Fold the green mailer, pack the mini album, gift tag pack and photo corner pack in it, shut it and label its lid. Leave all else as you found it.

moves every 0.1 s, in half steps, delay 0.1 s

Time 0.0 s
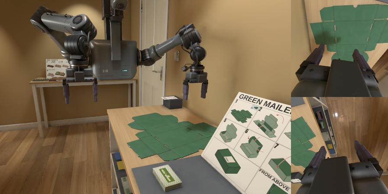C515 R437549414500600500405500469094e383466464 L563556459500600500405500469094e567471532

hold
R500498500 L500498500
R500492500e500492500 L500490500e500490500
R500482500e500480500 L500482500e500480500
R500472500e500472500 L499474498e500472500
R500466500e500466500 L500466500e500466500
R500458500e500460500 L500458500e500460500
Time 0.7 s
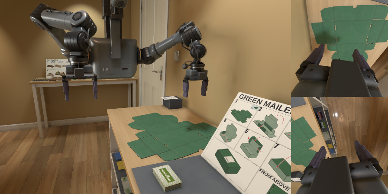C515 R437544414500600500405500469094e383460464 L563551459500600500405500469094e567465532

R500452500e501456502 L500450500e500456500
R500450500e501456502 L500450500e498456501
R500456500e501458502 L500456500e500458500
R500458500e500458500 L500458500e500460500
R500458500e500458500 L500458500e500458500
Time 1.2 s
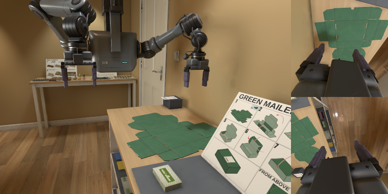C515 R437532414500600500405500469094e383448465 L563538459500600500405500469094e567453532

R500458500e500458500 L500458500e500458500
R500462500e500460500 L500462500e500460500
R500462500e500462500 L500462500e500460500
R500462500e500462500 L500462500e500460500
R499462498e500462500 L500462500e500460500
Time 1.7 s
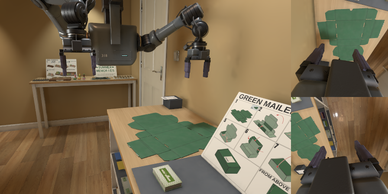C515 R437520414500600500405500469094e383437465 L563527459500600500405500469094e567442532

R500462500e500462500 L500462500e500462500
R500460500e500460500 L500460500e500462500
R500460500e500460500 L500460500e500460500
R500460500e500460500 L500460500e500460500
R500462500e500462500 L500462500e500462500
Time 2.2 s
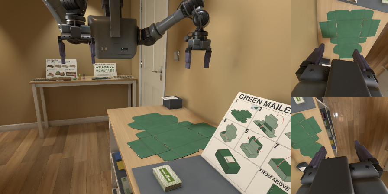C515 R437509414500600500405500469094e383426465 L563516459500600500405500469094e567431532

R500464500e500462500 L500464500e500462500
R500462500e500462500 L500462500e500462500
R500460500e500462500 L500460500e500462500
R500460500e500462500 L500462500e500462500
R500464500e500462500 L500464500e500462500
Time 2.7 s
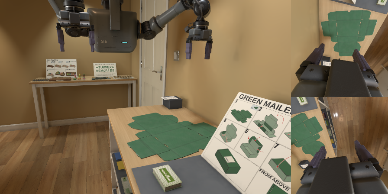C515 R437498414500600500405500469094e383415465 L563505459500600500405500469094e567420532

R500464500e500462500 L500462500e500462500
R500464500e500462500 L500462500e500462500
R500460500e500462500 L500462500e500462500
R500462500e500462500 L500462500e500462500
R500466500e499464498 L500466500e502464499
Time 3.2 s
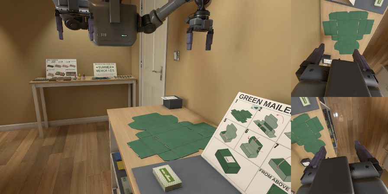C515 R437488414500600500405500469094e383405465 L563495459500600500405500469094e567410532

R500472500e498466496 L500472500e504466498
R500480500e498474496 L500482500e502474499
L500490500
hold
R500498500
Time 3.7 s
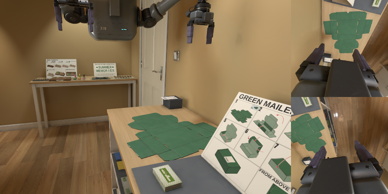C515 R437483414500600500405500469094e383399464 L563490459500600500405500469094e567404532

hold
hold
hold
B500499502
B500496506
B501492512
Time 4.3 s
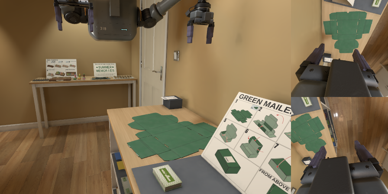C515 R437483414500600500405500469094e383399464 L563489459500600500405500469094e567404532

B502487520
B502483527
B502479533
B503475539
B504471545
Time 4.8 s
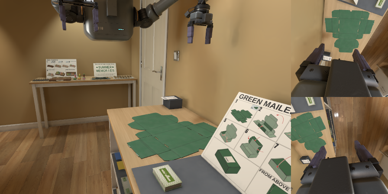C515 R443483410500600500408500461094e385399456 L565489466500600500408500461094e562404539

B505467550
B505464555
B506461560
B507459565
B507456569
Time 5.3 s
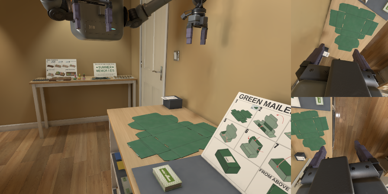C515 R458483404500600500418500443094e392399437 L566489484500600500418500443094e549404554

B507454572
B508452575
B509450578
B509449580
B509448582
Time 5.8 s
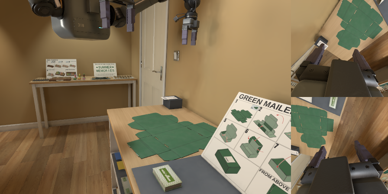C515 R483482401500600500439500421094e412399410 L561489510500600500439500420094e519404573

B509447583
B509447583
B509448582
B509448581
B509449580
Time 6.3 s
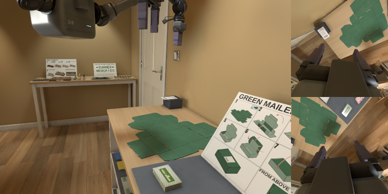C515 R508482406500600500467500405094e438399392 L547489534500600500468500405094e488404581

B508450579
B508451577
B508453573
B507456569
B506458566
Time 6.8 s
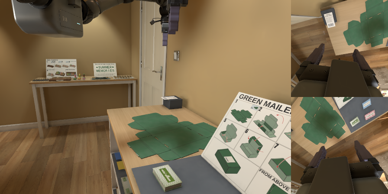C515 R528482417500600500497500400094e465399384 L529489551500600500497500400094e459404579

B506461562
B506464557
B505467551
B504470546
B503474540
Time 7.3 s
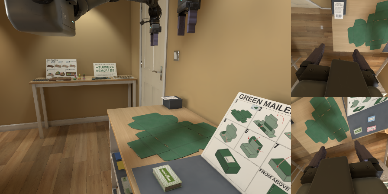C515 R541482430500600500519500402094e486399383 L512489560500600500519500402094e438404572

B502478534
B502482528
B502486521
B501491515
B500495508
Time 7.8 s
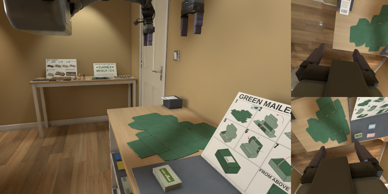C515 R546482437500600500530500404094e496399384 L503489563500600500530500405094e429404568

hold
hold
L500500500
hold
hold
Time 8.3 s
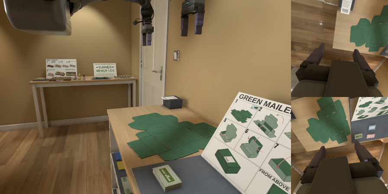C515 R547482437500600500530500405094e496399383 L502489563500600500531500405094e429404567

hold
L501502497498502501500
L504508491497506499500
L507514483495512498500
L507520476490516499500
L509526470486520496500
L509530463485524494500e503530514
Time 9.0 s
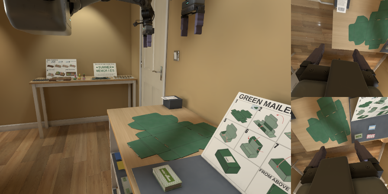C515 R547482437500600500530500405094e496399383 L504493559501600494521494402094e430407568

L511534458483528493500e506536515
L513534449480532493500e507534512
L512536443476534490500e505536513
L512538439474536487500e502546517
L512536434473540483500e502550517
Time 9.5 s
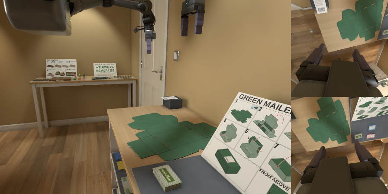C515 R547482437500600500530500405094e496399383 L507503545504597475490475404094e431418572

L512534430471542480500e501554518
L510530431469542476500e498556517
L510526431469542472500e493562520
L510520431467542465500e488564520
L508514434467540461500e484562516
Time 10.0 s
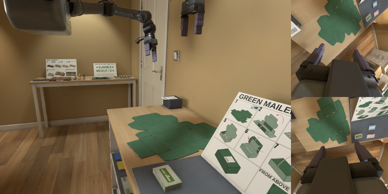C515 R547482437500600500530500405094e496399383 L511511526509584447446459426094e431433577

L509508441467538456500e481564519
L510502447468534449500e473566517
L507496455470530446500e471566518
L509492463473526442500e468564513
L512490471476520438500e463564511
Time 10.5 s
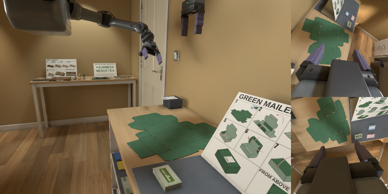C515 R547482437500600500530500405094e496399383 L513512511520558421411478461094e424451581

L515488478481514435500e461564508
L520488482487506434500e463562504
L525490484491498434500e466560500
L531490486497490436500e469560497
L534488488502482440500e467562493
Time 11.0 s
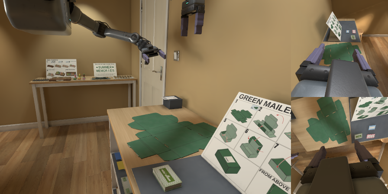C515 R547482437500600500530500405094e496399383 L519509505541529414411532468094e415468581

L538486495504474445500e466562489
L540488506505466451500e467560486
L539490517508460459500e465560482
L540496528508454468500e467564477
L543506538504446482500e469568469
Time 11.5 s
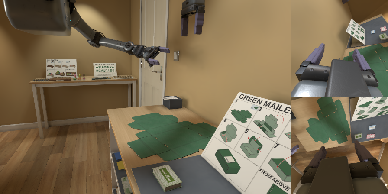C515 R547482437500600500530500405094e496399383 L530506507573509433447570452094e406484577

L538522545496442497500e472570461
L530540547489440513500e477570453
L520554546483442523500e479568450
L507566542478444530500e482564446
L493576538472446536500e483558443
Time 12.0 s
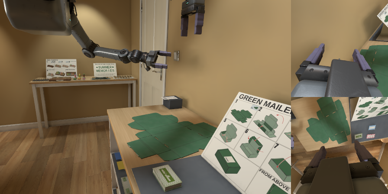C515 R547483437500600500530500405094e496399383 L537516520597513479476563426094e400503564

L479584532470448537500e482554442
L467588527470452537500e482550442
L455590522469454540500e480546443
L444588519469454540500e480540443
L435586510471456539500e478536443
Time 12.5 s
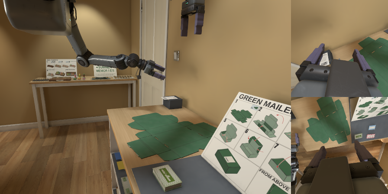C515 R547482437500600500530500405094e496399383 L528539529588546515498534406094e394515549

L428584502473460538500e479532445
L426578497473462538500e480528447
L423570492474464537500e480522451
L423564487478468535500e482518455
L422556483479472532500
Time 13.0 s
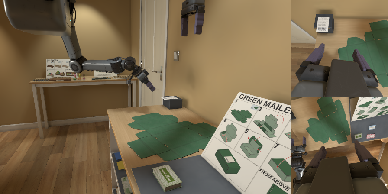C515 R547482437500600500530500405094e496399383 L508561529558577526526513404094e388523535

L428548480480474529500
L432542480481476528500
L439534481485478526500
L447526481486482521500
L455520484489486517500
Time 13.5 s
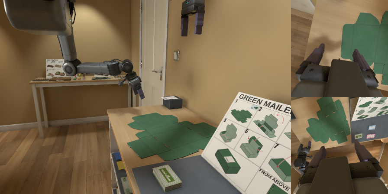C515 R547482437500600500530500405094e496399383 L489572524530593521545506411094e383525525

L465516485492490515500
L475510491495492512500
L483508493497494506500
L491504496497498504500
hold
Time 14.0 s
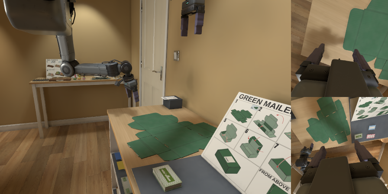C515 R547482437500600500530500405094e496399383 L481576521519597517551505414094e382526522

L500500500500500500500
hold
hold
hold
R499502503500498500500
R498506508500496500500
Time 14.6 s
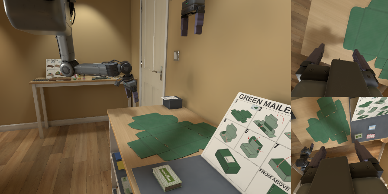C515 R547483437500600500531500405094e496399384 L481576521518597517551505414094e382526522

R494510515502494499500
R491514521503492501500e509518500
R490518528504490500500e513524500
R489522534504488500500e514526501
R484522538506486499500e514528501
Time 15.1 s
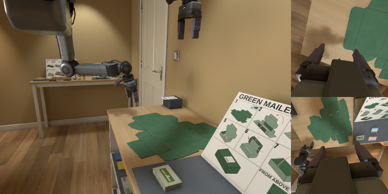C515 R544487444500600503539503408094e499404384 L481576521518597517551505414094e382526523

R481526545506484499500e514532501
R478526548508482498500e517536502
R476526552510480497500e518542499
R475524555512480498500e518548499
R476522556514480497500e517552498 L500500500
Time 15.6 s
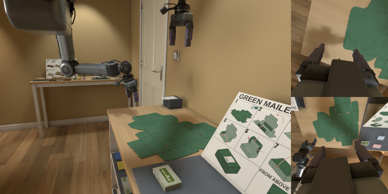C515 R538494458501599511555509417094e503415385 L481576521518597517551505414094e382526522

R474520557516480496500e516554496
R474520557518482495500e515560494
R476520556517482493500e514568497
R478522551517484493500e512576498
R479526541518486495500e509578491
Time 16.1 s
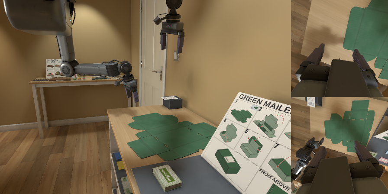C515 R531500473502596527569518430094e507433385 L481576521518597517551505414094e382526523

R483534532518488495500e504582486
R486540524515492494500e500584487
R485548515513494495500e495588487
R486554508511496494500e489588483
R487560500509498495500e483590482
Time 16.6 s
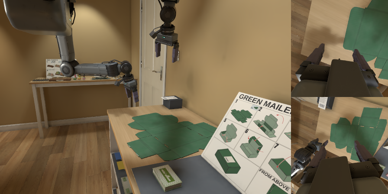C515 R526512478504592540575523438094e507456381 L481576521518597517551505414094e382526522

R487562493507500496500e477590478
R490564485506502494500e471590480
R490562478503504494500e464586472
R491564471502506495500e458584473
R492566464502506495500e452582471
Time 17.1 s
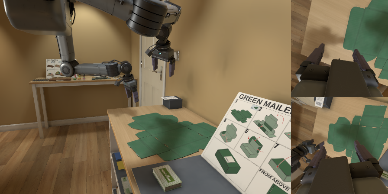C515 R523529474510589544575522438094e498480375 L481576521518597517551505414094e382526522

R491568455499508494500e447578470
R492566447494510494500e444570469
R491566441492510493500e440564469
R491564437492510493500e435562469
R489560433490510494500e434556470
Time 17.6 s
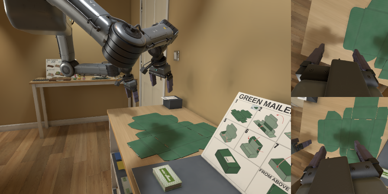C515 R521547459519591538570515430094e482500366 L481576521518597517551505414094e382526522

R491552437491510491500e432552475
R494542447493508490500e429550482
R498530458494506489500e428548494
R506518469498506488500e426548506
R512510475500508488500e423548517
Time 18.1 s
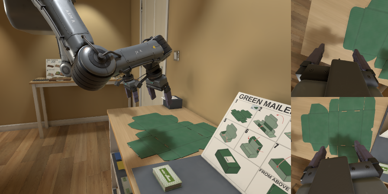C515 R521558445529590531566504425094e462513362 L481576521518597517551505414094e382526522

R514504476501508490500e421544527
R516504471500510491500e424538532
R513508461497510495500e427534533
R507514451496512497500e429528532
R501520443496512500500e431522528
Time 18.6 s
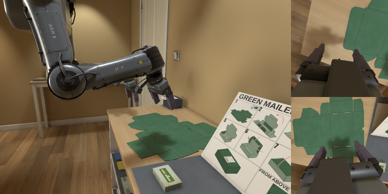C515 R524560435537589527559500419094e442524370 L481576521518597517551505414094e382526522

R491528437493512504500e435518526
R485530435491512505500e438512524
R479532436490510507500e443508522
R473532437490510507500e449506519
R472530440490510507500e453504514
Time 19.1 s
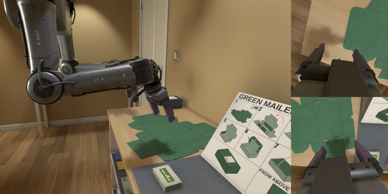C515 R520569417534593516551497414094e425527377 L481576521518597517551505414094e382526522

R470528446491508509500e460502515
R471524454493506508500e467498511
R475520461495504507500e474498507
R479516470497504506500e481500506
R485510481497504504500e486500503
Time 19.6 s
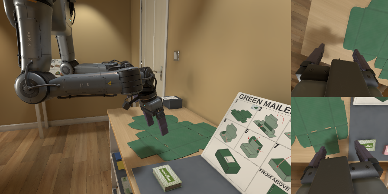C515 R512575405528596510546496411094e416527380 L481576521518597517551505414094e382526522

R492506489e492500502
R497502495498500501500e496500502
R500500500e500498500
hold
hold
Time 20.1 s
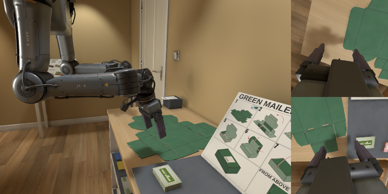C515 R511576403527596508546495411094e415527380 L481576521518597517551505414094e382526522

R500516500500500500460 L500518500500500500460
R500536500500500500460 L500536500500500500460
R499552498500500500460 L499552498500500500460
R500560500 L500560500
R500560500500500500460 L499560503
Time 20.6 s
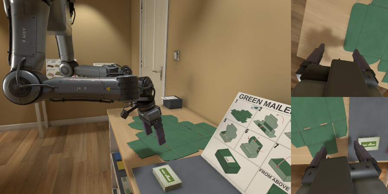C515 R511587403526596508545495411076e417525367 L481587521518597517551505414081e382527518

R499558498500500500460 L499558503500500500460
R500552500502500499460 L500552500500500500460
R501544497502500499460 L500544500499500498460
R500536500500500500468 L500536500499500498462
R500530500 L497530499
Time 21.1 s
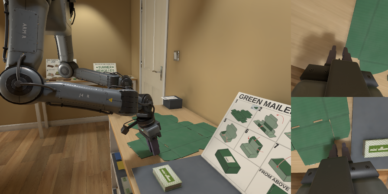C515 R511600403526596508545495411004e421523360 L481600521518597516551505414009e383527513

R501520502 L500520500
R500514500 L500514500
R500512500 L502512499
R500510500 L500510500
R500506500 L500506500
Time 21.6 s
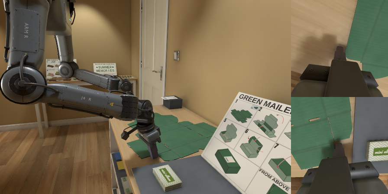C515 R511604403526596508545495411000e422523360 L481604521518597516551505414000e384527512

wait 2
R500504504 L503504496
R500504509 L503502494500498500500
R497504515 L504502491
R493504524502498499500 L504504491
R490504524 L503504494
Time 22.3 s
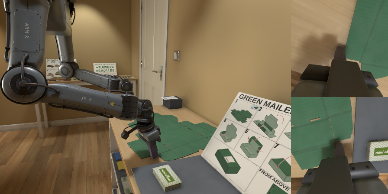C515 R511604404526596507545494411000e422523360 L481604520518597517552505415000e384528513

R492502515 L503502494
R496500509 L503498494
R495496507 L503494496
R490492507502502499500 L501490506500502500500
R482490510502504499500 L502490512502504499500
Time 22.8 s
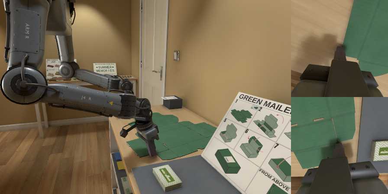C515 R509603407527596508545495411000e421523360 L481603520518597516551505414000e384528513

R469494514500508500500 L503494523501508497500
R456498524500514500500 L506498531501514497500
R444500531500518500500 L509500541501516497500
R438500533500520500500 L515502544501518497500
R439500538500520500500 L522500545501522497500
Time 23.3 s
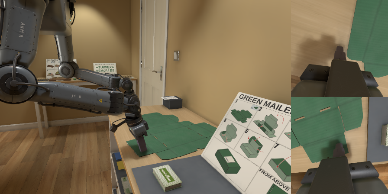C515 R496602414527596505533495406000e414522357 L484602529522596515540505409000e384527513

R438500541498522501500 L528498544501524497500
R437502543499524503500 L533498544501524497500
R439502547498524505500 L536500542502524499500
R440500549499524507500 L542500539500524500500
R444500548500526509500 L545498537500524500500
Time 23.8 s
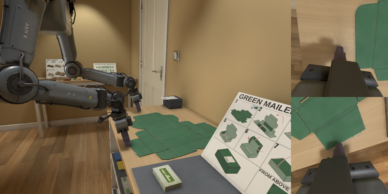C515 R480602425525597498514495401000e415521356 L492602539526596511520505402000e390527516

R445502550500526512500 L547500532500526500500
R448502555500526512500 L550500530500526500500
R450502559500526513500 L556498524502526499500
R454502557501526515500 L556498520505526497500
R464502547500522513500 L546498514507520492500
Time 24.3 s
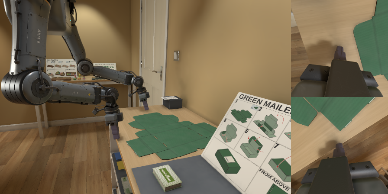C515 R464603441511599494486495401000e418525369 L507602548529596505493507401000e409522524

R474500537501516511500 L536498508508512486500
R480500531502514508500 L531498503508510486500
R482502530502514508500 L531498503508510486500
R484500534502514508500 L534496504510508485500
R483500532502514508500 L532498501510508485500
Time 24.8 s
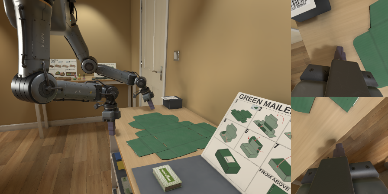C515 R458603451502600494472495404000e416527379 L517602550541591509484517403000e412521527

R485502531501514506500 L534498500509508484500
R485500535504516507500 L535496501509510484500
R483498544505518509500 L544496497506514485500
R483500548505520509500 L549498494501516486500
R490500540504518507500 L543498495500514488500
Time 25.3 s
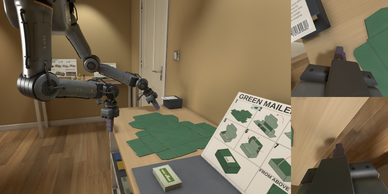C515 R453603461493600498457495410000e413527390 L528601550555583509476526407000e418518529

R492500523503512505500 L527500495499510494500
R487500498 L512502498498506496500
R486498478 L505498504
R496478480499498498500 L497478499494496501500
R510460490498494496500 L492458493489492501500
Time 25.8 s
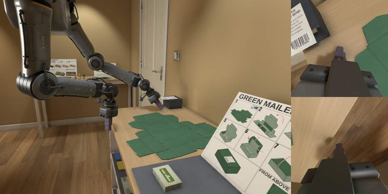C515 R451601461491600499453495412000e411527389 L532599549558581505473524407000e420516529

R529468495499490494500 L485468490489488501500
R538488495501486493500 L478490485490486503500
R541498496501484493500 L476500481491484505500
R544500497500484491500 L476500481491482505500
R546498498499484489500 L476502481491484505500
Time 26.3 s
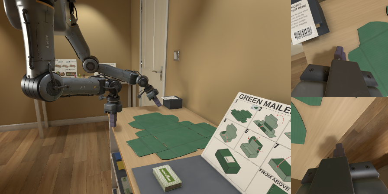C515 R461597460499600498464498407000e418528386 L526595545555583505486515402000e412521525

R544498497498484492500 L476502481491484505500
R544500497500484491500 L476500481491484505500
R546500498500484491500 L473500480489482506500
R561500494498478488500 L465502473486476508500
R581498495500472484500 L456502465485470510500
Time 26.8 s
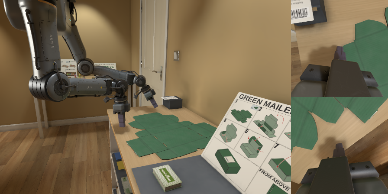C515 R475596460509600498481499402000e425528386 L519595539549587506504504400000e406524519

R587498493499470482500 L451502461483468511500
R586498494499468482500 L451504461484468513500
R588496495499468482500 L452502462487470514500
R587496493499468482500 L451500461487470514500
R586498494499468482500e534496491 L449502461487468514500
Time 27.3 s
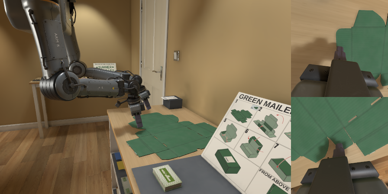C515 R500596458525597502512499401000e433527386 L505595528537593506534492406000e397527508

R585498497499468482500 L451502461487468514500
R587496496499470482500 L451502461490468515500
R585496497499470482500 L450502463491468516500
R587496496501468481500 L450502463492468515500
R587496496499468482500 L451500461492470515500
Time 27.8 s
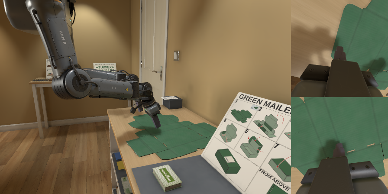C515 R524595458540591512540494409000e443525385 L491596517522597505562490422000e391528503

R584496495499468482500 L449500461495470516500
R585496497499468482500 L450500463495468516500
R585496497499470482500 L450502463495468516500
R585496497499470482500 L452502462497468515500
R582496496499468482500 L458504468500472513500
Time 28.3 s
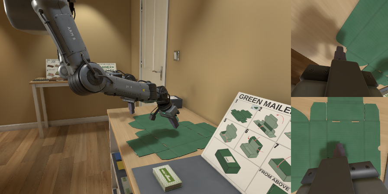C515 R547594457549584524564484425000e457521385 L478596506506600505584498445000e387528505

R578496496499470482500 L465510473501478511500
R570500499500474484500 L478524485504486507500
R558506498500478488500 L491534496506494506500
R536520499499486494500 L498522501504498503500
R513532500
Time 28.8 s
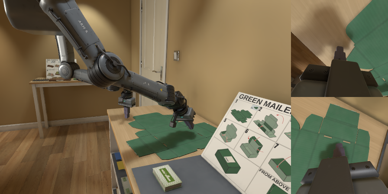C515 R565596457553577536577475441000e470514390 L473601502499600508590505456000e388528506

R498526501
R497508499500500500500
hold
hold
L500502500
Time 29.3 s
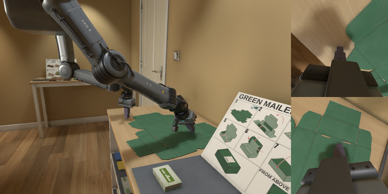C515 R565599457552577536577475441000e471513392 L472601502499600508590505456000e388528506

hold
R500500496 L501498497501502502500
R495498473500508504500 L506492494503510501500
R491496446500516512500 L513486491504518498500
R485494422498524517500 L516484487505522497500
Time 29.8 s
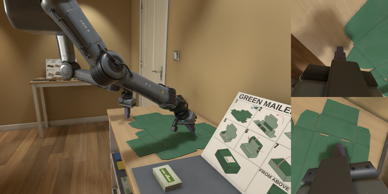C515 R563599451551580532574478437000e469514387 L474600501500599510586505449000e389528508

R482490408500528521500 L517484486505522497500
R480492400500530521500 L514486488504520498500
R479492398498530522500 L512492489504518498500
R480492404498528522500 L510502493504514498500
R481492410498528522500 L507512496501508497500
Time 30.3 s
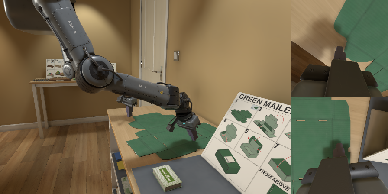C515 R558596424541589518557490418000e461517374 L478597498504599514576506435000e391527512

R482498425498524517500 L503520496499504498500
R487506443500518512500 L499522498500502500500
R494520467499510507500 L498514501
R499532489
R500522500
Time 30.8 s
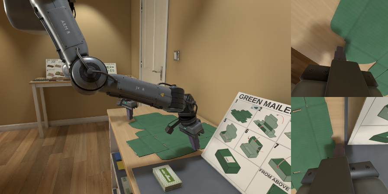C515 R556600411535593512546494411000e460517372 L478601498505599514574506434000e391528509

R498508501 L500500500
R500500500500500500500
hold
hold
hold
R503512501 L502512499
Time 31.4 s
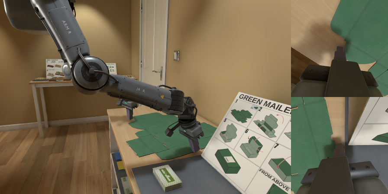C515 R556600411534593512546494411000e460517372 L478601498505599514575506434000e391528509

R503520501 L501522497
R500518500 L499518498
R497510504 L500510500
R494504510
R490506519 L500504500500498500500
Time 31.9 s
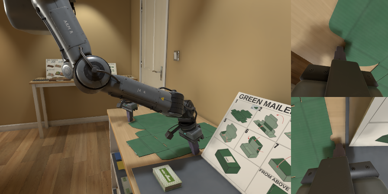C515 R556604411535593511545494411000e461517373 L478604498505599514574506434000e392528507

R488506520
R489506517 L500504500500500500500
hold
R494504510
hold
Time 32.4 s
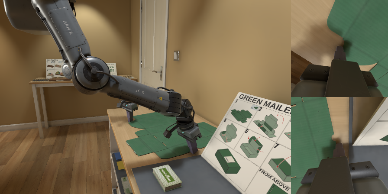C515 R555603414535593511545494411000e460518374 L478604498504599514575506434000e392528507

hold
hold
R494506510
R493506513
R492506514
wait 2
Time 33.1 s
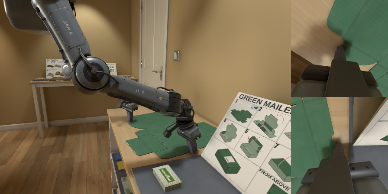C515 R555603414535593511545493411000e460518374 L478604498504599514575506434000e392528507

R490506515
R489506517
hold
R488506520
hold
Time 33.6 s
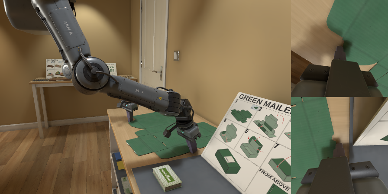C515 R554603414536593510545492411000e460518374 L478604498504599514575506434000e392528508

hold
hold
R488502516 L500500500
R487498514 L501496502
R481496511502502508500 L504492507501504497500
R472494506500506512500e494502501 L508488514502510495500
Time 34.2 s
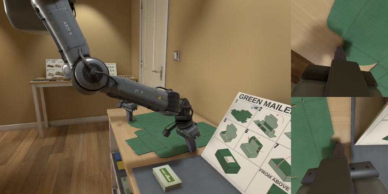C515 R553603415534594510544493411000e459518374 L477604499504599515574507433000e391528509

R452496508500512512500 L511490528503516494500
R434502509500520512500 L512494543504522491500
R420504512500524509500 L515496553504526491500
R415502515500526504500 L522496557504528491500
R415502515502528504500 L526496552501530490500
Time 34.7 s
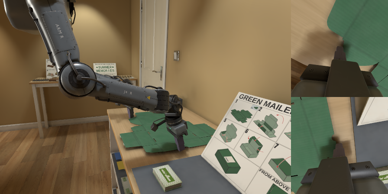C515 R536602415529596502526494404000e447523371 L480603513513598518560507420000e387527514

R416502518502530504500 L529496548501530490500
R417502523502530504500 L532496546501530493500
R418502524503528505500 L537496543501532493500
R420500525504528507500 L541496537499532494500
R422500529504528507500 L541496534499530494500
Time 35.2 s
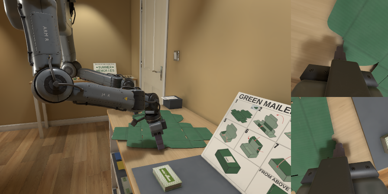C515 R515603418525597494498494400000e432525368 L488603528522596515535507407000e388527516

R427500533502528508500 L544498531498530496500
R428500535502528508500 L548498526498530496500
R431500537505530509500 L551498522498530496500
R434500538506530511500 L550500516497532499500
R436500542506528511500 L552498513497532499500
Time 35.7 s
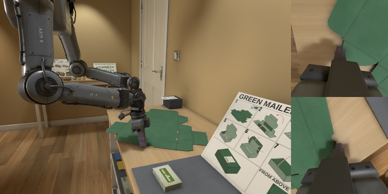C515 R496603424515598489471494404000e425526369 L500603537527596509508507401000e399525520

R442500543507528510500 L557498508497530499500
R448498542508528511500 L552500504499528498500
R456498540508524511500 L547498499500524496500
R468498533508518507500 L534498495501518493500
R480498522506510503500 L520500491501512493500
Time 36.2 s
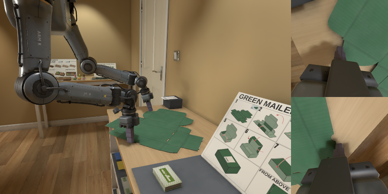C515 R482604432504599491451494413000e419527375 L513602541531595504486509401000e412521524

R486498508504504503500 L511504499
R491496496 L506498506
R501476493507498501500 L499476507498496501500
R512460498511492499500 L491460500498490501500
R537468509512482493500 L479470482496480502500
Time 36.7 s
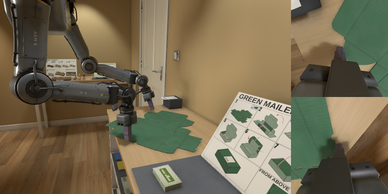C515 R481600432503600495450497413000e415526375 L514599542532595504486509401000e412521525

R559486516511472487500 L466488471496470505500
R569496517509468484500 L460498465497466506500
R570498516508468485500 L460500465497466506500
R570498519507470483500e530504509 L460500465497466506500
R570496519508470482500e533502502 L460500465497464506500
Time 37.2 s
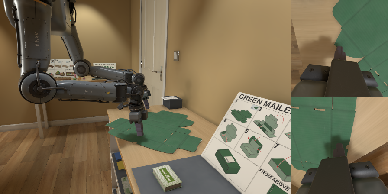C515 R499597438517598508479511403000e419527380 L503596533525596510518505402000e401525518

R570496516507470480500e535500501 L459500463497464506500
R570496516505470479500 L460500465497466506500
R569496517503470480500 L460502465497466506500
R569496517503470480500 L460500465497466506500
R569496517502470478500 L459500463497466506500
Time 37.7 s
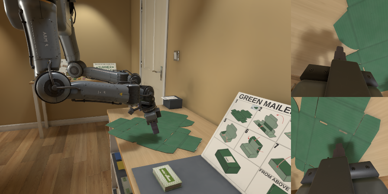C515 R517596442529594518507516402000e428527380 L493596523517598513547504412000e395527515

R569496517501470477500 L458500464496464505500
R569496517498470476500 L459500463496464505500
R565496515497472477500 L461500466497468506500
R555496513497478481500 L470500473498474505500
R540498510497482486500 L475500479497480504500
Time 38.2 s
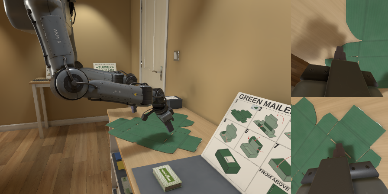C515 R537595447543586527539510408000e444525379 L482596513507599514574504433000e390527513

R533498510496484489500 L479500482497482504500
R532498508496486489500 L482500483497484504500
R536496508496486489500 L485502485499486503500
R533498507496484489500 L486504487499488503500
R533498507496484489500 L486506487499488503500
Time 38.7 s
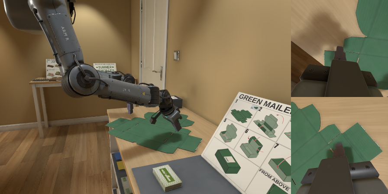C515 R546594450548582531553501415000e452522380 L477596508502599513583505444000e388527513

R533498510496486489500 L487506489499488503500
R533496510494486489500 L492512493
R532498508494484489500 L496518497498498501500
R533498507494484489500 L496522497
R534498509493484488500 L498520496500498500500
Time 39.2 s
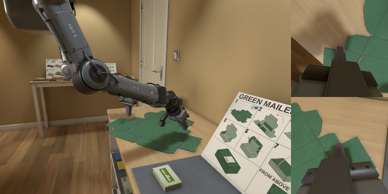C515 R555594452552578535564491424000e460519382 L475600506500599512586506449000e388528510

R538500511492482486500
R541508509488480486500 L501502502
R531522506487486489500 L501500502
R513532502489494492500
R499524498
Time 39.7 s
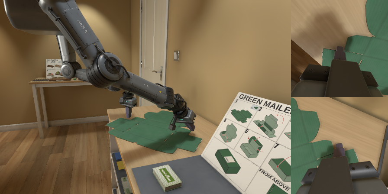C515 R564598455556576534572476435000e468515388 L475601506500599512586506450000e389528510

R500508500497500499500
R502500499
hold
hold
hold
R505512509502502499500 L506506506
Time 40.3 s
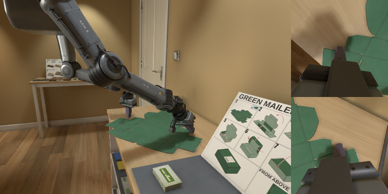C515 R564599454556576533572475436000e468514389 L475601506500599512586506450000e388528510

R507520517 L508512511502502499500
R504512516502502499500 L513512516
R502504504 L512512514
R499504498 L507510505
R495506503 L501506502
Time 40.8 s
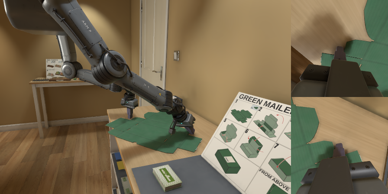C515 R565602457557575533571475434000e470513394 L477604509500599513586506449000e391527509

R487504509 L501504502
R480504513
R478504514
R480504513
R485504510 L500502500
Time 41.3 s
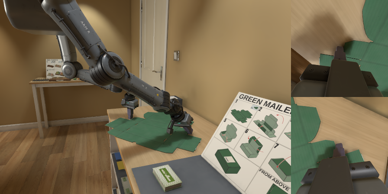C515 R562602459557575533571475434000e467515394 L477604509500599512586506449000e391527509

R489502508
R489500508 L500498500
R488496507 L501496502501502497500
R488494502503504501500 L509492509503506496500
R486492496504508503500 L518488517503512496500
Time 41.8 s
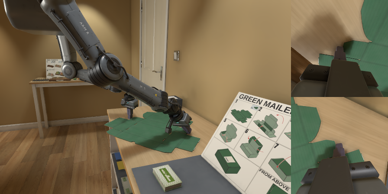C515 R560601459558575533570475433000e466516392 L477604510501599513585506448000e391527510

R480496488505512509500 L529490532506520494500
R473502480507514517500 L539494543507526492500
R473504480506512519500 L539496538505526493500
R476502486505510518500 L536496528503522494500
R477502487502510517500 L534496525503520494500
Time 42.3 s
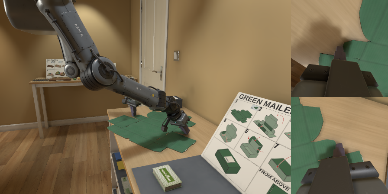C515 R556601454553579529564485425000e461518388 L484603520507598518574507433000e393527514

R477504487502510517500 L533498523503520494500
R477504487501510515500 L533498519502520495500
R474504487500514516500 L535496515502518495500
R474502487500516516500 L537498514502520495500
R475502488499514514500 L537498514502520495500
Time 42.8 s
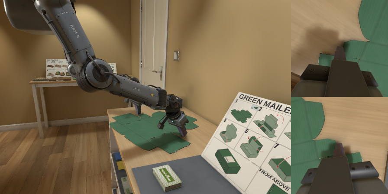C515 R551602449546586524557492418000e459520386 L491603526513597519562506422000e397526516

R474504487497516515500 L540496510500520496500
R474502487495518516500 L538498507500520496500
R474502487494518515500 L539498504500520496500
R474502487494518515500 L539498501500520496500
R474502487496518514500 L541498500500520496500
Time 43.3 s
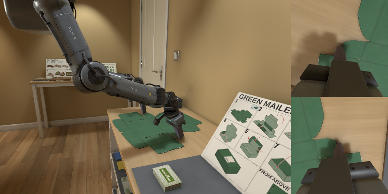C515 R545602443536592511542495409000e455521387 L501603531520597517545506411000e404525518

R474500487497518511500 L542498498500520496500
R474502487497518511500 L543498495499520494500
R476500486499518510500 L541498491501520493500
R475500488499518507500 L542496489502520487500
R474500487500520504500 L543498488501520481500
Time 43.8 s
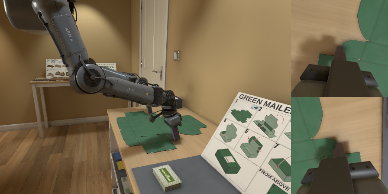C515 R539602437529596502525494403000e451523387 L512602531527595515528507404000e411522519

R475500488502520504500 L541498487500520479500
R474500487502518504500 L543496483500520479500
R476500486501518502500e483506486 L543496479500520479500
R477500487501518502500 L542498477500520479500
R477498487502518504500 L541498475500520479500
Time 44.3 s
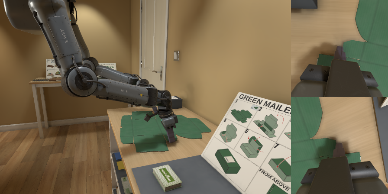C515 R532603432526596496508494400000e446524383 L523602529546588510512505401000e414521521

R475498488502520504500 L545498473499520478500
R473500483502524504500 L554496466502522474500
R470500478502528504500 L558496457504524473500
R475498484502522504500 L549496460505518479500
R484498488501514502500 L532500471503510489500
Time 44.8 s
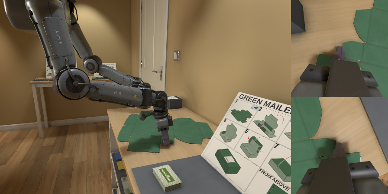C515 R525603426522597491486494401000e440526381 L537601523565576503494509401000e421518520

R490500478 L516500482
R490498465
R493486470 L499488498
R498474488 L500474504500502500500
R502472499 L503470505
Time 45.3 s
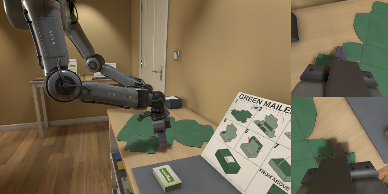C515 R522601419521597491482495402000e436526378 L540599520567574502492510401000e422518520

R500476500 L501476502
L499486498
R499498498
R500500500
hold
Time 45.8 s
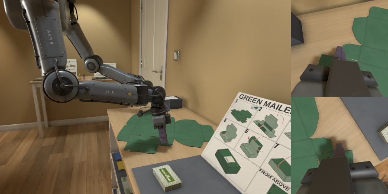C515 R523597419521597491482495402000e435526377 L540595520567574501491510401000e420519521

hold
B500503496
B501511486
L499500503 B502521472
B504532458
B505541447
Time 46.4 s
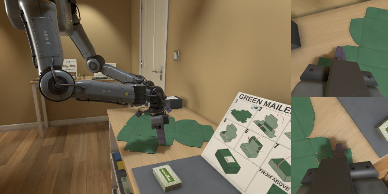C515 R518597417520597489474495404000e428526383 L544595517567574496483510402000e424519527

B506547438
B507551432
B508553429
B508553430
B507550434
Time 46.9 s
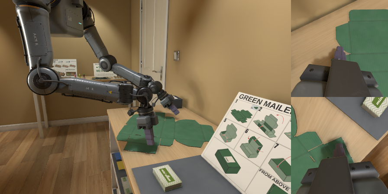C515 R505597415517597485450495413000e408526405 L555595504564574479459510410000e442519545

B506544441
R501500497500502500500 B505536450
B504527463
R501500497500500500500 B502517477
R499500498 B501507491
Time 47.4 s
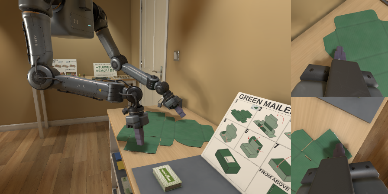C515 R496597415514597482436495424000e399526421 L561595495559574469444510418000e456519554

hold
hold
hold
hold
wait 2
R501500506500502500500
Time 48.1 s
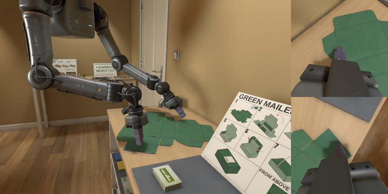C515 R496597415514597482436495424000e399526421 L561595494559574468444510418000e456519554

R502498520502506499500
R502494538503512496500
R502492558504518495500e501500502
R500490575506524494500e503500501
R497488590508528493500e502500504
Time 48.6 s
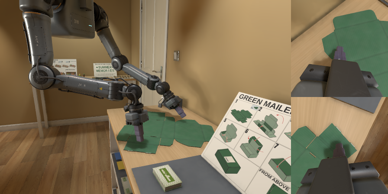C515 R496595425514598483427499431000e399526422 L561595494559574468444510418000e456519554

R491486605510532493500e502502508
R482484614511536492500e500502509
R470482621512538493500e499502510
R459484622513540495500e500500512
R452484622515540494500e499502510
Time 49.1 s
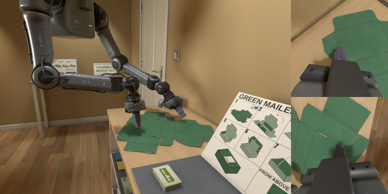C515 R490591455516598488409510460000e400527424 L561595494559574468444510418000e456519554

R446482614514540497500e499502510
R440484603513538500500e499502510
R440484592513534500500
R440486578512530500500
R446488564510526501500
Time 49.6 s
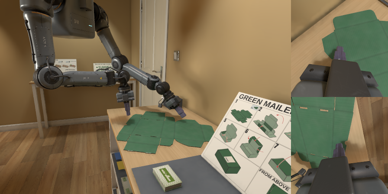C515 R474586484515599494401515495000e400527426 L561595494559574468444510418000e456519554

R458490548507520501500
R470494532505514502500
R484498516
R494500506501502502500
hold
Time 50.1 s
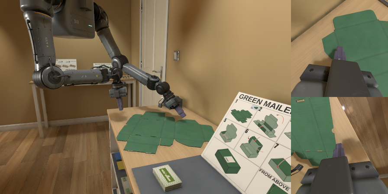C515 R465585494514599497401514510000e400527427 L561595494559574468444510418000e456519554

R500500500500500500500
hold
R503504501 L493500499502502504540
R507524505501504506500 L469502497509508513540
R513544511503508510500 L443506495520514523540
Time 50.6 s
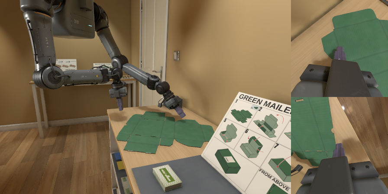C515 R466587494512599497401512512000e399527430 L558595494555577469441510420000e455519554

R515554515504508511500 L419508494527518533540
R516554512502508512500e500500555 L407508492531520540540
R515546510504508511500e508498544 L404506491532522542535
R513534507502506508500e507496535 L409504492530522538500
R505518504502502504500e504498520 L419504494527518533500
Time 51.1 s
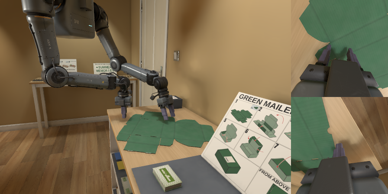C515 R469599497501600500402501519000e398528442 L536597492524596484426507434060e454520553

Re500500504 L430504497522516529500
L445506496518512524500
L462512498514508517500
L478526498507506510500
L491534500
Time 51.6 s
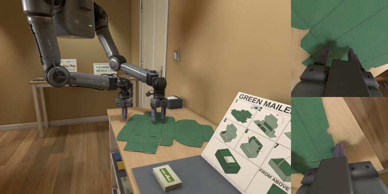C515 R469601497501600500402500519000e399527444 L521600491501600499417500444060e454519544

L496526500501500502500
L496516500
L497512499
L496512502
hold
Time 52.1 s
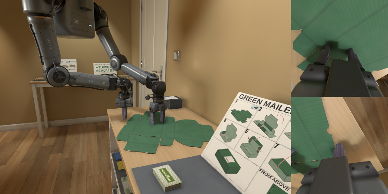C515 R469601498501600500402501519000e399527444 L520604491500600500417500444060e455518543

hold
R500502500
R500510500 L496512502
R500516500 L495514503
R501518502499502503500 L494516501
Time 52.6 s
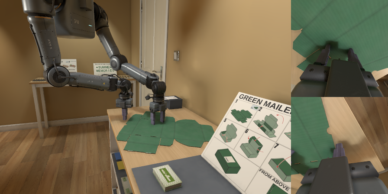C515 R470603498500600500402500519000e399527445 L520604491500600500417500444060e455518543

R503518501 L492518502
R508510498 L492520502
R513504495 L490522503
R515504494
R513502495499500498500
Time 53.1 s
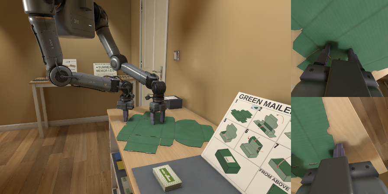C515 R472605498499600500402499520000e401527448 L520604491500600500417500444060e455518543

R504498495498500496500
R504494495499500494500
R506488494497500490500
R507484496497502486500
R509482495496502480500
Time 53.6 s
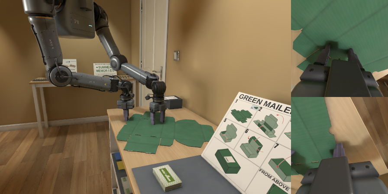C515 R472603498505600499402505519000e401527444 L520604491500600500417500444060e455518543

R511480494495500478500
R513480495496500475500
R515478494494502472500
R518476495493502470500
R519478494495500471500
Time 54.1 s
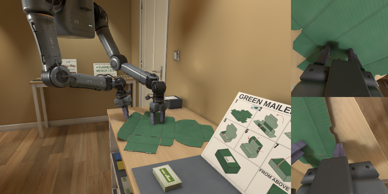C515 R474598497527596493406528518000e405527433 L520604491500600500417500444060e455518543

R524480494495500471500e549488460
R527482492495502471500
R535484493495500473500
R538488491495500478500
R548490488497500481500
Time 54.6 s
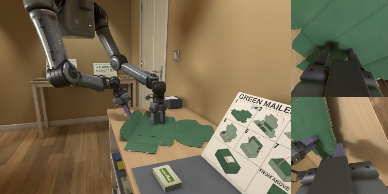C515 R479593496548587490415549517000e417524426 L520604491500600500417500444059e456518543

R556494486496500484500
R560502485497500486500e521494505
R552504487499500489500e515496503
R551514486498500492500e507500508
R547522486e503500514
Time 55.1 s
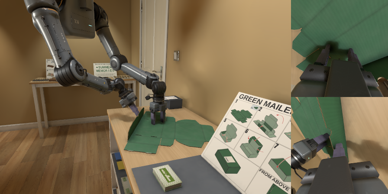C515 R494593493558581488421559515000e422522427 L520604491500600500417500444059e455518543

R539528488498500496500e501500515
R531530490500500496500e502500517
R523526492e503500514
R520524491
R522528490
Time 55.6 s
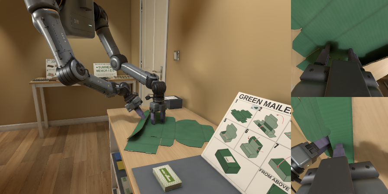C515 R500598492560579488422561515000e423522430 L520604491500600499417500444059e456518543

R522530490
R520530491
hold
hold
hold
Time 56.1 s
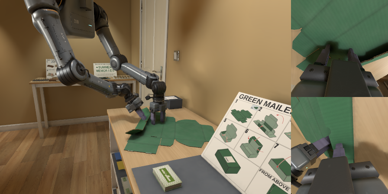C515 R501599492560579488422561515000e423522431 L520604491500600500417500444059e456518543

hold
R516520491499500498500
R514518492
hold
hold
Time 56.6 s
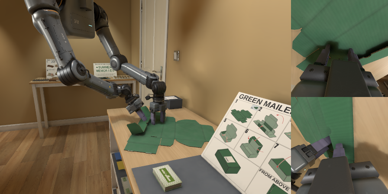C515 R502600492559580488422561515000e423523432 L520604491500600499417500444059e456518543

hold
hold
hold
hold
hold
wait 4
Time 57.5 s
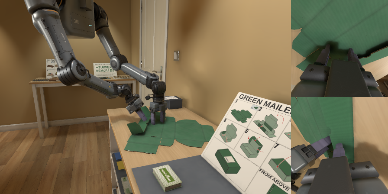C515 R502600492559580488422561515000e423522432 L520604491500600499417500444059e456518543

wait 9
R511510494
R504500495
R496488497
R482476501501500502500
R468468504501500506500
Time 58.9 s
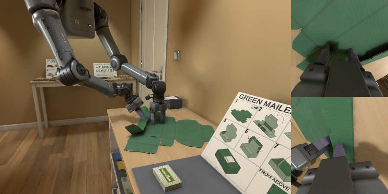C515 R500597492559580488422560515000e422523430 L520604491500600499417500444059e455518543

R450468509502500512500
R439472513504502516500e489502479
R437480514504500516500
R444488510502500517500
R456496508503500514500
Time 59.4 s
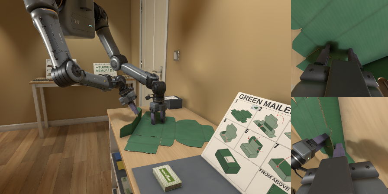C515 R486590495547587490414548517000e418523425 L520604491500600500417500444059e455518543

R473500505502500508500
hold
R494502501
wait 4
R496502500
R493504499
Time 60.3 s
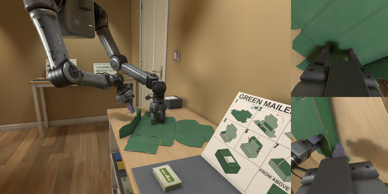C515 R483590495544589491413545517000e417524425 L520604491500600500417500444059e455518543

hold
hold
hold
R485492465502504508540 L494498506500498500486
R475482429506508515540 L499474507499492498500
R471480409507512517540 L504458511496474489500
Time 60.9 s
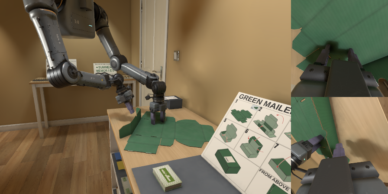C515 R480589490540591491411541520000e411525420 L519603492500600500418500443060e454519544

R475480404508516519540 L503458526493454483500
R474486402510526522536 L490466540491436484500
R477492399509534525500 L483470541489424488500
R484498399508540527500 L479474537487416493500
R487502405506544528500 L475476534485414497500
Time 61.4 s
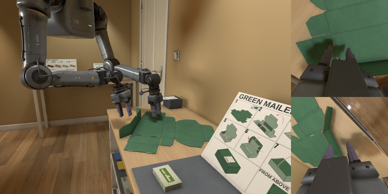C515 R474584463519598493412520543045e388526420 L517593499514599496460502408045e436526554

R489504417504540525500 L472478533484414500500
R491502432504534520500 L471480534487414500500
R493502449502526517500 L472480531487414500500
R496502463501520511500 L472480531487416500500
R499500482501512506500 L468486533490416503500
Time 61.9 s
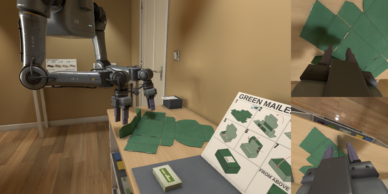C515 R472585443496600495428501570045e388527426 L510586508518598495541488410045e422528559

R498502496 L465490533493414504500
L464492531494416506500
L461496528496416509500
R502500499 L460502526500420512500
L461504525500426512500
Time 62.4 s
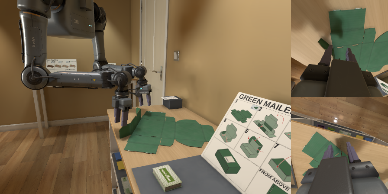C515 R471585442494600495431499572045e388527426 L499584517513599503594488469045e421527567

L465504524500434512500
L467504518500442512500
L475502513501452511500
L479502511502460508500
L485502510501470506500
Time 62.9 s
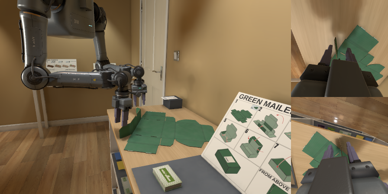C515 R471585442494600495431499572045e388527426 L490585522501600506597498525045e423527570

L488502507500480504500
L492502502499490503500
hold
L500500500500500500500
hold
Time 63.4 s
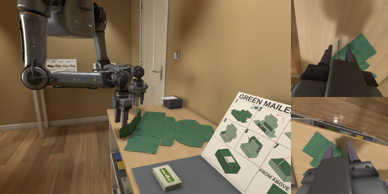C515 R471585442494600495431499572045e388527426 L488585523497600506592500538045e423527570

hold
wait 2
R503500501
hold
R502498499
hold
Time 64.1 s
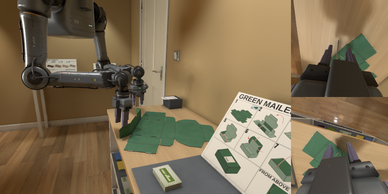C515 R472585442494600495431499572045e389527426 L488585523497600506593500538045e423527571

hold
R502520499500498500495 L500520500501498502495
R502540499 L499538498
R500544500499498503500 L499542498501496502500
R502536499499498503500 L499534498
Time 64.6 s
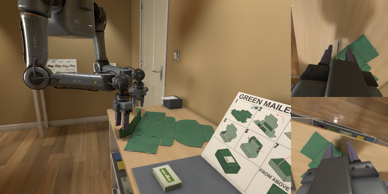C515 R472591441493600495430499571045e389527430 L488592523496600507592501540045e420527565

R504520498500498500500 L502520499
R500506500500498500460 L500506500500500500460
R500500500500500500500
hold
L500500500
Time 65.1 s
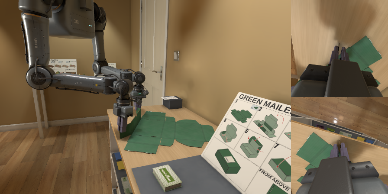C515 R473594441493600495429499570003e390528431 L488594522496600507592501540003e419528562

hold
R497502499
R499502498502498499500 L499502503499502503500
R503502494503486501500 L507502505499514503500
R510502490503468501500 L515502508499530503500
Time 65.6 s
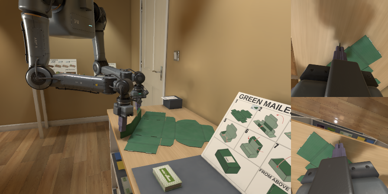C515 R473594441493600494426499567002e390528430 L489594523496600508594501535002e420528563

R521504484503450501500 L524504507498550501500
R529504482504434500500 L533504507498566501500
R535504485504424500500 L539504501496576502500
R538504491504420500500 L540504494496580502500
R541504496504418500500 L539506488496584500500
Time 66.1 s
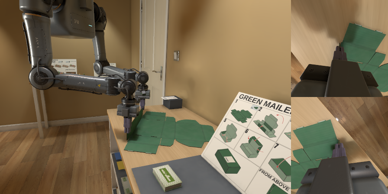C515 R482594437497600492401498511002e395528430 L499594523500600509596502474002e423528561

R541504505504414500500 L537506480496586500500
R541504512504414498500 L533506473496586502500
R537504518504414498500 L528504469496586502500
R534504525504414498500 L523504463497586499500
R531504531502414499500e533496498 L517504459497588499500
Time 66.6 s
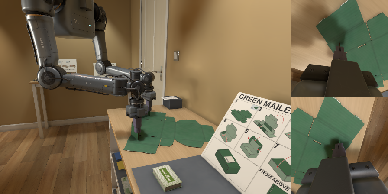C515 R493594441503600494425499434002e403527432 L508594516504600504546502411002e427527556

R526504536503414501500e535494497 L508504457497586499500
R519504540503414501500 L503504455498586501500
R512504543503414501500 L494504455498586501500
R507504546502416499500 L488504457497586499500
R500504546502416499500 L480504459497584499500
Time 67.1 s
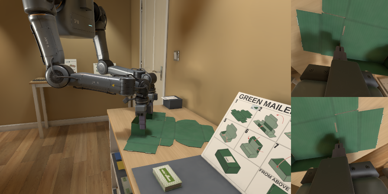C515 R499594452505600500497500400002e411526432 L509594503504600498465500406002e431527553

R493504545503416501500 L475504461497584499500
R484504543501418502500 L468504467499584498500
R480504538500420500500 L464502472499580498500
R475504534500426500500 L463504479497574499500e504500503
R474504528501434502500 L465504485498568501500
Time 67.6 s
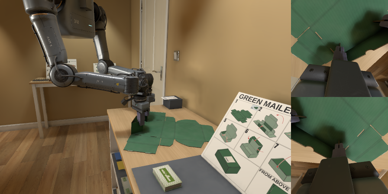C515 R495594463504600505569501427002e414525432 L501594495501600494409499458002e432526551

R475504521501442502500 L467504490500558500500
R476504515498452501500 L472504495500548500500
R484504509498472501500 L483504498500528500500
Re509498491 L493504499
hold
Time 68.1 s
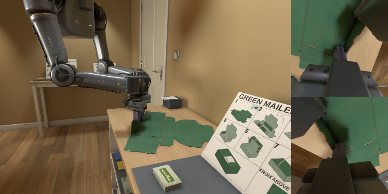C515 R490594466502600508590502456002e415525431 L496594493498600493400498493002e431527551

L497504499502500499500
hold
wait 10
R498504501497502499500 L500504500502496499500
R505504497497518499500 L507504501501480497500
R515504490496540497500 L518504504502460495500
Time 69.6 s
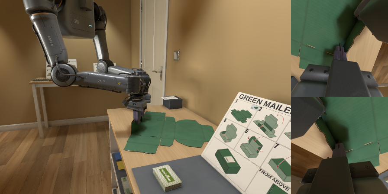C515 R491594465502600507587501451002e415525430 L496594493499600493401498488002e431527551

R522504481496560497500 L527504508502440495500
R524504473497574499500 L533504514501426497500
R523504467497580499500 L534504520501420497500
R518504463497584499500 L533504528501418497500
R514504458497584499500 L529504532501416497500
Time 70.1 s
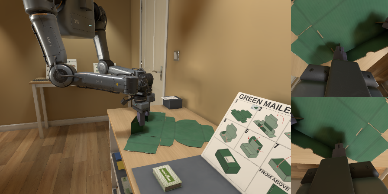C515 R497594458506600503539500408002e413525431 L505594498504600495429499429002e431527552

R507502458499582498500 L525502537501416497500
R501502461499574498500 L516502534501426497500
R496502468499560498528 L511502528501442497528
R497502481499536498500 L505502518501466497500
hold
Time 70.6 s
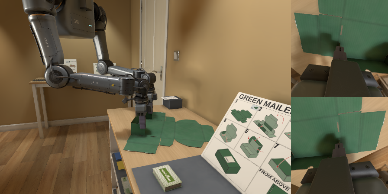C515 R498594450507600499483500402002e409526431 L509594505506600498479500402002e430527554

hold
hold
R501500497 L503500501500498500500
R502496499 L503496501
R506480499 L506478499499500498500
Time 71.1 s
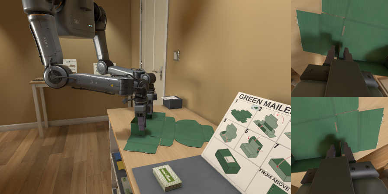C515 R498594449507600498481500402030e408526431 L509594506507600499481500402030e430527554

R516464500499502498530 L516460500500500496470
R539468513498500492500 L542466511499500494500
R558482528497500490500 L567482527498500492500
R565506535499500489500 L579500537500500491500
R561528533499500489500 L583514539499500489500
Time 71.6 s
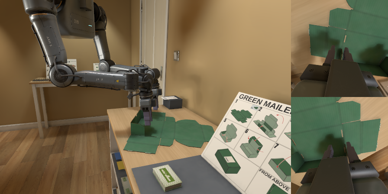C515 R508588454513599497481500402053e414525432 L520587510512599498481500402023e433526554

R545542519 L576528539496500489500
R533546507498500496500 L568536533497500490500
R522542502 L556538528500500491500
R515534499 L547536524500500491500
R506520499 L536532519498500492500
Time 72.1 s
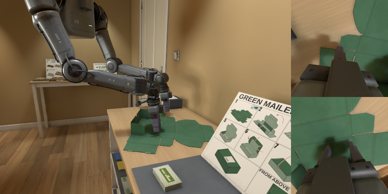C515 R518600457517598496481499402060e428520431 L540597520521598496481501402000e447523556

L526524515
L514512508
L505502502499500498500
L500500500
L498502501
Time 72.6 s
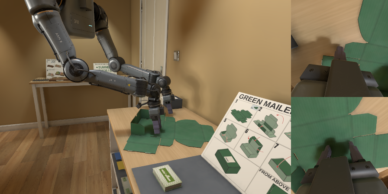C515 R518600457517598496481499402060e428520431 L544600522524597495481500402000e450522556

hold
hold
R500510500502502499500 L499508498
R500520500 L499516498
R496518502 L498518496
R496512502 L500516496
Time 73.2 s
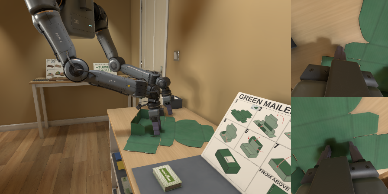C515 R518603457517598497480500402060e428520431 L544603522524597495481500402000e451521556

R495512503 L499510489
R492514502501500502500 L496504484
R490520503 L497502486
R488522502 L498500492
R488524502 L497496495
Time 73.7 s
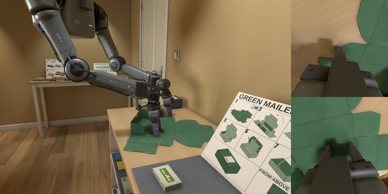C515 R518604457517598497480500402060e428520431 L544604519524597496481500402000e451521554

L497492495496500500500
L496488493490500503500
L496484493486500503500
L495484491483500502500
L495482491481500503500
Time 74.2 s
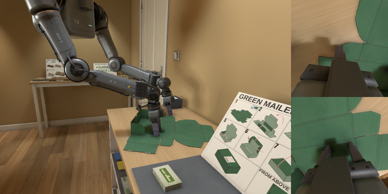C515 R518604457517598497480500402060e428520431 L544601519522597489481493402000e449522553

L496482489480502504500
L495482487478502505500
L494480485480500504500
L494480481481500503500
L493484479481500503500
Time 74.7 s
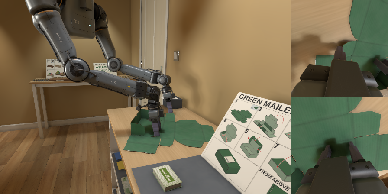C515 R518604457517598497480500402060e428520431 L543596517519594472481475405000e448522548

L491484475483500502500
L490486473489500501500
L489490472494500501500
L489492467498500501500
L488496461503500501500
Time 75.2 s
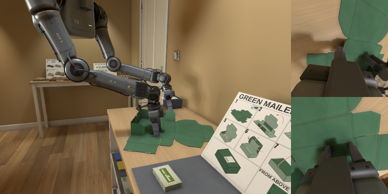C515 R518604457517598497480500402060e428520431 L542591509517591462482465408000e447522543

L489498458509500500500
L488500457512500498500
L488506457516500496500
L487514455520500496500
L487522459525500496500
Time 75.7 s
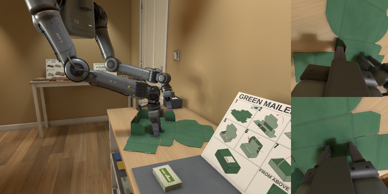C515 R518604457517598497480500402060e428520431 L540592497519594472481476405000e447522543

L488528466527500495500
L489532472526500493500
L492532477524500494500
L494530485514500497500
L494526494
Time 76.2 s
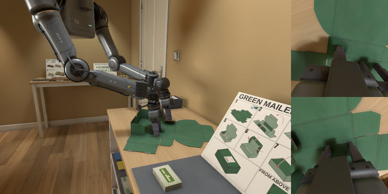C515 R518604457517598497480500402060e428520431 L538599489524597494480498402000e454519542

L493516499
L496506500
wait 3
L496504500500500500540
L496504500500500500540
L496504500500500500540
L496504500500500500540
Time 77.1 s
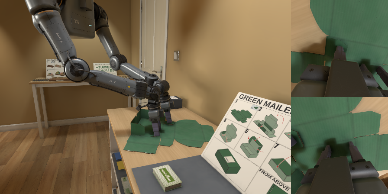C515 R518604457517598497480500402060e428520431 L538602488524597496481501402000e455518540

L496504500498500501540
L493506490498502501540
L490508485498502501534
hold
hold
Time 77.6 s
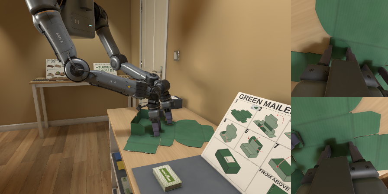C515 R518604457517598497480500402060e428520431 L539601490524597496481501402059e455518541

hold
L496496502
L482478505
L466466509499500503500
L447482515502500508500
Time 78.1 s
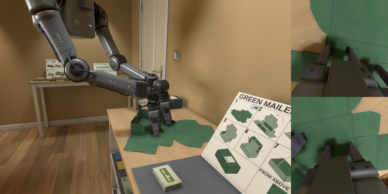C515 R518604457517598497480500402060e428520431 L535599488524597496480500402060e451520543

R489520501500500500460 L439504517504500511500
R491502500500500500460 L455528513503500510500
R494480494501500502460 L481538506
R495468466501500497500 L494528501
R491472434 L499512498
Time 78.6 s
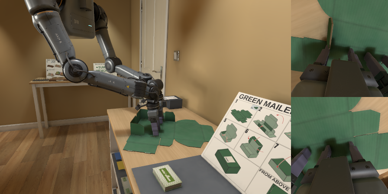C515 R517601456518598497480501402057e425522429 L525603491517598497480501402060e446522544

R482490416498500496460e468506458 L497508499
R489500413500500496465e476502456 L498508501
R507506417500500496500
R524508423498500496500
R530506434498500496500
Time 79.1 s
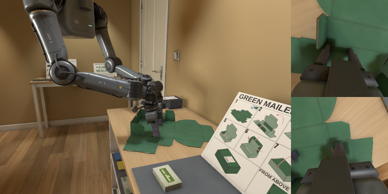C515 R517599434521598496480501402000e422521419 L525604490517598497480500402060e446522544

R528504444
R523504454499500498500
R518504465
R508504482499500498500
hold
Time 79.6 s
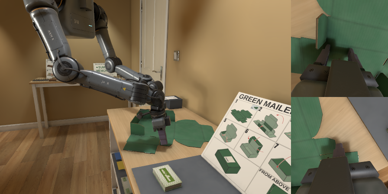C515 R524600421523597495480500402000e427518416 L525604490517598497480500402060e446522544

R500500500
hold
hold
hold
R500508500 L498508501
R501516502 L496512502
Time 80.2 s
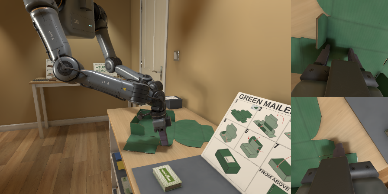C515 R524600421524597495480500402000e427518416 L525604490517598497480500402060e446522544

R499520503 L494514501
R500518504 L494518501
R499512510 L492520502
R501504515 L489522501
R500504513
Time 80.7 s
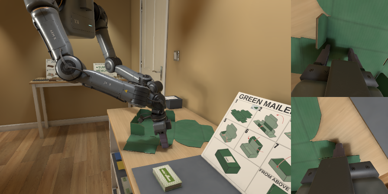C515 R525604423524597495480500402000e429518417 L525604490517598497480500402060e446522544

R500502512502500499500
R498498508504500498500
R498494508506500499500
R498490508511500499500
R499486510514500497500
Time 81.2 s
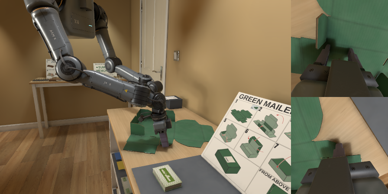C515 R525603423524597498480503402000e428518418 L525604490518598497480500402060e446522544

R500484512516498496500
R498482513519498497500
R499482514520500496500
R500484516522500495500
R499482519522500495500
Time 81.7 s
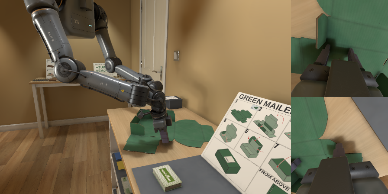C515 R525597425527595514480520404000e426519419 L525604490518598497480500402060e446522544

R500482521520500496500
R502484524518498495500
R501486527516498496500
R502488529512500498500
R502488529
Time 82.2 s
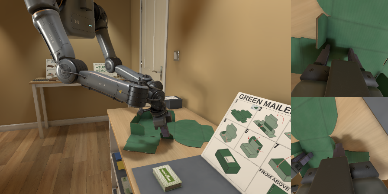C515 R526592430530591528482535408000e427520422 L525604490518598497480500402060e446522544

R506490536
R506496540498500501500
R507498542492500502500
R506500545488500502500
R506506545484500504500
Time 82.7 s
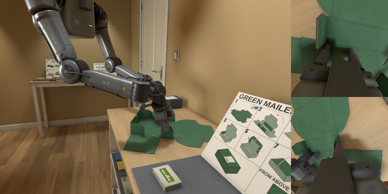C515 R528591442530592524481530407000e427520427 L525604490518598497480500402060e446522544

R506514545478500505500
R507520542476500506500
R504526537476500506500
R504532528473500505500
R501534522475500504500
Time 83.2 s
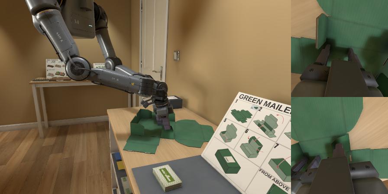C515 R531597453525597502480507402000e434517429 L525604490518598497480500402060e446522544

R500530516486500503500
R499526510494500501500
hold
R497506499
hold
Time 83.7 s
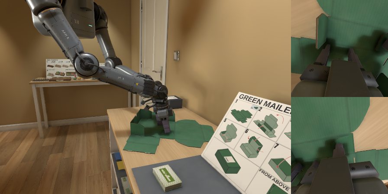C515 R531601455524597495480500402000e438515432 L525604490518598497480500402060e446522544

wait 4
R496502500502500499540
R496482497502500499540
R495456496500500500540
R497434490501500502540
R494428485500500504532
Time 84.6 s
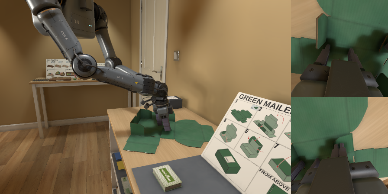C515 R531595455524597496480501402021e435517430 L525604490518598497480500402060e446522544

R492444468501500511500
R490466453504500516500
R489482451504500516500
R490492460503500514500
R493498479500500509500
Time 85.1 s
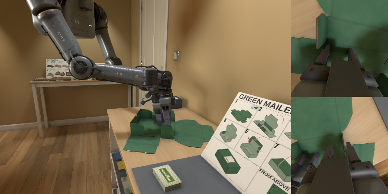C515 R530583446514599498480501402046e435517431 L525604490518598497480500402060e446522544

R496500493
hold
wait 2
R496502497
R495502496
hold
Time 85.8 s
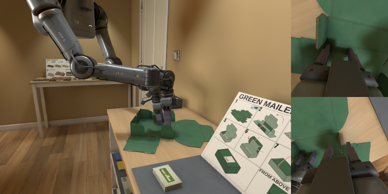C515 R529583443511599498480500402046e436516431 L525604490518598497480500402060e446522544

hold
hold
R497524499502500508485
R497546499503500514500
R497546499503500514500
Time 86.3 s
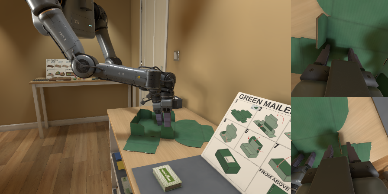C515 R529588443505600499480500402046e440514431 L525604490518598497480500402060e446522544

R496538500501500511500
R497524499501500506500
hold
hold
R496500500500500500470
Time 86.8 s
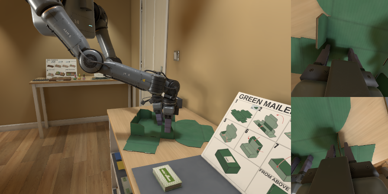C515 R529593443500600500480500402031e445511432 L525604490518598497480500402060e446522544

hold
hold
hold
hold
R496500497497500495500
R492498498496500489500
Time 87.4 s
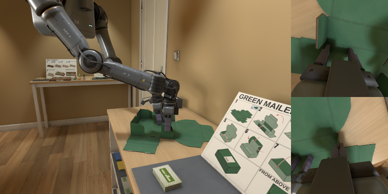C515 R529593443500600500480500402006e444512432 L525604490518598497480500402060e446522544

R488494500494500476500
R485492501493500465500
R481492503493500463500e418534449 L489522501501500502500
R480492504492500464500 L489518501
R477494503492500464500 L490496503
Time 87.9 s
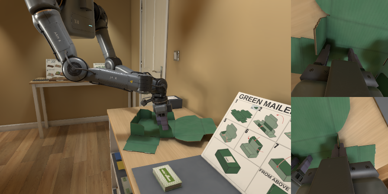C515 R526590443528596494480500402000e424520421 L525604490517598497480500402060e446522544

R473500505492498464500 L492466502
R476502506492498464500 L500428500
R477504508492496464500 L508406498499500498482
R475508509489494463500 L510402501500500500500
R474508507488492466500 L512408509502502504500
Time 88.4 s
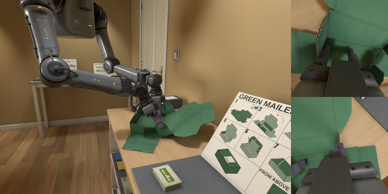C515 R521589444556582488476502403005e415520407 L523591491517598497481500402060e442524547

R481508503490492478500 L526438536504502511500
R496508497 L532482558504500520500
L529522548506500524500
L516552525506500524500
L505556509505500522500
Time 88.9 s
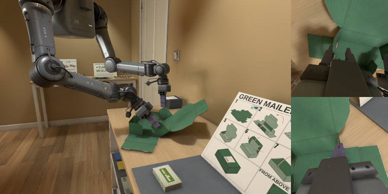C515 R518589445569571486479501402002e413519403 L530582500501600500480500402042e450520542

R501508497497498499500 L499552503502500517500
L488550491499502510460
L481544481496502505460
L477542478492502502460
L477544478488504502460
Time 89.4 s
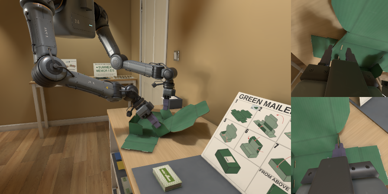C515 R519589445567573485478500402002e413518403 L533585504492599507482506402033e456517540

hold
hold
hold
hold
R498508496498500501528
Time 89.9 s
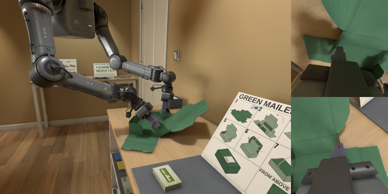C515 R518589445569571486480501402002e413519403 L530590501491600502480501402000e455518539

hold
L500500500
hold
hold
hold
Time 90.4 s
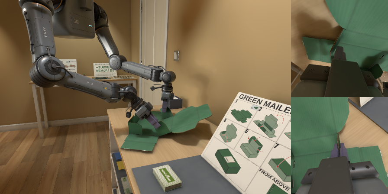C515 R518590445569571486480501402023e413519403 L530590501491600502480500402000e455518539

hold
hold
R491492500499500503500 L496502502499500494500
R477474503501500506500 L490504503497500481500
R461464496502500512500 L484506504494500472500
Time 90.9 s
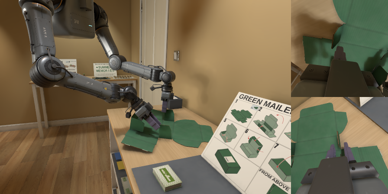C515 R517588445568572486480500402030e411518402 L530590501496600501480500402000e451520542

R447462479500500521500 L483506502494500469500
R446472452499500523470 L486504503494500469500
R452488428499500523500 L486506503493500470500e458516561
R459510416500500525500 L485508501493500470500
R465528414503502526500 L488508502493500470500
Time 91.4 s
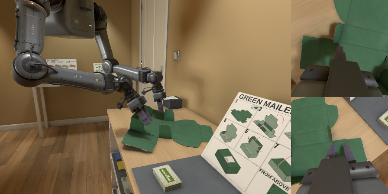C515 R503581433553584486480496402022e397517395 L525592502525597496480501402000e437526558

R470544420505502527500 L488510502493500470500
R475554429505502527500 L488510502493500470500
R480554443506502524500 L489510504493500470500
R485550451509500520500 L490510503493500470500
R488542461509500516500 L488514502493500470500
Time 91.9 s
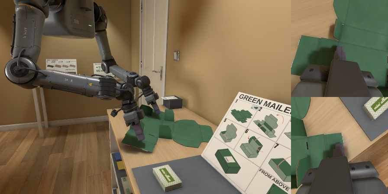C515 R497594413531594490480496402000e396521403 L522594503551585490481500402000e433525572

R492532468508500511500 L489514501494500469500
R493520479507500508500 L492510502496500475500
R497508490
R501502497501500502500
hold
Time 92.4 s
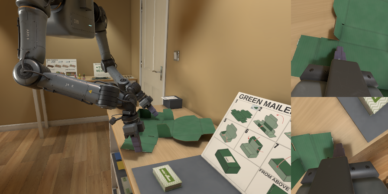C515 R495600407524597495480500402000e398521405 L520596503567573487481500402000e431525575

hold
hold
hold
R501500502
R504498503
hold
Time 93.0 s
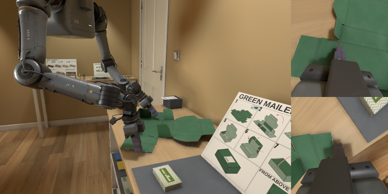C515 R495600407523597495480500402000e399521405 L520596503567573487481500402000e431525575

hold
hold
R511484517497502486500 L482480505
R524466535494502472540 L468460508501500502500
R529452553493500470540e471490472 L472454506503500514500
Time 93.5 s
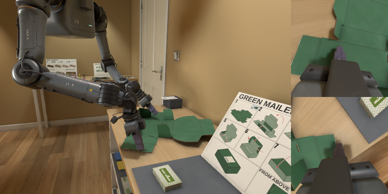C515 R498596411533594493479500402000e395521403 L516592504566574487481500402000e429524578

R539444563494500472540e491490475 L494454501505502527500
R552448570495500478540 L520460496508502536500
R555460572496500484537 L533472494510500540540
R561472570 L539476492510500543540
R558482564501500502500 L537476493510500543540
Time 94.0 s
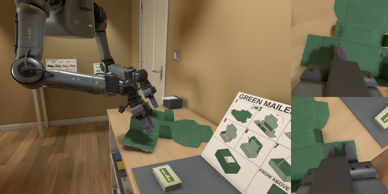C515 R511584430549586489479500402045e402520403 L521582503538592492480500402000e431526566

R550488559503500510500 L534478495508500539540
R542490552503500514500 L533480494508500536537
R532492542503500519500 L524484494507502530500
R524494532505500522500 L518486495504502520500
R511498519 L509494500504500511500
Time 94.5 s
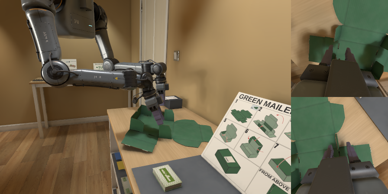C515 R522582444536593492479500402045e417523419 L528577502509600498479500402042e444523546

R501500506501500506500
L499500498
hold
hold
R495506512501500502500 L505500504498500492460
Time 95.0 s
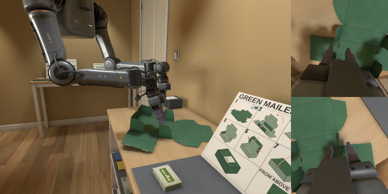C515 R522582444533594493479500402045e418523421 L529577502507600499479501402042e445523545

R489510522503500505500 L509500509498500483460
R488510527502500508500 L510500510499500478460
R488512527502500508500 L514500508498500476500
R483528539504502511500 L522500515495500473461
R475548550505502518500 L531498524492502468500
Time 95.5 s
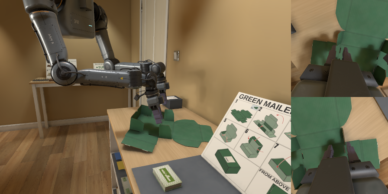C515 R518586452526596495479500402045e419523427 L533577504527596497479503402010e441525555

R484558538503500514500 L532500530489502467500
R493564517502500508500 L532504526486504471500
R499552503500500504500 L527512520486504478500
R501540502502500504500 L522518520485504485500
R500528500501500502500 L518526516485506494500
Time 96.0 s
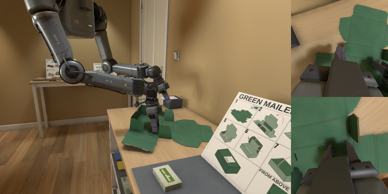C515 R516601457518598497478500402045e424522431 L541579512549586485476496403000e435526563

R500520500 L510534506488506502500
R500512500 L504534500487502509500
R496510502 L500532500486502517500
R494512501 L497530499488502525500
R492516502 L495528498488502529500
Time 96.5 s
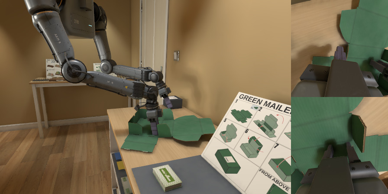C515 R516603457518598496478500402045e425521432 L542587512541587473474483405000e435526557

R490518503 L494520497491500525500
R489520504 L493514499494500522500
R488522502 L494510501495500521500
R486524503 L495508498494500519500
L490500482493500513500
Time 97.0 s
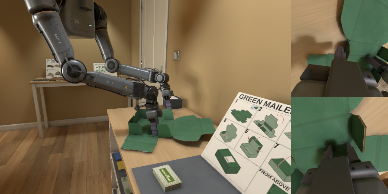C515 R516604457518598496478500402045e425522432 L541592511519592465480469407000e446523547

L485492465494500506500
L484492454500500500500
L487496450510500497500
L485506451517500498500
L484514454520500496500
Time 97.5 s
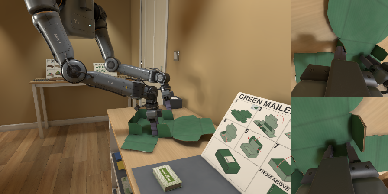C515 R516604457518598496478500402045e425522431 L538591498518593469480473406000e445522544

L486522458524500494500
L487528464527500495500
L488530470527500495500
L490532478524500494500
L493530488514500497500
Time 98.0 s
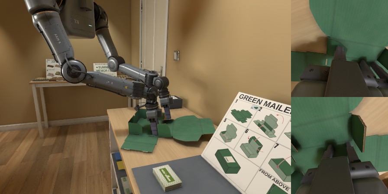C515 R516604457518598496478500402045e425522431 L536598488523597492479497402000e453519544

L494526494
L495516498500500500500
hold
hold
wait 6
L491500500501500502540
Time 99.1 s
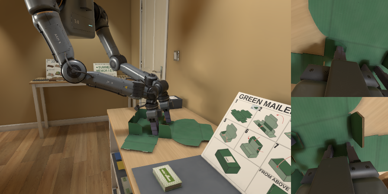C515 R516604457518598496478500402045e425522431 L536601488524597494479500402000e454518542

L491478500501500502540
L492448507498500501540
L493422517499500503540
L488412525502500508540
L478428539503500514538
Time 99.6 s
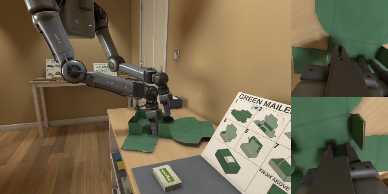C515 R516603457518598496478500402045e425522431 L535585490522597495479499402026e450521546

L469452556504502520500
L469470556504500520500
L474480544504500516500
L482490526503500510500
L492498511
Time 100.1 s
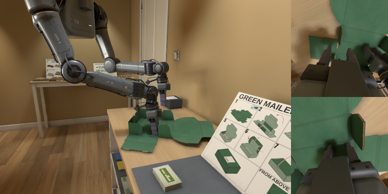C515 R516603457518598496478500402045e425522431 L528577501508600497479499402050e444523545

hold
hold
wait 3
L495502503
hold
hold
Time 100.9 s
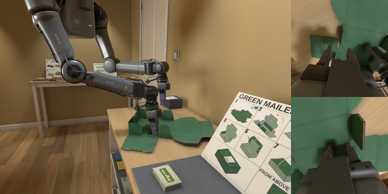C515 R516603457518598496478500402045e425522431 L528577501507600498479499402050e444523545

L496502502
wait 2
R492500502
R497474499501498502500
R510438497
R518414490
R518416483
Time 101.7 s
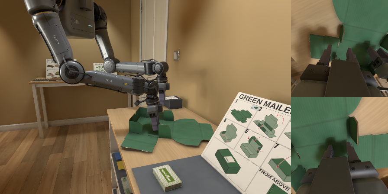C515 R517594457518598497479500402045e423522431 L528577502507600498479499402050e444523546

R521430472
R528458460501498502500
R530488450
R523504454499500503500
R518506463
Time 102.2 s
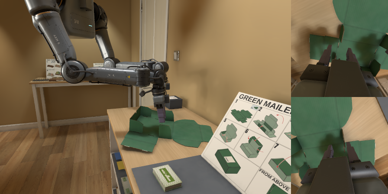C515 R524582446516599497480500402045e427521432 L528577502507600498479499402050e444523545

R509504479
hold
hold
hold
hold
R503522501502502508485
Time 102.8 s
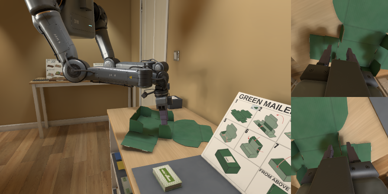C515 R525583443516599497480500402045e428520431 L528577502507600498479499402050e444523546

R503544501504502516500
R502546504504502516500
R501538502503502514500
R500522500
R501506502499500503500
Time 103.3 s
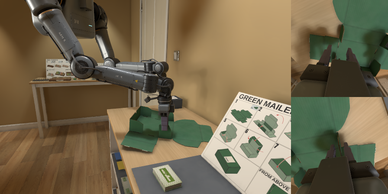C515 R526593444504600499478500402030e438515433 L528577502507600498479499402050e444523546

R498502501
R500500500500500500470
hold
hold
R500500500
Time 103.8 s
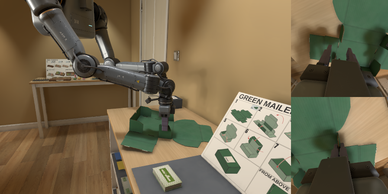C515 R526592444503600499478500402002e438515433 L528577502507600498479499402050e444523545

hold
R497500499499500494500
R496498500498500488500
R489496501495500478500
R485494501493500470500e431528458
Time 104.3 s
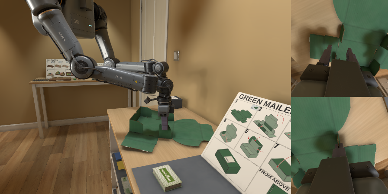C515 R525592444508600498478500402002e435517432 L528577502507600498479499402050e444523545

R481494503491500466500e429524445
R482494505491500466500e436514441
R483496507492498464500
R483496507492498464500
R482498505493500465500
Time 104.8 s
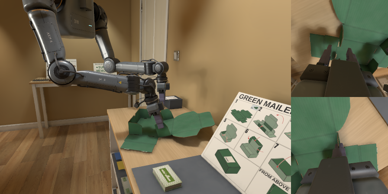C515 R521590445539592491478500403002e417522417 L528577502507600498479499402050e444523545

R482500505493498465500
R482500505492498464500
R482502505491500466500
R489502501493500479500
hold
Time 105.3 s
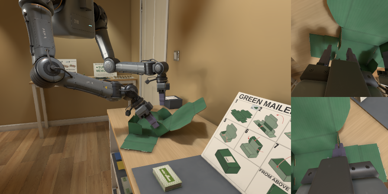C515 R516590446568572485478500402002e411520405 L528577502507600498479499402050e444523545

hold
L502518499504500507500
L503536501505502513484
L503544501503502514500
L503544501503500514500
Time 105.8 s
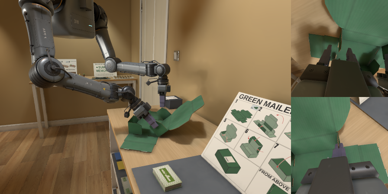C515 R515590446568571485478500402002e411520405 L528582502501600500478500402050e448521543

L503538501503500514500
L504530503503500510500
L501516502503500505500
L500504500
L499500498
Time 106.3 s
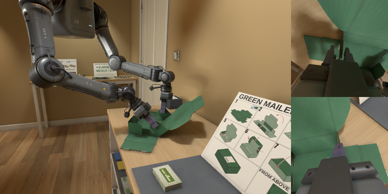C515 R516590446568571485478500402002e411520405 L529590502491600503479501402034e454518541

L497500499500500500466
L500500500
hold
L500500500
hold
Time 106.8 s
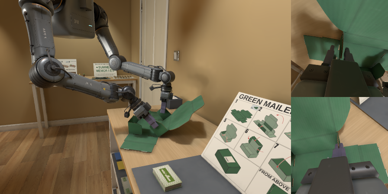C515 R516590446568571485478500402002e411520405 L529590502491600503479501402020e454518541

hold
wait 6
L502498499
L504498498
hold
hold
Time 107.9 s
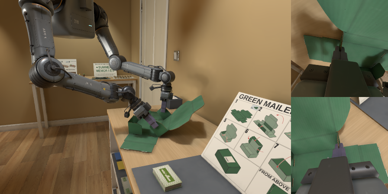C515 R516590446568571484478500403002e411520405 L529590502491600503478501402005e455518540

L500500500
R500500500499498498528
hold
hold
hold
hold
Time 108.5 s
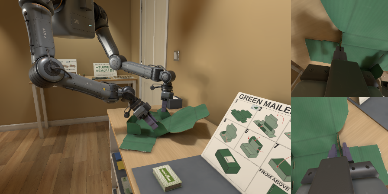C515 R516590446569571485478500402030e411519404 L529590502491600502479500402002e455518540

R498500501500500500500
R496498502 L496504502499500498500
R486482503500500504500 L490506503497500486500
R472466504501500511500 L487508505495502473500
R456462485502500517500 L482510505493502470500
R449464464501500522470 L482512505493500470500
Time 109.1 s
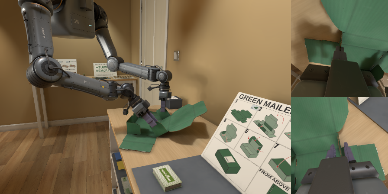C515 R511585446565575485478500402030e407518400 L528589502504600499478500402002e445523547

R449480436500500525500 L482514505494500469500
R455500422500500525500 L482518505493500470500e466512571
R460520415502502524500 L484520504494500472500
R467534418503502526500 L484522504494502472500
R472548427505502527500e482518535 L484526504494502472500
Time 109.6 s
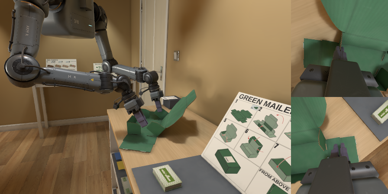C515 R499584427546588486479495402000e392519399 L524590503533594493479500402002e436525566

R476554435507502526500 L485528506494502472500
R482550446507500521500 L485530506493502474500
R485544456510500518500 L487532505493502474500
R487536464509500513500 L487534505495500473500
R492526473508500511500 L489534504495500478500
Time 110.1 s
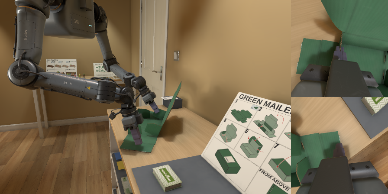C515 R494598412527596492479498402000e395522407 L520592504560579487478500402002e434524579

R494514485 L493528504499500489500
R500504496
L501520502
hold
hold
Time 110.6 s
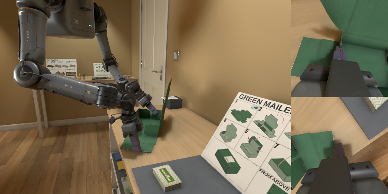C515 R493600409523597495479500402000e396523407 L519594504568572485479500402002e432524579

hold
hold
hold
R498498496
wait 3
R500508500
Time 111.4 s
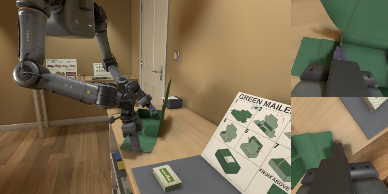C515 R493600409523597495479500402000e396523407 L519594504568572485479500402002e432524579

R499516503
R498518501
R499516503
R503510510
R504502516
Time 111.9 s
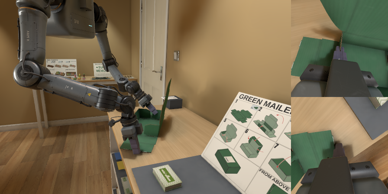C515 R493604410523597494479499402000e397523407 L519594504568572486479500402002e433524579

R504502516502500499500
R501502511
R501498506503500496500
R501494506504500495500
R500488504508500489500
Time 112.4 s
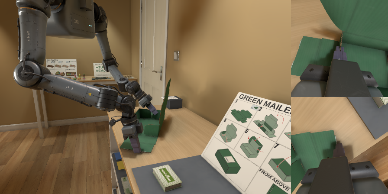C515 R493603412525597496478501402000e396523408 L519594504568572486479500402002e433524579

R502484504514500483500
R501484506522500481500
R501480506527502478500
R501476511530502479500
R502476512530504479500
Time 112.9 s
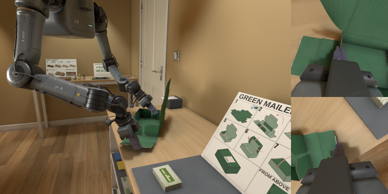C515 R494598413541590515479525405000e388523409 L519594504568572486479500402002e433524579

R504474516530504479500
R504476520531504481500
R505478527533506482500
R506482531533506482500
R507486537533504485500
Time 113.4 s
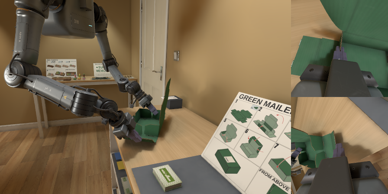C515 R495591418558573537482555419000e384524412 L520594504568572486479500402002e433524579

R507490537534504486500
R509494541530504488500
R509500541525502491500
R508508536
R504512525504500500500
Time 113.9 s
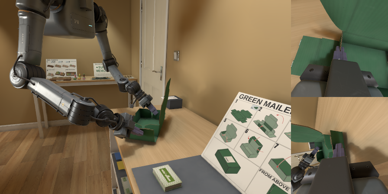C515 R497590427565557550486574434000e386525416 L520594504568572486479500402002e433524579

R501520511
R498522496500500500500
R499504498496500500500
R500482509492500502516
R503476519487498505500
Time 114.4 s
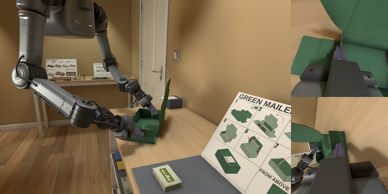C515 R497591429565558549485573433000e386525418 L520594504568572486479500402002e433524579

R505478522483498507533
R506482524481498508500
R506486528480496509540
R507488530478496510534
R507492530475498509500
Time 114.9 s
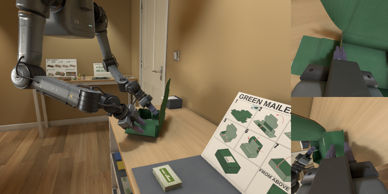C515 R498586435559570540483560421038e384526420 L520594504568572486479500402002e433524579

R508494536474500507500
R510496543476500506500
R510500544478500505500
R510504544478500505500
R510512543478500505500
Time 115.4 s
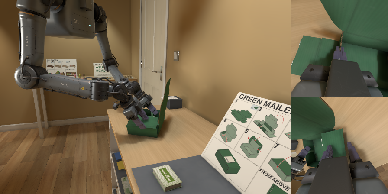C515 R501585447555581522480538409050e384527426 L520594504568572486479500402002e433524579

R508518539476502502497
R503518526473502501500
R500520513470502500496
R498524505470502500500
R496528502473500501496
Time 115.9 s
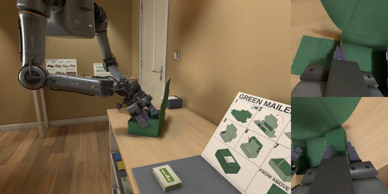C515 R503590453555584501479515403046e390526422 L519594504568572486479500402002e433524579

R495532496475500500500
R495534491478502498500
R497532490485500494500
R497530490492500493500
R497524486486500499500
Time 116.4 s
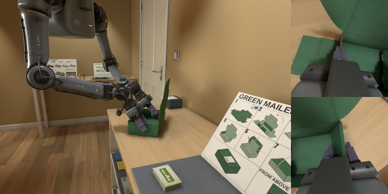C515 R502597453558581488479501402044e395526420 L519595504568572486479500402002e433524579

R496514484477500503488
R496506480473500505500
R495504478474500507500
R494504481482502505500
hold
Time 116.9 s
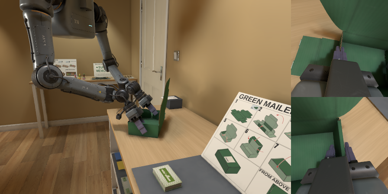C515 R502599449556578473480481404034e402526421 L519595503567572485478500402002e433524579

R494508489495502503490
R494508489496502502490
R495508496496500502490
R495508496496500502490
R496508497496500502490
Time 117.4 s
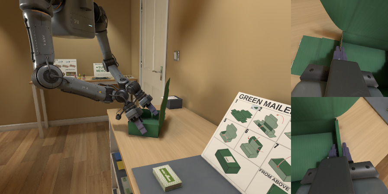C515 R502599448556578473479482404020e401526420 L519595504568572485479500402002e433524579

R496508497495500503490
R497508499497502504491
R497508499503502501500
R497508499504500500500
R497508499507500501500
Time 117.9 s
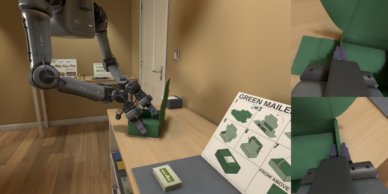C515 R502599448557579479479489403016e398526419 L519595504568572485479500402002e433524579

R497508499507500501500
R497506499506500499490e493498492
R496506497504500500500
hold
hold
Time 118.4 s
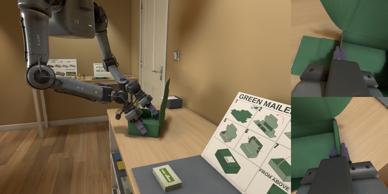C515 R502599449558580484478496402014e396526418 L519595504568572485478500402002e433524579

hold
hold
hold
R495512496
R494518497
R490526499
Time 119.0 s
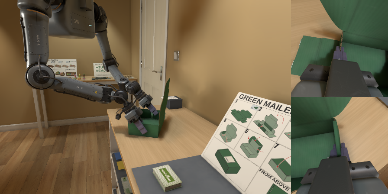C515 R502599449558580485478497402013e395526418 L519595504568572485479500402002e433524579

R486532499
R482538501494498501500
R479542500492498502500
R476546502
R474550503495498503513
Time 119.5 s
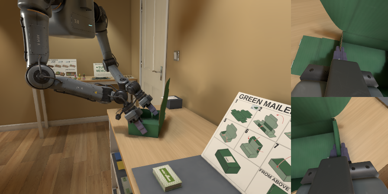C515 R502599449559579484478497403014e395526419 L519595504568572486479500402002e433524579

hold
R493502504500500500500 L495502503500500500500
R495500503
hold
R504498500498500496487
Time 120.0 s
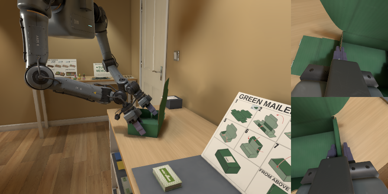C515 R501600449559580485477498403026e395526419 L519595504568572486479500402002e432524579

hold
R500500500
hold
hold
R498508501497500504508
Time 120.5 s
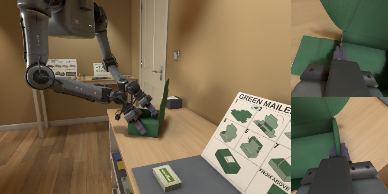C515 R501599449559579484477498403014e395526419 L519595504568572486479500402002e433524579

R496514500
R494516501496498502500
R490520503
R486526503
R484526504 L498502501
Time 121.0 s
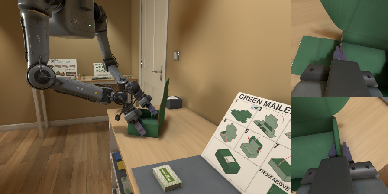C515 R501601449558580484478496403022e395526420 L519595504568572486479501402002e432524579

R482528505
R482530505
R482530505
hold
R481528503497500495500
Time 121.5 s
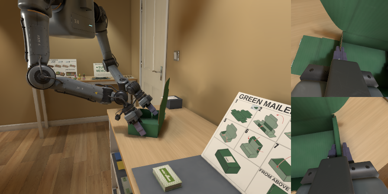C515 R501601449556581484478496403022e395526420 L519595504568572486479500402002e432524579

hold
hold
R486524503498500492478 L495502503501500502520
R488520502500500491500 L493500504
R490518503502500492500 L479486507
R492516502502500492500 L465468515499500503495
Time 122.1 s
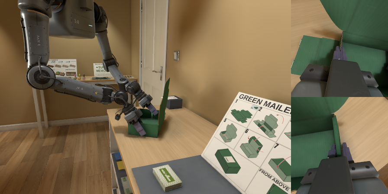C515 R501601450556582486478498402022e394526420 L519594504568572486479501402010e432524580

R491516500 L467458532502500508500
L483454552503500514500
L509466568504500520500
L529482578505502527500
L534502584507502530500
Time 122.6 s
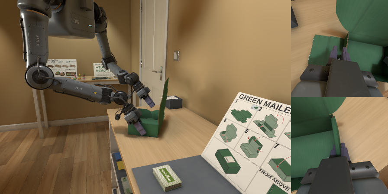C515 R501601450557581487478500402013e394526419 L516584516558581487478500402003e427520592

L527524588508500532500
L518544579507500530500
L509554570505500527500
L506554558506500524500
L505548547504500520500
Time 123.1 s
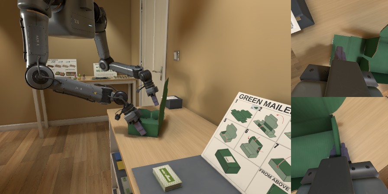C515 R501601450557581487478500403013e394526420 L522593538534594492478500402000e427523583

L505538538504500516500
L501528531504500511500
L501516518502500508500
hold
hold
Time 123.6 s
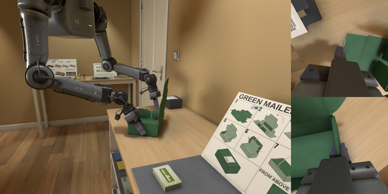C515 R501601450557581487478500402013e394526420 L523600546523597494478500402000e432524580

hold
hold
L495502503
L493502504
hold
L497502504
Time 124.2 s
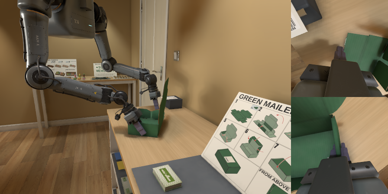C515 R501601450557581487478500403013e394526420 L523601546523597495478500402000e431524580

hold
hold
L496508500
L496516500501502497500
L496518500
L495516498
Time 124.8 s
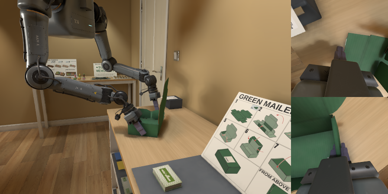C515 R500601450557581487478500403013e394526420 L523603546524597495477500403000e432523581

L494510489
L491504484
L492502486
L494502494
L495498496497502499500
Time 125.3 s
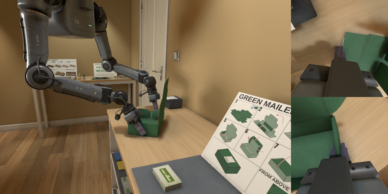C515 R500601450556582487478500402013e394526419 L522604544524597495477501403000e432523581

L495494496492502498500
L495490496485500494500
L494486494480500493500
L494484494474500494500e478500505
L493482492468498495500
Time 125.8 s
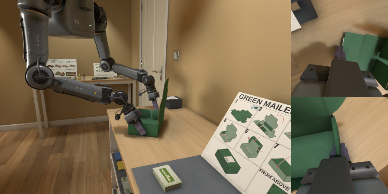C515 R500601450556581487478500403013e394526419 L522601543529594481477488403000e427524582

L494478489463498495500
L492476486461498496500
L489476481462496498500
L489478476462496498500
L487480473462496498500
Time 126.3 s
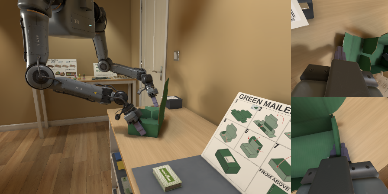C515 R500601450556582487477500403013e394526420 L521594540535581452479457412000e423524581

L487482468462496500500
L485486465462496502500
L488488466465496503500
L487494464468496504500
L490498465474496503500
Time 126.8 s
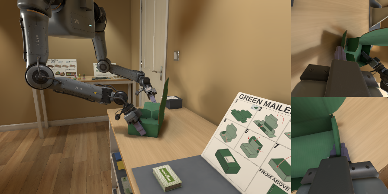C515 R500601450556582486477500403013e394526420 L519590532537562431483431430000e423525577

L486506462485500501500
L489514472494500501500
L493522492
L497522504
L496504500504502500500
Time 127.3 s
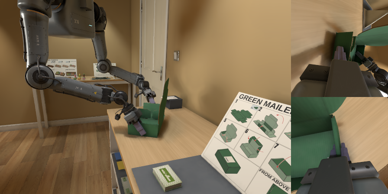C515 R500601450556582487477500403013e394526420 L518593527537556426484426435000e424526575

L493482490508502498516
L492476481513502500500
L490480478518502499533
L490484473521502497500
L490488473524504498540
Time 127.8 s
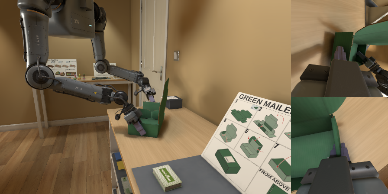C515 R500601450556582487477500403013e394526420 L517588523537564433482433427000e420526574

L489492472526504497540
L490494469528502496530
L487496464525500496500
L485496460524500494500
L486500458522500495500
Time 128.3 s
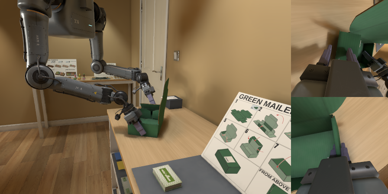C515 R500601450556582487477500403013e394526420 L515585513539577450479455413050e413527569

L486506458522500495500
L487512459524498494500
L486518462523498492500
L489520476523498488497
L492520489526498486496
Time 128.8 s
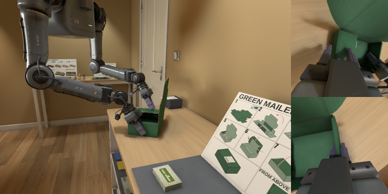C515 R500601450556582487477500403013e394526420 L513588503545583467477475406050e412527569

L493524495527498487500
L495528498526500488500
L497532506521500489500
L499534510517500489500
L499534510509500488500
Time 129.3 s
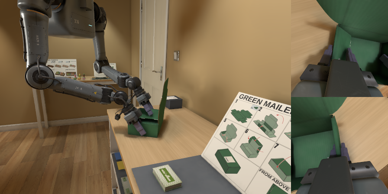C515 R500601450556582487477500403013e394526420 L512595502555582485476498403046e420526572

L498530508504500491496
L498522513511500492500
L503514519521498493489
L503508523527498495500
L504506525527500495500
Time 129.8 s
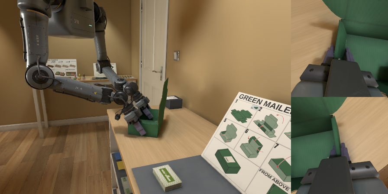C515 R500601450556582487477500403013e394526420 L512599504561579495477511403036e423527570

L504508525522500495500
L503510521514498497490
L503510519509496500490
L500512513509498500490
L500512512509498500490
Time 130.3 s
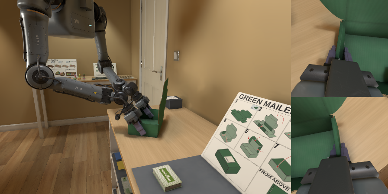C515 R500601450556582487477500403013e394526420 L513598507563578499476518405020e425526570

L498512505506498499490
L498512505504498500490
L498512505507498501490
hold
L498512505508498498500
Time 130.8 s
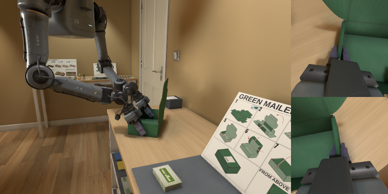C515 R500601450556582487477500403013e394526420 L513598507562578497476516404018e424526571

L497512504501498502500
L497512504496498502500
L497510504495498503500
L497510504495498503500
L497510504495500503500
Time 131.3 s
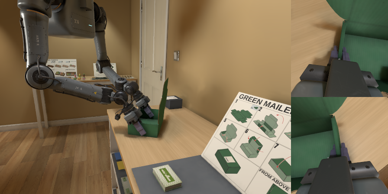C515 R500601450556582487477500403013e394526420 L513599506560579491477506403014e422526572

L498510505496500502500
L498508505500498500490
hold
hold
hold
hold
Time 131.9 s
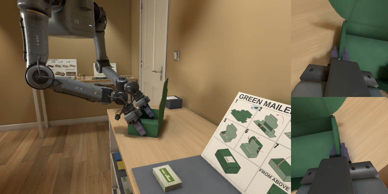C515 R500601450556582487477500403013e394526420 L513599506559580488477503403013e421526573

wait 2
L499516507504500500504
L497522506
L493528508506500499500
L489536508
L485540510508500498500
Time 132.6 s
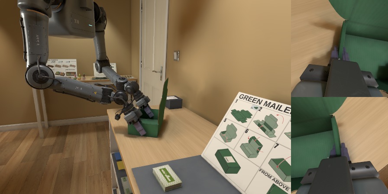C515 R500601450556582487477500403013e394526420 L513599506559580488477503403013e420526573

L482546510
L478550510
L476546511505500502511
hold
hold
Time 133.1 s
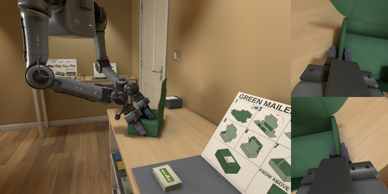C515 R500601450556582487478500403013e394526420 L512601506558581489476504403026e421526572

hold
hold
R494510501499500494521 L489504504496500493500
R492504502 L494474501491500496500
R492502502 L496434500491498500500
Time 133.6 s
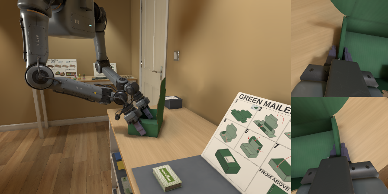C515 R500601450557581487478500403017e394526419 L511599507556582488476502403026e420526573

R496500502 L494404506499500507500
R497478499499500498500 L485406526517510514500e519486544
R494450501501500502540 L475420550532522517500e541480559
R490424503502502508540 L476444572539532517500e525480559
R481414494504506516540 L474466587537540518500
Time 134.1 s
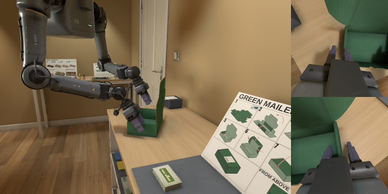C515 R498590450555583487477500403063e392525416 L506577517544590497462516409026e423523585

R468432467509522516500 L474476591532542521500
R458462439512538514500 L475478589527540524500
R453488418511546512500 L477480579517538523500
R455502413510550510500 L479482571507534521500
R457508412511552508500 L482486555499526519500
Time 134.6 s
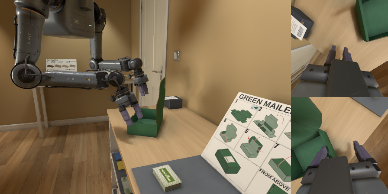C515 R487580434538590480446505416088e384524414 L499571539525597502428520434026e403525574

R456510415511552508500 L485492540492520515500
R456510415509552509500 L492496523493512508500
R456508415509550509500
R457508416511550508500
R456510419511552508500
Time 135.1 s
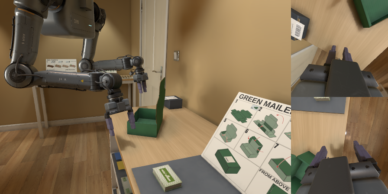C515 R475582410520595476412507453088e378525421 L497570544518598496420512440026e398525556

R455508417509550509500
R456508419509548509500
R460506426508546507500
R466506437508540507500
R473504446507532505500
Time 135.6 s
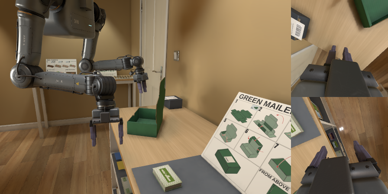C515 R464584389503598480400502496088e381526425 L497570544518598496421512440026e398525556

R479504461505524504500
R489502481502514504500
hold
R500500500
hold
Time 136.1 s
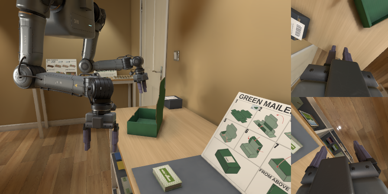C515 R462585384499598483400500508088e383526425 L497570544518598496421512440026e398525556

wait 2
R500502500
R501502502 L502500499
hold
L502500499
hold
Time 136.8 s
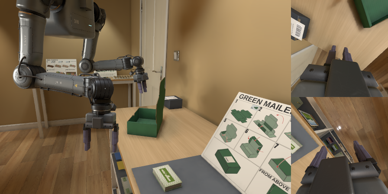C515 R462585384499598482400500508088e383526425 L497570544518598496421512440026e398525556

hold
B500498503
B502490513
R499500498 B504478527
B506467542
B507458554
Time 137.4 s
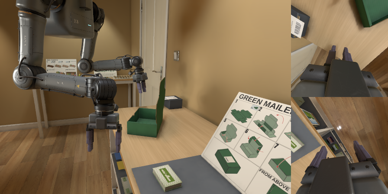C515 R466585383499598483400500503088e386526419 L495569544518598497423512437026e396525552

B509451563
L501500497 B511447568
B511445570
B511447568
B510451563
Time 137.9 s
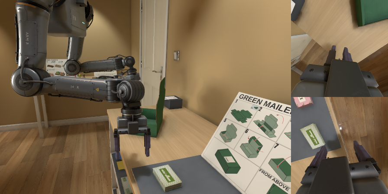C515 R497585374504598483403500477088e412526386 L482569538518598501443512419026e383525516

B508458555
B506466544
B504477531
B502489515
hold
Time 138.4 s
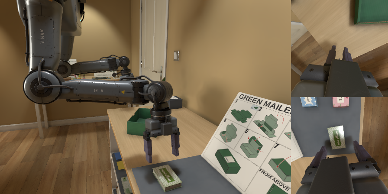C515 R517585373507598484408500460088e428526373 L475570532518598504457512410026e381525497

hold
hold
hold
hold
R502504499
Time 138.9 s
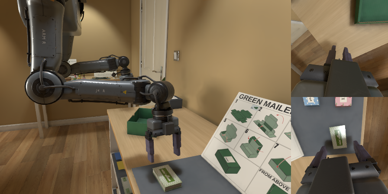C515 R517585374507598484408500460088e428526374 L474570533518598505457512410026e381525498

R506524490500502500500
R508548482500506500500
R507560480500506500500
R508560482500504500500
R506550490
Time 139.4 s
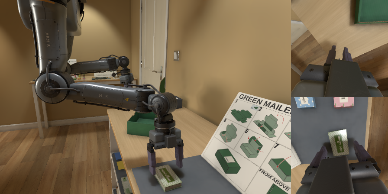C515 R519597370506599484407499464088e431528385 L474570533518598505457512410026e381525497

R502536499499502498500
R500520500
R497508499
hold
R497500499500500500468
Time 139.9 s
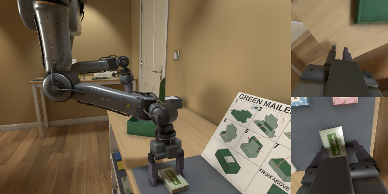C515 R519602370506598484406500465089e431528389 L474570533518598505457512410026e381525497

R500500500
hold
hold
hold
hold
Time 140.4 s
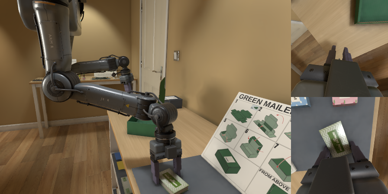C515 R519602369506598484406500465066e431528389 L474570533518598505457512410026e381525497

hold
hold
R500472500500500500496
R496442502500498500500
R485424519500488500496
R468426545501476502500
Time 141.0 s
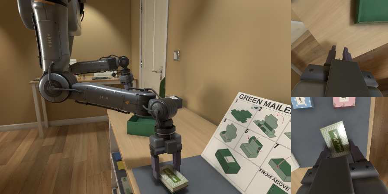C515 R519594370507598483407501463066e428527381 L474570533518598504457512410026e381525497

R445446571501462502500
R431466587501452502500
R425476597500448500500
R428476598500446500500
R433478603501448502500
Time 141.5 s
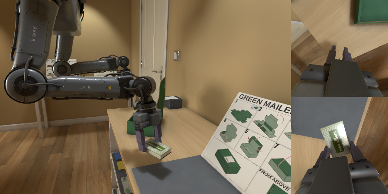C515 R502582392513598487430500429066e416521362 L474570533517598504457512410026e381525497

R441480609501450502500
R463484616503458501505
R485490620503468501500
R511496624501478502500
R528498623500484500500
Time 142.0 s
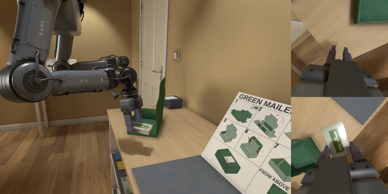C515 R490578422516598493461500408065e435521356 L474570533517598505457512410026e381525498

R536500624502486499500
R536502621502488499500
R536502621502488499500
R536506617502488499500
R529530600500490500500
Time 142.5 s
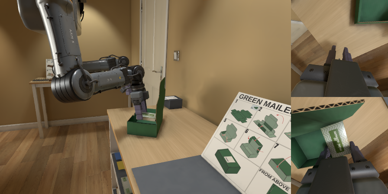C515 R500578456517598495473500404065e449526384 L474570533518598505457512410026e381525498

R522558574500492500500
R513574541
R505576513
R500568500
R498554496
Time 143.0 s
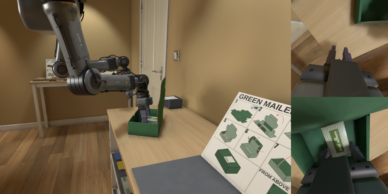C515 R503595470516599495478499403065e446526400 L474570533518598505457512410026e381525497

R499538498
R501526497
R502512499
R502504499500500500516
hold
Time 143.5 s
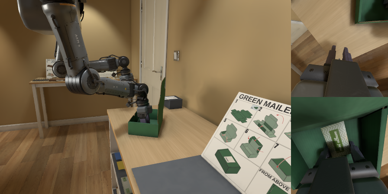C515 R503603470517598496477500403064e444526402 L474570533518598505457512410026e381525497

hold
hold
hold
hold
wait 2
R500474500
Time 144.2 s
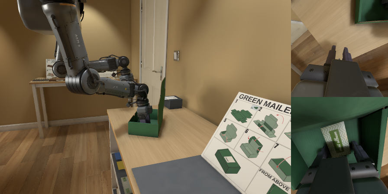C515 R503603470517598496478500403081e445526402 L474570533518598505457512410026e381525497

R499442498
R499416494500502500500
R496404484500504500500
R486416453500510500500
R476438418500516500500
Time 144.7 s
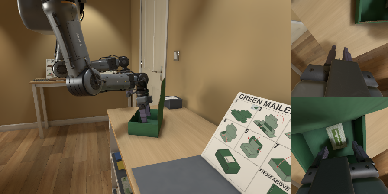C515 R503583467517598496475501403081e450526390 L474569533518598504457512410026e381525497

R468468395498522501500
R466488387498524501500
R464498383499524503500
R466498382499524503500
R468498383500526500500
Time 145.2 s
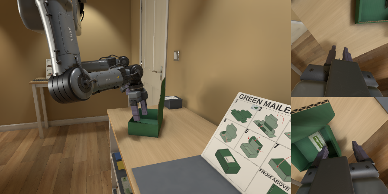C515 R495577440516599493458500409081e446524368 L474570533518598504457512410026e381525497

R473500383499526498500
R483502382498526501500
R500504384498526501500
R519510387500526500500
R535514388499526498500
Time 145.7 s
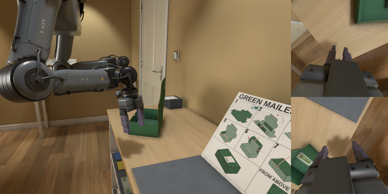C515 R491577405513599489435500424081e421519353 L474570532518598504457512410026e381525497

R542518388497528499500
R551518388497528499500
R553518392498526501500
R551518393498526501500
R551518393499526498500
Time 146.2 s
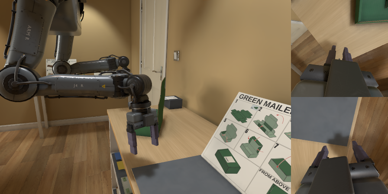C515 R504581374509599486417500444081e415524373 L474570533518598505457512410026e381525497

R550518395499526498500
R548518404500524500500
R546514409500524500500
R540512423500520500500
R534512433500516500500
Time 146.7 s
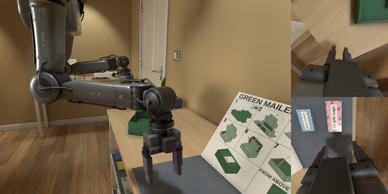C515 R516586346506599485406500465081e433527381 L474570533518598505457512410026e381525497

R529510445499514498500
R523506458497512499500
R514504479
hold
R500500500
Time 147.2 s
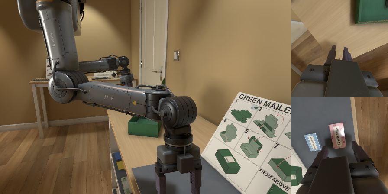C515 R522588335504598483403500474081e442527380 L474570532518598505457512410026e381525497

hold
hold
hold
R505520488500502500500
R509540475
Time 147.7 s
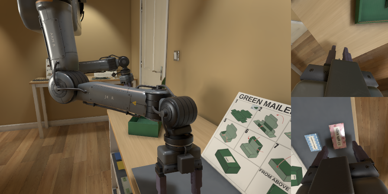C515 R523590334504598483403500475081e443527381 L474570533518598505457512410026e381525497

R509548475502502499500
R506550478500502500500
R502544487
R502532495
R500518500
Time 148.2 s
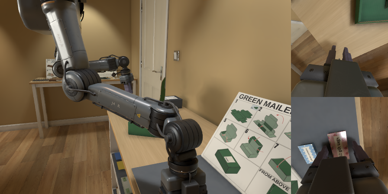C515 R524602329504599483403500476081e450526384 L474570533518598505457512410026e381525497

hold
hold
R500500500500500500469
hold
hold
hold
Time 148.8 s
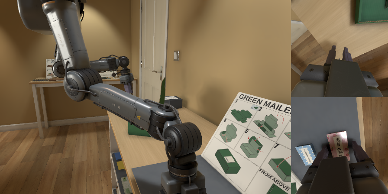C515 R524603329504599483403500476074e451526385 L474570533518598505457512410026e381525497

hold
hold
hold
hold
R500500500500500500495
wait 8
R499500498
hold
hold
hold
R498472501
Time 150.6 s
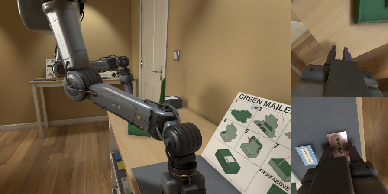C515 R524603329504599483403500476054e451526385 L474570533518598505457512410026e381525497

R497444504
R491430521500494500500
R480430547500484500500
R468452579500474500500
R460476602501468502500
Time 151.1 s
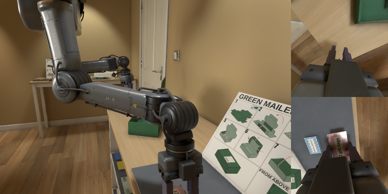C515 R521587336506598483405500468054e436527381 L474570532518598504457512410026e381525497

R456486612503466501500
R455486611503466501500
R455488609500466500500
R455488609500464500500
R455486611503464501500
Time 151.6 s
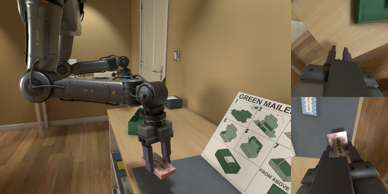C515 R508582366511598486421500439054e415525378 L474570533517598505457512410026e381525497

R458486612503464501500
R457486610500464500500
R457486610500466500500
R462486614502466499500
R471488618503468501500
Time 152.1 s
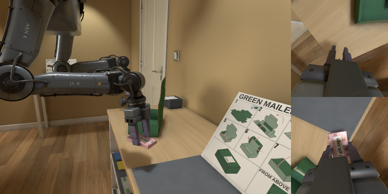C515 R496579396515598490445500416054e415520357 L474570532517598504457512410026e381525497

R484492618501472502500
R500496618501478502500
R517498618501482502500
R526500618502486499500
R532500617502488499500
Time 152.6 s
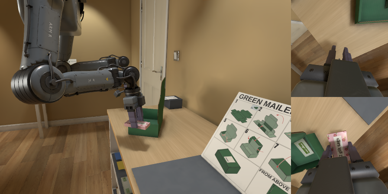C515 R494577428516598494465500406054e439523362 L474570533518598505457512410026e381525498

R532500617500486500500
R533500619502486499500
R532504613502488499500
R528518601500490500500
R523534585500490500500
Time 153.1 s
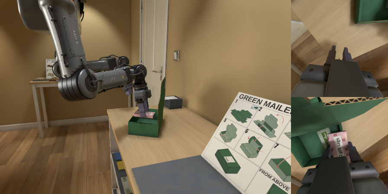C515 R502578460517598496476500403054e451526388 L474570533518598505457512410026e381525498

R513554550
R503566519502498499500
R501564502
R500552500
R501536497
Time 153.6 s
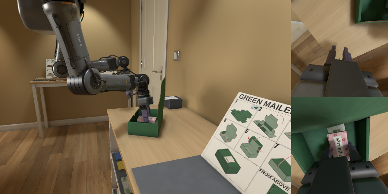C515 R504594470517598496480500402054e446526400 L474570533518598505457512410026e381525497

R499524498
R501514497
R502504499500500500520
hold
R500500500
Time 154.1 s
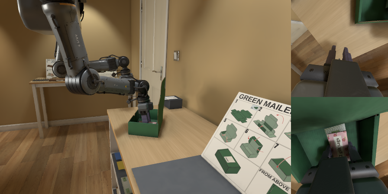C515 R504598470517598497480500402054e445526401 L474570533518598505457512410026e381525497

hold
hold
hold
hold
hold
R500472500
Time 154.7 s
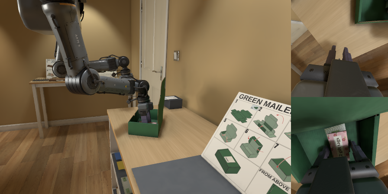C515 R504598470517598497480500402074e445526401 L474570533518598505457512410026e381525497

R499442498
R500418487500502500500
R492412468500506500500
R482434433500514500500
R473466401500522500503
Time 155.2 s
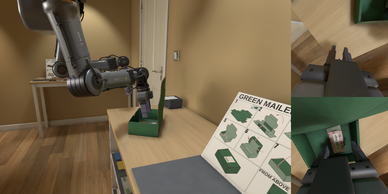C515 R503579462518598496475501403074e451526387 L474569533518598505457512410026e381525497

R468488383499526503500
R469496380499526503500
R470498382498526501500
R469498380498526501500
R476498381500528500500
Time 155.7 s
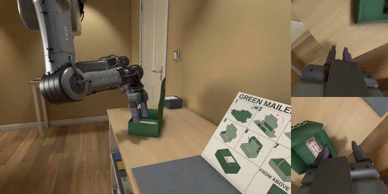C515 R495576429515599492452501412077e442522360 L474570533518598504457512410026e381525497

R488500381500528500500
R510504385498528501500
R533508389497528499500
R556514397497528499500
R570516403498528501500
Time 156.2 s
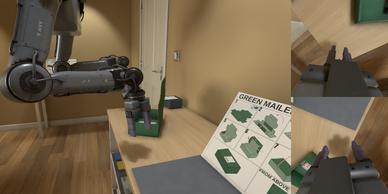C515 R498577401513599489432500427077e426520355 L474570533518598504457512410026e381525497

R577516408500528500500
R580518409499528498500
R578518410497526499500
R581516410498526501500
R582516412500526500500
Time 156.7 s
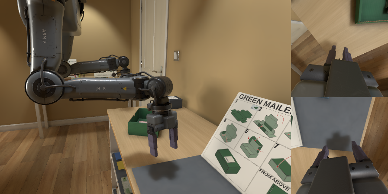C515 R522582373508599486414500449077e432527375 L474570533518598505457512410026e381525497

R580516413499526498500
R574516419499524498500
R571514425500522500500
R563512436500520500500
R555510445499518498500
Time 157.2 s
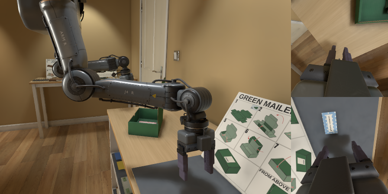C515 R542586351505599484405500470077e456524381 L474570533518598505457512410026e381525497

R542508456499514498500
R534506466500510500500
R520504482500506500500
R507500496
hold
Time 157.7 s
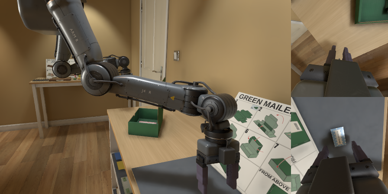C515 R549588344504599484402500478077e466520380 L474570532518598505457512410026e381525497

R500500500
hold
hold
R504522486500498500500
R506542474
R506548474498498501500
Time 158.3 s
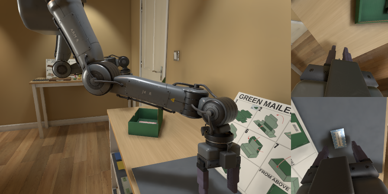C515 R550591341504599484403500477077e467520381 L474570533518598505457512410026e381525497

R506548478
R505544488500498500500
R501534497
R500518500
hold
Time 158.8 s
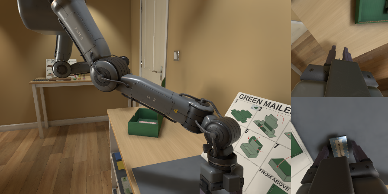C515 R551603338504599483403499476077e474516381 L474570533518598505457512410026e381525497

hold
R498500501500500500468
hold
hold
hold
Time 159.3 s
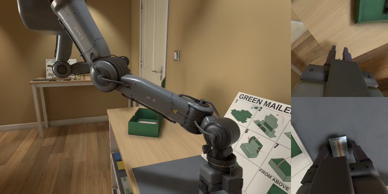C515 R551603338504598483403500476065e473517381 L474570533518598505457512410026e381525497

hold
hold
hold
hold
R500474500
R499444503
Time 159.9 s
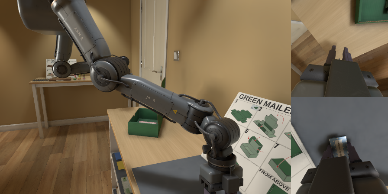C515 R550602338504599483403499476049e472517381 L474570533518598505457512410026e381525497

R484430518500494500500
R466430541500484500500
R442452570500476500500
R429476587501470502500
R423488592501468502500
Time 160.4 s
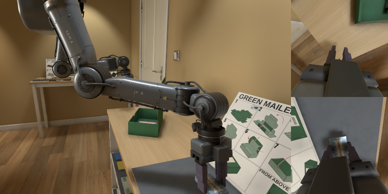C515 R541586349507598483407500463049e451525381 L474570532518598504457512410026e381525497

R425490593501468502500
R424490594501466502500
R424488594500466500500
R423488592500468500500
R423488592501468502500
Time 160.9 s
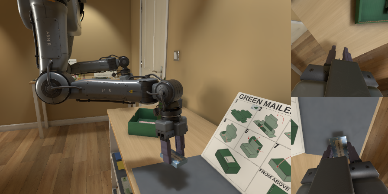C515 R520582374512598486424500436049e426526375 L474570533517598504457512410026e381525497

R424488594501466502500
R425488593501466502500
R426488595501468502500
R431488599502468499500
R447490608502470499500
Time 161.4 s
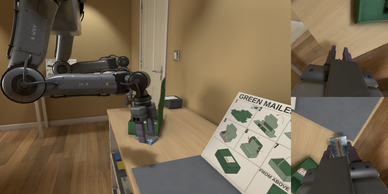C515 R499579400515598490447499415049e419521358 L474570533517598504457512410026e381525497

R469492615501474502500
R495496617501478502500
R515500619503482501500
R525502621503486501500
R529500621500486500500
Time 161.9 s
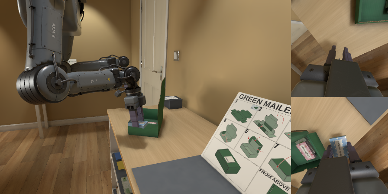C515 R495578431516598494466500406049e441523364 L474570533518598505457512410026e381525498

R532500617500486500500
R531502615500488500500
R528508610503488501500
R526514598502490499500
R517538564502492499500
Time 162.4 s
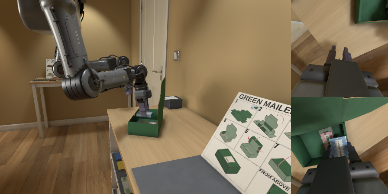C515 R503579463516599496478500403049e451526391 L474570533518598505457512410026e381525498

R508558532
R500562509
R500552500
R501536497
R499524498
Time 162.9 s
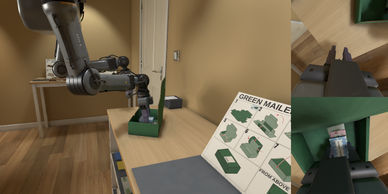C515 R504593469517599497480500402049e446526399 L474570533518598505457512410026e381525497

R500512500
R502506499500500500520
hold
hold
hold
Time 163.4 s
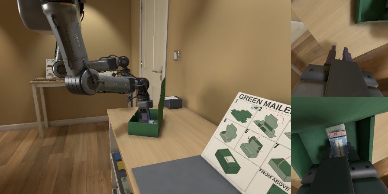C515 R504595469517599497480500402049e445526400 L474570533518598505457512410026e381525497

hold
hold
hold
hold
R498476501
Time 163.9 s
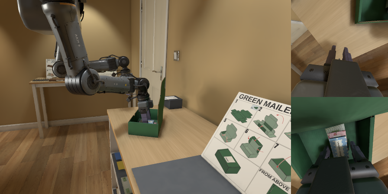C515 R504595469517599497480500402069e445526400 L474570533518598505457512410026e381525497

R496450500499498498500
R494434489498492496500
R489430476496484493500
R487442459494470485500
R487460446493458479472
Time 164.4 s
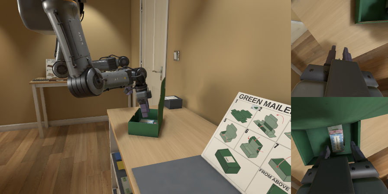C515 R502579465524597497493499400069e453525386 L474569533518598505457512410026e381525497

R486472441492456477500
R487476446493458479500
R489480454493464483500
R491484462494470485500
R494488472496476489500
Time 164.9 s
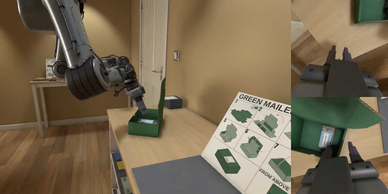C515 R499572451542590504529491405041e464516361 L474570533518598504457512410026e381525497

R495492478496484493500
R494496489498492496500
hold
hold
R500500500500500500500
R500500500 B500501499
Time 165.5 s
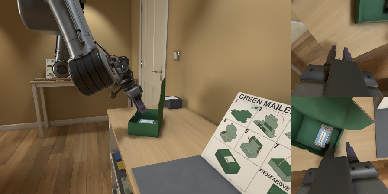C515 R498571448545589506536488407041e467513357 L474570533518598505457512410026e381525497

B497506493
B493516483
B488528471
B485538460
B482547451
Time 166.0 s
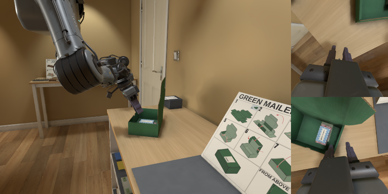C515 R490571449546589502528488405041e452513362 L474570536518598503450512414026e378525509

B479553445
B477557440
B477558438
B478558439
B479555442
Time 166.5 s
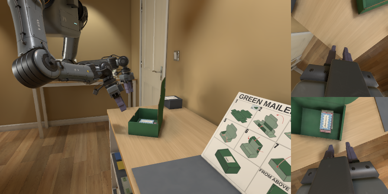C515 R470571458545589492506488401041e413513381 L474570546518598499432512428026e374525542

B481549448
B483542456
B487533465
B491522475
B495511488
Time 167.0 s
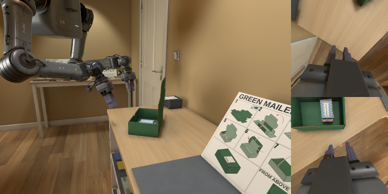C515 R458571467543589485490488401041e390513399 L475570553518598496421512439026e376525564

hold
hold
hold
hold
hold
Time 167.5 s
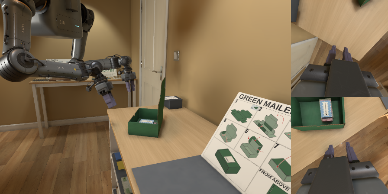C515 R458571466543589485490488401041e389513400 L476570553518598496421512440026e376525564

hold
R517488486497494499524 L517490482498500496538
R537476471496488500500 L534478461494500494500
R554464457493486499500 L549468444493502490500
R562458450490482499500 L556462435493502488500
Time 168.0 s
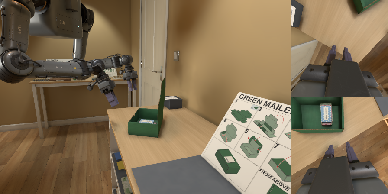C515 R465566461544588485497485401042e383515402 L482565546522597493421513440031e382526563

R569454447490480499500 L563458432494502485500
R569456447490480499500 L563458432494502485500
R568456445490480499500 L561458433495500487500
R570454444490480499500 L563460432497500486500
R575460450490478499500 L569464435498502483500
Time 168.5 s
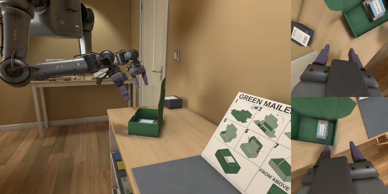C515 R484554447548587486516476404065e377523417 L500554527535593489423521440064e400528566

R582468458487476498500 L574470439497502481500
R587480471487476498500 L581480447497502481500
R585490481487478498500 L582490458499502482500
R578496492490480499500 L577496470499502482500
R566500496490480499500 L567500477500502484500
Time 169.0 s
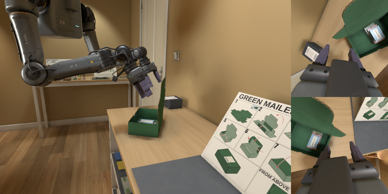C515 R507549440552585488536465413065e392524428 L522549514550586487427534441064e420524568

R554502498493484499500 L552504483502502487500
R542502498495488498500 L541502487503502489500
R522500499497494499500 L523502492
L506502499
hold
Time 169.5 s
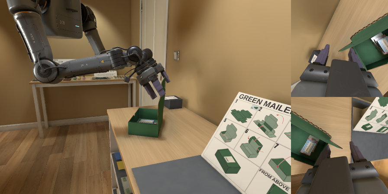C515 R516550440553584489544462419065e400522429 L531550511556582489429540442064e428522569

R500500500
hold
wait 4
R502502499
hold
R500500500
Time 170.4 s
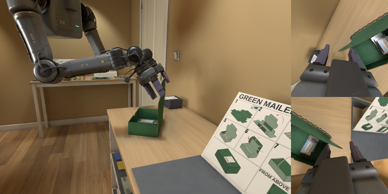C515 R516550439553584489544462419065e400522429 L531550511556582488429540442064e428522569

hold
hold
R500524500 L499524498
R499548498500500500482 L501548497500500500482
R496554500 L499554498
R497544499499500498473 L499544498499498498473
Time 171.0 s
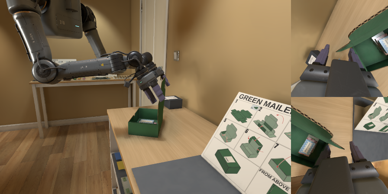C515 R516558439553584489544462419065e399522428 L531558511556582488429540442064e427522570

R496526500504504498500 L496524500497494499500
R491508500508510498477 L490508503494490501479
R485504510512518498500 L483502502488484502500
R481506515514524497490 L474504498484478504492
R480504518517526498490 L473504496482476505500
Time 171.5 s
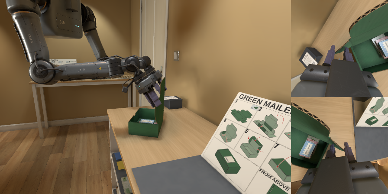C515 R514560439554583488532466411023e395523428 L528560512557581489437535430023e424523571

R480504518520526496494 L473504492480474504495
R483504518519526494500 L471502488479474503500
R482502521519526492490 L473502488479474500493
R484502525518526490500 L474502485479474500494
R485502526518526488487 L475502484478474498497
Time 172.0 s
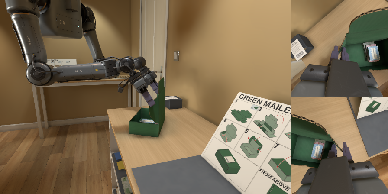C515 R509561443556582488509480402022e391525431 L522561510559580488455521413012e418525570

R487504526517528486500 L474504482477474496500
R486504524517526486495 L476504481477476495494
R487506526516524484492 L478506480477476492500
R490506524514522483500 L478506480479480491490e467506486
R494504510508514489500 L489504492487486493500
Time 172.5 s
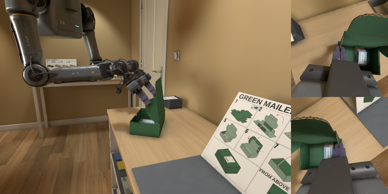C515 R505562451564575487482499402002e384526434 L515562504567573486478501402002e409527567

hold
hold
hold
hold
R495504503498504492500 L496504502498498492500
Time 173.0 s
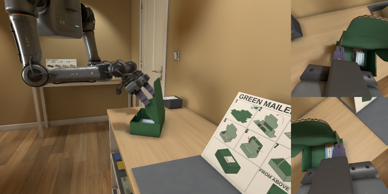C515 R505562451565574487480500402002e383526434 L515562504568572486480500402002e409527567

R489508506499508485500 L490510503496498484500
R480516509497508477500 L480518504495498478500
R477520508495506473500 L476522506492498473500
R474524507493504470500 L474526507493500470500
R474526507494504467500 L477528508492500468500
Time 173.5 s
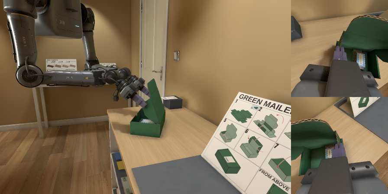C515 R500566453579557480475501403002e375527433 L510567505582554483481499402002e400527572

R476528506493502465500 L479530507491500466500
R478528505491500466500 L479532507491500466500
R481528503491500471500 L482532505494500469500
R485526501493498474500 L485528506496502472500
R489518501494498481500 L490522503496502480500
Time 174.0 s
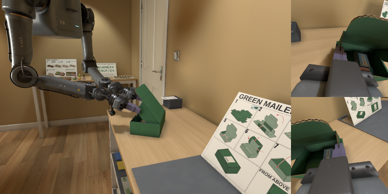C515 R494574454593529478476501403002e369527435 L505575506595525479479499402002e395527574

R492514502496500489523 L494516501496500489500
R498506501499502494500 L498510501497498495500
R500502500
L500502500
L500502500501500502500
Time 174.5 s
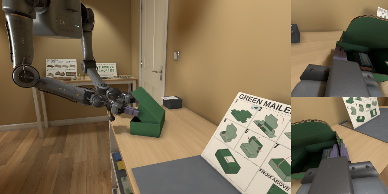C515 R493575454595522477476501403025e370527436 L504577506596518479479499402002e395527572

hold
R495500503
R474494507
R454488511499498503500
R443474508493494513500
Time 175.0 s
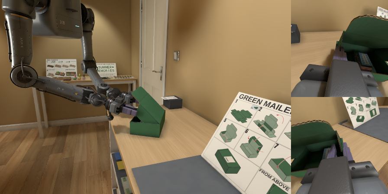C515 R488574456595523477476501403025e365527435 L504577506596518479478499402002e395527572

R447458504484490525500
R458448498476484536500
R469444494475480541500
R477442492479478541500
R481442499487476539500
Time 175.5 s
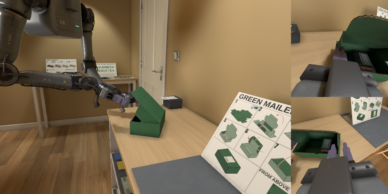C515 R477562455587546483493478403025e356523424 L504577506596518479478499402002e395527572

R489444506488472536500e520488453
R499450514485466531500
R511454524482462526500
R519456531480460522500
R525458534477458521500
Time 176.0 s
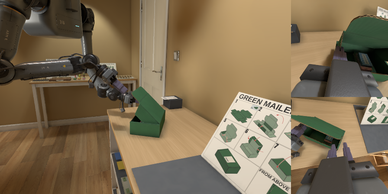C515 R477546460571570501535465413025e364521412 L504577506596518479478499402002e395527572

R529462537473458522523
R533466539468458520500
R535474540464458522500
R543486541461462524500
R551496540458468523500
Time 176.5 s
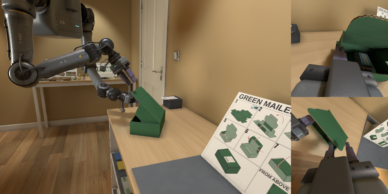C515 R486539471555584500572453448048e385524424 L504577506596518479478499402002e395527572

R553506535457476521500
R548514531460484519500
R541514521463490516500
R530510513466492514500
R515504506481496508500
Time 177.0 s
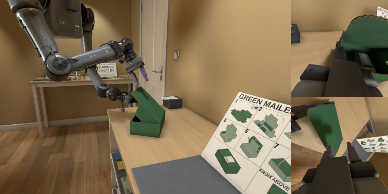C515 R499541478542587474585452478048e414515429 L504577506596518479478499402002e395527572

R504502503495498503500
hold
hold
R496514500503500501500
R492528502502498504500
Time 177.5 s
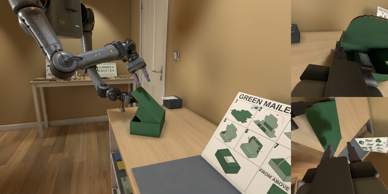C515 R499543478541587473586453480048e414515430 L504577506596518479478499402002e395527572

R492530502
R492526502
R491522500501500502500
R490520503502500504500
R489522504504500507500
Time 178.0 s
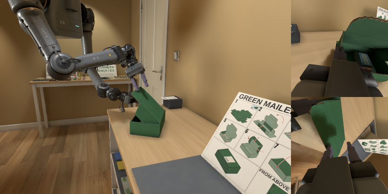C515 R496549478539588474588456481048e412517430 L504577506596518479478499402002e395527572

R487528505503500510500
R489532504501500511500 L500500500
R492534502502500508500
R496536502502500508500
R500538500502500508500
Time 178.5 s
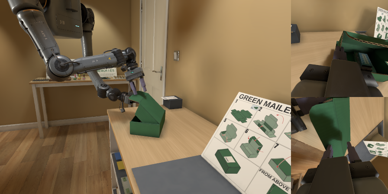C515 R494557479531592476591464480048e409519434 L504577506596518479479499402002e395527571

R504534498501500506500 L500500500
R506530499 L500500500501500502520
R505520497
hold
R502504499
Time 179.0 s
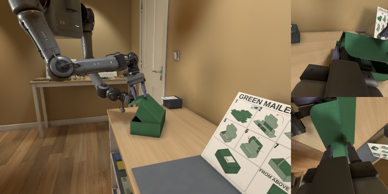C515 R495563479528593477592467480048e409519436 L504577506596518479478499402021e395527572

hold
hold
L496500502
L476496506
L457492512499500503500
L461492524500508512500
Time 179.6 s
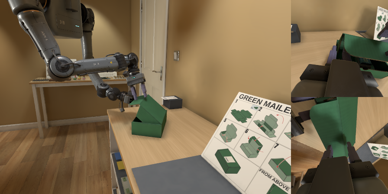C515 R495563479528593477592467480048e409519436 L500576507596519479478499402022e391527574

L480494531500516521500
L506496531497520524500
R500500500500500500500 L522502524496522527478
L532504517499522528500
L533508507499522528500
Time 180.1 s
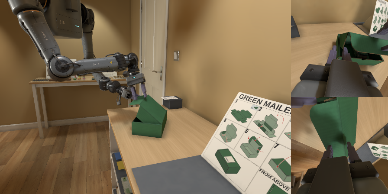C515 R495562479528593477592468480048e409519436 L499576514585538464464491407022e395522595

R502502499 L537512493499522528500
L543516483499522528500
L546518475498522526500
L543518474498520526500
L534516475499518523500e571490484
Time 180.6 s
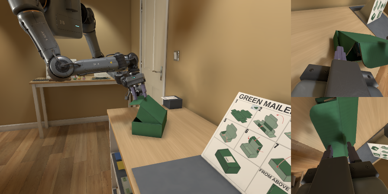C515 R495563479528593477592468480048e409519436 L510580511564556448450479416000e414520597

L526514481500514516500e558490485
L513518491500508509500
L503522496
L496520500
L495514503
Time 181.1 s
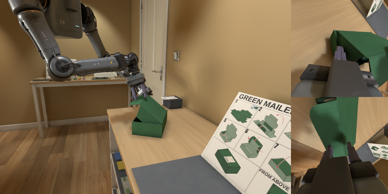C515 R495563479528593477592468480048e409519436 L515585508553562443446473420000e422519594

L493512504
L491516505
L489520506501500502500
L487524505
L485524506
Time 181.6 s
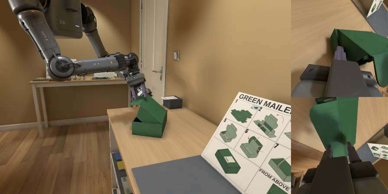C515 R495563479528593477592468480048e409519436 L515585508554560441445472421000e421519594

hold
hold
R500514500499504503500
R503526501501506506500
R507528501501502506500
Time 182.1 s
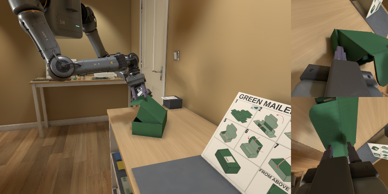C515 R495564479525594476593469478048e409519438 L515586508555559441445472421000e420519594

R509524500
R512518498501502502500
R514516497
R517516498502500499500
R517514498503500501500
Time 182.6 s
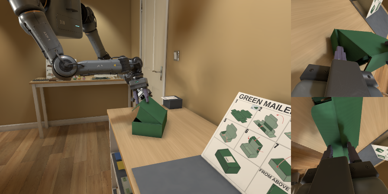C515 R498569478521595477594473477048e411518441 L515586508555559441446472421000e420519594

R514514497501500502500
R512514498
R508514498499502494500
R504512500497502486500
R496518502495500478500
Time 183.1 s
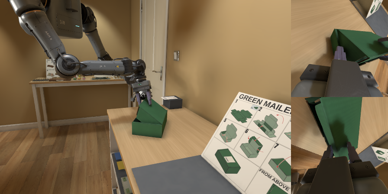C515 R501573478522595476593472477048e413517440 L515586508555559441446472421000e420519594

R492524502493500474500
R488528502493500474500
R486528503494500476500
R486528503494500476500
R486524503496500480500
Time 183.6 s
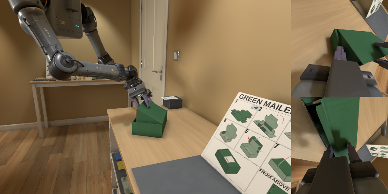C515 R499578478543585471584450479049e415514428 L515586508555559441445472421000e420519594

R486514503501500502500
R486506503505500522504
R483508502507500530500
R481516503508500532511
R481522503507500530500
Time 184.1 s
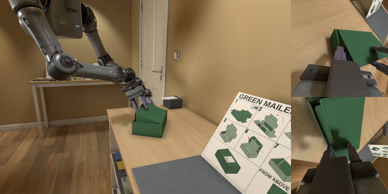C515 R497581479535590474589459478048e411518435 L515586508555559441445472421000e420519594

R480526504504498525500
R485526501505500518500
R488526502502500512500
R491526500501500506500
R494520501
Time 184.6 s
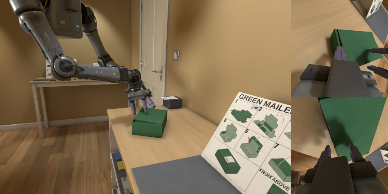C515 R494587479519596477594476477060e410519442 L515586508555559441445472421000e420519594

R496512500501500502500
hold
R496504500
hold
hold
R497476499 L503502501506502503500
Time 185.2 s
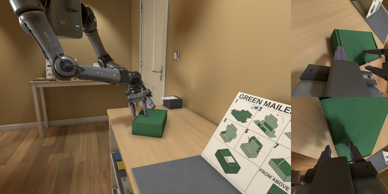C515 R494589480518596478594477477060e410519442 L515586508555559441445472421000e420519594

R500452491 L517482502510504501500
R518446463497500499500 L519470531519506489500
R536454433495500496460 L511470567531506477532
R543464420496502493460 L496482589539506472500
R543472415496502493460 L490488594542506468500
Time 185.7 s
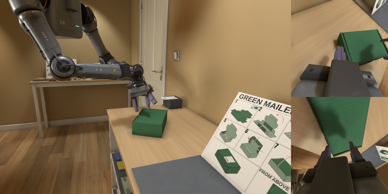C515 R500577467521595476594474477060e410518436 L517580521560564453440498420000e420515604

R540476423495500496500 L489488597541506466500
R534480436495500496500 L489490597540506469500
R527484449 L497494590540506469500
R523488458498500496500 L505496579541506466500e492478532
R513494477 L511504567542506468500
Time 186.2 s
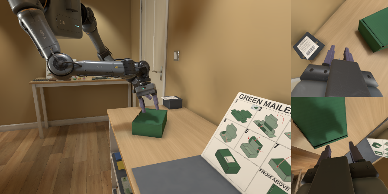C515 R509571450524593473593469478047e413516430 L515577546577558473441546433032e414507618

R502498492499500498460 L520508557542506468500
R500500500499500498467 L525510550541508466500
L524512548540508469500
L526512547540506469500
L527510545540506469500
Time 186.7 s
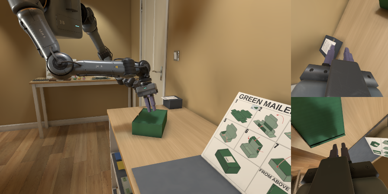C515 R510571450525593473592468478000e413516429 L521580561590541487457583464032e415509615

L521510539537506471500
L519508535532506476500
L514506526526504481500
L511504519517502486500
L506504511510502493500
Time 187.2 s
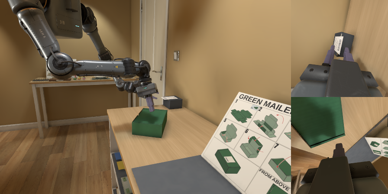C515 R510571449525593473592468478000e413516429 L526582569597525492475596491032e417512609

hold
R500500500
hold
hold
L515506499
L531510499498500501490
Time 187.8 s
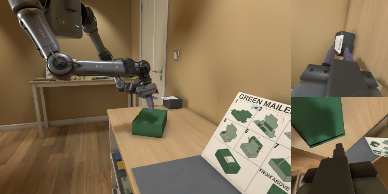C515 R510571449525593473592468478000e413516429 L526582570597524492475597492032e418513608

L538510498
L533512498
L528512496
L526508497
L515504499
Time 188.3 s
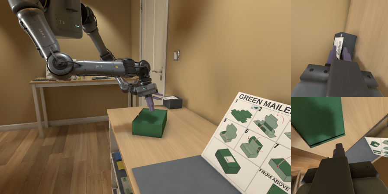C515 R510571449525593473592468478000e413516429 L536585569597524491475597492022e424515601

hold
hold
L498500501500500500478
L500500500
hold
hold
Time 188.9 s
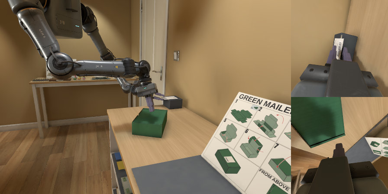C515 R510571449525593473592468478000e413516429 L537585569597524491475597492022e424515601

hold
hold
hold
hold
L479492503
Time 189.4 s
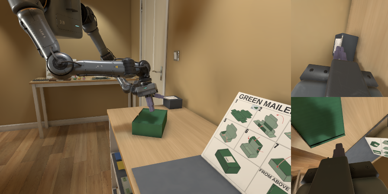C515 R510571449525593473592468478000e413516429 L537585569597523491476597492000e424515601

L455474504
L440456507
L442446502e471470564
L444448480499504498500e478474548
L448460458499508498500
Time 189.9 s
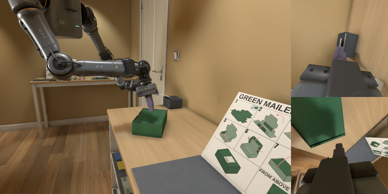C515 R510571450525593473592468478000e413516429 L524575569597524491475596492000e416508616

L460474435500510500500
L473488421500512500500
L478492414499514498500
L477494412499514498500
L478494414500514500500
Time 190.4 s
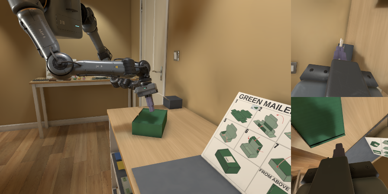C515 R510571449525593473592468478000e413516429 L515569549595524480475597494000e415511613

L478494414500516500500
L478494414500516500500e512512475
L477494417500514500500e512514473
L477494417500514500500e508516468
L477496415500514500500e507516467
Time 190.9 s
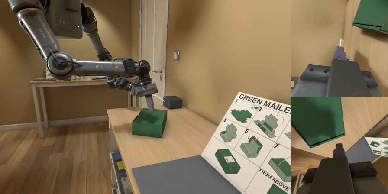C515 R510571449525593473592468478000e413516429 L509568526592524468474597498000e417515606

L478494414500514500500
L477494415500514500500
L477494417500514500500
L477494417500516500500
L477494415500516500500
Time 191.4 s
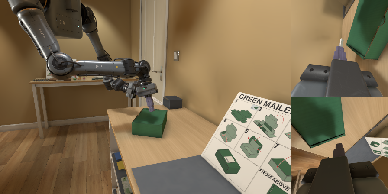C515 R510571449525593473592468478000e413516429 L503566502586524456474597502000e419519595

L477496415500514500500
L477498415500514500500
L479506420500514500500e513508452
L491530441500510500500e510508451
R502502504 L501550465e504510452
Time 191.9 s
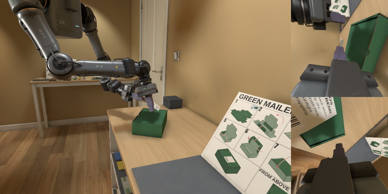C515 R510571449525593473592468478000e413516429 L498567479580523445475597505000e421522582

R509510516 L502554483
R519520531501500502500 L504546491
R528526544 L505536497
R531530549 L503530501
R530530547 L501530502
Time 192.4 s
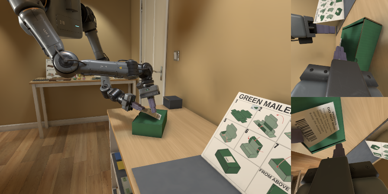C515 R514576457524593473593469478000e420512436 L499579475579523444475597505000e421524573

R527526542500500500500 L498526501
R521520534 L500516500
R516516525 L500506500
R508510514
R503502505
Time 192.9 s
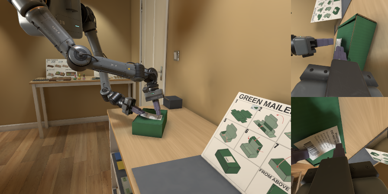C515 R520582466524593473593469478000e427508444 L498584475579524444475597505000e420524571

hold
R500500500
hold
hold
R501506502 L495498498
R501512502 L489498497
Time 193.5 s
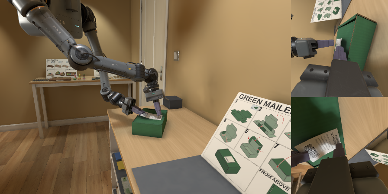C515 R520583467524593473593469478000e428507445 L498584475579524444475597505000e420524571

R501516502
R500516500
R498512501
R496510500
R494512501
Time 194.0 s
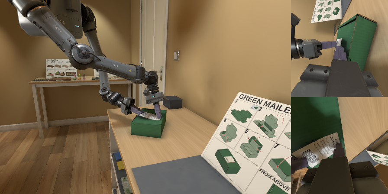C515 R520586467525593473592469478000e429507446 L497584475579524444475597505000e419524571

R494514501 L500500500500500500513
hold
L500498500
hold
L496500502
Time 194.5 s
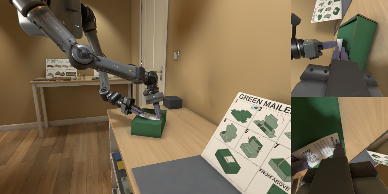C515 R520586467525593473592469478000e428507446 L497583475579524444475597505013e419524571

L480494513
L464488531
L461480553
R494510501 L467472570
R496500500 L478468580
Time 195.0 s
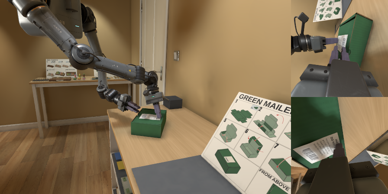C515 R520586467525593473592469478000e428507446 L490579485579524444475597505013e416523585

R494490501 L489464585
R481490503 L497464582e506464586
R470494507 L498468576499502498540
R473508505 L497472565499502498540
R486518503 L495476557500500500540
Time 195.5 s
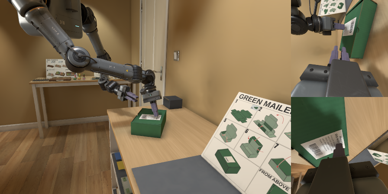C515 R515585468524593473593469478000e424510443 L487570507579524443475597506019e415514608

R494518501 L500480546500500500540
R494512501 L499484537500500500540
R496502500 L498492522500500500540
R496490500 L498498508500500500528
R484488504
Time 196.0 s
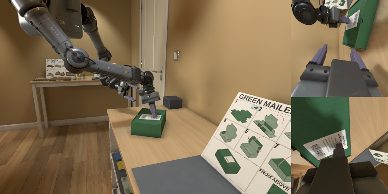C515 R514586468525593473592469478000e423511443 L487566515579524443475597506084e415509615

R472494506
R472510506
R486518503
R494516501e493504508 L502500499
R496512500e494504506
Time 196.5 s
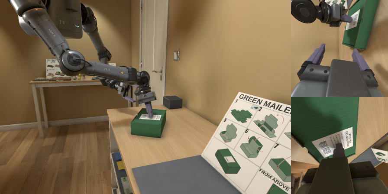C515 R509586469525593473592469478000e419514441 L487566515579524443475597506090e415509615

R498502501
R496490502
R484488504
R472492506
R473508505
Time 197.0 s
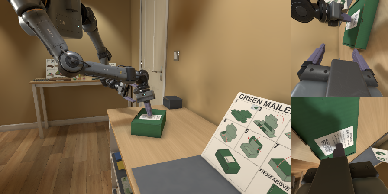C515 R506584470524593473593469478000e416515439 L487566515579524443475597506090e415509615

R486518503
R492518502
R494512501
R496502502
R496490502
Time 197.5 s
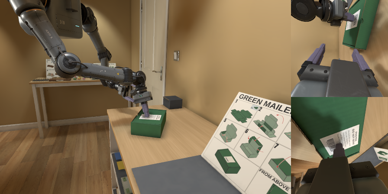C515 R504586471525593473592469478000e415516439 L487566515579524443475597506090e415509615

R482488505
R470492507
R473508505
R486518503
R494518501
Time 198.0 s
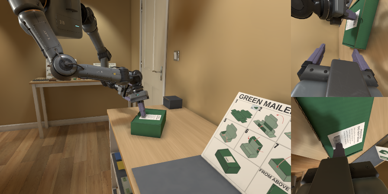C515 R499586472524593473592469478000e411518437 L487566515579524443475597506090e415509615

R496512500
R498502501
R502486499
R499456494
R490432482500498500540
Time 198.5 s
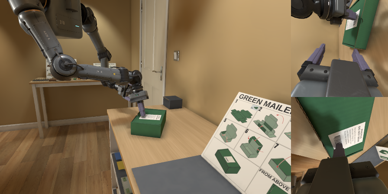C515 R498582472524593473593469478000e411518436 L487566515579524443475597506090e415509615

R469432460500500500540
R448442442500500500540
R440448432498500501540
R443450433498500501540
R450454441501500502540
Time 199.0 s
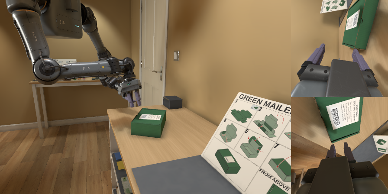C515 R486565457525593473593469479044e396522424 L487566515579524443475597506090e415509615

R455460447501500502540
R464468456498500501532
R473474467
R486486483
hold
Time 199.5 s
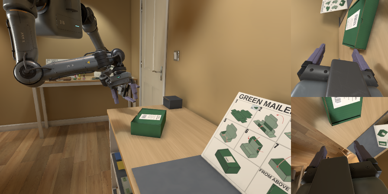C515 R478557446524593473593469479090e385523420 L487566515579524443475597506090e415509615

R500500500
hold
hold
hold
hold
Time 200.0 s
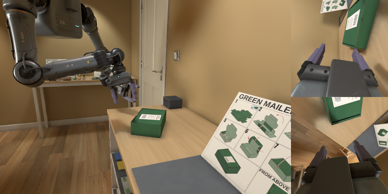C515 R478557446524593473593470479090e385523420 L487566515579524443475597506090e415509615

hold
hold
hold
hold
hold
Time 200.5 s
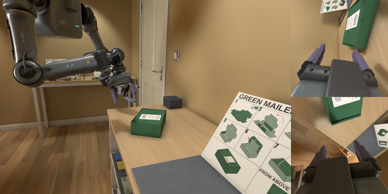C515 R478557446524593473593470479090e385523420 L487566515579524443475597506090e415509615

done
